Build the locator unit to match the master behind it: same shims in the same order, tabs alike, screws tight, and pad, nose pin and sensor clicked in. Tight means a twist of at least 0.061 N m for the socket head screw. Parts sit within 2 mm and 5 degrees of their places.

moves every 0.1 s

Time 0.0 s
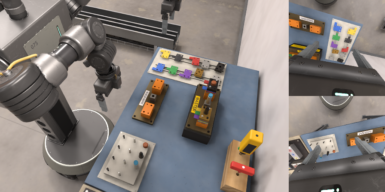C553 R466660370500600500535500594110e436585318 L525640460500600500534500594110e481570504

hold
R500498500 L500498500
R500495500e500495500 L500495500e500495500
R500490500e500489500 L500490500e500489500
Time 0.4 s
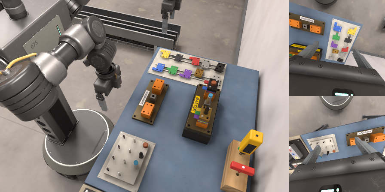C553 R466659370500600500535500594110e435585318 L525639460500600500534500594110e481569504

R499484500e500484500 L499484500e500483501
R499479500e500480500 L499479500e500480500
R499475500e499477500 L499474500e499477499
R500474500e499476500 L500474500e499477499
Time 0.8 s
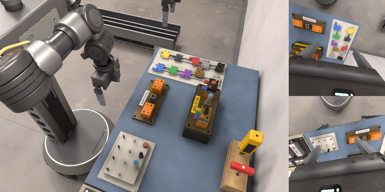C553 R466650370500600500535500594110e435576318 L525630460500600500534500594110e481561504

R500475500e499476500 L500475500e499477499
R500477500e500477500 L500477500e500477500
R500478500e500478500 L500478500e500478500
R500478500e500478500 L500478500e500478500
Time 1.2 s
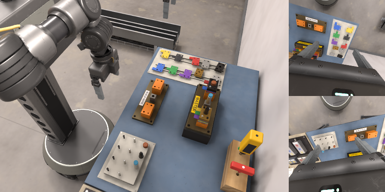C553 R466640370500600500535500594110e435567318 L525620460500600500534500594110e481552503

R500477500e500477500 L500477500e500478500
R500477500e500477500 L500477500e500477500
R500476500e500477500 L500477500e500477500
R500478500e500478500 L500478500e500477500
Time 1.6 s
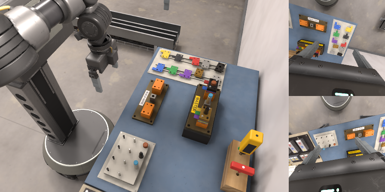C553 R466630370500600500535500594110e435557318 L525611460500600500534500594110e481542503

R499478500e500478500 L500478500e500478500
R499478500e500478500 L499478500e500478500
R500477500e500478500 L499477500e500478500
R500478500e500478500 L500478500e500478500
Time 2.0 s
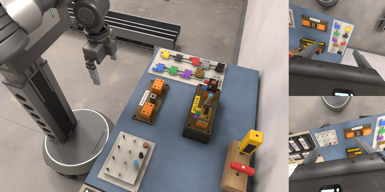C553 R466621370500600500535500594110e435548318 L525601460500600500534500594110e481533503

R500479500e500478500 L500478500e500478500
R500479500e500478500 L500478500e500478500
R500479500e500479500 L500479500e500479500
R500480500e500480500 L500480500e501480500
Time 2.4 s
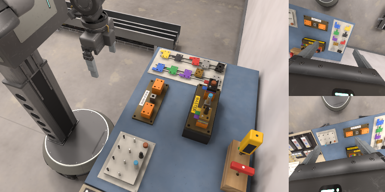C553 R466613370500600500535500594110e435540318 L525593460500600500534500594110e481524503

R500479500e500480500 L500479500e501479500
R499480500e501480499 L500480500e501479501
R499482500e501481499 L499483500e502480502
R500488500e501485499 L499488500e502485502
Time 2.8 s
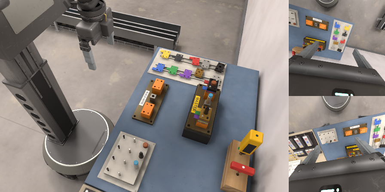C553 R466606370500600500535500594110e435531318 L525586460500600500534500594110e481516504

R500493500e501491500 L500492500e501491501
hold
hold
hold
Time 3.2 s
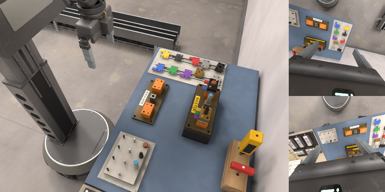C553 R466604370500600500535500594110e436529318 L525584460500600500534500594110e481514504

hold
hold
B501500504
B506500516
B512500534
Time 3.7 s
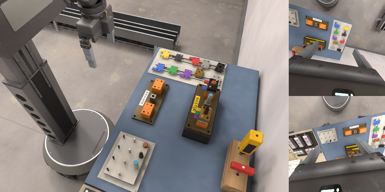C553 R467604371500600500533500594110e438529319 L525584462500600500533500594110e481514505

R503500502 L502501502 B517501551
L504503504 B521501562
Re498496502 B524501568
B524501567
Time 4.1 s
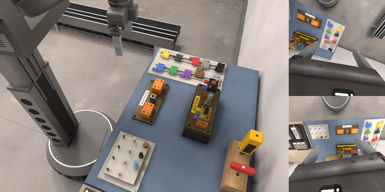C553 R485604387500600500517500599110e463529330 L526584486500600500517500599110e475514521

L498498500 B522501564
B518501553
B513501539
L498499498 B507500521
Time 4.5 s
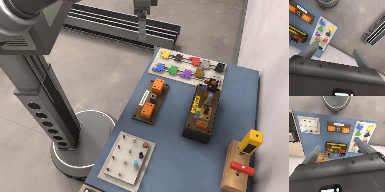C553 R497604404500600500501500600110e485528344 L523584508500600500501500600110e467514534

R499499498 L499499497 B507500502
Re502504498 L500499496 B516500484
R500500496 B530499468
R505503496 B543498456
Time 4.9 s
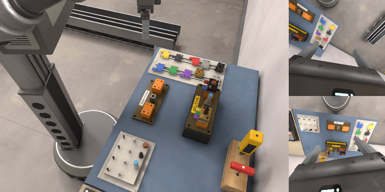C553 R500603402501600500503500600110e490529341 L527583506501600500503500600110e477514531

L510504496 B552498448
R507503497 B558497443
L503501498 B556497444
B550498450
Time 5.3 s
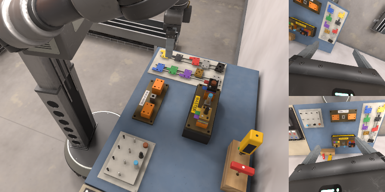C553 R521605379500600500520500598110e497529323 L566585477499600500520500598110e515514514

B541499460
L493496502 B528499472
R496498504 B512500486
L496499506
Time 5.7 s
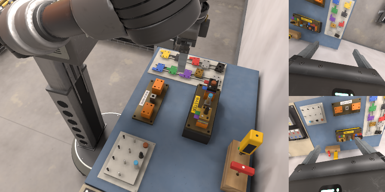C553 R528605367500600501529500596110e500529314 L581584460499600501528500596110e534514502

hold
hold
hold
hold
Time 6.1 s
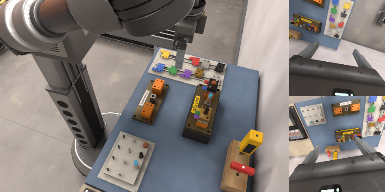C553 R526604369500600500528500596110e500529314 L579584463500600500528500596110e533514503

hold
hold
hold
hold
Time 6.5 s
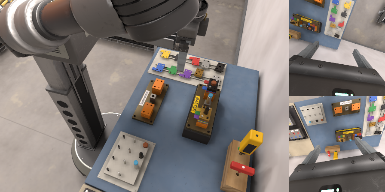C553 R528604368500600500528500596110e500529314 L580584461500600500528500596110e534514502

R496504498500505500460e497497497 L499505501500505500463e499499500
R494510492500511500460e494495494 L501513500500511500500e497497501
R489520485500521500460e489494488 L502525500500521500500e500501503
R483528480500530500460e486493485 L502535501500530500500e505509506
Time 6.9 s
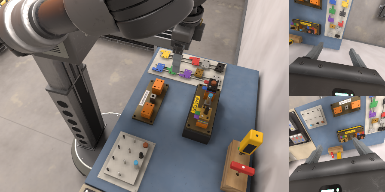C553 R525608366500600500542500591090e498528312 L580589462500600500542500591077e533514503

R476536476500539500460e486497480 L502547503500539500500e511517508
R473540473501545500460e489510475 L502554504500545500500e516526510
R472542472501548500460 L502558504499548500500e519534511
R472543470501548500471 L503559503499548500500e520541512
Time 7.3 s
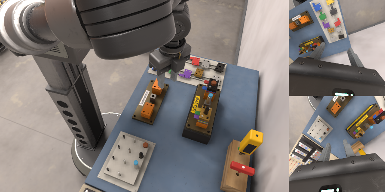C553 R514624355500600500586500550032e493531302 L581610463500600500586500550073e539524506

R472544470500548500500 L503558502500549500500e519543510
R472543471500548500500 L503557503500548499500e517542507
R471544471500549500500 L502558504500549499500e515543506
R471543471500548500500 L502557504500549499500e514545505
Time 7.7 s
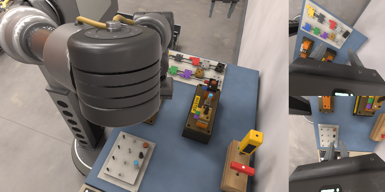C553 R504640344500600500600500493018e490545290 L582632464500600500600500492073e547541509

R471543471500548500500e483543470 L502557504500549500500e512544501
R472543471500548500500 L502558503500549500500e510541499
R472543470500547500500 L503557503499548500500e508538497
R472543470500547500500 L502556503499548499500e506539497
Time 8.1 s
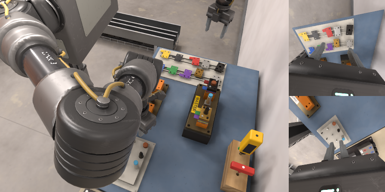C553 R491660331500600500567500426018e481562279 L583658466499600500566501425073e551558508

R471544471500548500500 L502558504500549499500e506539494
R472543472500548500500e456543475 L502557503500549499500e504543492
R472543471500549500500e450541477 L503558503500549500500
R472543471500546500500 L502557503499546500500e500541491
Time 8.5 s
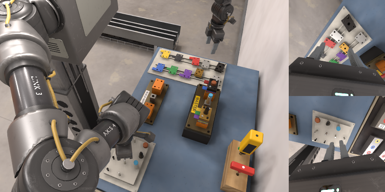C553 R480678320500600500505500400018e464579268 L584682468499600501503501400073e553575505

R477541476500537500500 L502551502499537499500e500536489
R484538483499526500500 L501543502500525499500e498532490
R492529492499515500500 L501531501500513499500e498526492
R498518497 L501520501499505499500e497518499
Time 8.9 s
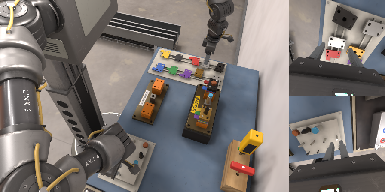C553 R472694312499600500464499407018e453588265 L584700468500600500464500407073e553589500

R500508500 L501509501e498510502
L500502500500500500500
R499500501
hold
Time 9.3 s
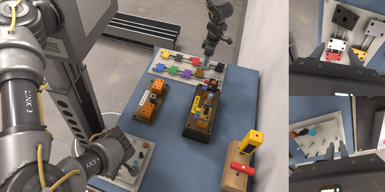C553 R472696312499600500464499407018e453589266 L585702468500600500463500407073e552591500

hold
R501503500
R501508500
R501514500500500499500
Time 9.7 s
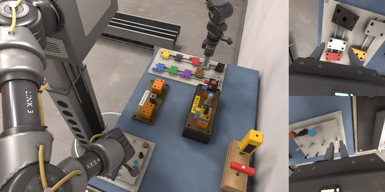C553 R472697312499600500464500407018e453590266 L585702468500600500463500407073e552591500

R501517499
R501516499
R501511500
R500506501501500500500
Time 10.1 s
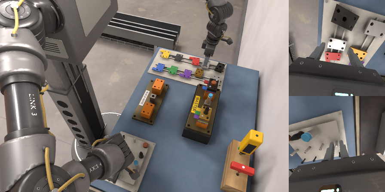C553 R473703312500600500464500407018e453594267 L585702468500600500463500407073e552591500

L500500501
hold
R500499500500500500482
hold
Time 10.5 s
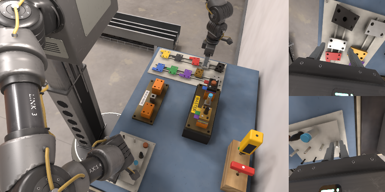C553 R473704312500600501464501407015e453594267 L585702468500600500463500407073e552591500

R500500500
hold
hold
R500497500
R500493500
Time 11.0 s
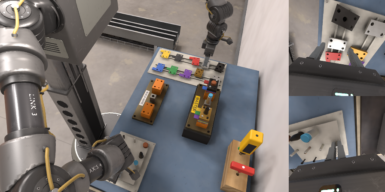C553 R473703312500600500464500407007e453594267 L585702468500600500463500407073e552591500

R500488500
R500485501
R501479504
R504475509
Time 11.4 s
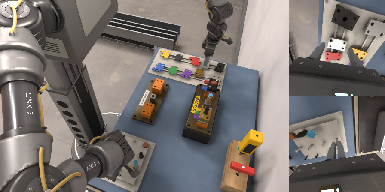C553 R473697312500600501464501407007e452591266 L585702468500600500463500407073e552591500

R509473522
R514475535e546492517
R518481545
R521488551
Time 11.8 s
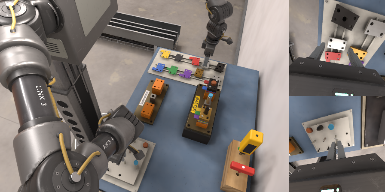C553 R478687324501600501464501407007e468587271 L585702468500600500463500407073e552591500

R522494555
R522497555
R521499555e558505557
R520499554e551501557
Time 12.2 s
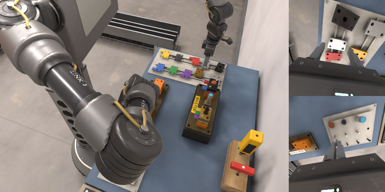C553 R487686347500600500464500407007e494590292 L585702468500600500463500407073e552591500

R521498554
R522498554
R521498554
R521498555
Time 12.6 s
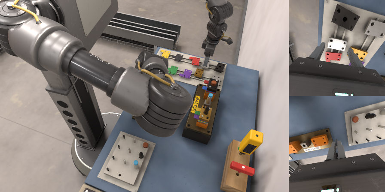C553 R495685366500600500464500407007e509591315 L585702468500600500463500407073e552591500

R521498554
R521498554
R521498554
R521498553e510496551
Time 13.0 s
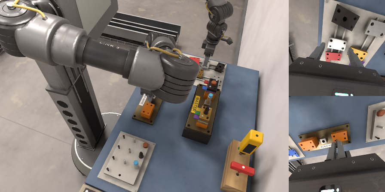C553 R505685391500600500464500407007e516591337 L585702468500600500463500407073e552591500

R521499554
R521499553
R520498553
R519498549
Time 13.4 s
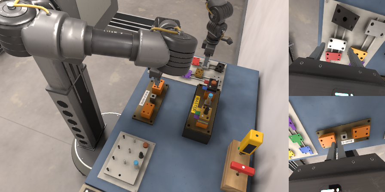C553 R513684410500600500464500407007e518591358 L585702468500600500463500407073e552591500

R516502540
R512506530
R507509517
R503511506
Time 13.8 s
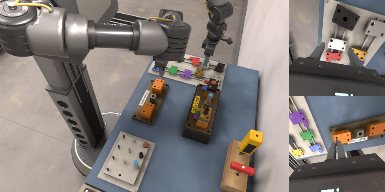C553 R519686426500600500464500407007e516592371 L585702469500600500463500407073e552591500

R501508500
R499503500
hold
hold
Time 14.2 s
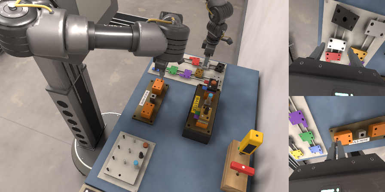C553 R519688426500600500464501407007e516593372 L585702468500600500463500407073e552591500

hold
R500502499
R499504498
R499505499
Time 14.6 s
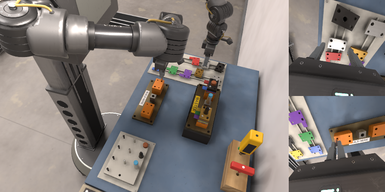C553 R519689426500600500464500407007e516594371 L585702468500600500463500407073e552591500

R499504500
R500503500
R500503500
R500503499
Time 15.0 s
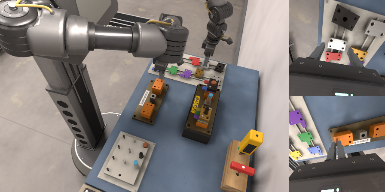C553 R519690426500600500464500407007e516595372 L585702469500600500463500407073e552591500

R500504500
R500505500
R500504500
hold
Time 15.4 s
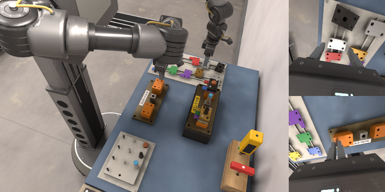C553 R519692426500600500464500407007e515596372 L585702468500600500463500407073e552591500

hold
hold
R500503500
R500505500500500500514
R499504501500500500509
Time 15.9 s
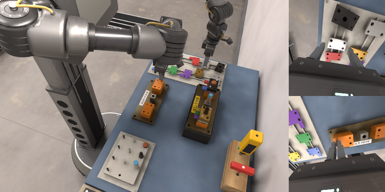C553 R519693426500600500464500407007e515597372 L585702468500600500463500407073e552591500

hold
hold
R500500499
hold
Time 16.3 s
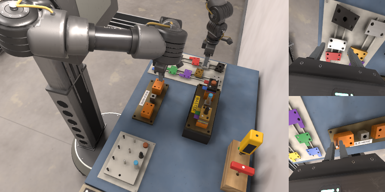C553 R519694426500600500464500407016e515597372 L585702468500600500463500407073e552591500

R500499499
R500496500
R500493500
R500488500
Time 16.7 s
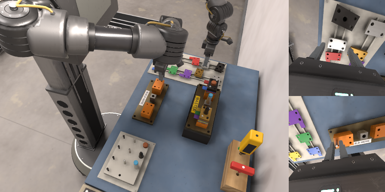C553 R519692426500600500464500407016e515596372 L585702468500600500463500407073e552591500

R500484500
R499480499
R498478496500500500503
R495483488
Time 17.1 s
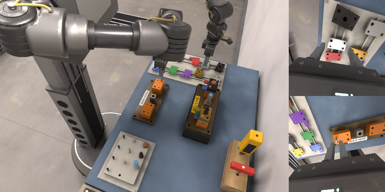C553 R519684426500600501464501407016e517591370 L585702469500600500463500407073e552591500

R491492477
R485500463e504498465
R482504452e503500456
R479505446
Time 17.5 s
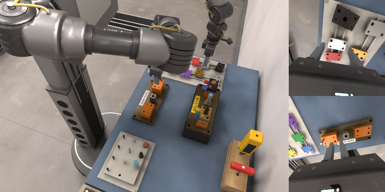C553 R512683410501600501464501407019e518590357 L585702468500600500463500407073e552591500

R478505444
R478505445
R478506445
R477506444
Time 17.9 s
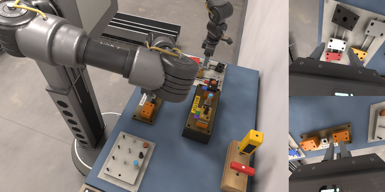C553 R503686387501600501464501407019e516592335 L585702468500600500463500407073e552591501

R477506444e484502448
R478506444e481499447
R478506444e476500446
R478506444e470502443
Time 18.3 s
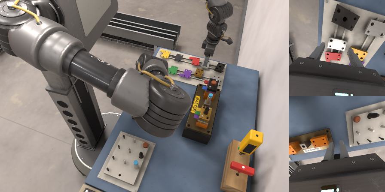C553 R494688364500600501464501407019e508592313 L585702468500600500463500407073e552591500

R478505445
R478505445
R478506445
R479506446
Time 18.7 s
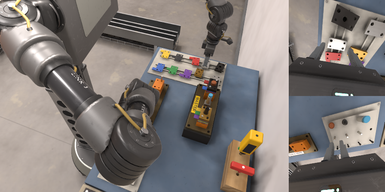C553 R485690341500600501464501407019e490593289 L585702468500600500463500407073e552591501

R479505447
R482506456e451493465
R486508466e462494476
R493510480e476501488
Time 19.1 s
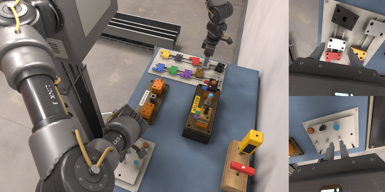C553 R478693324500600500464500407019e470591273 L584702468500600500463500407073e552591500

R497511491499500500500e488507495
R500507498
hold
hold
R500500500
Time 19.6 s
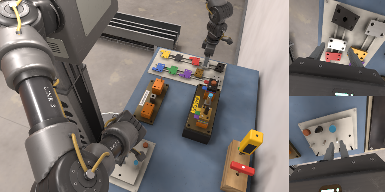C553 R478696323500600500464500407019e467593272 L585702468500600500463500407073e552591500

hold
R500502500
R500505500
R500510500
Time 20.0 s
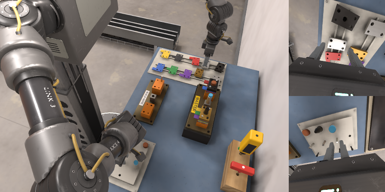C553 R478697323500600500464500407019e467593272 L585702468500600500463500407073e552591500

R500516500
R499518500501500500500
R499514499
R500508500
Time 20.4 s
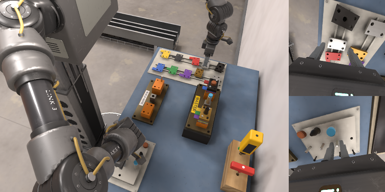C553 R478703323500600500464500407019e466597273 L585702468500600500463500407073e552591500

R500503500
hold
hold
R500500500500500500482
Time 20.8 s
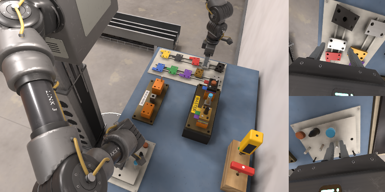C553 R478704323500600500464500407019e465598273 L585702468500600500463500407073e552591500

R500500500
hold
hold
hold
hold
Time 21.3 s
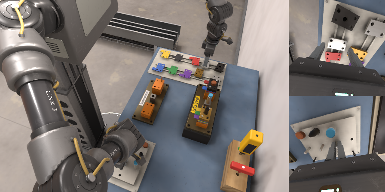C553 R478704323500600500464500407007e466598273 L585702468500600500463500407073e552591500

R500498500
R500495500
R500491500
R500487500
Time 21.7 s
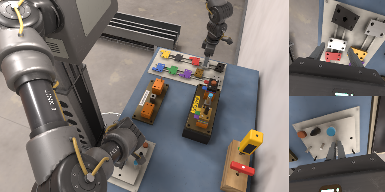C553 R478701323500600500464500407007e466597273 L585702468500600500463500407073e552591500

R501481502
R501476505
R505473515
R510472529e541486521
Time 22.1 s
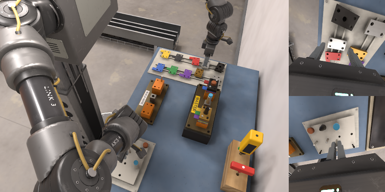C553 R479691327501600501464501407007e468592273 L584702468500600500463500407073e552591500

R515477541e556490535
R517485550e562496546
R518492555
R519496556
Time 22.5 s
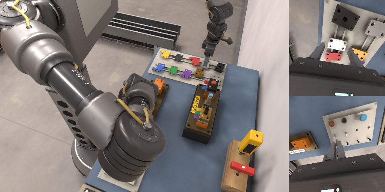C553 R486686348500600500464500407007e492590290 L585702469500600500463500407073e552591501

R519498555
R518498555
R518498555
R518498555e527499558
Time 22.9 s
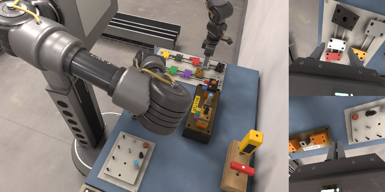C553 R494685370500600500464500407007e509591314 L585702468500600500463500407073e552591500

R518498556e523497558
R519498555
R519498555
R518498554
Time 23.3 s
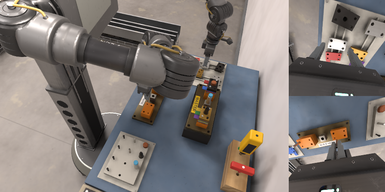C553 R502684393500600500464500407007e516591337 L585702469500600500463500407073e552591500

R518498554
R518498552
R515500546
R511503536
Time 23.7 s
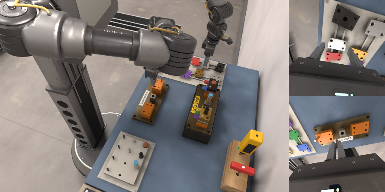C553 R509684413500600500464500407007e518591356 L585702469500600500463500407073e552591500

R507507523
R504511511
R502510503
hold
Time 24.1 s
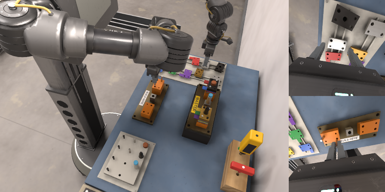C553 R510688417500600500464500407007e517594362 L585702468500600500463500407073e552591500

R500501500
hold
hold
R500502499
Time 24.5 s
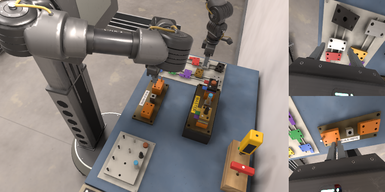C553 R510688417500600500464500407007e517594362 L585702469500600500463500407073e552591500

R500504498
R500505498
R500504499
R500504500
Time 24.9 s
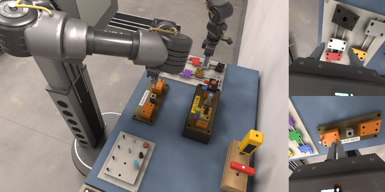C553 R510690417500600500464500407007e517595362 L585702468500600500463500407073e552591500

R500504501
R499503501
R500504500
R500504500
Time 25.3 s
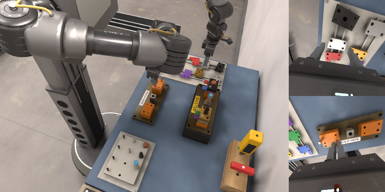C553 R510692417500600500464500407007e516597363 L585702468500600500463500407073e552591500

R500503500
hold
hold
R500500500
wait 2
R500503500
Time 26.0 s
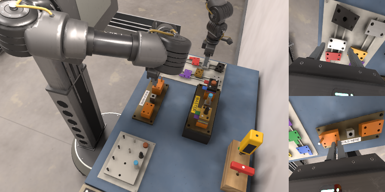C553 R510692417500600500464500407007e516597363 L585702468500600500463500407073e552591500

R500505500500500500514
R500504500500500500509
hold
hold
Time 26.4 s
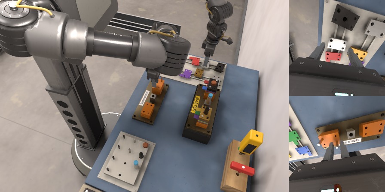C553 R510694417500600500464500407016e516598363 L585702468500600500463500407073e552591500

hold
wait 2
R499497500
R500493500
R500488500
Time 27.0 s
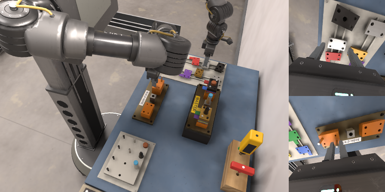C553 R510693417500600500464500407016e516597363 L585702468500600500463500407073e552591500

R500484499e504486499
R499480500
R499478498500500500503
R497483492
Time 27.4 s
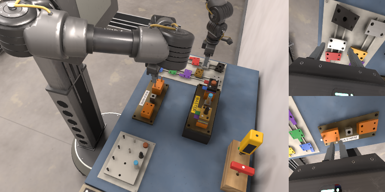C553 R510685417500600500464500407016e518592362 L585702468500600500463500407073e552591500

R495490483
R490498471
R487502461e500499466
R484506453e499497461
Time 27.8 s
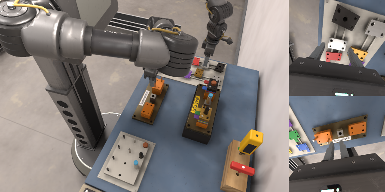C553 R507683406500600500464500407019e518590352 L585702469500600500463500407073e552591500

R483506449e497497456
R482507448
R483506449
R482507447
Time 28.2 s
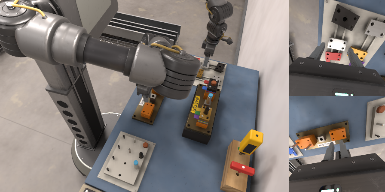C553 R500685386500600500464501407019e516590333 L585702468500600500463500407073e552591500

R482507447
R482507448
R483507448e476500448
R482507447
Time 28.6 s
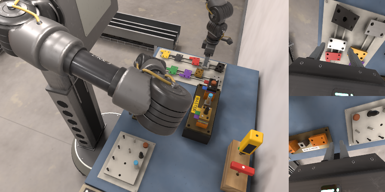C553 R493688367500600501464501407019e507592311 L585702468500600500463500407073e552591500

R483506448
R483506449
R483507452
R486508460
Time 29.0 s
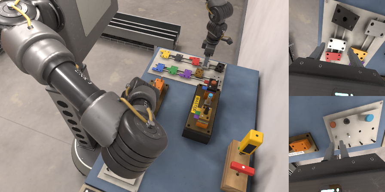C553 R485691343500600500464500407019e491592289 L585702468500600500463500407073e552591500

R490509470
R495510483
R498511493
hold
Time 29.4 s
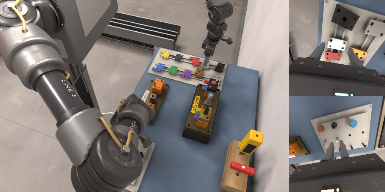C553 R482695335500600501464500407019e481594281 L585702468500600500463500407073e552591500

R500502499
R500500500
hold
hold
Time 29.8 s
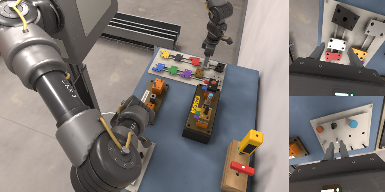C553 R482696335500600500464500407019e481594281 L585702468500600500463500407073e552591500

hold
R500503500
R500508500
R499514500
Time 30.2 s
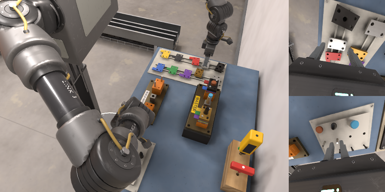C553 R482698335500600500464500407019e481595281 L585702468500600500463500407073e552591500

R499518499
R499515499499500500500
R500511499
R500505501
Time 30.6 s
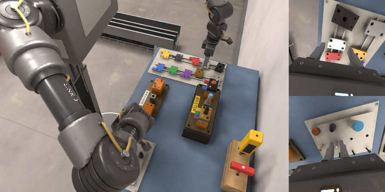C553 R482704335500600499464499407019e480600282 L585702468500600500463500407073e552591500

hold
hold
R500500500500501500482
hold
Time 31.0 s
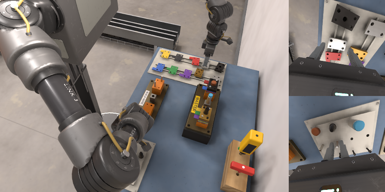C553 R482704335500600499463499407018e480600283 L585702468500600500463500407073e552591500

hold
hold
hold
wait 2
R500497500
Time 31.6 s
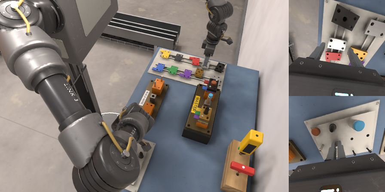C553 R482704335500600499463499407007e480600283 L585702468500600500463500407073e552591500

R500493500
R500488500
R500484500
R501478504
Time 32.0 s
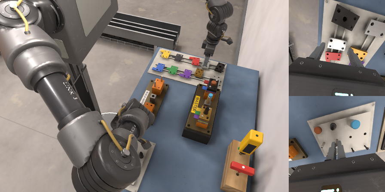C553 R482698335500600499463500407007e481597282 L585702468500600500463500407073e552591500

R504474509
R508472519
R512474529
R515482537
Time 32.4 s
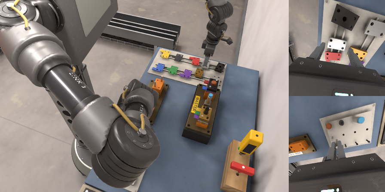C553 R486688344500600500463500407007e490591288 L585702468500600500463500407073e552591500

R517491541
R519498546
R521500551e536501555
R521501555e533501557
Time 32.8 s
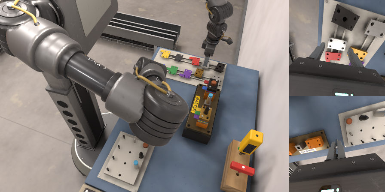C553 R494687363500600499463499407007e505591308 L585702468500600500463500407073e552591500

R522501555e526502555
R522502555e521503553
R521502551
R517504542
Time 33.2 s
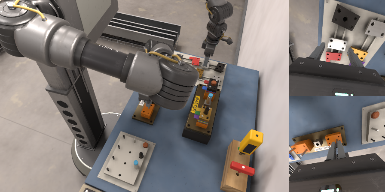C553 R503688385500600499463499407007e515592330 L585702469500600500463500407073e552591500

R513507532501499500500
R507511518
R502511507
R500508501
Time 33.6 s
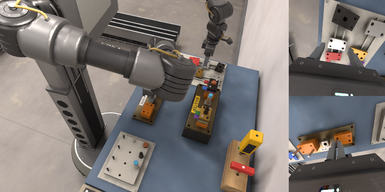C553 R506692391499600500464499407007e516595338 L585702468500600500463500407073e552591501

hold
hold
hold
R500501499
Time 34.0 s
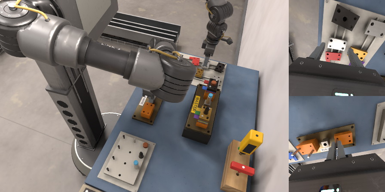C553 R506692391500600500464500407007e515596338 L585702469500600500463500407073e552591500

R500504498
R499505498
R499504499
R500503500
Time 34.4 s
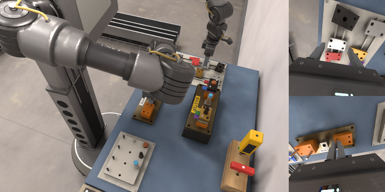C553 R505694391499600500464500407007e515597338 L585702468500600500463500407073e552591501

R500503500
R500504500
R500504500
R500504500
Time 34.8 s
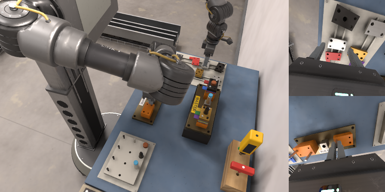C553 R505695391499600500464500407007e515599338 L585702468500600500463500407073e552591501

R500503500
hold
hold
hold
R500503500
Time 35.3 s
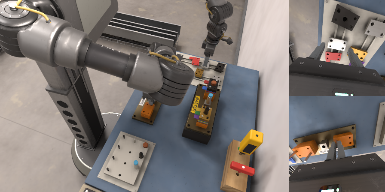C553 R505696391499600500464500407007e515599338 L585702468500600500463500407073e552591501

R500505500500500500514
R500504500500500500509
hold
hold
hold
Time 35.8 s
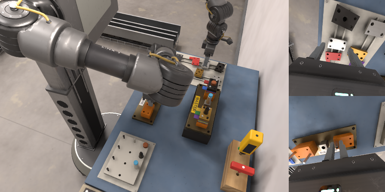C553 R506698391499600500464500407016e514600338 L585702468500600500463500407073e552591501

R500497500
R500493500
R500488500
R500484500
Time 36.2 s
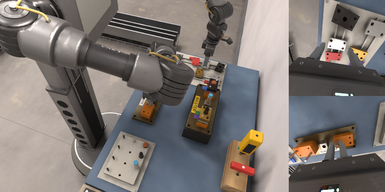C553 R506696391499600500464500407016e515598338 L585702468500600500463500407073e552591501

R499480500
R499479499500501500503
R498483496
R497490492
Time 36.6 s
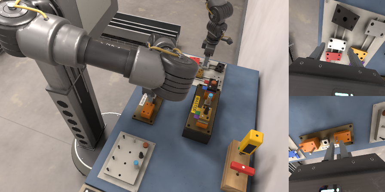C553 R505687391500600500463500407019e516593337 L585702469500600500463500407073e552591500

R493497482e498494485
R488500472
R484504461
R481506454
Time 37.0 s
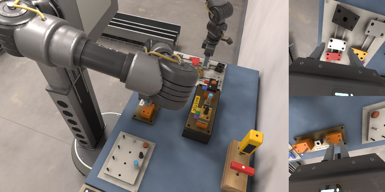C553 R502686383500600500463500407019e514592327 L585702469500600500463500407073e552591500

R479508449
R478508449
R479508450
R480507453e469501451
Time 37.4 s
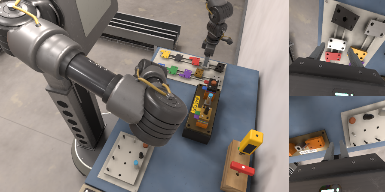C553 R493690362500600500463500407019e504594306 L585702468500600500463500407073e552591500

R483508460e471501460
R488510472e477503472
R493512484
R498511493
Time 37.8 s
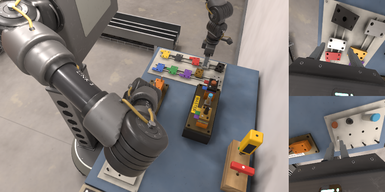C553 R487694347499600500463500407019e494595293 L585702468500600500463500407073e552591500

R500507498
hold
hold
hold
R499503500
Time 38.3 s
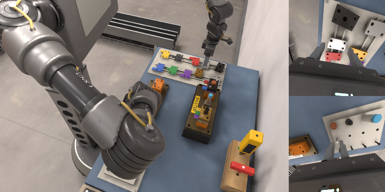C553 R487696347499600500463500407019e493597293 L585702468500600500463500407073e552591500

R499508500500500499500
R499514500
R499517500
R499516499500499500500
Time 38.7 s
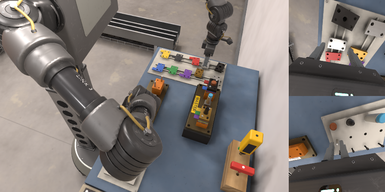C553 R487701347500600500463500407019e491601293 L585702468500600500463500407073e552591500

R500511499
R500505500
hold
R500500500
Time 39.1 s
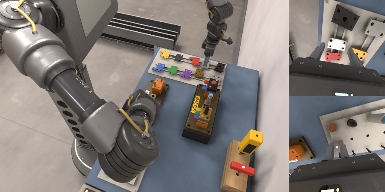C553 R487704347500600500464500407019e490603293 L585702468500600500463500407073e552591500

R500500500500500500482
hold
hold
hold
hold
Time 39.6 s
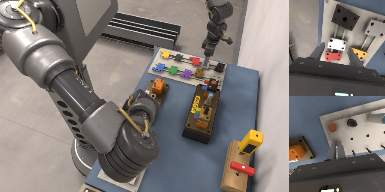C553 R487704347500600500464500407007e490603293 L585702468500600500463500407073e552591500

hold
hold
R500497500
R500493500
R500488500
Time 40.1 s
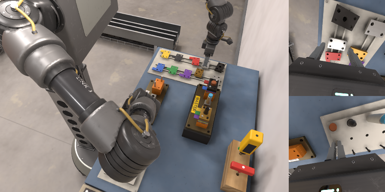C553 R487703347500600500464500407007e490602293 L585702468500600500463500407073e552591500

R500485500
R500481504
R502480510
R506483522
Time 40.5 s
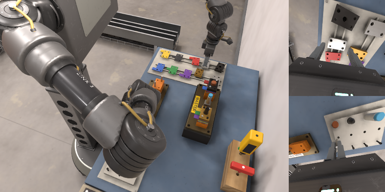C553 R487694349500600500464500407007e493597294 L585702468500600500463500407073e552591500

R510487534e531493537
R512490545e535496549
R514490551e534496555
R513491551e529496555
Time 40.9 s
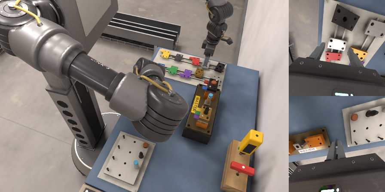C553 R492691365500600500464500407007e506595312 L585702468500600500463500407073e552591500

R512492547
R509497537
R507502527
R504507514
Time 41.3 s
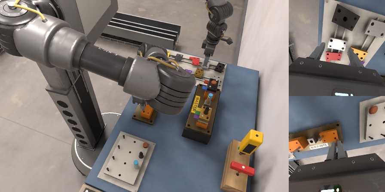C553 R496690382500600500464500407007e513595328 L585702469500600500463500407073e552591500

R501510506
R500507501
hold
hold
hold
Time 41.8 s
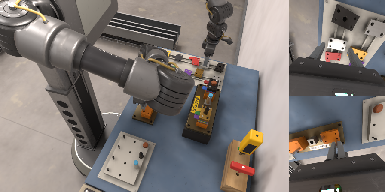C553 R496692382500600500464500407007e513597330 L585702468500600500463500407073e552591500

R500502500
R500504500
R499505499
R499504499
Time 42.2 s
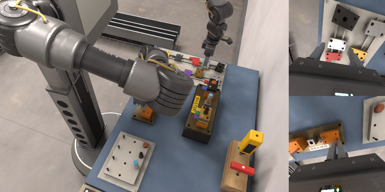C553 R496693382500600500464500407007e513599330 L585702468500600500463500407073e552591500

R500504500
R500504501
R500504500
R500503500
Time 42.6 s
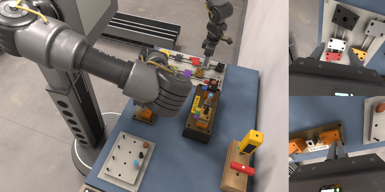C553 R496695382500600500464500407007e512600330 L585702468500600500463500407073e552591500

R500503500
R499503500
hold
hold
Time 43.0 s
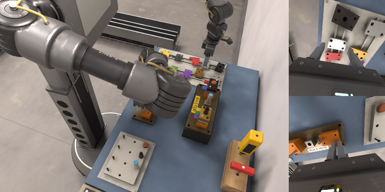C553 R496696382500600500464500407007e512601329 L585702468500600500463500407073e552591500

R500500500
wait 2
R500502500
R500505500500500500514 L500500500500500500497
R500504500500500500509
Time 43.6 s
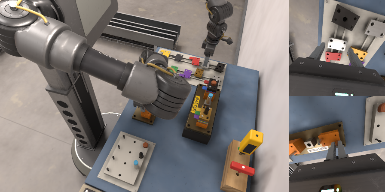C553 R496697382500600500464500407016e512602329 L585702468500600500463500407071e552591500

hold
hold
hold
hold
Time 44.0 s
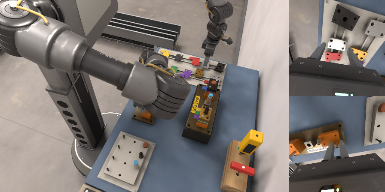C553 R496697382500600500464500407015e511602329 L585702468500600500463500407070e552591500

hold
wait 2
R499497500 L500503499
R499493500 L500506499
R500488500 L500511499
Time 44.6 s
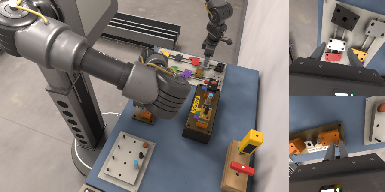C553 R496696382500600500464500407016e512601329 L585704468500600500463500407070e552592500

R500484500 L501514500
R500480500 L500513500
R500479499500500500503 L500509500500499499460
R497484495 L500504500500499499460
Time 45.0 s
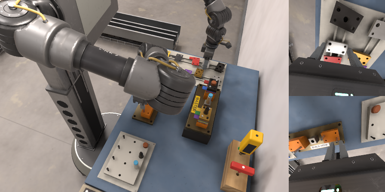C553 R496690382500600500464500407016e514595329 L585708468500600500463500407070e552596498

R494491490 L499501500500500500460
R489497479e496495483 L499495499500500500460
R484500468 L498488498500500500490
R478504458 L493479496500500500490
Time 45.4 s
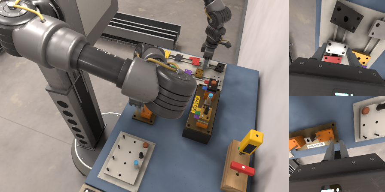C553 R492686374500600500464500407019e512593322 L584707468500600500464500407063e552595499

R475506453 L485474491500500500490
R473507450 L472475484
R473507450 L461480477
R473507450 L455483474
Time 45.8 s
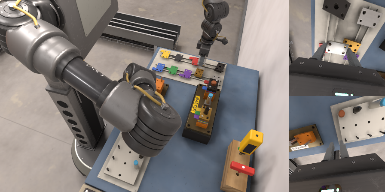C553 R482689354500600500464500407019e499596301 L574698462501600500464500407063e552588503

R474507451e450500444 L453484473e502492496
R474507450e442497444 L452485473e503493491
R473507449 L451485472e504496486
R474507451e422498450 L452484473e505498482
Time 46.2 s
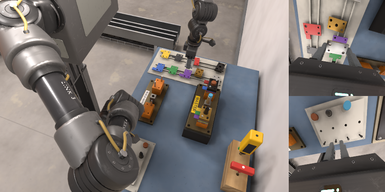C553 R471692334500600500464500407019e476596278 L555692451500600500464500407063e553586500

R475507454e419498459 L452484473e505498476
R479508461 L451485473
R484508470 L451485473
R492510484 L453487473
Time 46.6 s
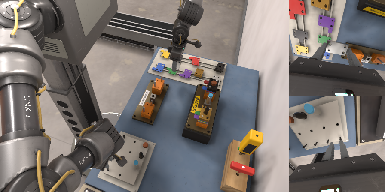C553 R462695318500600500464500407019e448594265 L535685440501600500464500407063e555586489

R497511493 L454489473
R500507498 L454493474
L455496475
R500500500 L461499478e493507451
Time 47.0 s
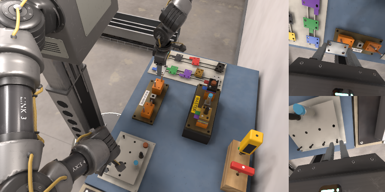C553 R462698316500600500464500407019e445595265 L516682429500600500464500407063e554588469

L470502484e493506462
L483506491
L492509496
L499507499
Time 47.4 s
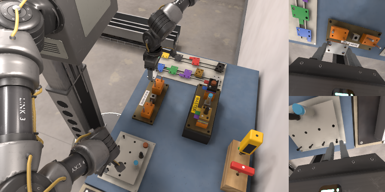C553 R462698316500600500464500407019e445595265 L508684424500600500464500407063e552591458

R500500501 L500503501500501500500
hold
L499499500
hold
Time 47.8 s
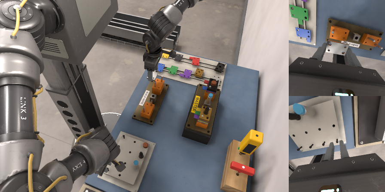C553 R462698316500600500464500407019e445595265 L508685425500600500463500407063e552592458

L503499499
L509499497
L513500495
L515502493499499500500
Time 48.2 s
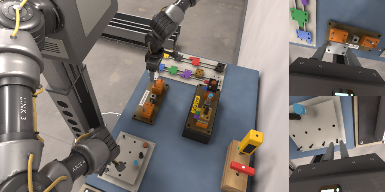C553 R462698316500600500464500407019e445595265 L510685423500600500463500407063e552591459

L513503494
L508503497
L504504499
L502504499
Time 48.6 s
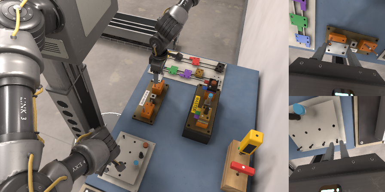C553 R462698316500600500464500407019e445595265 L514686422500600500464500407063e553592461

L500504500
L499503500
L500503500
L500503500
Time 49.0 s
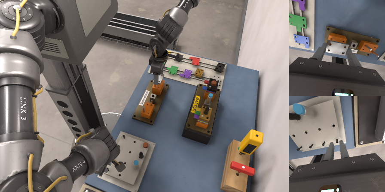C553 R462698316500600500464500407019e445595265 L514688421500600500464500407063e552593462

hold
L500501500
hold
hold
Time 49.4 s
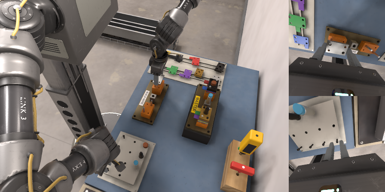C553 R462698316500600500464500407019e445595265 L515689421500600500464500407063e552594462

hold
L500504500
L500509501
L499513501
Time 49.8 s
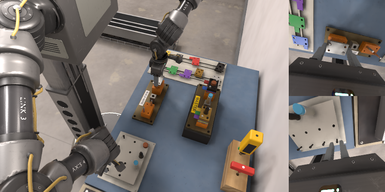C553 R462698316500600500464500407019e445595265 L515691422500600500464500407063e552595462

L499514500
L500514500
L500512500500500500514
L500508500500500500511
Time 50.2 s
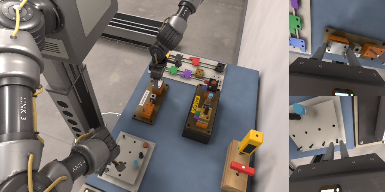C553 R462698316500600500464500407019e445595265 L515697421500600500464500407063e551600463

hold
hold
L500498501
L500494501
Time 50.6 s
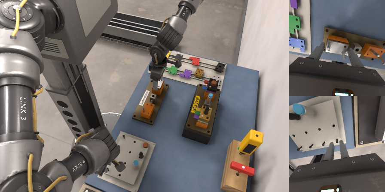C553 R462698316500600500464500407019e445595265 L514697422500600500464500407074e551600463

L500488500
L501477501
L503468503e507472499
L507468507
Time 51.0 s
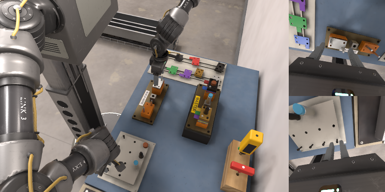C553 R462698316500600500464500407019e445595265 L515687422500600499464499407074e552593463

L513476512501499500500
L523488521
L531497529500498501500
L538505536
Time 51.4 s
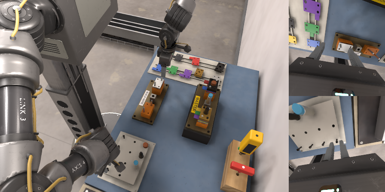C553 R462698316500600500464500407019e445595265 L525682431500600500466500406074e555586474

L539510538500498500500
L540513539500497500500
L540514538e494498546
L540514537500498499500
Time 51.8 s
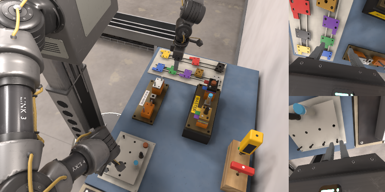C553 R462698316500600500464500407019e445595265 L542688447499600500469500405074e554586495

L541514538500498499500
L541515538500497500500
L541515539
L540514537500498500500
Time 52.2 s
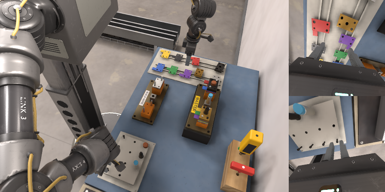C553 R462698316500600500464500407019e445595265 L559694462499600500472500404074e551587509

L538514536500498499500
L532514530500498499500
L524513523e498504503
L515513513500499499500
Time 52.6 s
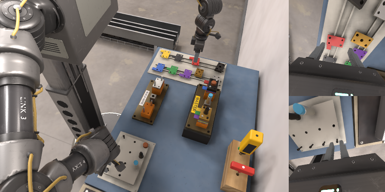C553 R462698316500600500464500407019e445595265 L571700474499600500474500403074e549588513

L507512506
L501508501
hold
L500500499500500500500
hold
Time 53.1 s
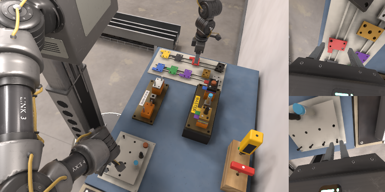C553 R462698316500600500464500407019e445595265 L572702474500600500474500403074e549590513

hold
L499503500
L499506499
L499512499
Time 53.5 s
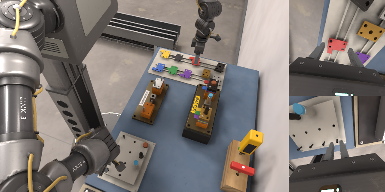C553 R462698316500600500464500407019e445595265 L572704474500600500474500403074e548591512

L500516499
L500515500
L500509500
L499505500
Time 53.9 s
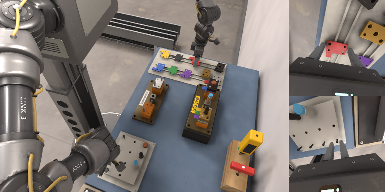C553 R462698316500600500464500407019e445595265 L572709474500600500474500403074e548595510

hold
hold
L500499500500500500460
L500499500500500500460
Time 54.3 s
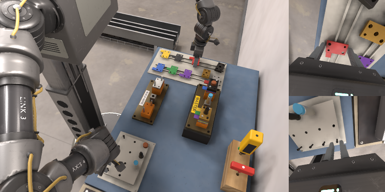C553 R462698316500600500464500407019e445595265 L572709474500600500474500403066e548595510

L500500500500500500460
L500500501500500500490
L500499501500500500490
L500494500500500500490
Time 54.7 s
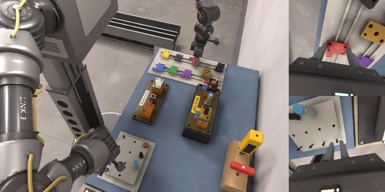C553 R462698316500600500464500407019e445595265 L571709474500600500474500403063e548595510

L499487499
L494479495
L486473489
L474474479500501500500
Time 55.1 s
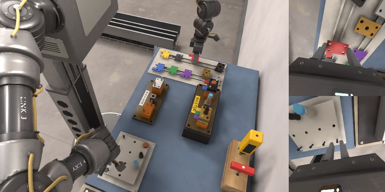C553 R462698316500600500464500407019e445595265 L568700471500600500474500403063e548591513

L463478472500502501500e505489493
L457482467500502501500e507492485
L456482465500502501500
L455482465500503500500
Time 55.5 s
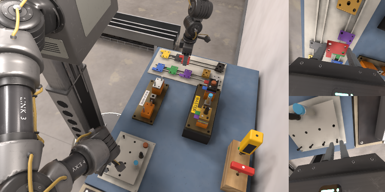C553 R462698316500600500464500407019e445595265 L551692458500600500471500404063e551587508

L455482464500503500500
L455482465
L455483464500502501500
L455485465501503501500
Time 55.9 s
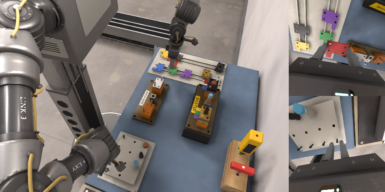C553 R462698316500600500464500407019e445595265 L534686445500600499469500405063e554587495

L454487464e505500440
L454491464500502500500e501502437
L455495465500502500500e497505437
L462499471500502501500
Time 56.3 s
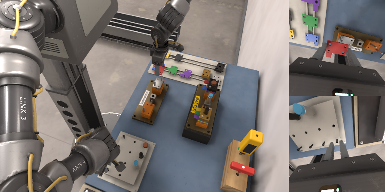C553 R462698316500600500464500407019e445595265 L514682429500600500465500406063e555588470

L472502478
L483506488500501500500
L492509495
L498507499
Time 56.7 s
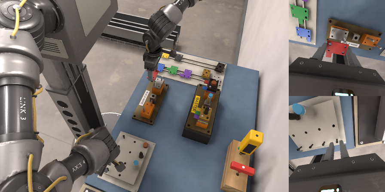C553 R462698316500600500464500407019e445595265 L508685424500600500464500407063e552592458

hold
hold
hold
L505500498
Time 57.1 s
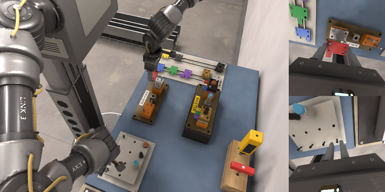C553 R462698316500600500464500407019e445595265 L508685424500600500464500407063e552592458

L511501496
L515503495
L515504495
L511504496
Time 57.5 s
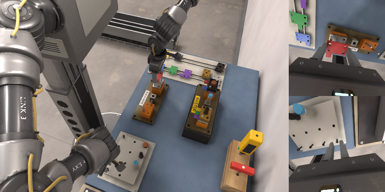C553 R462698316500600500464500407019e445595265 L513686422500600500464500407063e552592461

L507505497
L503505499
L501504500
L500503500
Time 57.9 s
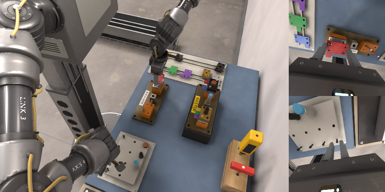C553 R462698316500600500464500407019e445595265 L515688422500600500464500407063e552593462

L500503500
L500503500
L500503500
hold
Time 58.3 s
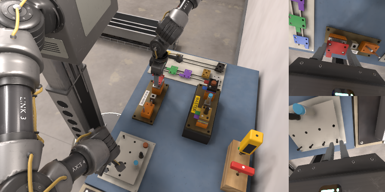C553 R462698316500600500464500407019e445595265 L515689421500600500464500407063e552594462

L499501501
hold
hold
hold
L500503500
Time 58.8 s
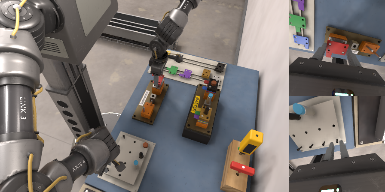C553 R462698316500600500464500407019e445595265 L514690422500600500464500407063e552595462

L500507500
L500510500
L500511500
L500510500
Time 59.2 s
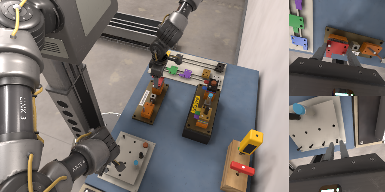C553 R462698316500600500464500407019e445595265 L515693422500600500464500407063e551597462

L500509500499500500514
L500505500500500500511
L500502500500500500500
hold
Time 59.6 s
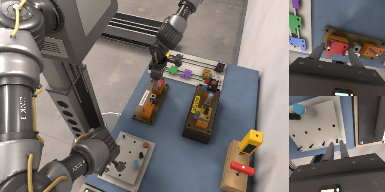C553 R462698316500600500464500407019e445595265 L514696421500600500464500407074e551599462

L500499500
L500494500
L500488501
L501478502
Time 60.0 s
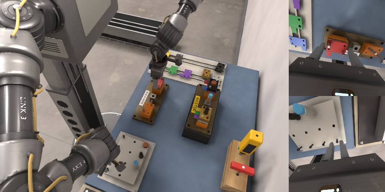C553 R462698316500600500464500407019e445595265 L515693422500600500464500407074e551598462

L501471505500500500503e507474500
L501472511
L502481519
L503494531
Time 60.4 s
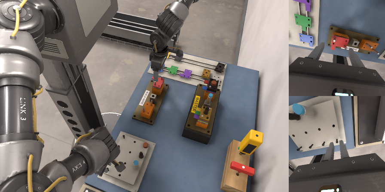C553 R462698316500600500464500407019e445595265 L515683426500600500464500407077e554589465

L504507540
L505518547
L506524550
L506526550500499500500
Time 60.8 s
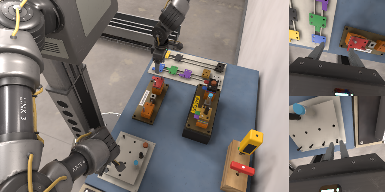C553 R462698316500600500464500407019e445595265 L517689443500600500464500407077e554594485

L505525548
L504523541e486511550
L503521531
L502518518
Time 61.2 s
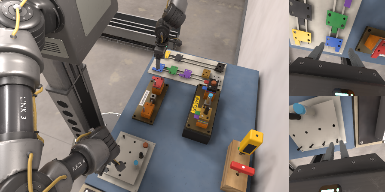C553 R462698316500600500464500407019e445595265 L519699460500600500465500406077e549599506

L501514507
L500508501
hold
L500500500
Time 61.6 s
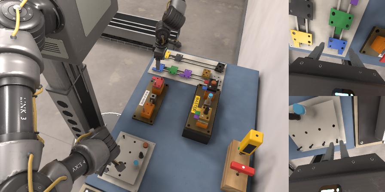C553 R462698316500600500464500407019e445595265 L519702462500600500465500406077e547601509

hold
hold
L500503500
L500507500
L500512499
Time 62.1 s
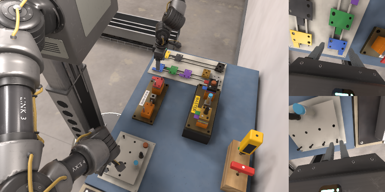C553 R462698316500600500464500407019e445595265 L519704462500600500465500406077e546602509

L500515499
L500514500
L500510500
L500505500
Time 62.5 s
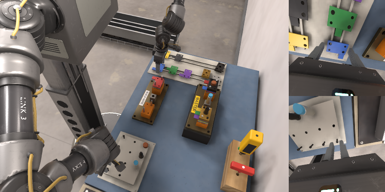C553 R462698316500600500464500407019e445595265 L519709462500600500465500406077e545606509

hold
hold
L500500500500500500460
L500500500500500500460
L500500500500500500460
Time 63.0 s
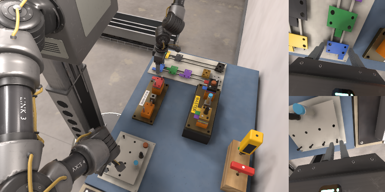C553 R462698316500600500464500407019e445595265 L519710462500600500465500406076e545606509

hold
L500500500500500500460
L500500500500500500490
L500499500500500500490
L500494500500500500490
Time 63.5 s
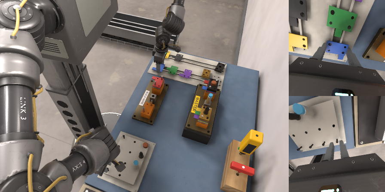C553 R462698316500600500464500407019e445595265 L519710462500600500465500406063e545606509

L499487498
L497477490
L494469481
L491465469e518480455
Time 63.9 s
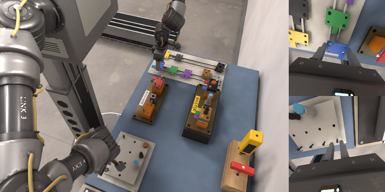C553 R462698316500600500464500407019e445595265 L518701458500600499465499406063e548602505

L488464460
L486467453
L484472451
L485477451
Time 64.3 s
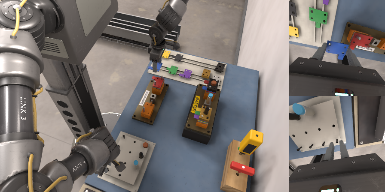C553 R462698316500600500464500407019e445595265 L513688440500600500465500406063e554594479

L486483456501501500500
L489489464e496490452
L492496475e496489465
L496503487e499492482
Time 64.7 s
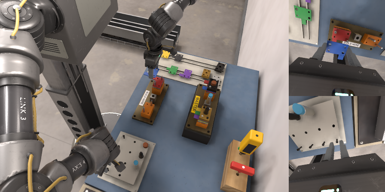C553 R462698316500600500464500407019e445595265 L508683426500600501464501407063e552590459

L499508495e499498492
L499507500e500501498
L500503501499500500500e501499501
Le501499502
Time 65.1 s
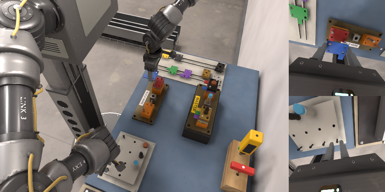C553 R462698316500600500464500407019e445595265 L508685424500600500464500407063e552589456

hold
hold
L506501498
L511501496
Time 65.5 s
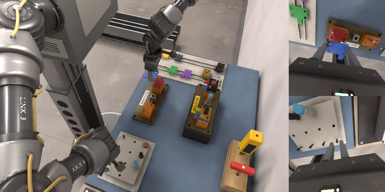C553 R462698316500600500464500407019e445595265 L508685424500600500464500407063e552589457

L515502494
L515503494
L511504496
L507505497
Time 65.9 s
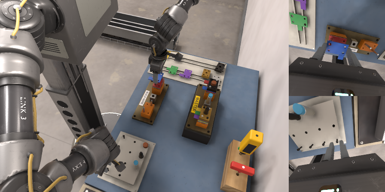C553 R462698316500600500464500407019e445595265 L514686422500600500464500407063e553589459

L503505499
L501504500
L500503500
L500503500
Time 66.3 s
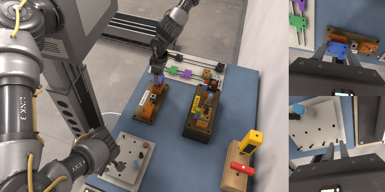C553 R462698316500600500464500407019e445595265 L515688421500600500464500407063e553590460

L500504500
L500504500
hold
hold
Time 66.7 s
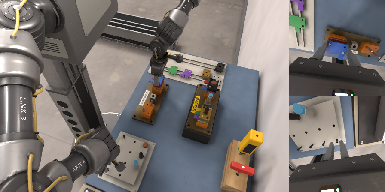C553 R462698316500600500464500407019e445595265 L515690421500600500464500407063e552592460

hold
L500504501
L500509501
L500512501
L500511500500500500514
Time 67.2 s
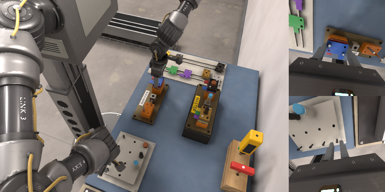C553 R462698316500600500464500407019e445595265 L515693422500600500464500407063e552594460

L500506500500500500511
hold
hold
hold
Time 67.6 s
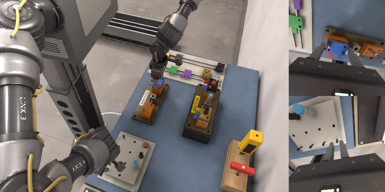C553 R462698316500600500464500407019e445595265 L515694422500600500464500407074e552595460

L500495500
L500487500
L503477501
L506471503500501500503
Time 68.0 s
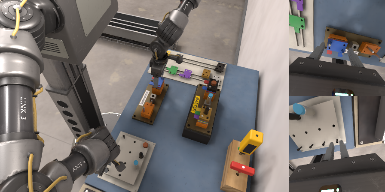C553 R462698316500600500464500407019e445595265 L515690422500600500464500407074e552592460

L514476507
L522487510
L534500515500502500500e506489530
L544507519500503501500
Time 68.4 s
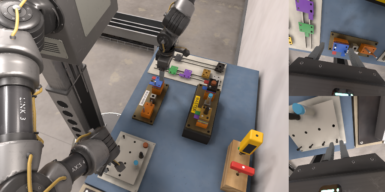C553 R461698316500600500464500407019e445595265 L524683425500600500462500407077e555584468

L551510523500503500500
L552510524500503500500
L553510524500503500500
L554510524500503500500
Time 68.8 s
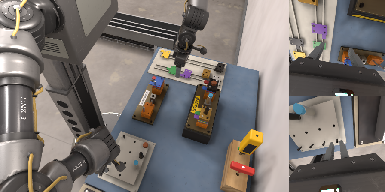C553 R462698316500600500464500407019e445595265 L545688435499600500458500409077e556583483

L553510524500503500500
L554510524500503499500e499498513
L553510523500503499500e499499508
L554510523500504499500e499501503
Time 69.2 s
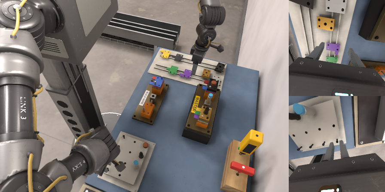C553 R462698316500600500464500407019e445595265 L567692444499600500454500411077e555583489

L553510524500503500500e500506497
L553509523500503499500
L553509523500503499500e499516489
L551510522500503499500e498521482
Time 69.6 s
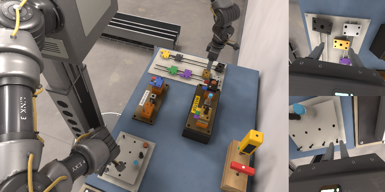C553 R462698316500600500464500407019e445595265 L589696454499600500450500413077e555587487

L543511519500502500500e495526477
L533511514500502499500e495526473
L520512508e495524476
L509512503e495517483
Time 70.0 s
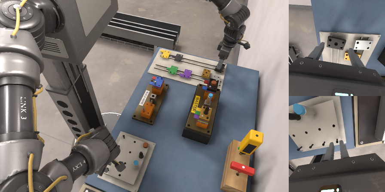C553 R462698316500600500464500407019e445595265 L603700460499600500448499415077e553597477

hold
L500503500
hold
hold
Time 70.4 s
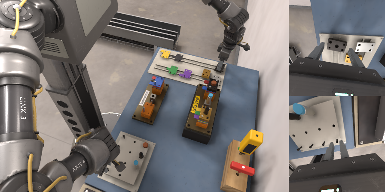C553 R462698316500600500464500407019e445595265 L604702460500600500448500415077e552599475

hold
L500503500
L499506501
L499511501
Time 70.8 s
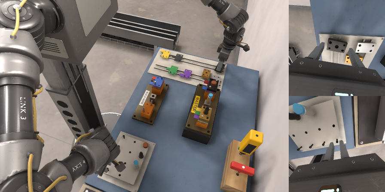C553 R462698316500600500464500407019e445595265 L603704460500600500448500415077e552600474

L500513500
L499513500
L500509499
hold
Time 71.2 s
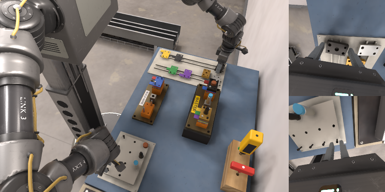C553 R462698316500600500464500407019e445595265 L603708460500600500448500415077e550606470

hold
hold
L500500500500501500460
L500500500500501500460
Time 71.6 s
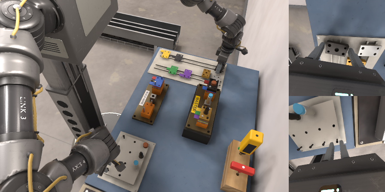C553 R462698316500600500464500407019e445595265 L603709460500600500447500415077e549606470

L500500500500500500460
hold
hold
hold
L500500500500500500460
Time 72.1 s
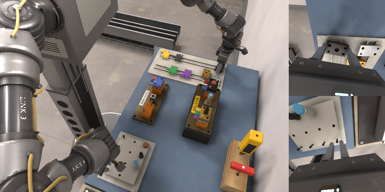C553 R462698316500600500464500407019e445595265 L603709460500600500448500415063e549606470

L500500500500500500460
L500500500500500500490
L500500500500500500490
L500498500500500500490
L499493500
L494486499
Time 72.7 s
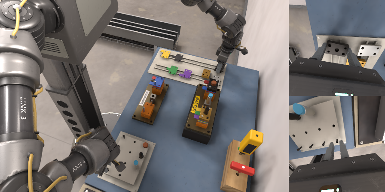C553 R462698316500600500464500407019e445595265 L603708460500600500448500415063e550605471

L485479495500499500500
L472477490
L460479485500498500500
L452483482500497501500
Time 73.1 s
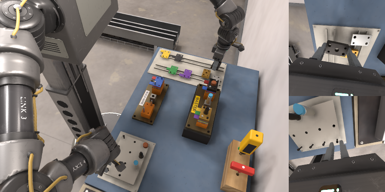C553 R462698316500600500464500407019e445595265 L596701457500600501448501414063e554594486

L448484480499497501500
L448485480499497501500
L447486480500497501500
L447486480500497501500
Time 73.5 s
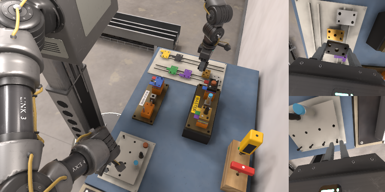C553 R462698316500600500464500407019e445595265 L572694449501600500453500412063e553590495

L447486480500497501500e501497499
L447486480500497501500e502496493
L447486480500497501500e502499487
L447485480e503498483
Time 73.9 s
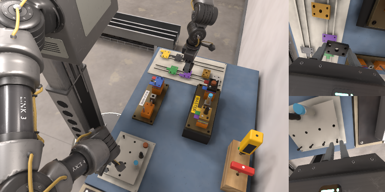C553 R462698316500600500464500407019e445595265 L551688440501600500457500410063e554589493

L448486480500498501500
L447487480500497501500
L447489480500497501500e502497460
L447492480501497501500e502493451
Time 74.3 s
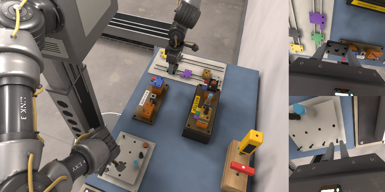C553 R462698316500600500464500407019e445595265 L530683433500600500460500408063e555589482

L448494481501497500500e498496445
L454498483e496497448
L464500487500498501500e494497458
L476504491e494501471
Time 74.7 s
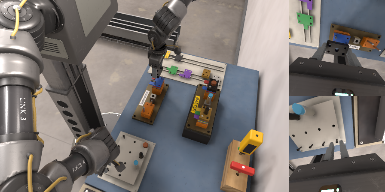C553 R461698316500600500464500407019e445595265 L511682426500600500463500407063e553587461

L487507496
L495508499500500500500
L499504500
hold
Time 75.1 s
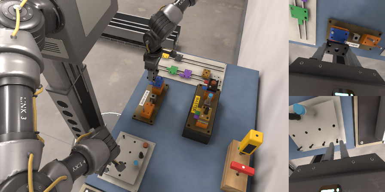C553 R462698316500600500464500407019e445595265 L508685424500600500464500407063e552590457

hold
L505499498
L511499496
L516501494
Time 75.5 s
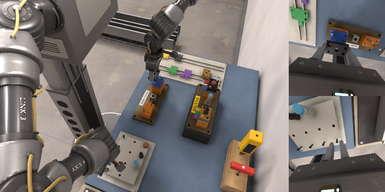C553 R462698316500600500464500407019e445595265 L510685424500600500464500407063e552589458

L515502494
L511503495
L507503497
L503504499
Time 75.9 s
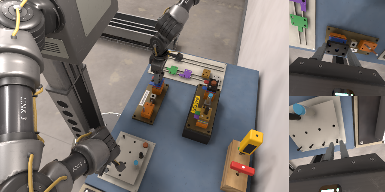C553 R462698316500600500464500407019e445595265 L515686421500600500463500407063e553589460

L500503500
L499503501
L500503501
L500503500
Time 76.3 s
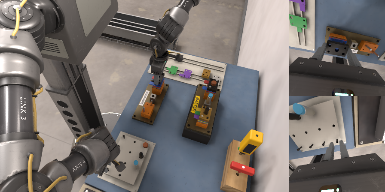C553 R462698316500600500464500407019e445595265 L515688422500600500464500407063e553591460

L500502500
L500501500
hold
hold
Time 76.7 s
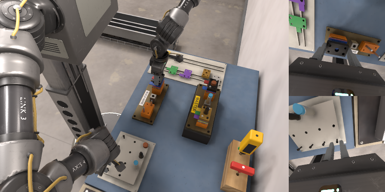C553 R462698316500600500464500407019e445595265 L515689422500600500464500407063e552591460

L500503500
L500507500
L500509500
L499509500500500500514
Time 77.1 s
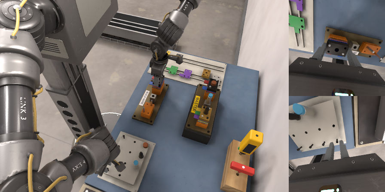C553 R462698316500600500464500407019e445595265 L515692421500600500464500407063e552594461

L500506500500500500511
hold
L500500501
L499499501
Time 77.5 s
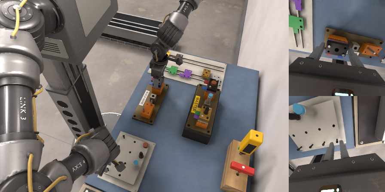C553 R462698316500600500464500407019e445595265 L515693421500600500464500407074e552595461

L500495501
L500488500
L501479500
L502474500
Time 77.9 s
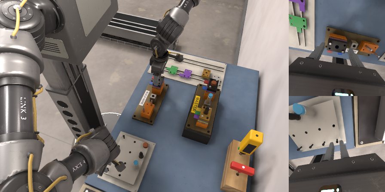C553 R462698316500600500464500407019e445595265 L515687422500600500464500407074e553591461

L510480502
L520488504
L533497507
L544502509e505490528
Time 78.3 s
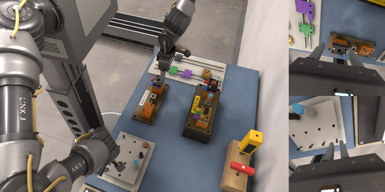C553 R461698316500600500464500407019e445595265 L525683423500600500464500407074e555585466

L551504511e504490528
L556504511
L557504511
L557504511
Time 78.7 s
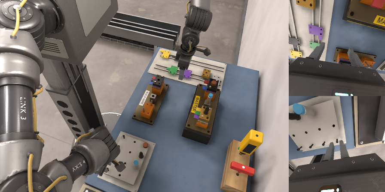C553 R462698316500600500464500407019e445595265 L544684427499600500464500407074e556582477

L558505512
L556506512
L556511511
L555517511500499499500
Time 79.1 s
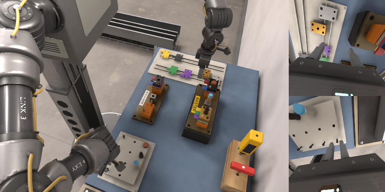C553 R462698316500600500464500407019e445595265 L571688432499600500464500407074e556582480

L552521510
L549523510
L542523508
L533522506
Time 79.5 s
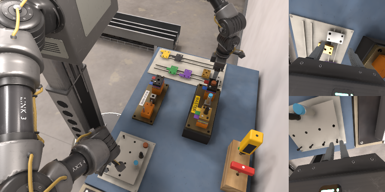C553 R462698316500600500464500407019e445595265 L590697436499600500464500407074e554590472

L519518503
L508515501
hold
hold
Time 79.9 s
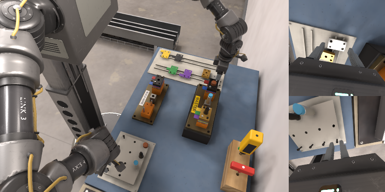C553 R462698316500600500464500407019e445595265 L593702437500600500464500407074e552596466

L500501500
L500501500
hold
L499501500
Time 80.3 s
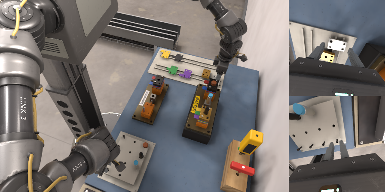C553 R462698316500600500464500407019e445595265 L593702437500600500464500407074e552596466

L499504500
L499510500
L499514500
L499515499
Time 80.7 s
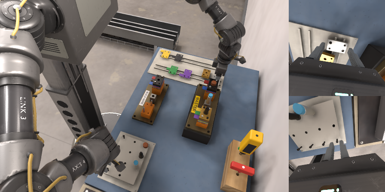C553 R462698316500600500464500407019e445595265 L593707437500600500464500407074e551599465

L499512500
L500507500
L500503500
hold
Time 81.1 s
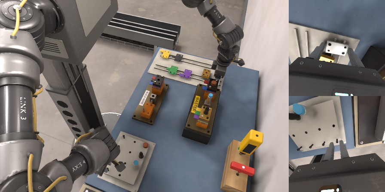C553 R462698316500600500464500407019e445595265 L593709437500600500464500407074e550603463

hold
L500500500500500500460
L500500500500500500460
L500500500500500500460
L499500500500500500490
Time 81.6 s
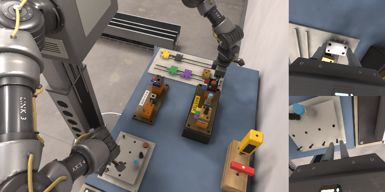C553 R462698316500600500464500407019e445595265 L593709437500600500464500407063e550603462

L499497500499500500490
L499492500499500500490
L498482499
L493472497
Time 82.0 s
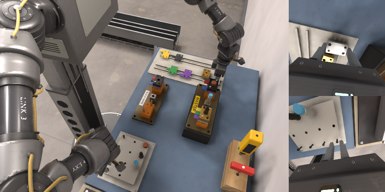C553 R462698316500600500464500407019e445595265 L593707436500600499464499407063e551599466

L487462494
L479455490
L474452488
L472451487
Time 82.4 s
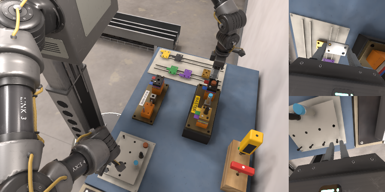C553 R462698316500600500464500407019e445595265 L585689433501600499464500407063e555585475

L472451487
L473452487e503466506
L472455487501500501500e501467501
L472459487
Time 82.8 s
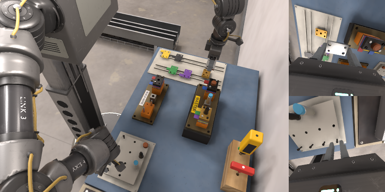C553 R462698316500600500464500407019e445595265 L574670428501600500464500407063e557572479

L469471485
L464486483
L458502480
L455511478
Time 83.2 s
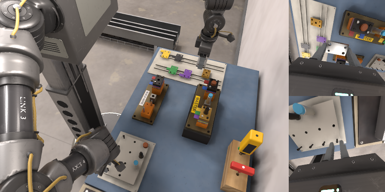C553 R462698316500600500464500407019e445595265 L560663421500600500464500407063e556568476

L453516477
L451516477
L451516477
L451516477
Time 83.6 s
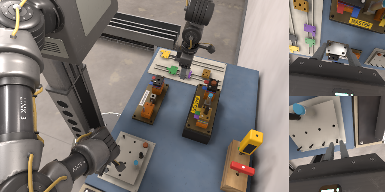C553 R462698316500600500464500407019e445595265 L540670411500600500464500407063e555575464

L451517477e491516462
L450517477500501501500
L451516476e484512454
L451516476e481508452
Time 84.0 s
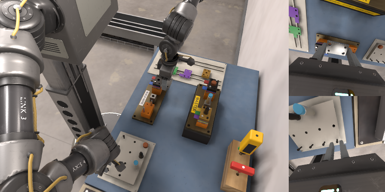C553 R462698316500600500464500407019e445595265 L520677402499600500464500407063e550582447

L452516477e478512454
L452516478e476517458
L457515480
L465514484
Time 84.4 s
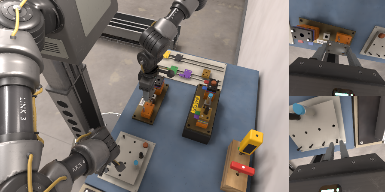C553 R462698316500600500464500407019e445595265 L501684393499600500464500407063e541588430

L476513489
L488512495
L496509498
hold
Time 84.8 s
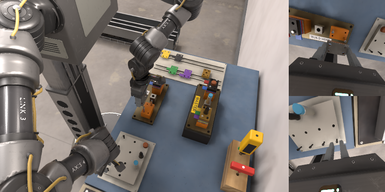C553 R462698316500600500464500407019e445595265 L494689390499600500464500407063e536593425

L500501501
hold
hold
L505499497500500499500
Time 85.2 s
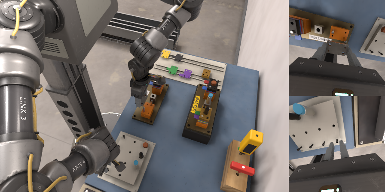C553 R462698316500600500464500407019e445595265 L494689390499600500464500407063e536593425

L511500495
L515502494
L515503494
L512504495
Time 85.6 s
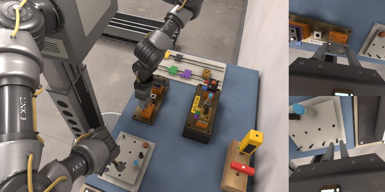C553 R462698316500600500464500407019e445595265 L499690387500600500464500407063e537593426

L507504497
L503504499
L501503500
L500503501
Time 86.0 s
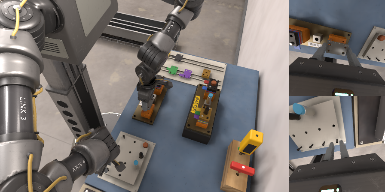C553 R462698316500600500464500407019e445595265 L501692386500600500464500407063e537594426

L499503501
L500503500
L500503500
hold
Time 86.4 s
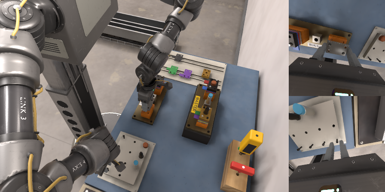C553 R462698316500600500464500407019e445595265 L501693387500600500464500407063e537595426

hold
hold
L500504500
L500509500
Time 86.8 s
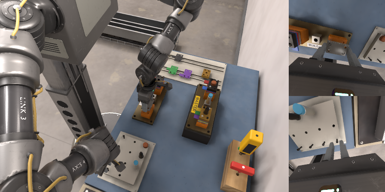C553 R462698316500600500464500407019e445595265 L501695387500600500464500407063e536595426

L500514500e497515503
L500515500e497520506
L499514501e497519506
L500512501499500500514
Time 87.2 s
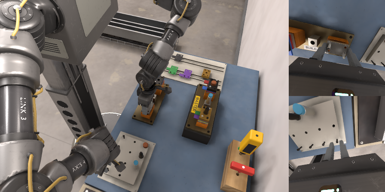C553 R462698316500600500464500407019e445595265 L501700387500600500464500407063e535602428

L500507500500500500511
hold
hold
L500499500
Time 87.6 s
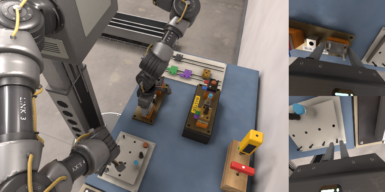C553 R462698316500600500464500407019e445595265 L501702386500600500463500407074e535604428

L500494501
L500487501
L501475503
L502466506
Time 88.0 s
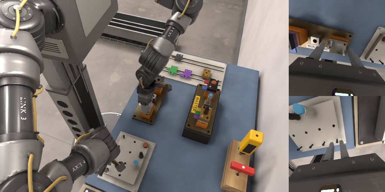C553 R462698316500600500464500407019e445595265 L501694387500600500463500407074e536600428

L504466514
L506472523e516477515
L510479537500500500500e520471522
L513486548e522474531
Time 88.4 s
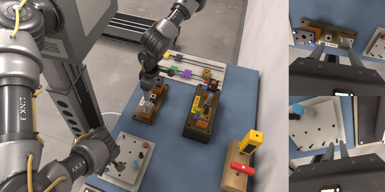C553 R462698316500600500464500407019e445595265 L504684398501600500463500407074e543590434

L514492555
L515496557
L515499558
L515500557
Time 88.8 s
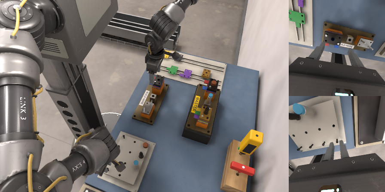C553 R462698316500600500464500407019e445595265 L511682421500600499464500407074e552586453

L515502557
L516505557
L515509557
L514512556
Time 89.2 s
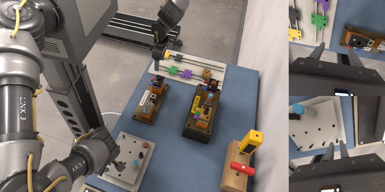C553 R462698316500600500464500407019e445595265 L517685444500600500463500407074e555587480

L514515557
L515516554
L515517554
L515517554
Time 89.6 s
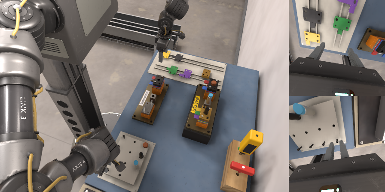C553 R462698316500600500464500407019e445595265 L523691467500600500463500407074e549590510

L514517554
L514516552
L512515545
L509515534
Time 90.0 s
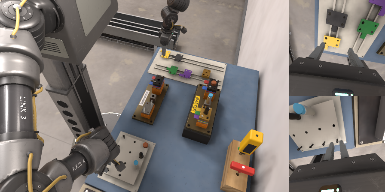C553 R462698316500600500464500407019e445595265 L528697485500600500464500407074e537590534

L505514520
L503513508
L501508502
hold
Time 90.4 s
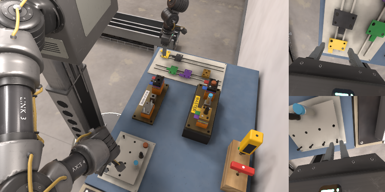C553 R462698316500600500464500407019e445595265 L530702490500600500463500407074e533592538

hold
hold
L499503499
L499507498
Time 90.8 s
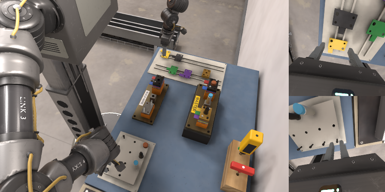C553 R462698316500600500464500407019e445595265 L529703490500600500463500407074e533592538

L499512498
L500515499
L500514500
L500510500
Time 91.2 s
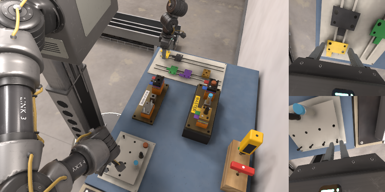C553 R462698316500600500464500407019e445595265 L529709490500600500464500407074e534596536

L500505500
hold
hold
L500499500500499500460
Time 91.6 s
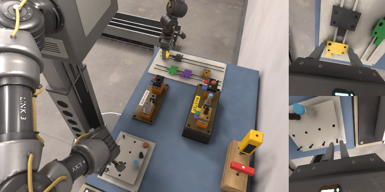C553 R462698316500600500464500407019e445595265 L529710490500600500464500407074e534597536

L500500500500499500460
L500500500500500500460
L499500500500500500490
L499499500500500500490
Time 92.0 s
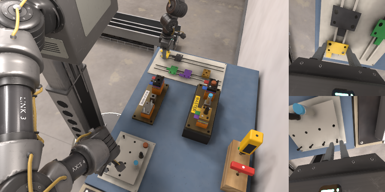C553 R462698316500600500464500407019e445595265 L529709490500600500464500407063e534597536

L499495499500500500490
L499489497
L496481489
L493477478
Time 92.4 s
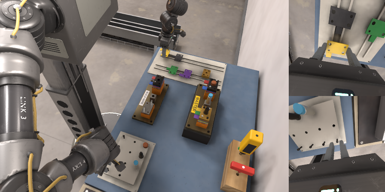C553 R462698316500600500464500407019e445595265 L528704487500600500464500407063e534595536

L488477463
L485479453e529501453
L483480448e532502442
L482480447e531500435
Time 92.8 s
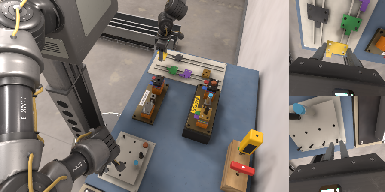C553 R462698316500600500464500407019e445595265 L522695468500600500464500407063e544595520

L481480447e527498429
L481480447e522496424
L481481448e516494424
L482482448e510492424
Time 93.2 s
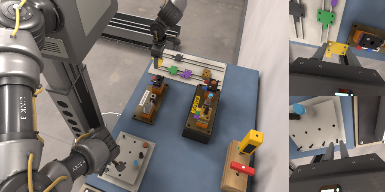C553 R462698316500600500464500407019e445595265 L514687447500600500464500407063e553594490

L481484446e503492423
L481488445e497493427
L480493444e492489428
L480496444e487486430
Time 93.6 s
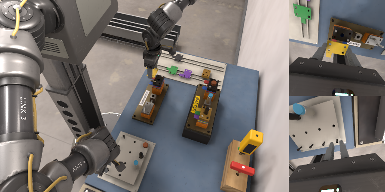C553 R462698316500600500464500407019e445595265 L506683424500600500464500407063e552590459

L481499445e482493438
L481501445e479499446
L481504445
L482506448
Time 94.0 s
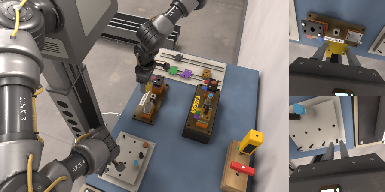C553 R462698316500600500464500407019e445595265 L498684402500600501464501407063e544588436

L484507456
L488508467
L493510480
L497511491e494514497
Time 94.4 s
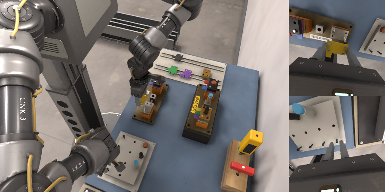C553 R461698316500600500464500407019e445595265 L494688389500600500464501407063e536592424

L500507498
hold
hold
hold
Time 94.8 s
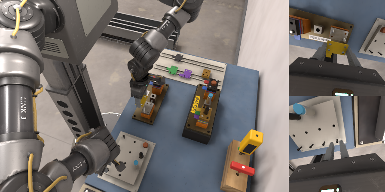C553 R462698316500600500464500407019e445595265 L494689389500600500464500407063e536595425

L506500498
L512501496
L515502495
L515504495
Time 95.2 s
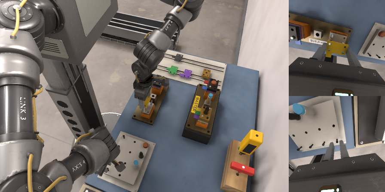C553 R462698316500600500464500407019e445595265 L499690388500600500464500407063e537594426

L511505496
L507505497
L503504499
L501504500
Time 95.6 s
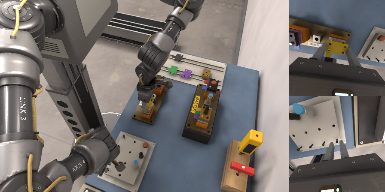C553 R462698316500600500464500407019e445595265 L501692386500600500464500407063e537595427

L500503500
L500503500
L500503500
L499504501
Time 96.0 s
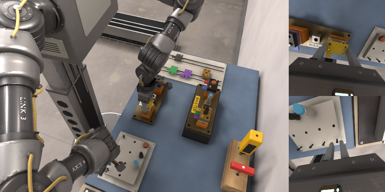C553 R462698316500600500464500407019e445595265 L501693386500600500464500407063e537596427

hold
L500501500
hold
hold
hold
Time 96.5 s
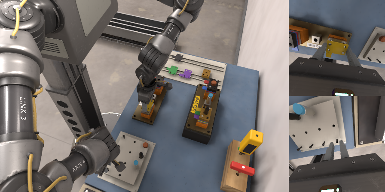C553 R462698316500600500464500407019e445595265 L501694386500600500464500407063e537597427

L500503501
L500507501
L500510501
L500511500
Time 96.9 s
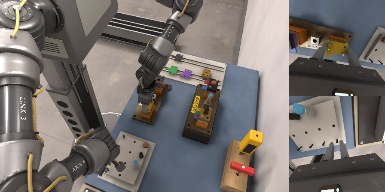C553 R462698316500600500464500407019e445595265 L501697387500600500464500407063e536598427

L500510500
L500509500500500500514
L500505500500501500511
hold
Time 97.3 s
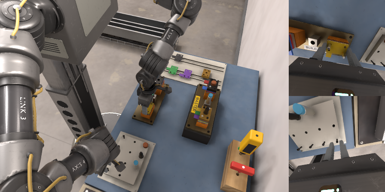C553 R462698316500600500464500407019e445595265 L501700387500600500463500407070e535601427

hold
L500499500
L500494500
L500488500
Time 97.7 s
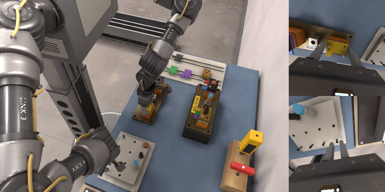C553 R462698316500600500464500407019e445595265 L501698386500600500463500407074e535600427

L501477502
L502469506500500500503
L507469513
L511476522
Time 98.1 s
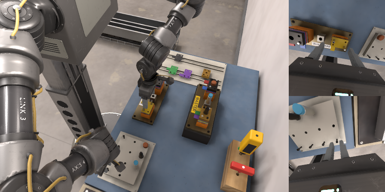C553 R461698316500600500464500407019e445595265 L503687390500600500463500407077e539593429

L517483534
L522487543e524485540
L525492549e524487547
L526496551e522492553
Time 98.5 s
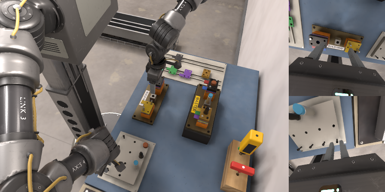C553 R462698316500600500464500407019e445595265 L512682407500600500463500407077e548587444

L526499552e520494558
L527500552e516492559
L526500551
L527502552
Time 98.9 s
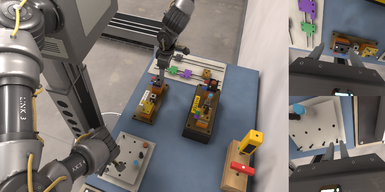C553 R462698316500600500464500407019e445595265 L523682428500600500463500407077e555584468

L525509550
L524518548
L523527544
L521532541
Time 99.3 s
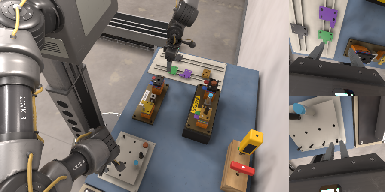C553 R462698316500600500464500407019e445595265 L533690447500600500463500407077e554587492

L518532535
L514528528e491513528
L508522517e495508514
L504515507e497508505
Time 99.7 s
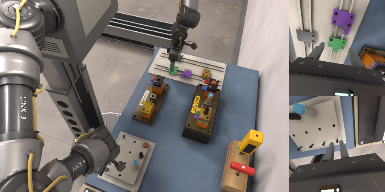C553 R462698316500600500464500407019e445595265 L538701457500600500463500407077e551593504

L501508500e499505501
hold
hold
hold
L499503500
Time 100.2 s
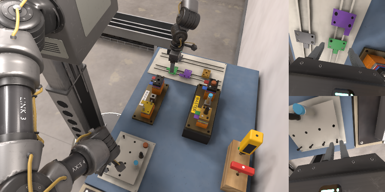C553 R462698316500600500464500407019e445595265 L538702457500600500463500407077e550594504

L499507500
L499512500500499500500
L499515500
L499514500
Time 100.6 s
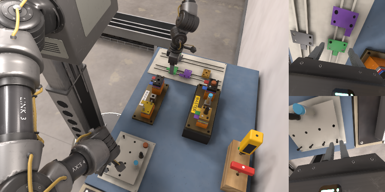C553 R462698316500600500464500407019e445595265 L538706457500600500464500407077e550598503

L500510500
hold
hold
L500500500
L500500500500500500460
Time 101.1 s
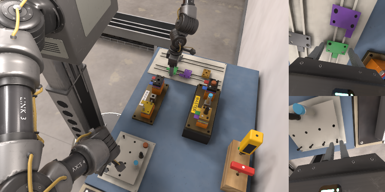C553 R462698316500600500464500407019e445595265 L538709457500600500464500407077e549600503

L500500500500500500460
L500500500500500500460
L500500500500500500460
L500500500500500500490
L500500500500500500490
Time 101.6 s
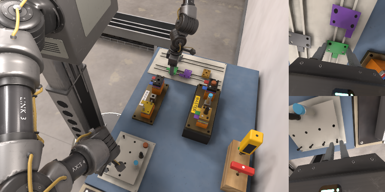C553 R462698316500600500464500407019e445595265 L538709457500600500464500407063e549600503

L500497500500500500490
L500492500
L497482496
L493472489
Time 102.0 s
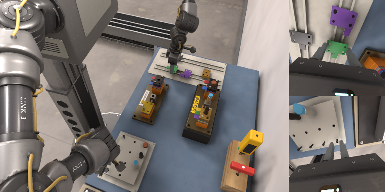C553 R462698316500600500464500407019e445595265 L537705456500600500464500407063e550598503

L487464480
L482461471e512478471
L479462466e513477463
L479464467e511478460
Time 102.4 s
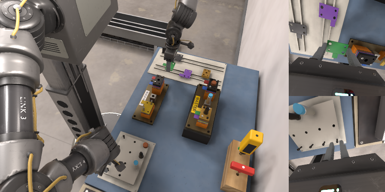C553 R462698316500600500464500407019e445595265 L530689444500600500464500407063e554589493

L481472471e507483462
L483483475e504490465
L481492472
L477497464
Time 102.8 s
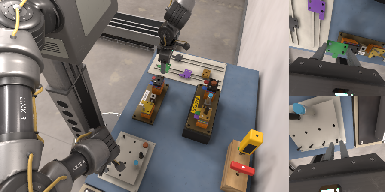C553 R462698316500600500464500407019e445595265 L523683435500600500464500407063e556585477

L472499456
L469500452
L468500450
L467501450e481505439
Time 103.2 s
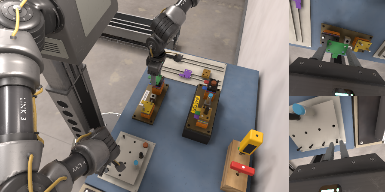C553 R462698316500600500464500407019e445595265 L510683413500600501464501407063e551588453

L468503452499500500500e478504444
L469505452e474508448
L472507456e474510456
L476509464
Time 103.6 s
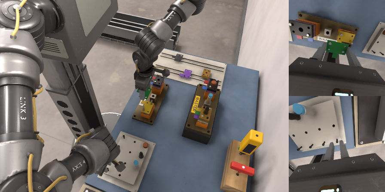C553 R462698316500600500464500407019e445595265 L497685394500600500464500407063e541591431

L485510476
L492512488
L498510496
hold
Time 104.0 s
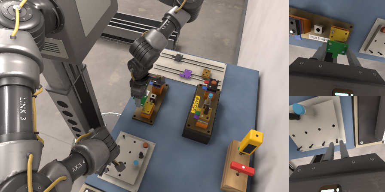C553 R462698316500600500464500407019e445595265 L494689389500600500464500407063e536595425

hold
L500500500
hold
L501500500
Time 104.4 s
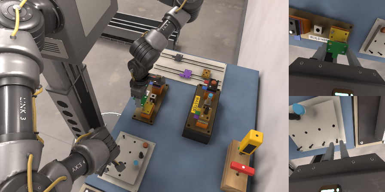C553 R462698316500600500464500407019e445595265 L494689389500600500464500407063e536595425

L505500498
L511500496
L514502495
L515503494
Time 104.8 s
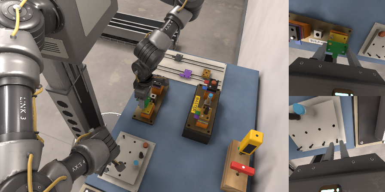C553 R462698316500600500464500407019e445595265 L499690388500600500464500407063e537595426

L511504496
L507505498
L502505499
L500504500
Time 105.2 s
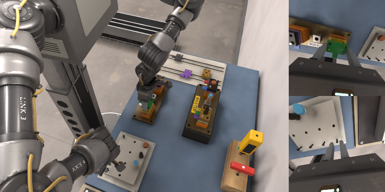C553 R462698316500600500464500407019e445595265 L501692387500600500464500407063e537595427

L500503500
L500503500
L500504500
L499504501
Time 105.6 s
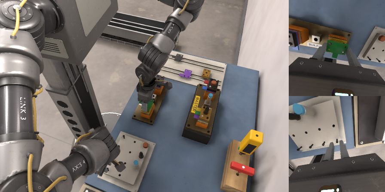C553 R462698316500600500464500407019e445595265 L501693386500600500464500407063e537596427

hold
hold
hold
L500505500
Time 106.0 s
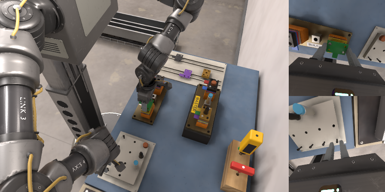C553 R462698316500600500464500407019e445595265 L501694387500600500464500407063e537597427

L500510500
L500513500
L500511500500500500514
L500507500500500500511
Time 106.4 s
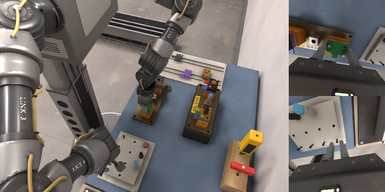C553 R462698316500600500464500407019e445595265 L501699387500600500464500407071e536600427

hold
hold
L500499500
L500494500
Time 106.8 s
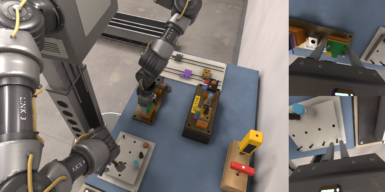C553 R462698316500600500464500407019e445595265 L501699387500600500464500407074e535600427

L501488501
L502477502
L504470505500500500503
L510472512
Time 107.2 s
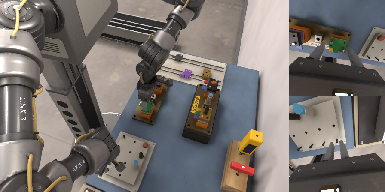C553 R462698316500600500464500407019e445595265 L502689388500600500464500407074e538595428

L517481520
L527488531
L533492538e524485541
L537498543
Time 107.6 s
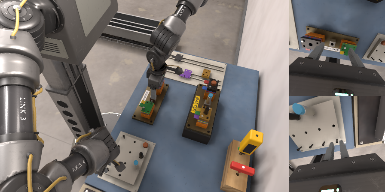C553 R462698316500600500464500407019e445595265 L511684398500600500464500407077e546589440

L538502544
L538508544
L538512543
L537515544
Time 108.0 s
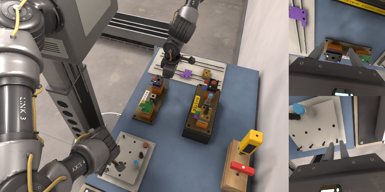C553 R462698316500600500464500407019e445595265 L529688418500600500464500407077e554587462

L537515543
L537515543e503499546
L536514543
L537514542
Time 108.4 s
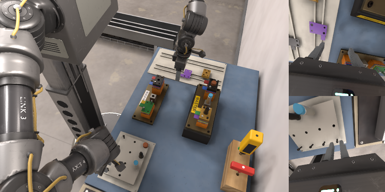C553 R462698316500600500464500407019e445595265 L544694436500600500464500407077e555588482

L536514541
L530514535
L523514527
L513513515
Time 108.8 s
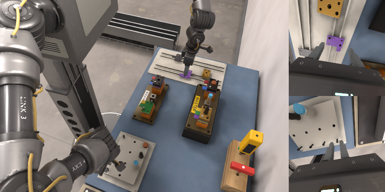C553 R462698316500600500464500407019e445595265 L556700449500600500464500407077e554589495

L506512507
L502507501
L500503500
hold
hold
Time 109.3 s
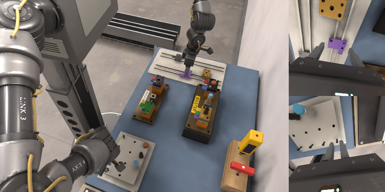C553 R462698316500600500464500407019e445595265 L557702450500600500464500407077e553591495

L500503500
L500507500
L499513500
L499516499
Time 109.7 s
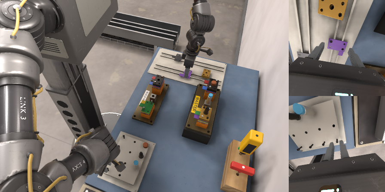C553 R462698316500600500464500407019e445595265 L556705450500600500464500407077e553593495

L499514499
L500510500
hold
hold
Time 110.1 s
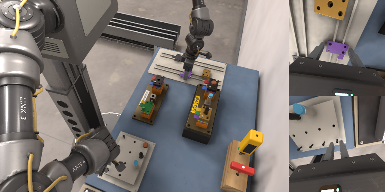C553 R462698316500600500464500407019e445595265 L557710450500600500464500407077e552597493

L499500500
L499500500500500500460
L500500500500500500460
L500500500500500500460
L500500500500500500460
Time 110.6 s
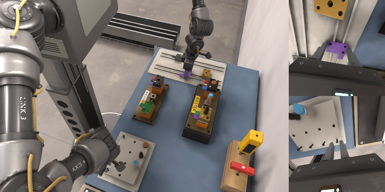C553 R462698316500600500464500407019e445595265 L556710450500600500464500407063e552597493

L500500500500500500490
L500500500500500500490
L500497500500500500490
L499492500
L496484496
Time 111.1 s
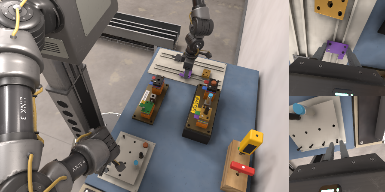C553 R462698316500600500464500407019e445595265 L556708450500600500464500407063e552596494

L490476490e505483496
L482471482
L473470474
L467470468
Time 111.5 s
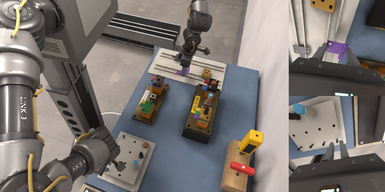C553 R462698316500600500464500407019e445595265 L551699445500600500464500407063e554589491

L465470466
L465472466
L465473466e502487459
L464479465e499490453
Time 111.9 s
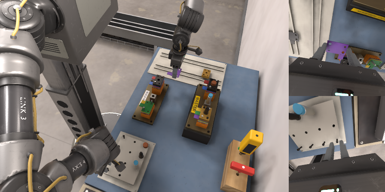C553 R462698316500600500464500407019e445595265 L535686429500600500464500407063e556585477

L463488464
L461496462
L460499461
L460500461
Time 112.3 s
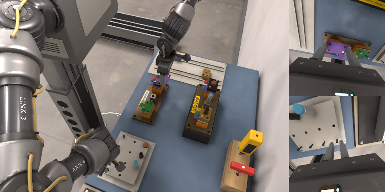C553 R462698316500600500464500407019e445595265 L522683416500600500464500407063e553585456

L459501461
L459503461
L461506462e474510450
L465508465e474509456
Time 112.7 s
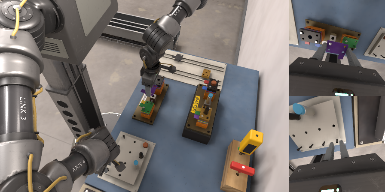C553 R462698316500600500464500407019e445595265 L503684398500600500464500407063e543590435

L471509472
L481509482
L490511492
L497509497
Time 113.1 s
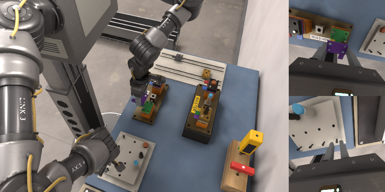C553 R461698316500600500464500407019e445595265 L494688390500600500464500407063e536593425

L500505500
hold
hold
hold
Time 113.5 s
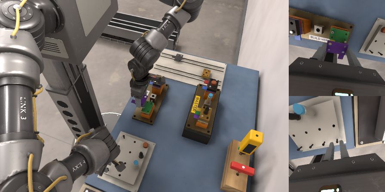C553 R462698316500600500464500407019e445595265 L494689389500600500464500407063e536595425

L505500498
L511501496
L515502495
L515504494
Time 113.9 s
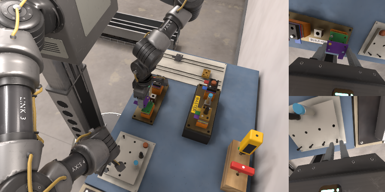C553 R462698316500600500464500407019e445595265 L498690388500600500464500407063e537594426

L511504496
L507505497
L503504499
L501504500
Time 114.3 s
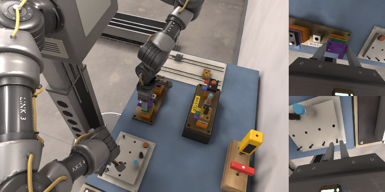C553 R462698316500600500464500407019e445595265 L501692387500600500464500407063e537595427

L500503501500501500500
L500504500
L500504500
L499503500
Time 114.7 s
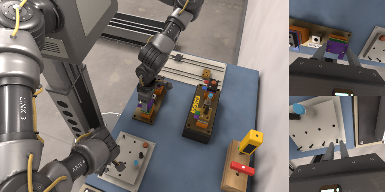C553 R462698316500600500464500407019e445595265 L501693387500600500463500407063e537596427

hold
L500501500
hold
hold
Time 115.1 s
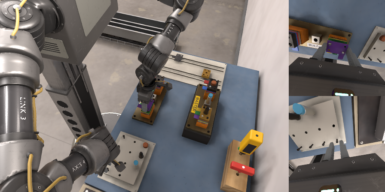C553 R462698316500600500464500407019e445595265 L501694387500600500463500407063e537596427

hold
L500504501
L500508501
L499510500
L499509500500500500514
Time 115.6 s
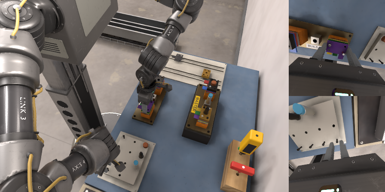C553 R462698316500600500464500407019e445595265 L501696387500600500463500407063e536598427

L500506500500500500511
hold
hold
hold
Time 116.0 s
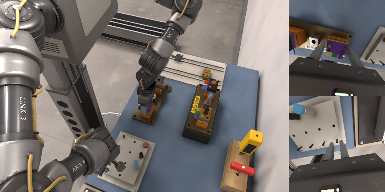C553 R462698316500600500464500407019e445595265 L501698387500600500463500407074e536599427

L500495500
L500488501
L502478502
L505472504500500500503
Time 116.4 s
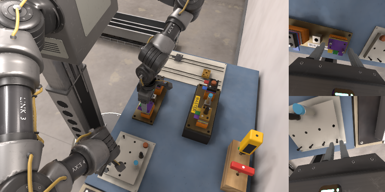C553 R462698316500600500464500407019e445595265 L502692387500600500463500407074e537596427

L510476507
L515485511
L523494519
L531499526e519490530
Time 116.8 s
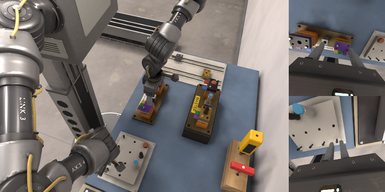C553 R461698316500600500464500407019e445595265 L509686393500600500463500407077e542590433

L539503531
L544503534
L545503536
L547503537
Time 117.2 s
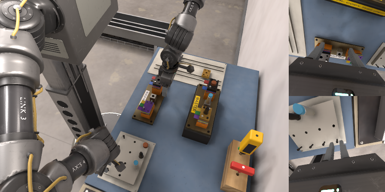C553 R462698316500600500464500407019e445595265 L524687405500600500463500407077e550587450

L546503537
L545503536
L546503536
L547504537
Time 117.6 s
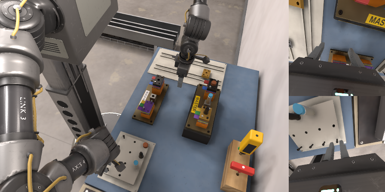C553 R462698316500600500464500407019e445595265 L546689421499600500463500407077e555585468

L546506536e503494534
L544509535500501500500e501497528
L545511536e500500525
L544513535e499503522
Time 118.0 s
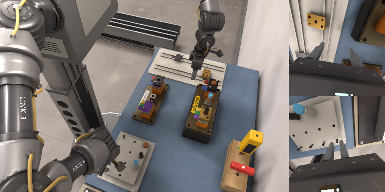C553 R462698316500600500464500407019e445595265 L564693436499600500462500407077e556584481

L544513534e498509519
L542513533e497513516
L536513529e497513510
L528513522
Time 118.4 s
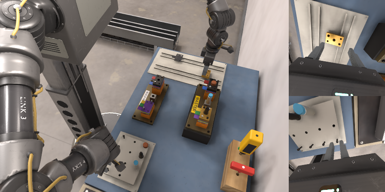C553 R462698316500600500464500407019e445595265 L580698448499600500462500407077e555588487

L516513513500500499500
L506512505
L501508501
hold
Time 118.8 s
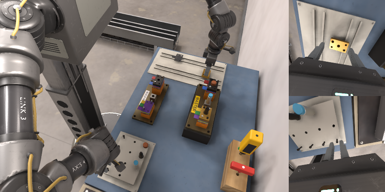C553 R462698316500600500464500407019e445595265 L583702451500600500462500408077e554592486

L500500500
hold
hold
L499500500498500500500
L499501499496500501500
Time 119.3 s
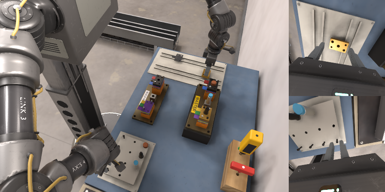C553 R462698316500600500464500407019e445595265 L583702451500600499462499408077e554592487

L499502499493500502500
L499503498491499502500
L499503499490499502500
L499504499491499502500
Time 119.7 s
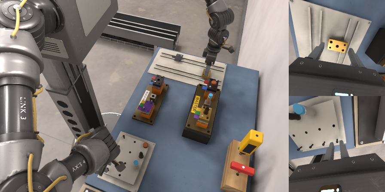C553 R462698316500600500464500407019e445595265 L583704450497599487463486408077e553593493

L499507498494500501500
L499511497497500500500
L499512497
L499511497
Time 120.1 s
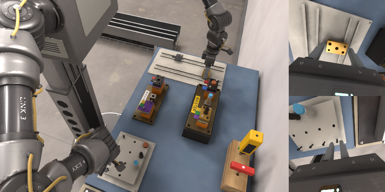C553 R462698316500600500464500407019e445595265 L582708449496598483463482409077e552597494

L499507499
hold
hold
L500500501500500500460
L500500501500500501460
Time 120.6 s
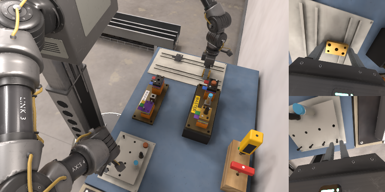C553 R462698316500600500464500407019e445595265 L582709449496598483463483409077e552598493

L500500500500500500460
L500500500500500500460
L500500500500500500460
L500500500500500500490
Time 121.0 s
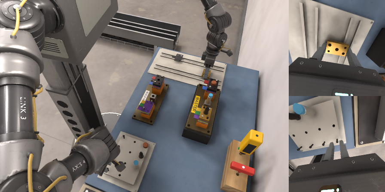C553 R462698316500600500464500407019e445595265 L582709449496598483463482409064e552598493

L500497499500500500490
L499492499500500500490
L494484495
L485478490
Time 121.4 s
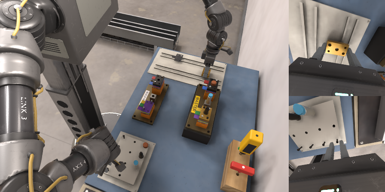C553 R462698316500600500464500407019e445595265 L581705448496598483463483409064e552596494

L474477482501500500500
L462479475502500500500
L456482470503500500500
L453483468503500499500e504492486
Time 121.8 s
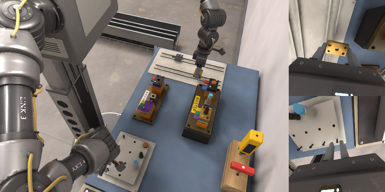C553 R462698316500600500464500407019e445595265 L565697437497599486463486408064e553591495

L453483467503500499500e505492477
L452483468503500500500
L452483467
L453484468502500500500
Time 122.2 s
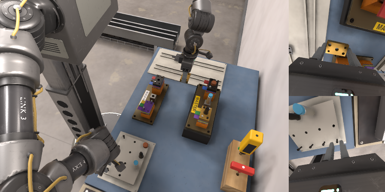C553 R462698316500600500464500407019e445595265 L546690424498599489464489408064e555589485

L452485468503500500500
L452485468503500500500
L453486467503500500500
L455487469503500500500e492497446
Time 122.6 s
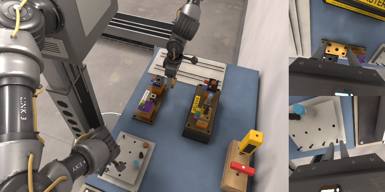C553 R462698316500600500464500407019e445595265 L527685411498600493464493407064e554589467

L454491469503500499500e489498444
L454497470503500499500e484503444
L453501469503500500500e478510444
L454503468503500500500e474509445
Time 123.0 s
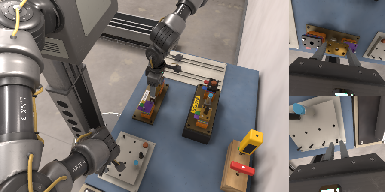C553 R462698316500600500464500407019e445595265 L508684399499600498464498407064e547590443

L457503471e473508451
L464504476501500499500
L475506484501500500500
L487509492
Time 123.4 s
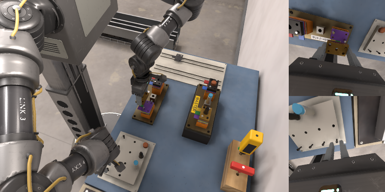C553 R461698316500600500464500407019e445595265 L495686390500600500464500407064e537594427

L496509498500500500500
hold
hold
hold
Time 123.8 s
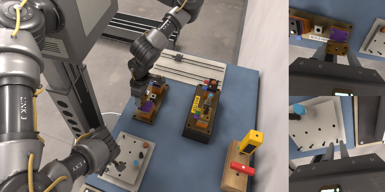C553 R462698316500600500464500407019e445595265 L494688389500600500464500407064e536596426

hold
L505499498
L511500496
L515501495
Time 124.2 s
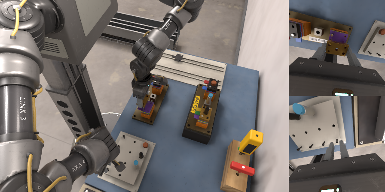C553 R462698316500600500464500407019e445595265 L497689388500600500464500407064e537596426

L515502495
L511503496
L507504497
L503504499
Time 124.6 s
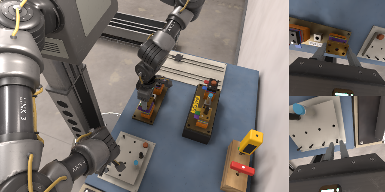C553 R462698316500600500464500407019e445595265 L501690387500600500464500407064e537596428

L501503500
L500503501
L499503501
L499503500
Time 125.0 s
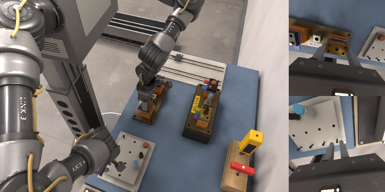C553 R462698316500600500464500407019e445595265 L501692387500600500464500407064e537597428

L500502500
L500501500
hold
hold
hold
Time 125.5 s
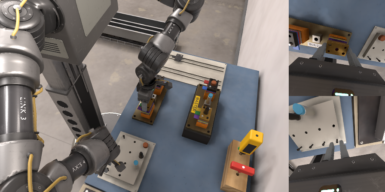C553 R462698316500600500464500407019e445595265 L501693387500600500464500407064e537598428

R500504500500501500500 L500503500
R500508500 L500507500
R499511500 L500509501
R499510500 L500508500
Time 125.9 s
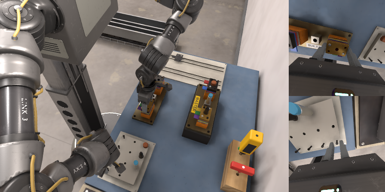C553 R461702316500600500463500407019e445597265 L501696387500600500464500407064e536599428

R499507500 L500505500
hold
L500500501
R500499500500500500482 L500501501501500500514
L500501501501500500511
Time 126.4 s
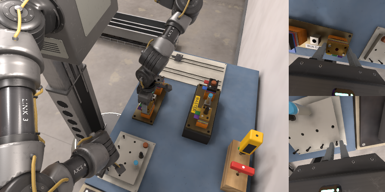C553 R461703316500600500463500407019e445598266 L501696386500600500464500407064e536600428

hold
R500500501
L500499500
R500497501 L500494500
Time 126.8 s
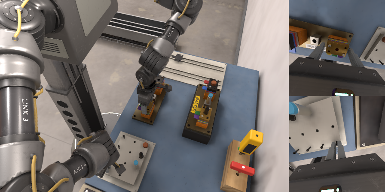C553 R461703316500600500463500407007e445598266 L501697387500600500464500407075e536600428

R500493500 L500487500
R500488500 L500479501
R501484501 L502474505500500500515
R502480504 L507477515
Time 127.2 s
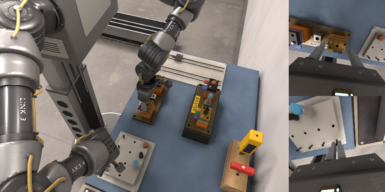C553 R461698316500600500463500407007e445595265 L501689387500600500464500407075e538595428

R505476509 L513483526
R513476521e538493509 L520486539e523478531
R521478533e562496520 L525487548e525471538
R527483543 L527490553e525474546
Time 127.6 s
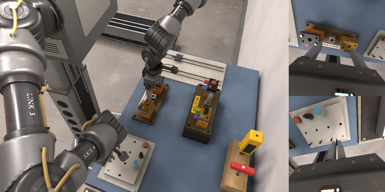C553 R466689324501600501463501407007e458593268 L508682401500600500464500407090e547587440

R530488548 L528493554
R530491550 L527494554
R530492550 L526494554e515496565
R530492549 L526494553
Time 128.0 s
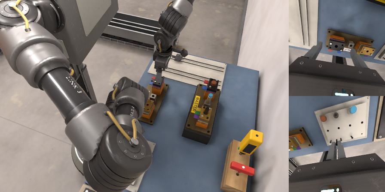C553 R479685343500600500463500407007e489593287 L520680423500600500464500407090e555582464

R530492549 L527494554
R530491550e545485558 L528494554
R530492550e541477558 L527494554
R529492548 L526494553
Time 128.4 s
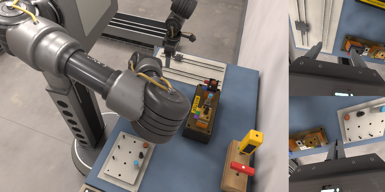C553 R491682363500600500463500407007e508588311 L531677445500600500464500407090e555578492

R527493545 L527494553
R521497536 L526494552
R516502526 L525494549
R509508514 L520497541e482490542
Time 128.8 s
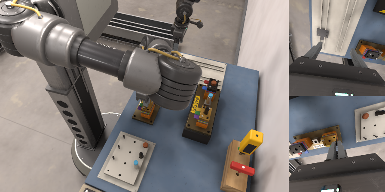C553 R500680379500600500463500407007e515586326 L542675466500600500464500407090e548574518

R504511505 L515501530e486495528
R501508500 L509506517
L504510507
L501508502
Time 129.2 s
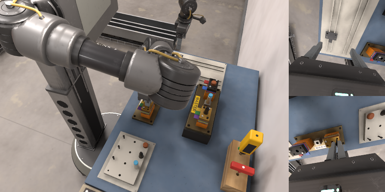C553 R501683380500600500463500407007e514588327 L546677475500600500464500407090e544574526

hold
R500500500 L500500500
hold
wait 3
L500499499
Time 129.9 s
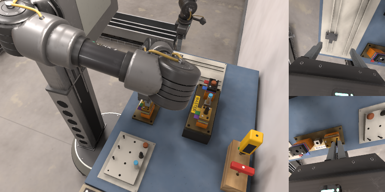C553 R502683380500600500463500407007e514588327 L547678475500600500464500407090e544575526

hold
hold
hold
R499502500
R499504500
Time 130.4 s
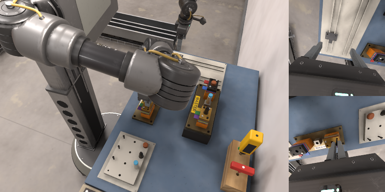C553 R501684380500600500463500407007e514588327 L547678475500600500464500407090e545575526

R499505500
R499504500
R499504500
R500504500
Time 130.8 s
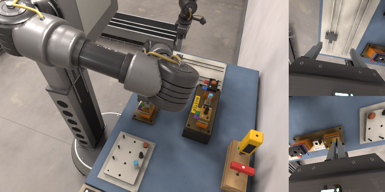C553 R501686380500600500463500407007e514590327 L547678475500600500464500407090e545575526

R500504500
R500504500
R500505500
R500507500
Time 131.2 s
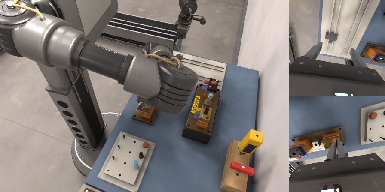C553 R501688380500600500463500407007e514591327 L547678475500600500464500407090e545575526

R500508500
R500509500
R500508500
R500508500
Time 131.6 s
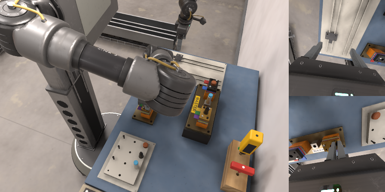C553 R501691380500600500463500407007e513594327 L547678475500600500464500407090e545575526

R499507500
R499506500
hold
R500501499
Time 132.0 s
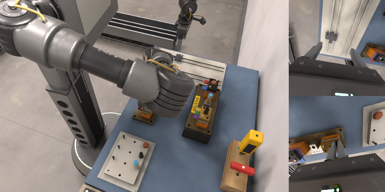C553 R501693380500600500463500407007e513596327 L547678475500600500464500407090e545575526

hold
R500500500
hold
hold
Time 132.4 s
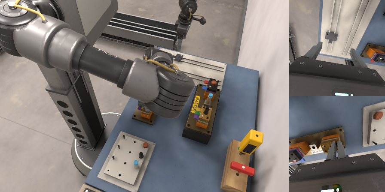C553 R501693380500600500463500407007e512596327 L547678475500600500464500407090e545575526

R500501499
R500501499500500500514
R500502499500500500509
hold
hold
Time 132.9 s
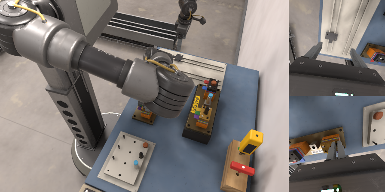C553 R501693380500600500463500407007e512597327 L547678475500600500464500407090e545575526

hold
R500500500
R500497501
R499494501
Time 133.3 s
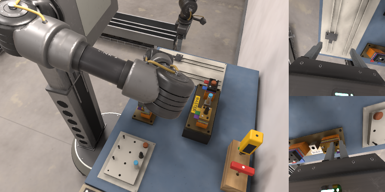C553 R501694380500600500463500407016e512597327 L547678475500600500464500407090e545575526

R499490500
R500485500
R498483497500500500503
R495486492
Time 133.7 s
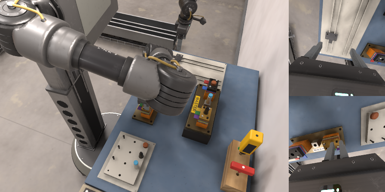C553 R501688380500600500463500407016e513593326 L547678475500600500464500407090e545575526

R489492483e498490486
R482499472e492497476
R475504463
R472507457
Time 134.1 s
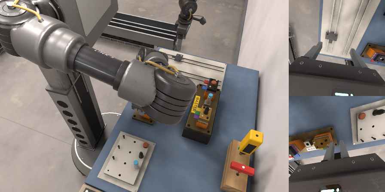C553 R494687370500600500463500407019e510591317 L547678475500600500464500407090e544575526

R469508453
R469508453
R468509454
R469509454
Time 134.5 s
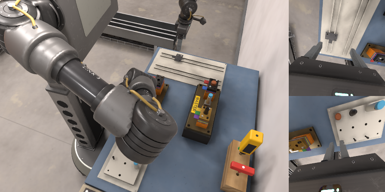C553 R482690351500600500463500407019e497595297 L547678475500600500464500407090e544575526

R470508455e443511447
R471508456
R474508461
R479509468
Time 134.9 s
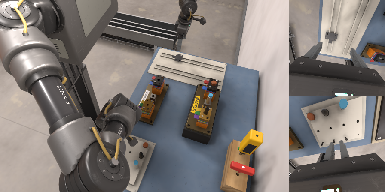C553 R470694333500600500463500407019e473598277 L547677475500600500464500407090e544575526

R487510479
R494512490
R498510497
hold
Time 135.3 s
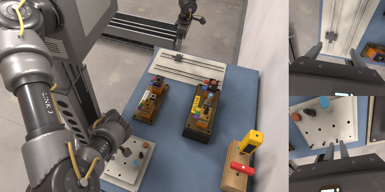C553 R466698328500600500464500407019e462600272 L547677475500600500464500407090e544575526

hold
hold
R499504500
R499509500
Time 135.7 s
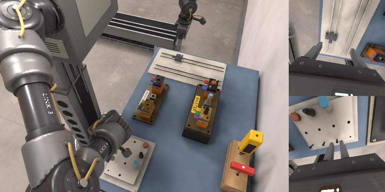C553 R466699328500600500463500407019e462600272 L547677475500600500464500407090e544575526

R500511500
R500510500
R500507500
hold
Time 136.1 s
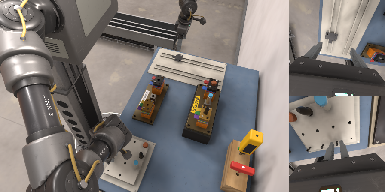C553 R466703328500600500463500407019e461603272 L547678475500600500464500407090e544575526

hold
R499499500500500500481
hold
hold
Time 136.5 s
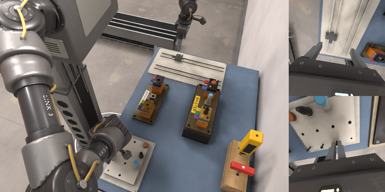C553 R466703328500600500463500407007e460603272 L547678475500600500464500407090e544575526

R500500500
hold
R500497500
R500494500
R500489500
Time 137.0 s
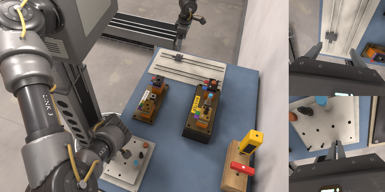C553 R466701328500600500464500407007e461602272 L547678475500600500464500407090e544575526

R500484501
R502479504
R505477509
R511477521e544488520
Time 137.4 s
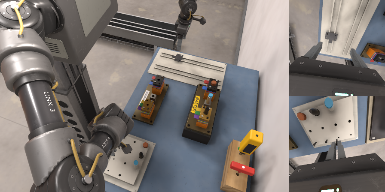C553 R467693330500600500463501407007e465598272 L546677475500600500464500407090e544575526

R517479533
R523482542
R525485548
R526488550
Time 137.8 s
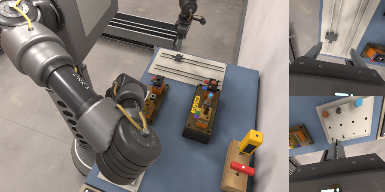C553 R477686348500600500464500407007e490595290 L547678475500600500464500407090e545575526

R525489550
R525489550500500500500
R526489550e538480561
R526490550e533473560
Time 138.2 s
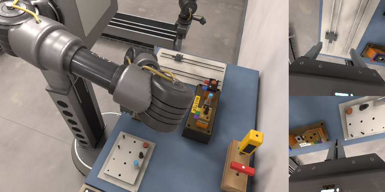C553 R487681368500600500464500407007e509590314 L547677475500600500464500407090e545575526

R526490550e525476555
R525493549
R524496545
R519502537
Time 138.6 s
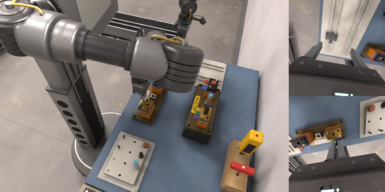C553 R496679385500600500464499407007e517583335 L547678475500600500464500407090e545575526

R514507527
R507511515
R503511506
R501508501
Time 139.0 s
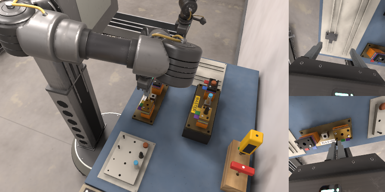C553 R500683393500600500464500407007e518587342 L547678475500600500464500407090e545575526

hold
hold
hold
hold
R500502500
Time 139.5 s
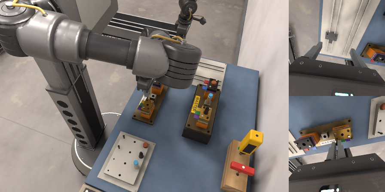C553 R501683393500600500464500407007e518587341 L547678475500600500464500407090e544575526

R499504500
R499505500
R500504500
R500503500
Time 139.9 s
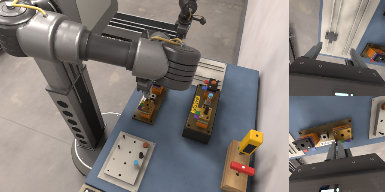C553 R500685393500600500464500407007e518589342 L547678475500600500464500407090e544575526

R500503500
R499504500
R499504500
R500506500
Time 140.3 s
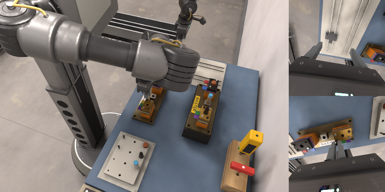C553 R500687393500600500464500407007e517590342 L547678475500600500464500407090e544575526

R500507500
R500508499
R500508499
R500509500
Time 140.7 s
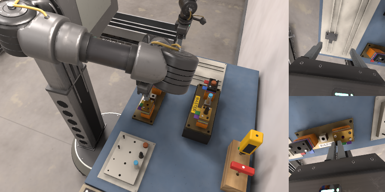C553 R500690393500600500464500407007e517593341 L547678475500600500464500407090e544575526

R500508500
R500507500
R500505500
R499503500
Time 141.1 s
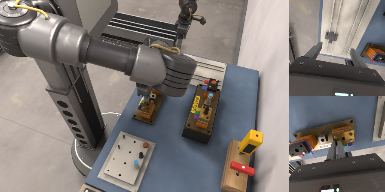C553 R500693393500600500464500407007e516595341 L547678475500600500464500407090e544575526

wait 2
R500500500
hold
R500501500
R500502500
R500502500500500500514
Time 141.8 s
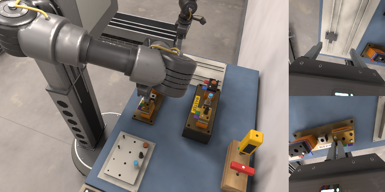C553 R500693393500600500464500407007e516596341 L547678475500600500464500407090e544575526

R500501500500500500509
hold
hold
R500498500
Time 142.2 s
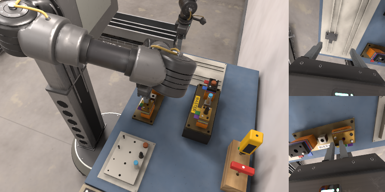C553 R500694393500600500464500407016e516596341 L547678475500600500464500407090e544575526

R499495500
R499489499
R499484499
R497482494500500500503
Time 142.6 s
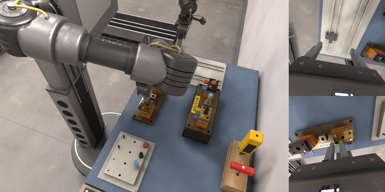C553 R500690393500600500464500407016e517593341 L547678475500600500464500407090e544575526

R492486484
R485493472e498491477
R478499460
R473503451
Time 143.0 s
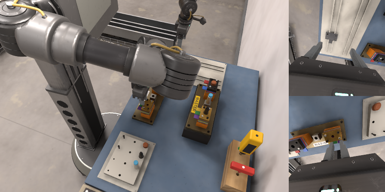C553 R495686383500600500464500407019e516590333 L547678475500600500464500407090e544575526

R471507448
R472509449
R471511448
R472511449e461516440
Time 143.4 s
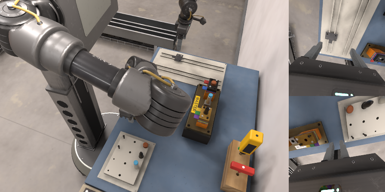C553 R483689362500600500464500407019e506594311 L547678475500600500464500407090e544575526

R471512448e450518435
R475512454e448513442
R479512462e452509454
R486512474
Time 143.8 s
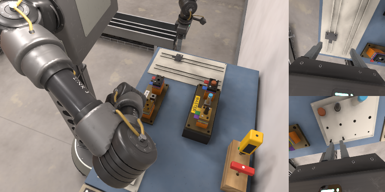C553 R473694343500600500464500407019e486600288 L547677475500600500464500407090e544575526

R493513487 L500501501
R498510496
hold
hold
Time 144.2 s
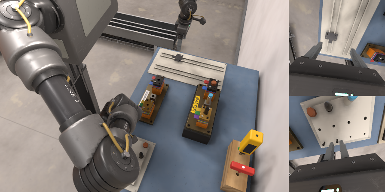C553 R471698340500600500464500407019e480602283 L547678475500600500464500407090e544575526

hold
R499505500
R499509500
R499511499
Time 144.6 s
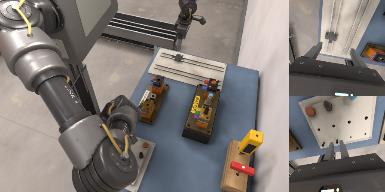C553 R471700340500600500464500407019e479604283 L546678475500600500464500407090e544575526

R499510499
R499507500
hold
R500500500
R500500500500500500481
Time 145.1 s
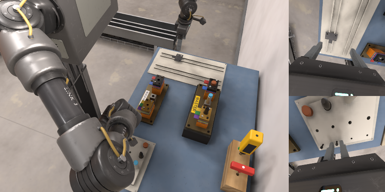C553 R470703339500600500464500407019e477606283 L547678475500600500464500407090e544575526

hold
hold
hold
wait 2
R500499500
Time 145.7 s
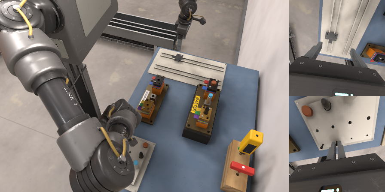C553 R470703339500600500464500407007e477606283 L547678475500600500464500407090e544575526

R500496500
R500493500
R500489500
R500485501
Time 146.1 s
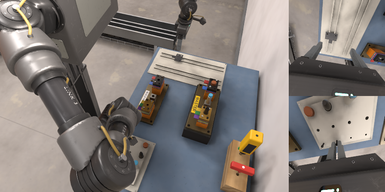C553 R471700339500600500464500407007e478604283 L547678475500600500464500407090e544575526

R501480504
R505476509
R513476521
R520478534e551484546
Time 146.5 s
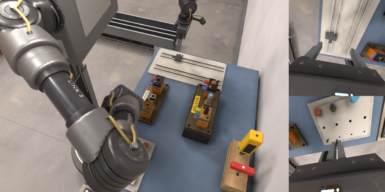C553 R473691343500600500464501407007e487598288 L546677475500600500464500407090e545575526

R525481544e555483557
R527483548e548484559
R529485549e540482558
R528486549e532484555
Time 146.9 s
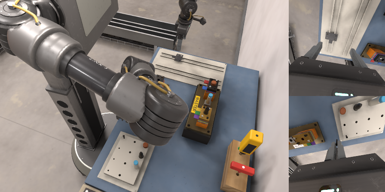C553 R484684362500600500464500407007e507591311 L547678475500600500464500407090e545575526

R528486549e525484550
R528487549e519487548
R529489549e516486544
R529491551e514483548
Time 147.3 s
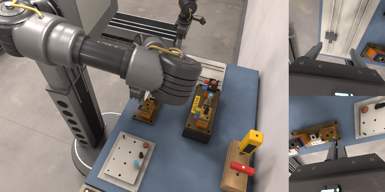C553 R496679382500600500463500407007e516585331 L547678475500600500464500407090e545575526

R529493551e512478550
R529494550
R528494548
R527495546
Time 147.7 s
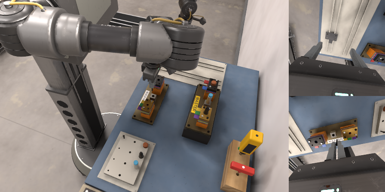C553 R508676403500600500464499407007e520579350 L547678475500600500464500407090e545575526

R522499538
R516503528e498509524
R509508516e498512514
R504511506
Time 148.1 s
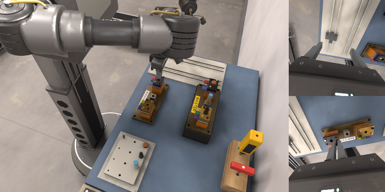C553 R515677415500600500464500407007e519581361 L547678475500600500464500407090e545574525

R501509500
hold
hold
hold
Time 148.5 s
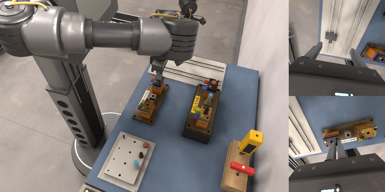C553 R515680415500600500464500407007e519583361 L547678475500600500464500407090e545575526

R500502500
R500503500
R500504500
R500504500
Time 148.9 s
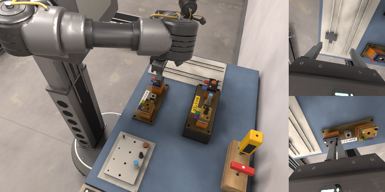C553 R515681415500600500464500407007e519584361 L547678475500600500464500407090e545575526

R500504500
R500504500
R499503500
R499504500
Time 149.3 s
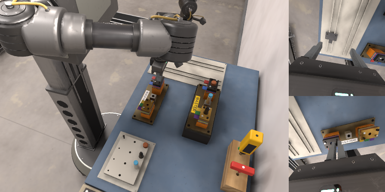C553 R515682415500600500464500407007e519585362 L547678475500600500464500407090e545575526

R499506500
R500507500
R500508499
R500508499
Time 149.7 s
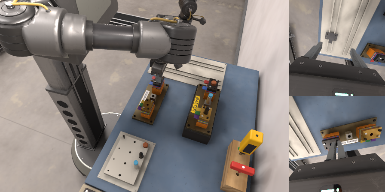C553 R515685415500600500464500407007e518587362 L547678475500600500464500407090e545575526

R500508500
R500508500
R500507500
R500506500
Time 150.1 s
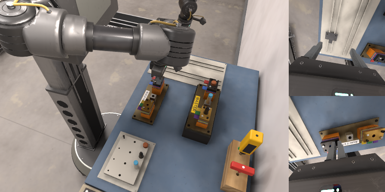C553 R515688415500600500464500407007e518590362 L547678475500600500464500407090e545575526

hold
hold
hold
R500501500
R500502500500500500515
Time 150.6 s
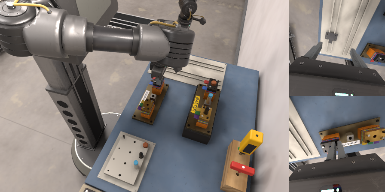C553 R515689415500600500464500407007e518591362 L547678475500600500464500407090e545575526

R500502500500500500509
hold
hold
hold
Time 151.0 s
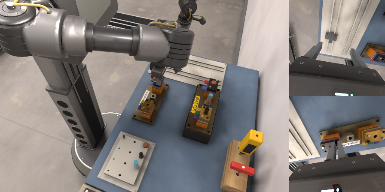C553 R515690415500600500464500407007e518591362 L546678475500600500464500407090e545575526

hold
hold
hold
R499499500
R499496500
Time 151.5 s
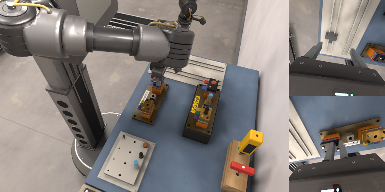C553 R515690415500600500464500407016e518591362 L547678475500600500464500407090e545575526

R500492499
R500487499
R499483499500500500503
R496484494
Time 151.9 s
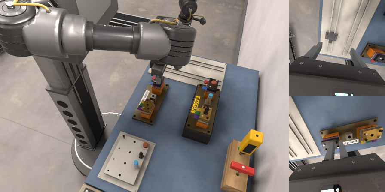C553 R515685415500600500464500407019e518588361 L547678475500600500464500407090e545575526

R491489486
R485495474
R479500465e501497470
R474504457
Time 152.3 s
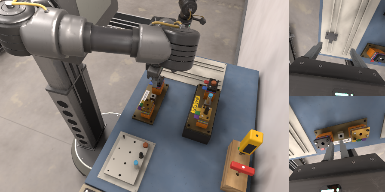C553 R509682406500600500464500407019e519585353 L547678475500600500464500407090e544575526

R472506454
R471506453
R470507452
R470508452
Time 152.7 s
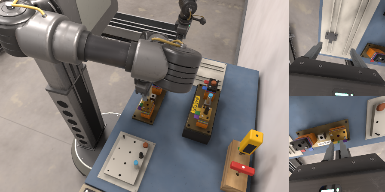C553 R499684389500600500464500407019e517588336 L547678475500600500464500407090e544575526

R471509453
R471511454
R471513454e480513456
R472514455e475515453
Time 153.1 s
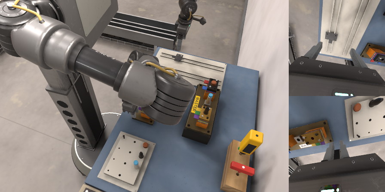C553 R486689368500600500464500407019e510593318 L547678475500600500464500407090e544575526

R474514457e465523447
R478515464e463524452
R482514472
R490514484
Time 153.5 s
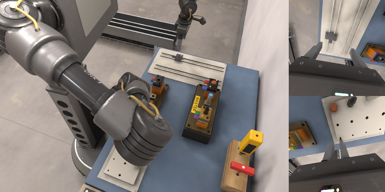C553 R476695353500600500464500407019e496602299 L546677475500600500464500407090e544575526

R496512494
R500507499
hold
hold
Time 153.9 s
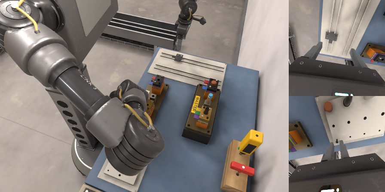C553 R475698351500600500464500407019e493604297 L547678475500600500464500407090e544575526

hold
R499504500
R499509501
R499511501
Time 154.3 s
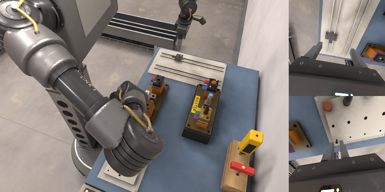C553 R475700351500600500464500407019e492606296 L547678475500600500464500407090e545575526

R500510500
R500506499
hold
hold
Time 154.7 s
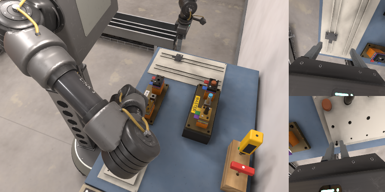C553 R475703351500600500464500407019e491608296 L547678475500600500464500407090e544575526

R500500500500500500481
hold
hold
hold
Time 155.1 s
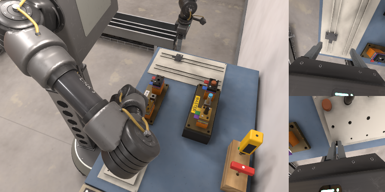C553 R475703351500600500464500407007e491608296 L547678475500600500464500407090e544575526

hold
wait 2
R500497501
R500493501
R500489500
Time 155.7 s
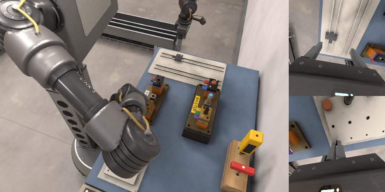C553 R475702351500600500464500407007e491607296 L547678475500600500464500407090e544575526

R500485500
R502480504
R504477510
R511479522
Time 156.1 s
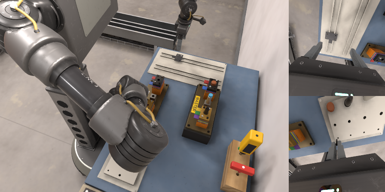C553 R476694353500600500464500407007e496601299 L546678475500600500464500407090e545575526

R517482533
R522482543e537481553
R524481548e534479555
R524482549e527480553
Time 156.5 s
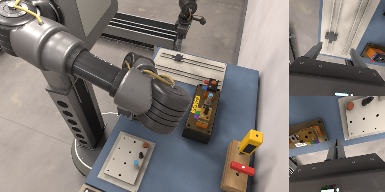C553 R484686369500600500464500407007e510594319 L547678475500600500464500407090e545575526

R524482549e522478551
R524484549e519472552
R525486551e515473551
R526489552e509482548
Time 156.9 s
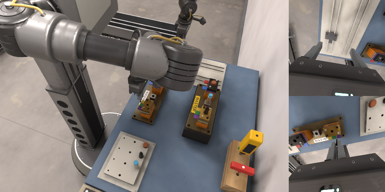C553 R494680389500600500464500407007e518584341 L547678475500600500464500407090e545575526

R526490551e505488543
R526490551
R526491551
R524493549
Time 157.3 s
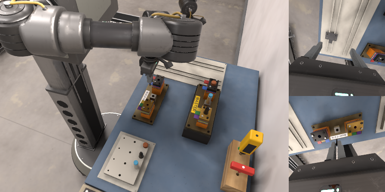C553 R505676410500600500464499407007e520580358 L547678475500600500464500407090e545575526

R523496547
R520501539
R514507529e495510524
R508511516
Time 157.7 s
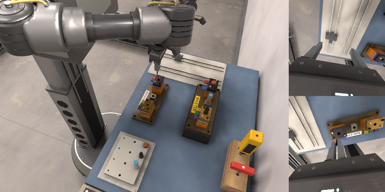C553 R513676425499600500464499407007e518581372 L547678475500600500464500407090e545575526

R503511506
R501508500
hold
hold
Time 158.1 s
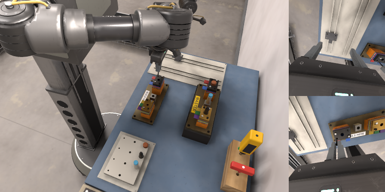C553 R514679428500600500464500407007e517584374 L547678475500600500464500407090e545575526

hold
R500502500
R499504499
R499504499
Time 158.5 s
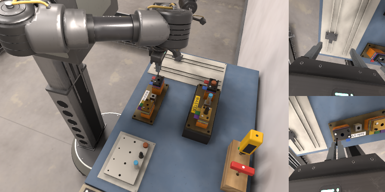C553 R514680428500600500464500407007e517584374 L547678475500600500464500407090e545575526

R500504500
R500504500
R500504500
R500503500
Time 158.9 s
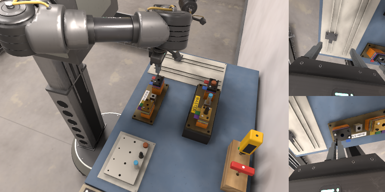C553 R514682428500600500464500407007e517586374 L547678475500600500464500407090e545575526

R500503500
R499505500
R500508500
R500509500
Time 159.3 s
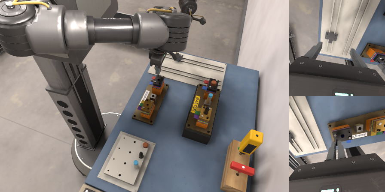C553 R514684428500600500464500407007e517587374 L547678475500600500464500407090e545575526

R500508500
R499508500
R499508500
R500507499e499508497
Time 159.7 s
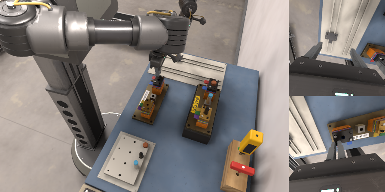C553 R514688428500600500464500407007e516590375 L547678475500600500464500407090e545575526

R500505499e499508498
R500503500
R500501500
hold
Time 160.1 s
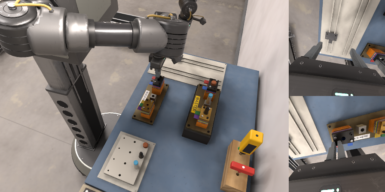C553 R514689428500600500464500407007e516592374 L547678475500600500464500407090e544575526

hold
hold
R500501500
R500502500500500500514
R500501500500500500509
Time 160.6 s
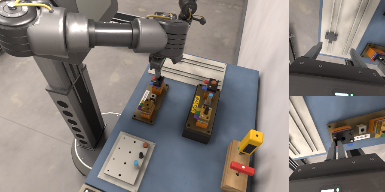C553 R514690428500600500464500407011e516592374 L547678475500600500464500407090e544575526

hold
hold
hold
R499497500
R500492499
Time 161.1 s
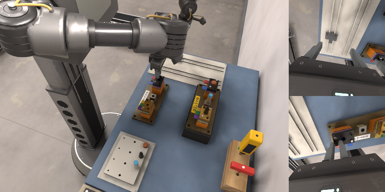C553 R514689428500600500464500407016e516592374 L547678475500600500464500407090e544575526

R501486498
R503481494500500500540
R507479484500501500540
R512479472500502500540
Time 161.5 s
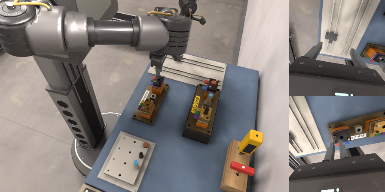C553 R515682425500600500463500407020e517587371 L547678475500600500464500407090e544575526

R517480460500502500540
R521481453500502500528
R523482448500502500500
R523482448500502501500
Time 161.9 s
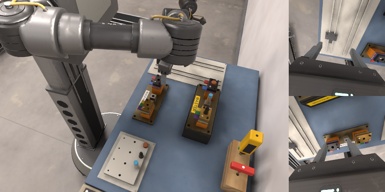C553 R522675410500600500461500408062e520580353 L547678475500600500464500407090e544575526

R522482449500503501500
R522482449
R522483450500502500500
R523482449500503500500e491480458
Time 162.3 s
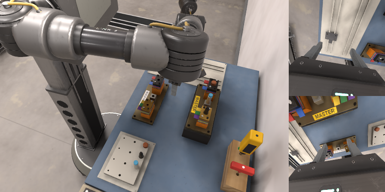C553 R532667386500600500458500409062e518573333 L547678475500600500464500407090e544575526

R522482449500503500500e489479462
R523482449
R523484448499502500500
R522486449499503500500
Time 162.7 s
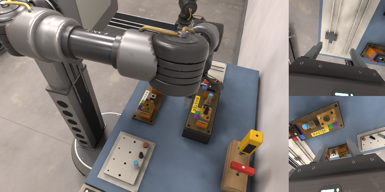C553 R541660365500600500455500411062e513566318 L547678475500600500464500407090e545575526

R523488448500503500500
R523489448500503500500
R523490447500503500500
R523490448
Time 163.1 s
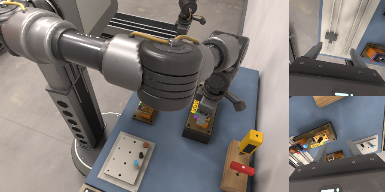C553 R550656347500600500451500413062e508562309 L547678475500600500464500407090e545575526

R523490447499502500500
R523490448499503500500
R524490448500503499500
R523490448500503499500
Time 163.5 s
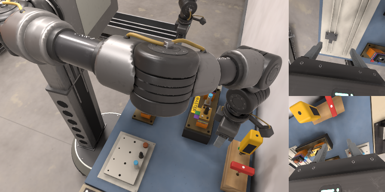C553 R560652323500600501448500415062e506560305 L547678475500600500464500407090e545575526

R523490448
R521491452499502500500
R517495462499502500500
R513500472
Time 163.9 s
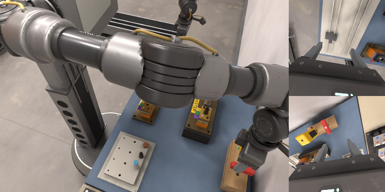C553 R568648303500600501445500416062e509562311 L547678475500600500464500407090e545575526

R508505485
R504509493
hold
R500503499
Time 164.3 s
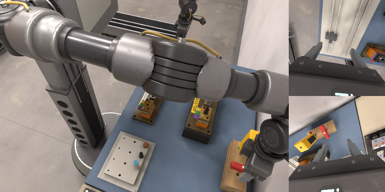C553 R571651299500600500445500416062e511566315 L547678475500600500464500407090e545575526

hold
hold
hold
B500500501
B500500505
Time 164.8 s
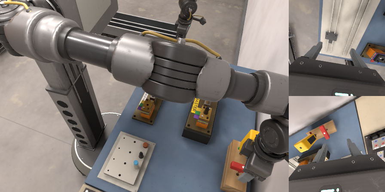C553 R571651299500600500445500416062e511566315 L547678475500600500464500407090e544575526

B500500510
B500500513
B500500513
B500500510
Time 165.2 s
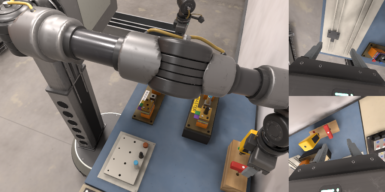C553 R574651303500600500448500415062e515566318 L545678479500600500467500406090e541575529

hold
hold
B500500502
B500500504
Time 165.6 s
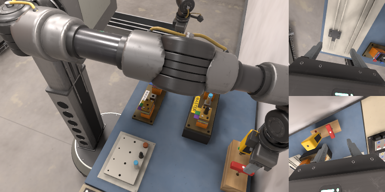C553 R576651305500600500449500414062e516566319 L544678480500600500468500405090e540575530

B500500506
B500500507
B500500508
B500500508
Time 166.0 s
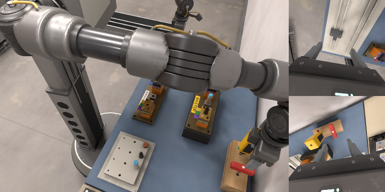C553 R578651308500600500450500413062e518566320 L543678482500600500470500405090e538575533

B500500508
B500500508
B500500508
B500500507
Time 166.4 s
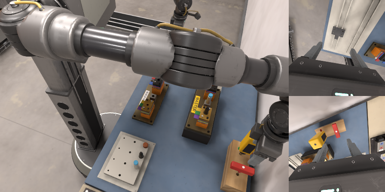C553 R581651311500600500452500412062e520566323 L542678485500600500472500404090e535575535

B500500505
B500500504
hold
R500500500
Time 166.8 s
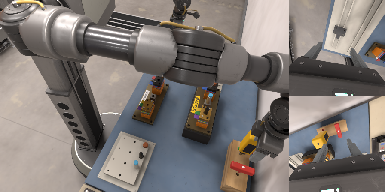C553 R582651313500600500453500412062e521566323 L541678486500600500473500404090e534575537

hold
hold
R500500500500500500500
hold
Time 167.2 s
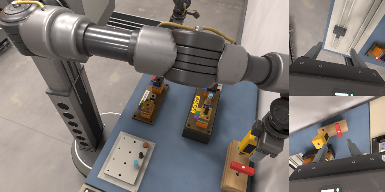C553 R582651313501600500453500412062e521566323 L541678486500600500473500404090e534575537

hold
hold
hold
hold
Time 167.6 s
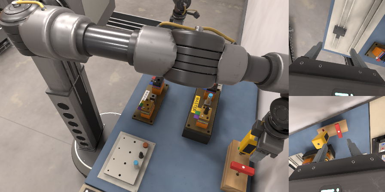C553 R582651313501600500453500412062e521566323 L541678486500600500473500404090e534575537

hold
hold
hold
hold
R500500500
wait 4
R497499503500504500500
R493499506500510501500
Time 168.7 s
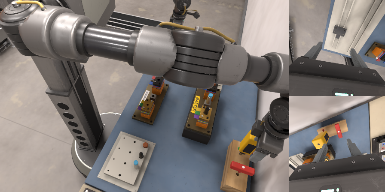C553 R582651314501600499451500413062e521566322 L541678486500600500473500404090e534575536

R490498510501518501500
R490498512501526501500
R494499511500534500500
R499500509500539500500e500500502
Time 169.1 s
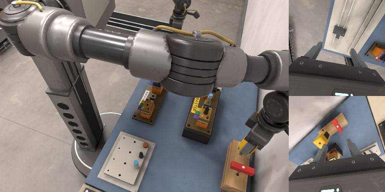C553 R579650318500600500425500434062e519565318 L541678486500600500473500404090e534575536

R502500509500543500500e502498506
R503500509501545500500e502501507
R502500509501547500500e502502506
R501500508500547500500e502501506
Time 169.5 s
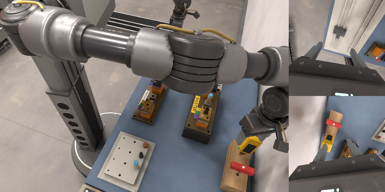C553 R580650321500600500400500492062e520566320 L541678486500600500473500404090e534575536

R502500509500546500500e502500508
R502500509500546500500e502500508
R503500509500546500500e503500507
R503499509500546500500e503502508
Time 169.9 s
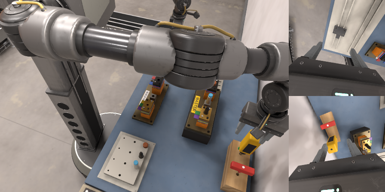C553 R581650325500600500416500553062e521565323 L541678486500600500473500404090e534575536

R503500508500545500500e503503510
R504501506500543500500e504501510
R505501503500540500500e504502512
R507501503500540500500e506505516
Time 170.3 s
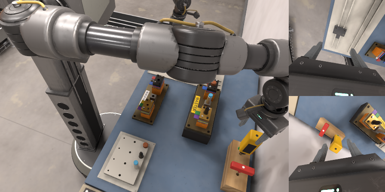C553 R582650327500600500462500592062e522566327 L541678486500600500473500404090e534575536

R507501503501539500500e504508518
R507501503500538500500e505506518
R507501502500535500500e505505517
R506501502500531500500e503506517
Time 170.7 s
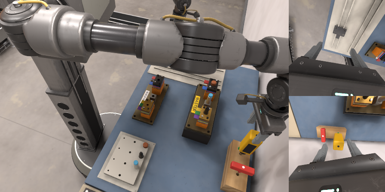C553 R585651329500600500515500599062e525569335 L541678486500600500473500404090e534575536

R504501501500524500500e502504511
R502501501500515500500
R501501500500507500500
R500500500
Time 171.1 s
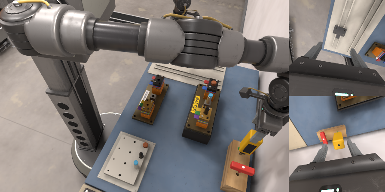C553 R587651329500600500539500592062e525571338 L541678486500600500473500404090e534575536

hold
hold
R499499499
R498499497 L499500501 B500500503
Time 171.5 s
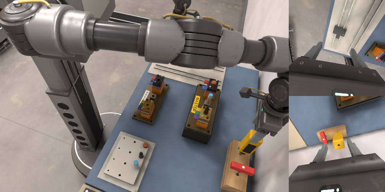C553 R586651329500600500539500592062e525570338 L541678486500600500473500404090e534575536

R497500495500501500500 L498500503500499500500 B500500507
R496500494 L496500506 B500500513
R495500493500501500500 L495500508500498500500 B500500517
R494499490500502500500 L495500509500498500500 B500500520
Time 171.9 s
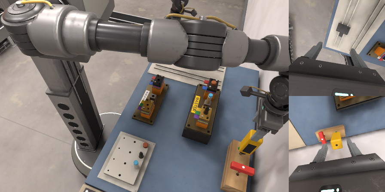C553 R588651331500600500537500593062e527569337 L538678492500600500477500403090e529575542

R492500488500503500500 L496500507500498500500 B500500520
R491500484500503500500 B500500519
R490500482500503500500 L500499499 B500500515
R491500481500503500500 L502499496500501500500 B500500511
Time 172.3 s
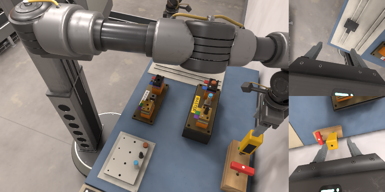C553 R589651334500600500536500593062e530568333 L533678499500600500484500401090e521575549

R492500483 L504499494 B500500507
R493500486500502500500 L505500493500502500500
R493499490500502500500 L505500493500502500500
R495499491500502500500 L504500494500502500500
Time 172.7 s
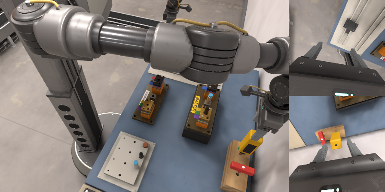C553 R588651331500600500537500593062e528567326 L533678498500600500483500401090e521575547

R496500494 L502500496
hold
R499500499 L500500499
hold
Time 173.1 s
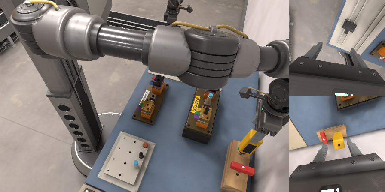C553 R587651329500600500538500592062e528566324 L534678497500600500482500402090e522575546

hold
R500500500 L500500500
hold
R500500500
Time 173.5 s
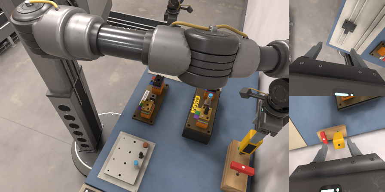C553 R587651329500600500538500592062e528567324 L534678497500600500482500402090e522575546

R504503499
R509508498500500499500
R511515499
R510522499
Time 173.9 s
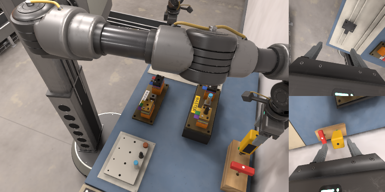C553 R590656328500600500538500592062e529570329 L534678497500600500482500402090e522575546

R506531500
R502536499
R500539499
R501536500
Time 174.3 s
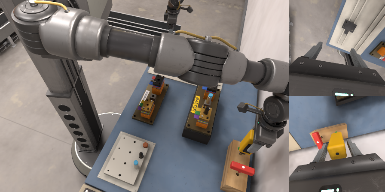C553 R591670328500600500538500592062e531582337 L534678497500600500482500402090e522575546

R501529500
R501520501
R501509500
hold
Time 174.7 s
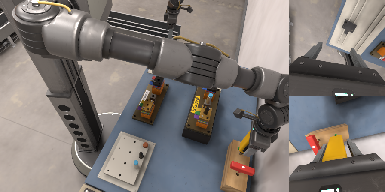C553 R591677328500600500538500592062e530590342 L534678497500600500482500402090e522575546

hold
R500500499500500500460
R500500500500500500460
R500500500500500500460
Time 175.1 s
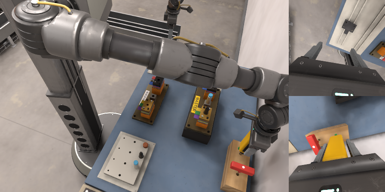C553 R591677328500600500538500592051e530590342 L534678497500600500482500402090e522575546

R500499500500500500460
R500499500500500500460
R500499500500500499490
R500499500500500499490
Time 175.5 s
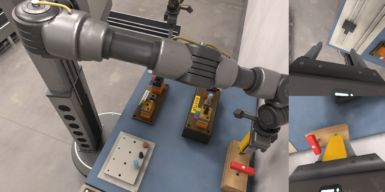C553 R591677328501600500538499592042e530590342 L534678497500600500482500402090e522575546

R499499500500500500490
R500499500
hold
hold
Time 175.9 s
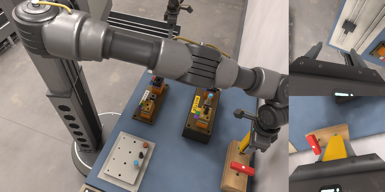C553 R591677328501600500538500592042e530590342 L534678497500600500482500402090e522575546

hold
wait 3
R499498500
hold
hold
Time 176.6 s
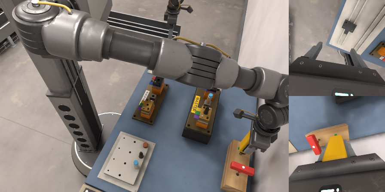C553 R591677328501600500538500592042e530590342 L534678497500600500482500402090e522575546

hold
R500495500
R500490500
R500480500
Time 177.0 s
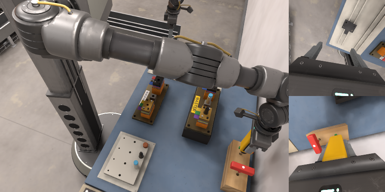C553 R591675328501600500538500592042e530588341 L534678497500600500482500402090e522575546

R499472500e502477487
R499463500e501472485
R499460500500500501500e501468487
R497463501500499501500e498466482
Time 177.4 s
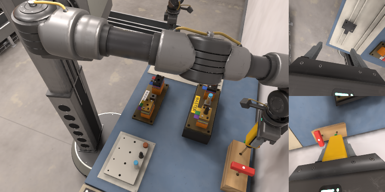C553 R591661328500600500538500592042e531578336 L534678497500600500482500402090e522575546

R491471502500496501500e495469473
R483483505500492500500e490477461
R477491506501488500500e486482459
R470495507501484500500
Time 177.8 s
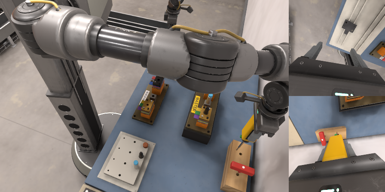C553 R584655330500600500526500597042e527568322 L534678497500600500482500402090e522575546

R465497509501481500500
R464496512500480500500
R465497513500480501500
R466497513500480501500
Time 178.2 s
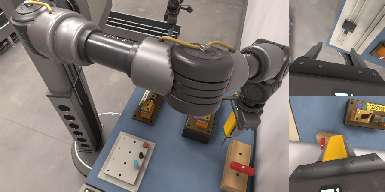C553 R570654335500600499498501600042e520564308 L534678497500600500482500402090e522575546

R467498513501480501500e489493483
R468498513501480501500e491493487
R469498513500481501500e493495490
R470497515500480500500e494495492
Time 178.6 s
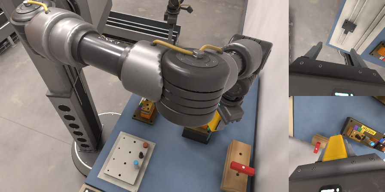C553 R557653340500600500470500596042e516562302 L534678497500600500482500402090e522575546

R472497515500480500500e495494494
R472497516500480501500
R473497516500481501500
R474497517500480500500
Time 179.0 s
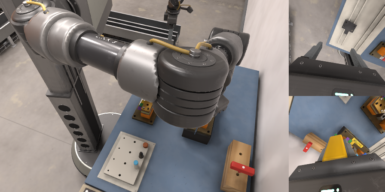C553 R546652346500600500445500584042e515560301 L534678497500600500482500402090e522575546

R475497517500480500500
R476497517500480501500
R477497518500481501500
R478498520500480500500
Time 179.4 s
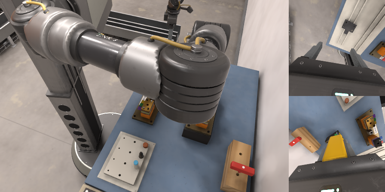C553 R536652354500600500424500565042e516559302 L534678497500600500482500402090e522575546

R480498520500480500500e507494512
R480497520500481501500
R481497520500481501500
R482497521501480500500
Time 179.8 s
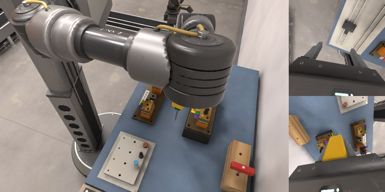C553 R529651362500600500409500541042e519557307 L534678497500600500482500402090e522575546

R483497522501480500500
R484497523500480500500
R485498523500481500500
R486498524500480500500
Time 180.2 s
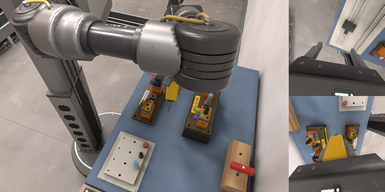C553 R523651370500600500402500517042e523557315 L534678497500600500482500402090e522575546

R486497524500480501500
R488497524500480500500
R489497525500481500500
R490497526500481500500e509495530
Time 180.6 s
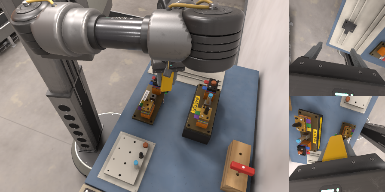C553 R518650381500600500401500486042e527557326 L534678497500600500482500402090e522575546

R491497526500480500500e508495530
R492497527500480500500e507496530
R493497528500480500500e506498531
R493497528500481500500e505498531
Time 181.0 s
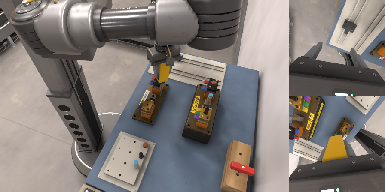C553 R515649393500600500409500458042e530555339 L534678497500600500482500402090e522575546

R494497528500481500500e504498530
R496497529501480500500e502499530
R497497530501480500500e501499531
R497498530500481500500e501497530
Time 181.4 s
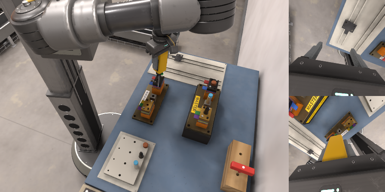C553 R513648405500600500424500435042e532555351 L534678497500600500482500402090e522575546

R498498530500481500500
R500498532500480500500
R501498532501480500500
R501498531501481500500
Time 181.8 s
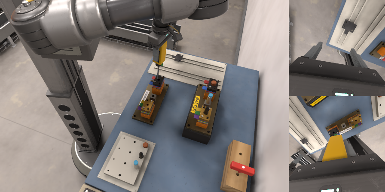C553 R513648418499600500445500416042e531554364 L534678497500600500482500402090e522575546

R502499529500482499500
R502500525500485499500
R501501518500489500500
R501504511501494500500
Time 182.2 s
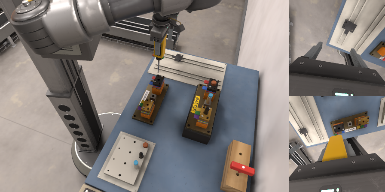C553 R514649427500600500463500407042e530555373 L534678497500600500482500402090e522575546

R500507505
R500506500500499500500
hold
hold
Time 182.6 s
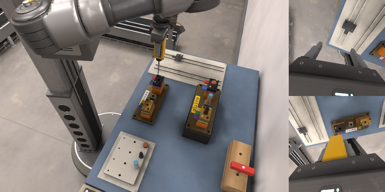C553 R514651427500600500464500407042e530557375 L534678497500600500482500402090e522575546

hold
R500501501
R500504501
R500506501
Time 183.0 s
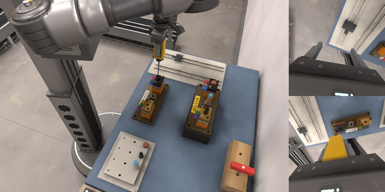C553 R514652428500600500464500407042e530557375 L534678497500600500482500402090e522575546

R500505500
R500503500
R499502500
R499501500
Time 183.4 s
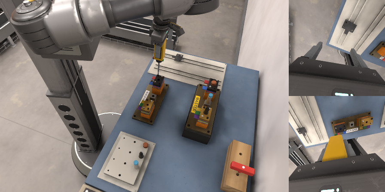C553 R514654428500600500464500407042e530559375 L534678497500600500482500402090e522575546

R499501500
hold
hold
hold
R500501500
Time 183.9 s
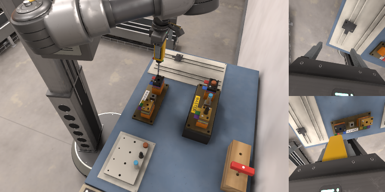C553 R514654428500600500464500407042e530559376 L534678497500600500482500402090e522575546

R500504500
R499505500
R499507500
R500508500
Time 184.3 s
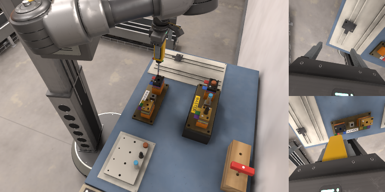C553 R514655428500600500464500407042e530560376 L534678497500600500482500402090e522575546

R500509500
R500510500
hold
R500510499
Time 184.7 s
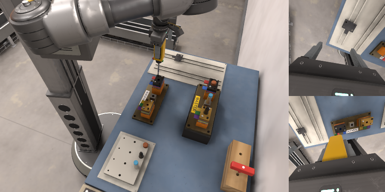C553 R514655428501600499464500407042e530560376 L534678497500600500482500402090e522575546

hold
R501511499
hold
hold
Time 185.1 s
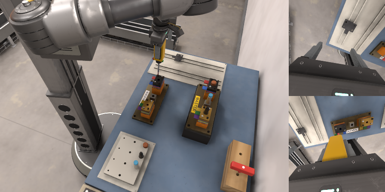C553 R514655428500600500464500407042e530560376 L534678497500600500482500402090e522575546

hold
R500511500
L501500500
hold
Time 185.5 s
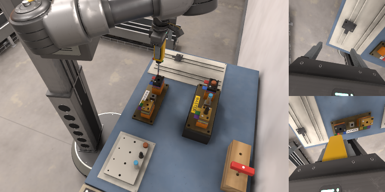C553 R514655428501600499464500407042e530560376 L534678497500600500482500402090e522575546

hold
hold
hold
hold
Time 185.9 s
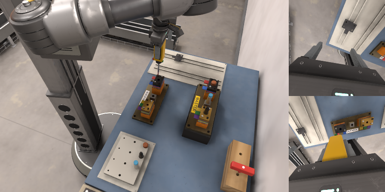C553 R514655428500600499464500407042e530560376 L534678497500600500482500402090e522575546

hold
hold
hold
hold
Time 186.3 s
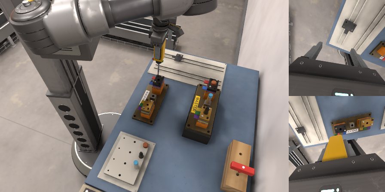C553 R514655428501600499467500406042e530560376 L534677497500600500482500402090e522575546

hold
R501510499
hold
hold
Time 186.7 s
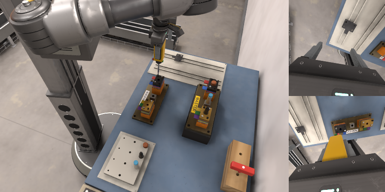C553 R514655428501600499468500405042e530560376 L534677497500600500482500402090e522575546

R501506500501503501500
R500502500501501501500
R500498500
R500495500e499495500
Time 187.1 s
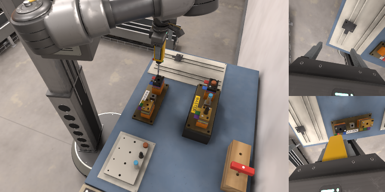C553 R514655428500600500468500405042e530560376 L534678497500600500482500402090e522575546

R500490498e499488497
R499484495e499485494
R499487486500501499500
R501491477500502499500
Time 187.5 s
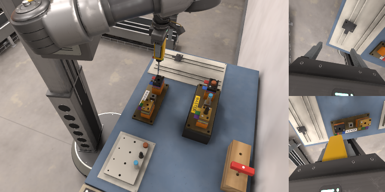C553 R514651426500600500466500406042e530556373 L534677497500600500482500402090e522575546

R503495472500502500500
R503497474500502500500
R501501482
R499504491499501500500
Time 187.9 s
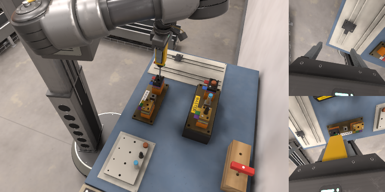C553 R515650416500600501464501407042e531555364 L534678497500600500482500402090e522575546

hold
hold
R500499500
hold
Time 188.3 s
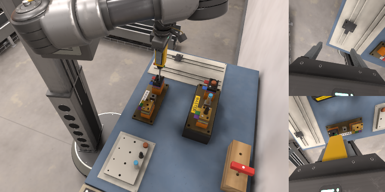C553 R515651415500600500463500407042e532555364 L534678497500600500482500402090e522575546

hold
hold
hold
R499500501
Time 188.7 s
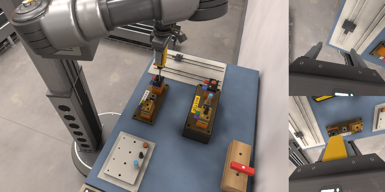C553 R515651415500600500463500407042e532555363 L534678497500600500482500402090e522575546

hold
R500500500
hold
hold
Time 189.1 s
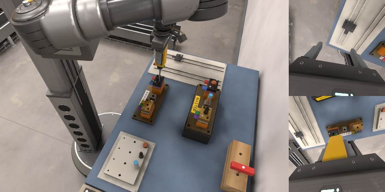C553 R515651415500600500463500407042e532556364 L534678497500600500482500402090e522575546

hold
R499502500
R500504500
R500505500
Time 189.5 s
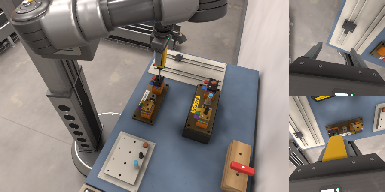C553 R515653415500600500463500407042e532557364 L534678497500600500482500402090e522575546

R500504500
R499504500
R499503500
hold
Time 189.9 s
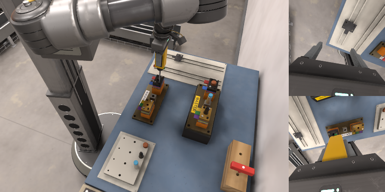C553 R515654415501600500463500407042e532558364 L534678497500600500482500402090e522575546

R499502500
hold
hold
hold
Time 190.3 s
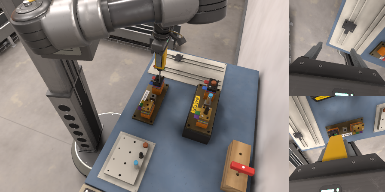C553 R515655415501600500463500407042e532558364 L534678497500600500482500402090e522575546

hold
R499501500
R499503500
R500505500
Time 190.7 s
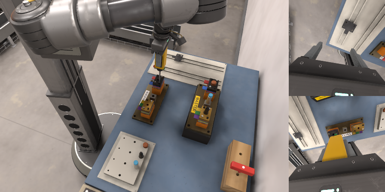C553 R515655415501600499463500407042e532558364 L534678497500600500482500402090e522575546

R500507500
R500508499
R500510499
hold
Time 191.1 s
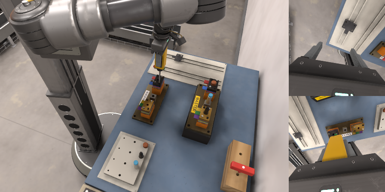C553 R515655415501600499463500407042e532559364 L534678497500600500482500402090e522575546

R500511500
hold
hold
R500511499
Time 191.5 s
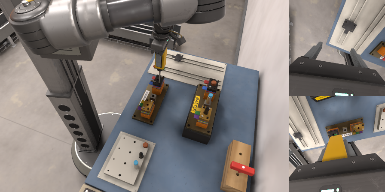C553 R515655415501600499463500407042e532559365 L534678497500600500482500402090e522575546

hold
hold
hold
R500511499
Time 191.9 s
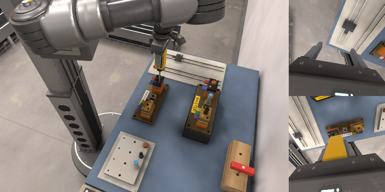C553 R515655415501600499463500407042e532559365 L534678497500600500482500402090e522575546

hold
hold
hold
hold
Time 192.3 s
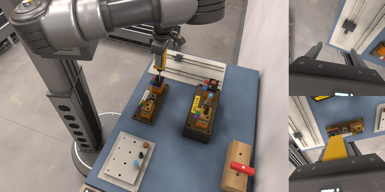C553 R515655415501600499463500407042e532559365 L534678497500600500482500402090e522575546

R500511499
hold
hold
hold
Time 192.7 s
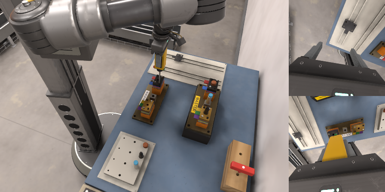C553 R515655415501600499465500406042e532559365 L534677497500600500482500402090e522575546

hold
hold
hold
hold
R501507500501503501500
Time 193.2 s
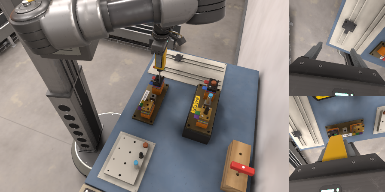C553 R515655415501600499467500406042e532559365 L534677497500600500482500402090e522575546

R500503500501501501500
R500500500
R500496500
R500490500
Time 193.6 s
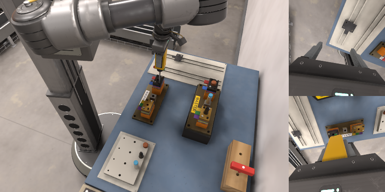C553 R515655415501600500468500405042e532559364 L534678497500600500482500402090e522575546

R499484499500501500500
R496485495
R492491489500500500500
R487497480500501500500
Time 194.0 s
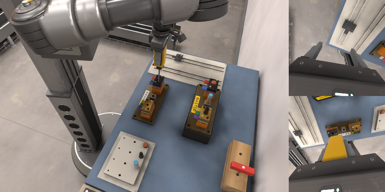C553 R513650413501600500467500406042e532555362 L534677497500600500482500402090e522575546

R483501471
R478504464500501500500e501501477
R475505462500502500500e501502477
R477505466e500503482
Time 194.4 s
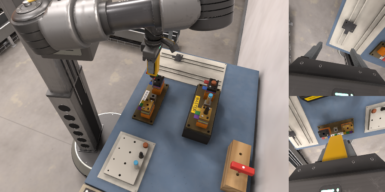C553 R506651402501600501465501406042e532556353 L534678497500600500482500402090e522575546

R483505475e500505488
R491507486e501507493
R496508494e501509498
R499505498e500506501
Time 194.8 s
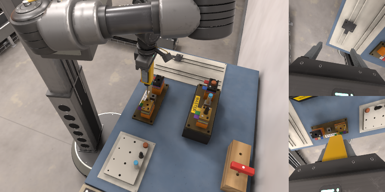C553 R500655393501600500464500407042e532559350 L534678497500600500482500402090e522575546

Re500502500
hold
hold
hold
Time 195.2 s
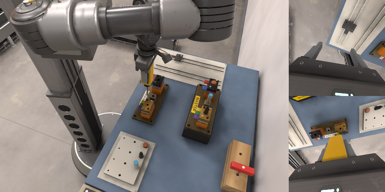C553 R500655393501600500464500407042e532559350 L534678497500600500482500402090e522575546

R500503500
R499506501
R499506500
R499504500
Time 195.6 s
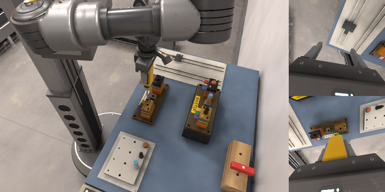C553 R500657393501600500464500407042e533562350 L534678497500600500482500402090e522575546

R500503500
R500503500
R500502500
hold
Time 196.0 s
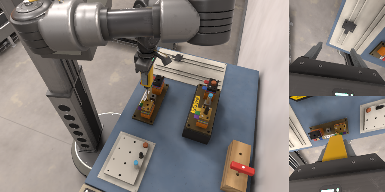C553 R500658393501600500464500407042e533563350 L534678497500600500482500402090e522575546

hold
R500503500
hold
hold
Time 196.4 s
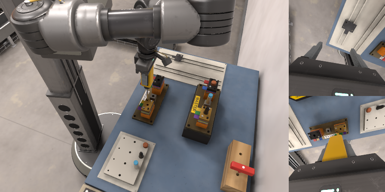C553 R500659393501600500464500407042e533563350 L534678497500600500482500402090e522575546

R499502500
R499503500
R500505500
R500507500
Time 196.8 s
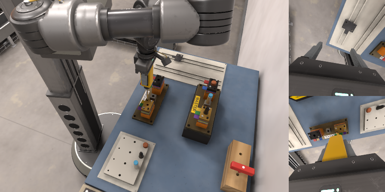C553 R500659393501600500464500407042e533563350 L534678497500600500482500402090e522575546

R500509500
R500510500
hold
R500511500
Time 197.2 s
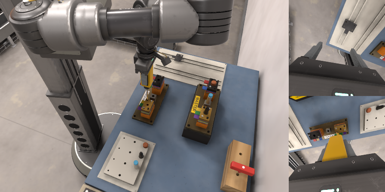C553 R500659393502600499464500407042e533563351 L534678497500600500482500402090e522575546

hold
R500511499501501501500
hold
hold
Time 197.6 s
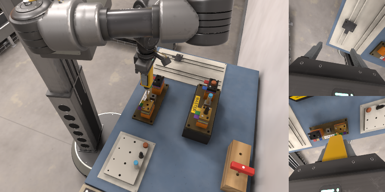C553 R500659393502600499464500407042e533564350 L534678497500600500482500402090e522575546

R500511500
hold
R500511500
hold
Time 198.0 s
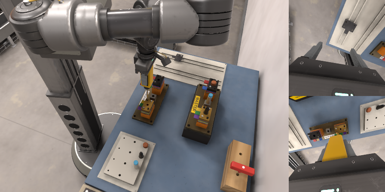C553 R500659393501600499464500407042e533564351 L534678497500600500482500402090e522575546

hold
R500511499
hold
hold
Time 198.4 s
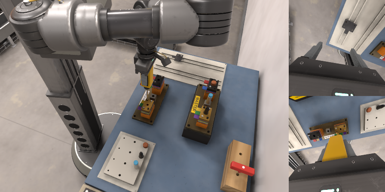C553 R500659393501600499464500407042e533564350 L534678497500600500482500402090e522575546

R500511500
hold
hold
hold
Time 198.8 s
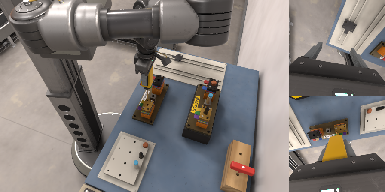C553 R500659393502600499467500406042e533564351 L534678497500600500482500402090e522575546

hold
hold
hold
R500507499501503501500
R500504499501501501500
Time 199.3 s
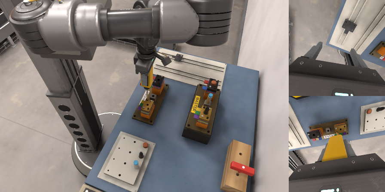C553 R500659393502600499468500405042e533564351 L534678497500600500482500402090e522575546

R500500500
R500497500
R500491499
R500485496
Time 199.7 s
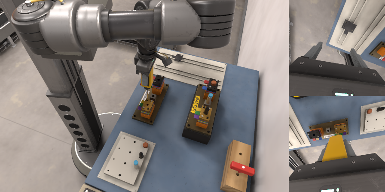C553 R500659393500600500467500406042e533563350 L534678497500600500482500402090e522575546

R500485487500502500500
R500491478e496489476
R502495472500502500500e495492470
R503497473500502501500e494495469
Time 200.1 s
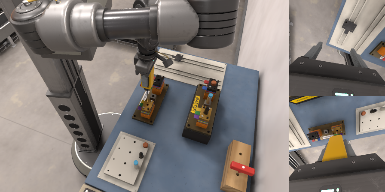C553 R501654386501600500465500406042e531558341 L534678497500600500482500402090e522575546

R502501481
R500504491
R499503498
R500500500499500499500
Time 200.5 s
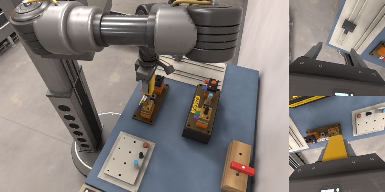C553 R501655380500600500464500407042e530560334 L534678497500600500482500402090e522575546

hold
hold
hold
hold
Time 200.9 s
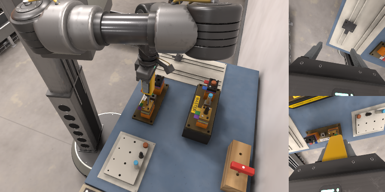C553 R501655380500600500464500407042e530559335 L534678497500600500482500402090e522575546

R500502501
R500505502
R500506501
R500505500
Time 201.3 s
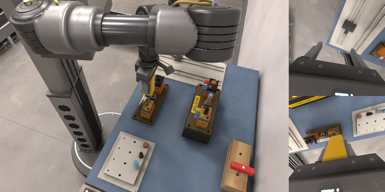C553 R501657381500600500464500407042e531561335 L534678497500600500482500402090e522575546

R500504500
R500503500
R500502500
hold
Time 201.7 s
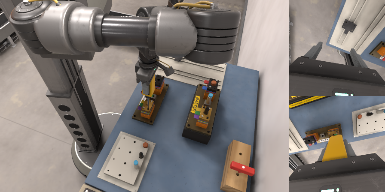C553 R501658380501600499464499407042e531562336 L534678497500600500482500402090e522575546

R500502500
hold
hold
hold
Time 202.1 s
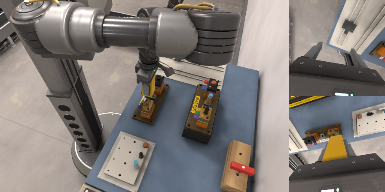C553 R501659380500600499464500407042e531563335 L534678497500600500482500402090e522575546

R499502500
R500503500
R500505500
R500507500
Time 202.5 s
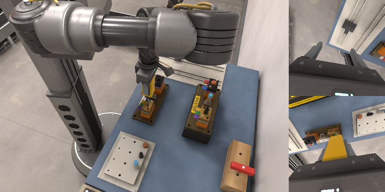C553 R501659380501600499464499407042e531563336 L534678497500600500482500402090e522575546

R500509500
R500510500
hold
R500511499
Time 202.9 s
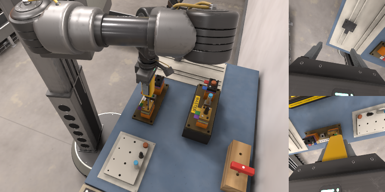C553 R501659381501600499464499407042e531563336 L534678497500600500482500402090e522575546

hold
hold
R500511500
hold
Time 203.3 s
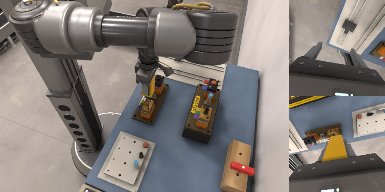C553 R501659381501600499464499407042e531564336 L534678497500600500482500402090e522575546

hold
R500511499
hold
R500511499
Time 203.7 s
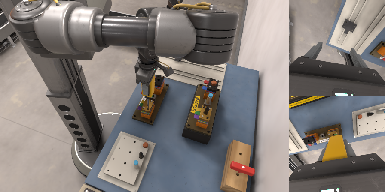C553 R501659381501600499464499407042e531564336 L534678497500600500482500402090e522575546

hold
hold
R500511500
hold
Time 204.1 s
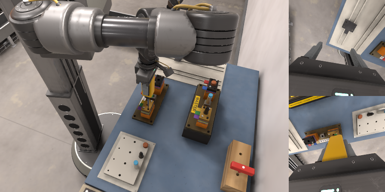C553 R501659381501600499464499407042e531564336 L534678497500600500482500402090e522575546

hold
hold
hold
hold
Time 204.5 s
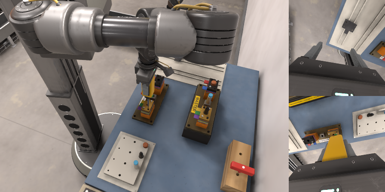C553 R501659381501600499465499406042e531564336 L534678497500600500482500402090e522575546

hold
hold
hold
R501506499502503501500
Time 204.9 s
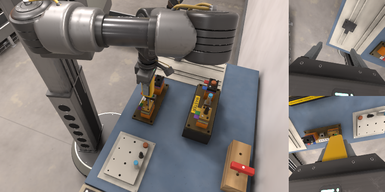C553 R501659381501600499468499405042e531564336 L534678497500600500482500402090e522575546

R501503499501501501500
R500499500
R500496500
R500489500501502500500
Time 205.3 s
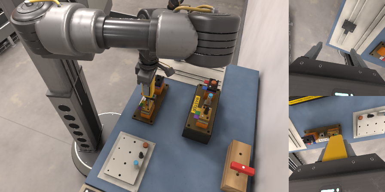C553 R501659380500600499468500405042e531564335 L534678497500600500482500402090e522575546

R501482499500504500500
R502484496500506499500
R504491493500509500500
R508496490500514500500
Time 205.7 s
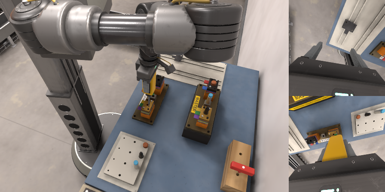C553 R502654379500600500460500408042e529558332 L534677497500600500482500402090e522575546

R511499487500517500500
R512500486500519500500
R513500486500520500500e492497477
R513499486500521500500e491496480
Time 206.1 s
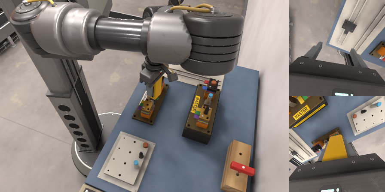C553 R507654374500600500437500422042e527558323 L534678497500600500482500402090e522575546

R513499486500520500500e491496480
R513499487500520500500e492498481
R514499487500520500500e492499482
R515500487500520500500e492499483
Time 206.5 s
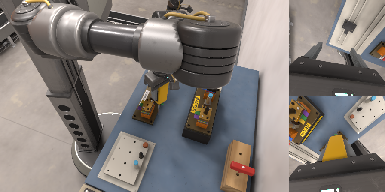C553 R513654368500600500418500443042e523557315 L534677497500600500482500402090e522575546

R515500487500520500500e492499484
R515499487500521500500e492499486
R515498487500520499500e492499487
R516499487500520499500e492499486
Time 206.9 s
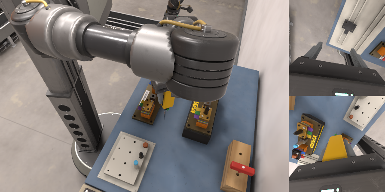C553 R519654363500600500405500469042e520557309 L534678497500600500482500402090e522575546

R517499487500520500500e492500487
R517499488500520500500e494500491
R517499488500520500500e494500491
R517499488500520500500e495500493
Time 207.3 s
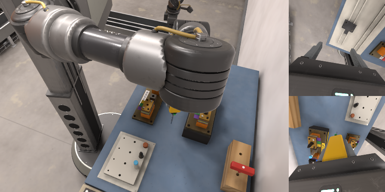C553 R526654358500600500400500498042e517557304 L534677497500600500482500402090e522575546

R518500488500521500500e495501492
R519499488500521500500e496500494
R519500488500520500500e497502496
R520499489500520499500e497501495
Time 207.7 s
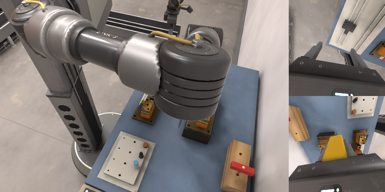C553 R534654352499600500404499527042e515557302 L534678497500600500482500402090e522575546

R519499489500520499500e498500498
R519498489500520500500
R520499489500520500500
R521499489500520500500
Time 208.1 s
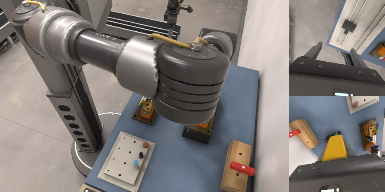C553 R542654348500600501416499553042e515558301 L534678497500600500482500402090e522575546

R522499489499520500500
R522499490499520500500
R522499491500520500500
R522499490500521499500
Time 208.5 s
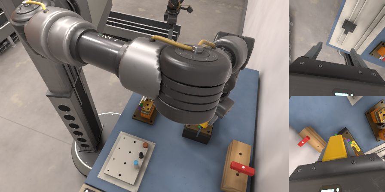C553 R550654344499600500432500573042e516559302 L534678497500600500482500402090e522575546

R522499490500520499500
R523499489500520500500
R524499490500520500500
R524499490500520500500
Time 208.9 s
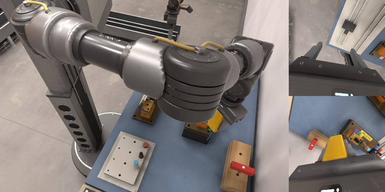C553 R561654339499600500459499591042e517561304 L534678497500600500482500402090e522575546

R525499491500520499500
R525498491500520499500e508502513
R525498491499520500500e510502517
R525499491499520500500e511503520
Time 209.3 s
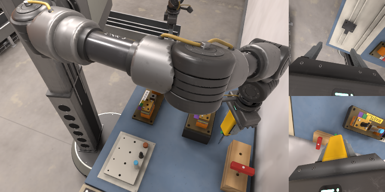C553 R571654335499600501486499599042e521563309 L534678497500600500482500402090e522575546

R526499491500521500500
R527499491500521499500
R527499491500520499500
R527499491499519500500
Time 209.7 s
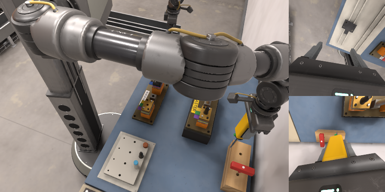C553 R582654331499600501516499599042e525566318 L534678497500600500482500402090e522575546

R525500492499518500500
R520502494499515500500
R515504496499511499500
R509506498500506499500
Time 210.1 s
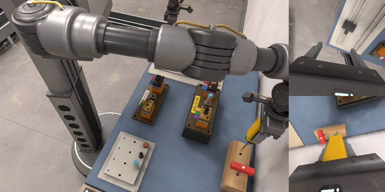C553 R591656329499600500536500593042e531572334 L534678497500600500482500402090e522575546

R504508499
R500506499
R500502499
hold
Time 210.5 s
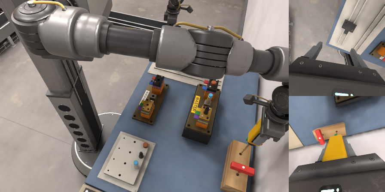C553 R592658328500600501538500592042e531575337 L534678497500600500482500402090e522575546

hold
hold
R499502500500501500500
R499507499
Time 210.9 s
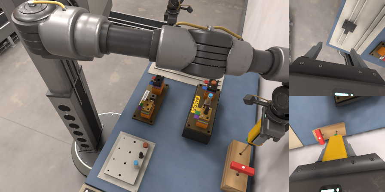C553 R592659328500600501539500592042e531576337 L534678497500600500482500402090e522575546

R499511499
R500513499
R500518500
R499524500
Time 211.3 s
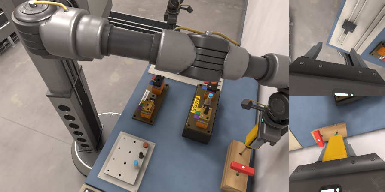C553 R592665328499600501539500592042e531581339 L534678497500600500482500402090e522575546

R499527500
R500526500
R500519500
R500513500500500500520
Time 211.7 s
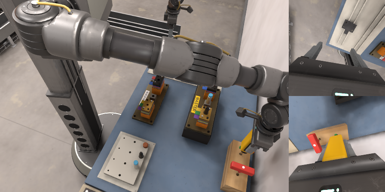C553 R591676328499600501539500592042e531589342 L534678497500600500482500402090e522575546

R500506500
hold
hold
hold
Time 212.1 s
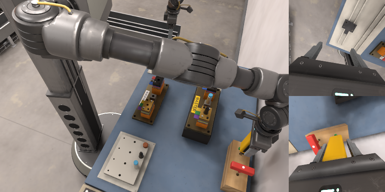C553 R591677328499600501539499592062e530591343 L534678497500600500482500402090e522575546

hold
hold
hold
R499494500
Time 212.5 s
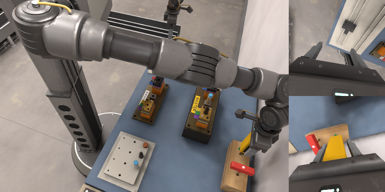C553 R591677328499600501539500592062e530591343 L534678497500600500482500402090e522575546

R499487500
R500474500
R500464500
R499455500e501463484
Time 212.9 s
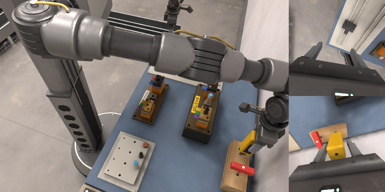C553 R592666328500600501539499592062e531584341 L534678497500600500482500402090e522575546

R496455501500499501500e499457477
R487465502500497501500
R478478505500495501500
R470488507500491500500e482477447
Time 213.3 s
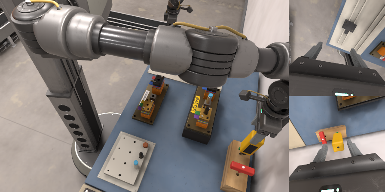C553 R586653330499600500534500594062e528569326 L534678497500600500482500402090e522575546

R464496508500485500474e480481452
R464504507501476500500e482489462
R469509506501467500500e486496473
R473512505501459500500e489496481
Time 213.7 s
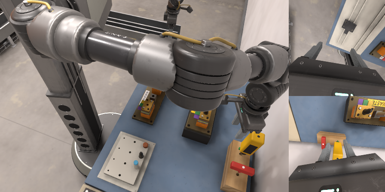C553 R573655332500600500497500600036e521563310 L534678497500600500482500402090e522575546

R471515504500453501500
R470515504500451501500
R470514504500451500500
R470515504501451500500
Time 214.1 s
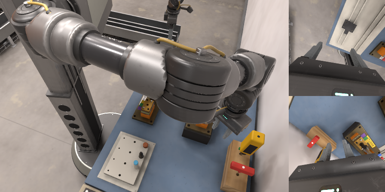C553 R561661334500600500434500575036e517562304 L534678497500600500482500402090e522575546

R469515503501450501500e493497490
R470515503500450501500
R471515504500451500500e493506489
R471515505500451500500e492513487
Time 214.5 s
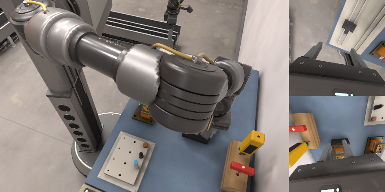C553 R548667335500600500401500514036e514562299 L534678497500600500482500402090e522575546

R470515504501450500500e490516485
R470514503501450500500e492511489
R470515503500451500500e493511490
R470514504500450500500e493515491
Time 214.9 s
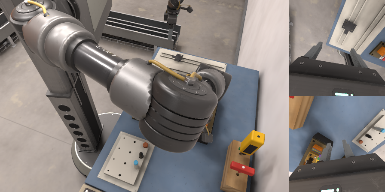C553 R536673337500600500416500446036e511568295 L534678497500600500482500402090e522575546

R470516504500450500500
R471514504500450500500
R470515503500450500500e494514494
R470515503500450500500e493517493
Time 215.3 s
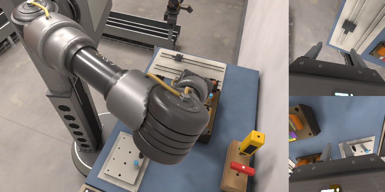C553 R524679338500600500471500404036e509573292 L534678497500600500482500402090e522575546

R469515503500450500500
R470515504500450500500
R470515504500450500500e493520495
R471515504500450501500e493522496
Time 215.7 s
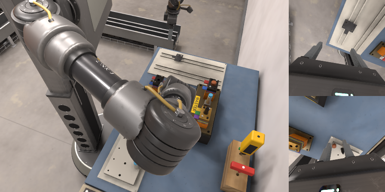C553 R512685340500600500540500409036e506581290 L534678497500600500482500402090e522575546

R470515504500451501500
R472514504501453500500
R475515503501459500500
R481519502500468500500e492523498
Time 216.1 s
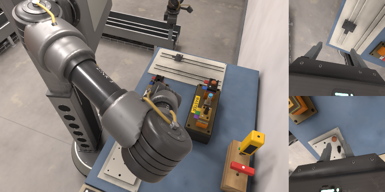C553 R501692341500600500586500450036e504588289 L534678497500600500482500402090e522575546

R487524502500478500500e490527499
R493523501500488500500
R498516500
R500508499
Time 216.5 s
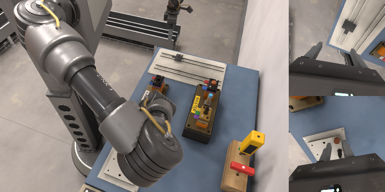C553 R499700342500600500593500463036e501597289 L534678497500600500482500402090e522575546

R500503500
hold
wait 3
R500505500
R499511499
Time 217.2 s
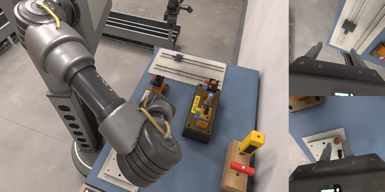C553 R499701342500600500593500463036e501598289 L534678497500600500482500402090e522575546

R499515499
R500514499500499500500
R500509500
hold
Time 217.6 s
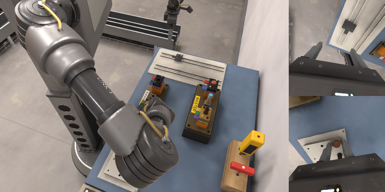C553 R498706341500600500593500464036e499601290 L534678497500600500482500402090e522575546

hold
R500500500500500500464
R500500500
hold
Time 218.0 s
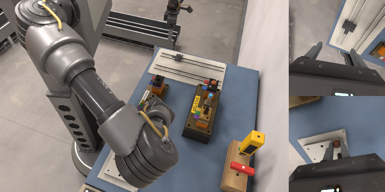C553 R498706342500600500593500464021e499601290 L534678497500600500482500402090e522575546

hold
R500499500
R500494500
R500487501
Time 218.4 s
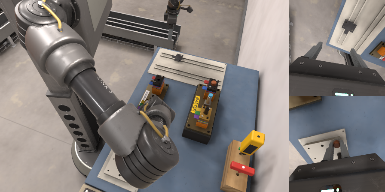C553 R498705342500600500593500464021e500601290 L534678497500600500482500402090e522575546

R500481504
R502477510
R504477523
R508478537
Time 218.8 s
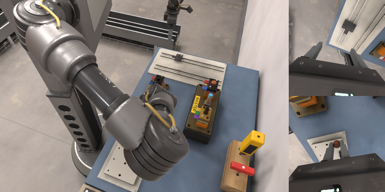C553 R499696348500600500593500464021e504597292 L534677497500600500482500402090e522575546

R510479548e543492550
R511479553e543490557
R510479554500500500500e538488560
R510480555
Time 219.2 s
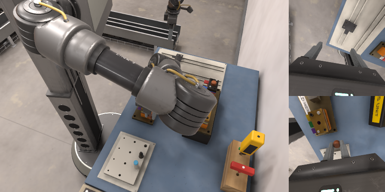C553 R504687369500600500593500464021e521593314 L534678497500600500482500402090e522575546

R510484555
R511487556
R510490557e517487562
R511492558e514481563
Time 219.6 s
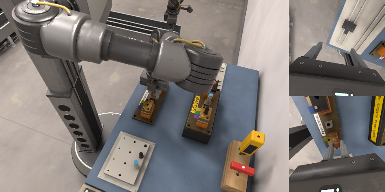C553 R508682392500600500593500464021e530589339 L534678497500600500482500402090e522575546

R511493558e508485561
R511493557e503491554
R509494551
R508498543
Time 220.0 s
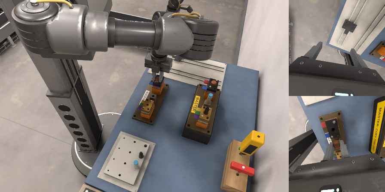C553 R513680415500600500593500464021e532584362 L534678497500600500482500402090e522575546

R506503531
R504507517
R502510507
R500512502
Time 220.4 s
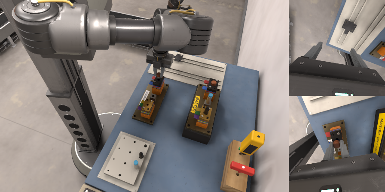C553 R514683421500600500593500464021e531586370 L534678497500600500482500402090e522575546

R500508500
hold
hold
hold
R500503499
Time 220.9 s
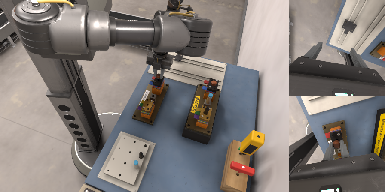C553 R514684422500600500593500464021e531588370 L534678497500600500482500402090e522575546

R500505498
R500505498
R500504499
R500503500
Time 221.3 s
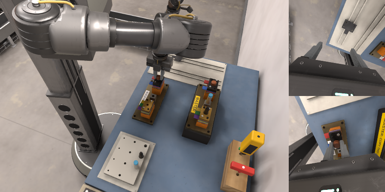C553 R514687421500600500593500464021e530589370 L534678497500600500482500402090e522575546

R500503500
R500503500
R500504500
R500504500
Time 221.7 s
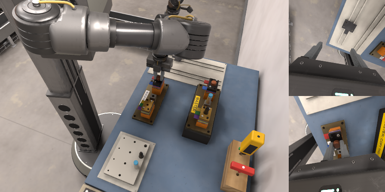C553 R515688421500600500593500464021e530590370 L534678497500600500482500402090e522575546

R500503500
hold
hold
hold
R500502500
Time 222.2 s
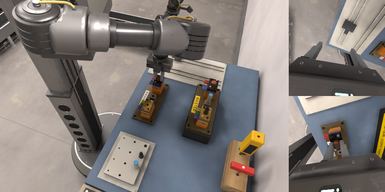C553 R515689421500600500593500464021e530591370 L534678497500600500482500402090e522575546

R500504500
R499506500
R499505500
R499505500
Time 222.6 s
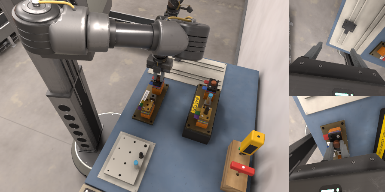C553 R515689421500600500593500464021e530592370 L534678497500600500482500402090e522575546

hold
hold
R499503500
R499501500
R499500500
R499499500
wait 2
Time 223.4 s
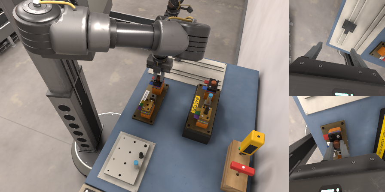C553 R515689421500600500593500464021e530592370 L534678497500600500482500402090e522575546

hold
R499500500500500500515
R499501500500500500509
hold
hold
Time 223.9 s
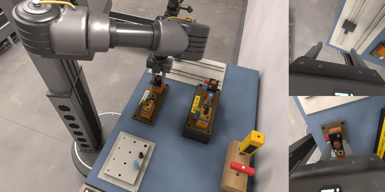C553 R514690421500600500593500464033e530592370 L534678497500600500482500402090e522575546

hold
hold
R500498499
R500493500
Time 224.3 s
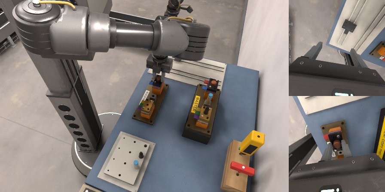C553 R514689421500600500593500464030e530592370 L534678497500600500482500402090e522575546

R500487500
R500481500
R500479498500500500503
R499484493
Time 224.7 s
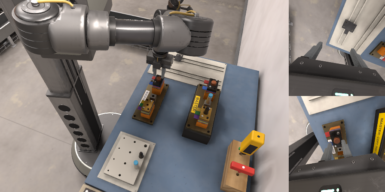C553 R514682421500600500593500464032e531587369 L534678497500600500482500402090e522575546

R497491485
R494498471
R491503459
R488506448
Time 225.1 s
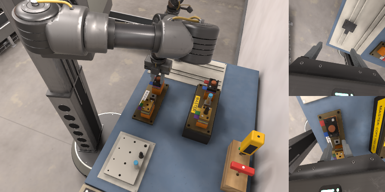C553 R512681408500600500593500464033e532586360 L534678497500600500482500402090e522575546

R487506444
R487506441e496501447
R487506442
R487506443
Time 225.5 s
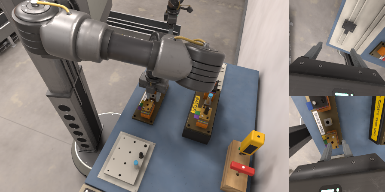C553 R506684384500600500593500464033e530587338 L534678497500600500482500402090e522575546

R486506442
R487506442
R487506441
R487506442e466499436
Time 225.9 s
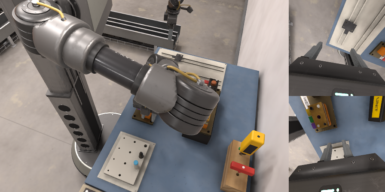C553 R501686361500600500593500464033e521589312 L534678497500600500482500402090e522575546

R487506443e459498436
R487506443e447504434
R487506445e441505440
R489507453
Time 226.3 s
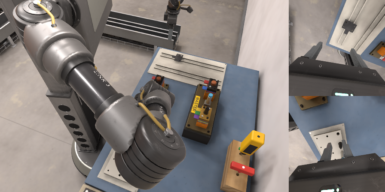C553 R495689338500600500593500464033e501589286 L534678497500600500482500402090e522575546

R493508464
R496511479
R498511491
R500508498
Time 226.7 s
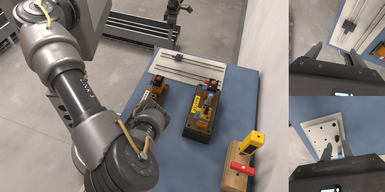C553 R494693330500600500593500464033e489590278 L534678497500600500482500402090e522575546

hold
hold
hold
R500505501
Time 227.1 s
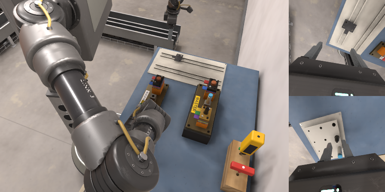C553 R494693330500600500593500464033e489591278 L534678497500600500482500402090e522575546

R500512501
R500520501
R500524500
R500522500
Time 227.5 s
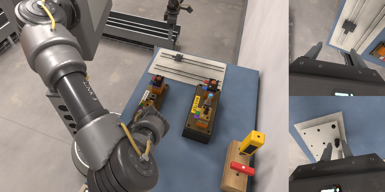C553 R494702330500600500593500464033e489595279 L534678497500600500482500402090e522575546

R500516499
R500508500
R500503500
hold
R500500500500500500468
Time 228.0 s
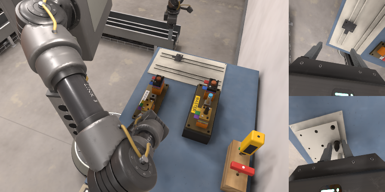C553 R494705330500600500593500464033e488598280 L534678497500600500482500402090e522575546

hold
hold
hold
hold
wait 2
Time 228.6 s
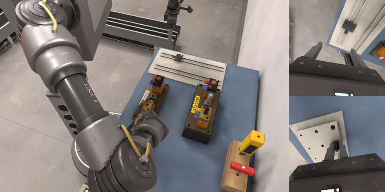C553 R494705330500600500593500464015e488598280 L534678497500600500482500402090e522575546

hold
R500499500
R500494500
R500488501
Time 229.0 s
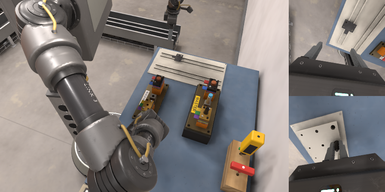C553 R494703330500600500593500464015e488598279 L534678497500600500482500402090e522575546

R500481504e506488500
R501478510e513487505
R503479524
R505482538
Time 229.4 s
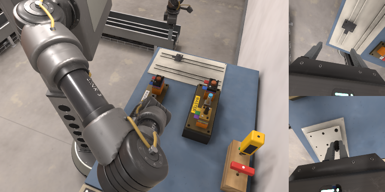C553 R495695337500600500593500464015e493594282 L534677497500600500482500402090e522575546

R506483549
R507483555
R507483557e552498565
R506484557e547494568
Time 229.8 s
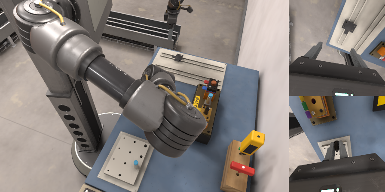C553 R497689356500600500593500464015e514594303 L534678497500600500482500402090e522575546

R506484556e540491570
R506484556
R505488550
R504493542
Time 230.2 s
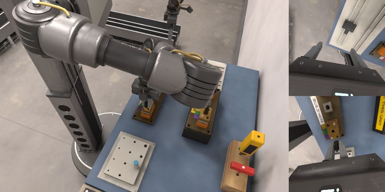C553 R500683381500600500593500464015e527591330 L534678497500600500482500402090e522575546

R503501527
R502506516
R501511506
R500512502
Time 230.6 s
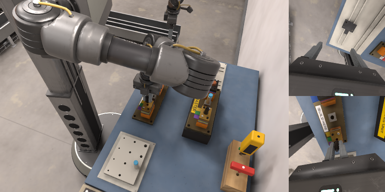C553 R501686387500600500593500464015e529593338 L534678497500600500482500402090e522575546

R500508499
hold
hold
hold
hold
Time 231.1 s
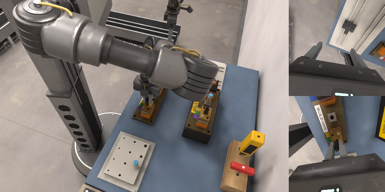C553 R501687386500600500593500464015e528595338 L534678497500600500482500402090e522575546

R499502500
R500504500
R500505500
R500504500
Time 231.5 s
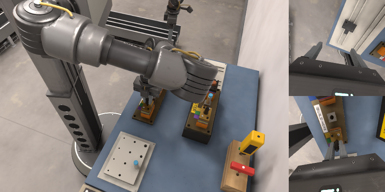C553 R501689386500600500593500464015e528596338 L534678497500600500482500402090e522575546

R500503500
R500503500
R500503500
R500504500
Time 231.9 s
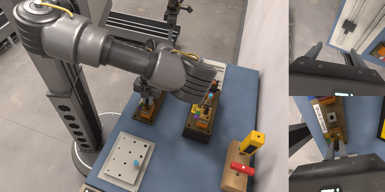C553 R501690386500600500593500464015e528597337 L534678497500600500482500402090e522575546

R500504500
R499504500
hold
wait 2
R500504500
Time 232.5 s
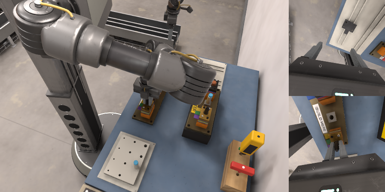C553 R501691386500600500593500464015e527598337 L534678497500600500482500402090e522575546

R500506500
R500507500
R499508500
hold
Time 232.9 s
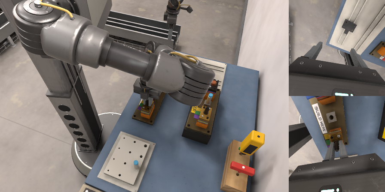C553 R501692386500600500593500464015e527599337 L534678497500600500482500402090e522575546

hold
R500502500
R500500500
R500499500
R500498500
hold
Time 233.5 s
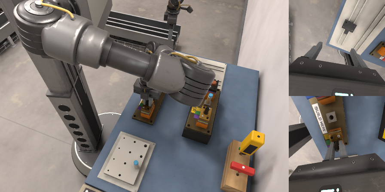C553 R501692386500600500593500464015e527599337 L534678497500600500482500402090e522575546

hold
R500499500
R499500500500500500514
R499500500500500500508
hold
R500500500
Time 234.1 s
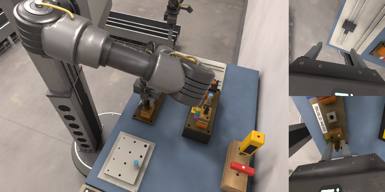C553 R501692387500600500593500464029e527599337 L534678497500600500482500402090e522575546

hold
hold
R500499500
R500495500
R500489500
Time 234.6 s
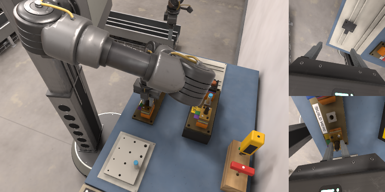C553 R501692387500600500593500464023e527599337 L534678497500600500482500402090e522575546

R500480500
R500473500e507475505
R500472500e509467508
R499474499500500500509e508465509
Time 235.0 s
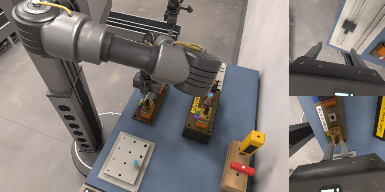C553 R501682387500600500593500464023e530589339 L534678497500600500482500402090e522575546

R498483492e504475499
R497493483
R495500469
R493503457
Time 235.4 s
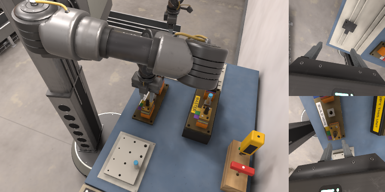C553 R500678382500600500593500464032e530583334 L534678497500600500482500402090e522575546

R491506448
R490507444
R490506443e465501431
R491506442e456498430
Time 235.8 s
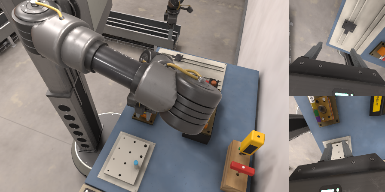C553 R496680358500600500593500464032e519585307 L534678497500600500482500402090e522575546

R491506442
R490507442e435502430
R490507443e428504438
R490506445e430498450
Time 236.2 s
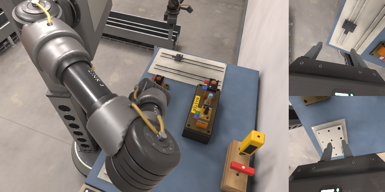C553 R492683335500600500593501464032e494585280 L534678497500600500482500402090e522575546

R492507453e442495465
R494508465e456497477
R497510480
R500511491
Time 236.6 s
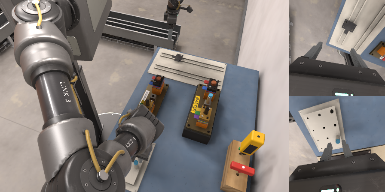C553 R489686319500600500593501464032e475584269 L534677497500600500482500402090e522575546

R501508497
hold
hold
hold
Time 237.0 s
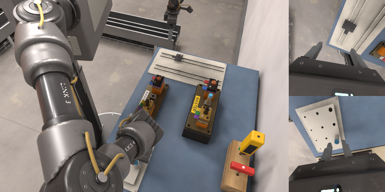C553 R489688319500600500593500464032e474585269 L534678497500600500482500402090e522575546

hold
hold
R501500501
hold
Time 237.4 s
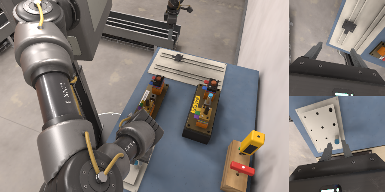C553 R490688319500600500593500464032e474585269 L534678497500600500482500402090e522575546

R500499501
hold
hold
hold
R500504500
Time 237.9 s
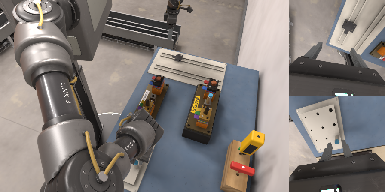C553 R489688319500600500593500464032e474585269 L534678497500600500482500402090e522575546

R500509500
R500515499
R500519499
R499522499
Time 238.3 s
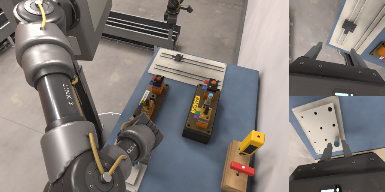C553 R490694319500600500593500464032e475588270 L534678497500600500482500402090e522575546

R499522500
R500517500
R500511500
R500505500
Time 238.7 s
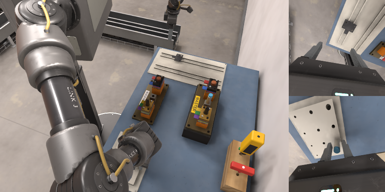C553 R489701319500600500593500464032e476592271 L534678497500600500482500402090e522575546

hold
hold
R500500500500500500468
hold
hold
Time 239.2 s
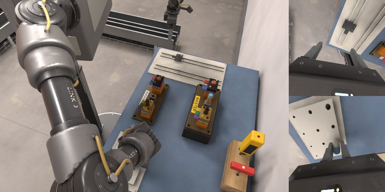C553 R489701319500600500593500464018e476593271 L534678497500600500482500402090e522575546

hold
hold
R500497500
R500494500
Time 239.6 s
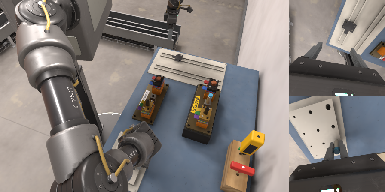C553 R489701319500600500593500464017e476593271 L534678497500600500482500402090e522575546

R500489500
R500485501
R501480504
R501477509e510487502
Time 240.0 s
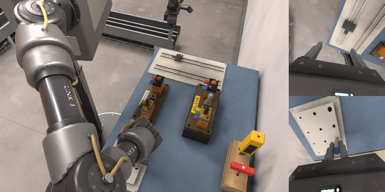C553 R490694320500600500593500464017e475590270 L534678497500600500482500402090e522575546

R504478521
R508480535
R510481546
R511481550
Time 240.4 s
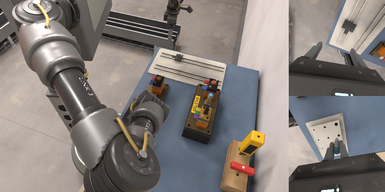C553 R493686334500600500593500464017e489588277 L534678497500600500482500402090e522575546

R511481553
R511481553e561493560
R510481553e557488565
R510481552
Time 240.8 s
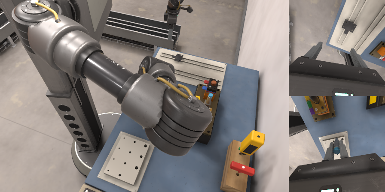C553 R497678356500600500593500464017e514585300 L534678497500600500482500402090e522575546

R511481552
R511481553e535475567
R511482553e529469568
R510485552
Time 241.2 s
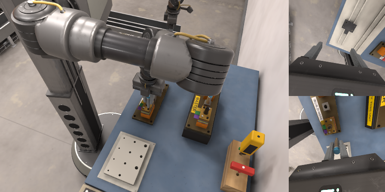C553 R502671377500600500593500464017e529576327 L534678497500600500482500402090e522575546

R509495549
R509507545
R509521541
R508531538
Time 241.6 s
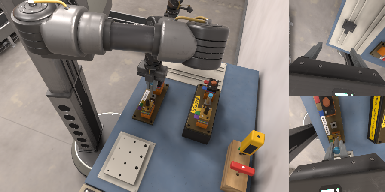C553 R506675395499600500593501464017e533577346 L534678497500600500482500402090e522575546

R507535531
R505532524
R503525514
R501517505
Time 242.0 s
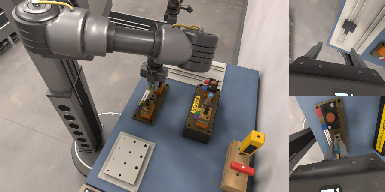C553 R508687404499600500593500464017e531589356 L534678497500600500482500402090e522575546

R500508499
hold
hold
hold
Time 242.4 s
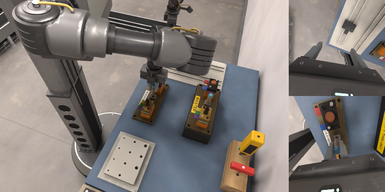C553 R508688404500600500593500464017e531591355 L534678497500600500482500402090e522575546

hold
R500502500
R501504500
R501505500
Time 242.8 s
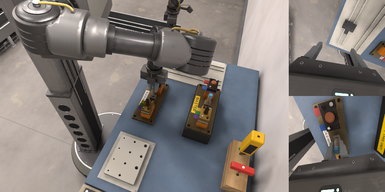C553 R508689404500600500593500464017e531591355 L534678497500600500482500402090e522575546

R500504500
R500503500
R500503500
R500503500
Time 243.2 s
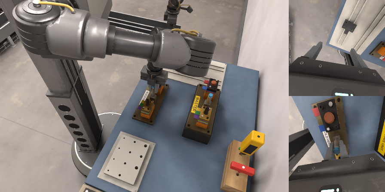C553 R508691404500600500593500464017e531593355 L534678497500600500482500402090e522575546

R499504500
R500504500
R500503500
hold
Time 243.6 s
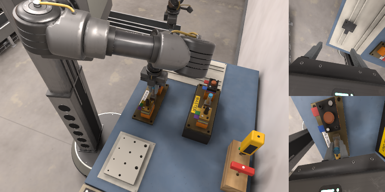C553 R508692404500600500593500464017e530594355 L534678497500600500482500402090e522575546

hold
hold
R500504500
R500509500
R500511500
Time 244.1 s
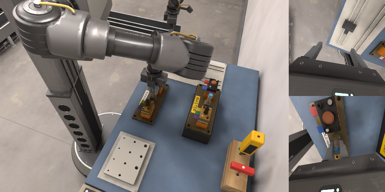C553 R508695404500600500593500464017e530595355 L534678497500600500482500402090e522575546

R500511500
R500508500
R500506500
hold
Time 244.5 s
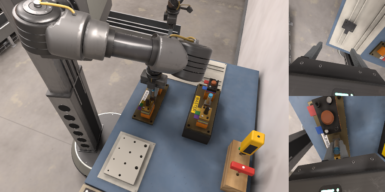C553 R508697404500600500593500464017e529597355 L534677497500600500482500402090e522575546

hold
hold
R500503500
R500501500
R500500500
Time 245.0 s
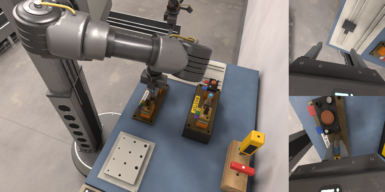C553 R508697404500600500593500464017e529597355 L534678497500600500482500402090e522575546

R500499500
hold
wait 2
R500500501500500500514
R500500501500500500508
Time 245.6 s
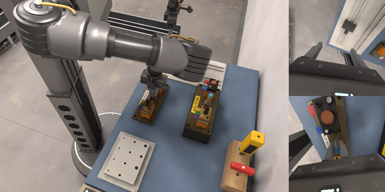C553 R508697404500600500593500464020e529597355 L534678497500600500482500402090e522575546

hold
hold
hold
hold
hold
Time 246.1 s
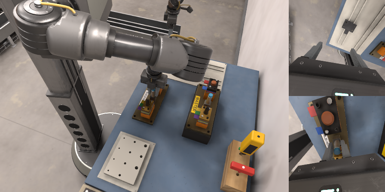C553 R508697404500600500593500464025e529598355 L534678497500600500482500402090e522575546

R500494499
R500487499
R500477500
R499470499500500500540
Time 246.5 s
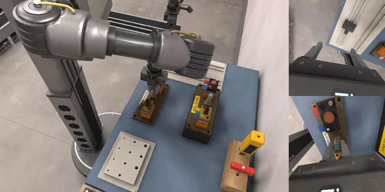C553 R508690404500600500593500464025e530594355 L534678497500600500482500402090e522575546

R498463494500500500540
R497461487500500500540
R494459476500500500540
R492459467499500500536e503458476
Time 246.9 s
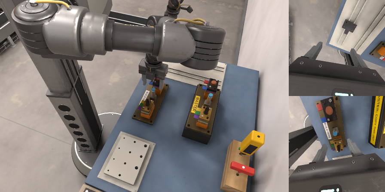C553 R507676399500600500593500464065e532581350 L534678497500600500482500402090e522575546

R490461464e500451477 Le500500500
R491464466e498454474
R492471473e496467477
R494480480
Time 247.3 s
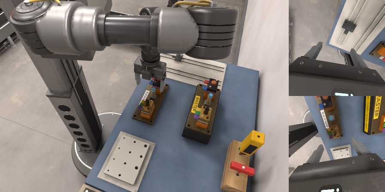C553 R503660385501600500593499464090e532564341 L534678497500600500482500402090e522575546

R496493488
R499502494
hold
hold
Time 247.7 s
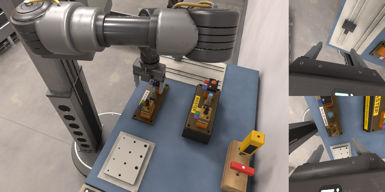C553 R502660382500600500593500464090e531563337 L534678497500600500482500402090e522575546

R500500500
hold
hold
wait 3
R500500499
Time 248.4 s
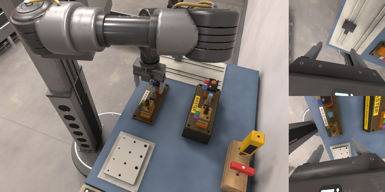C553 R502660382500600500593500464090e531563337 L534678497500600500482500402090e522575546

hold
hold
R499500500
hold
hold
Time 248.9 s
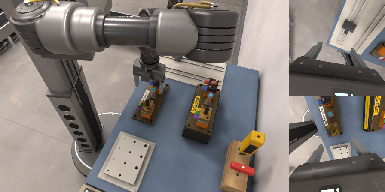C553 R502660382500600500593500464090e531563337 L534678497500600500482500402090e522575546

R500500500
hold
hold
hold
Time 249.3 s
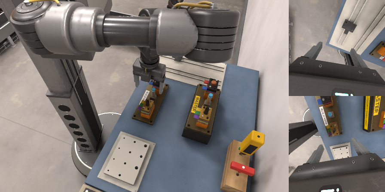C553 R502660382500600500593500464090e531563337 L534678497500600500482500402090e522575546

hold
hold
hold
hold
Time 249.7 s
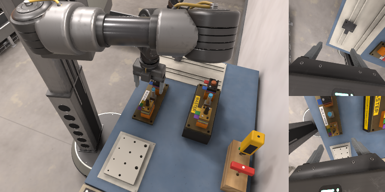C553 R502660382500600500593500464090e531563337 L534678497500600500482500402090e522575546

done
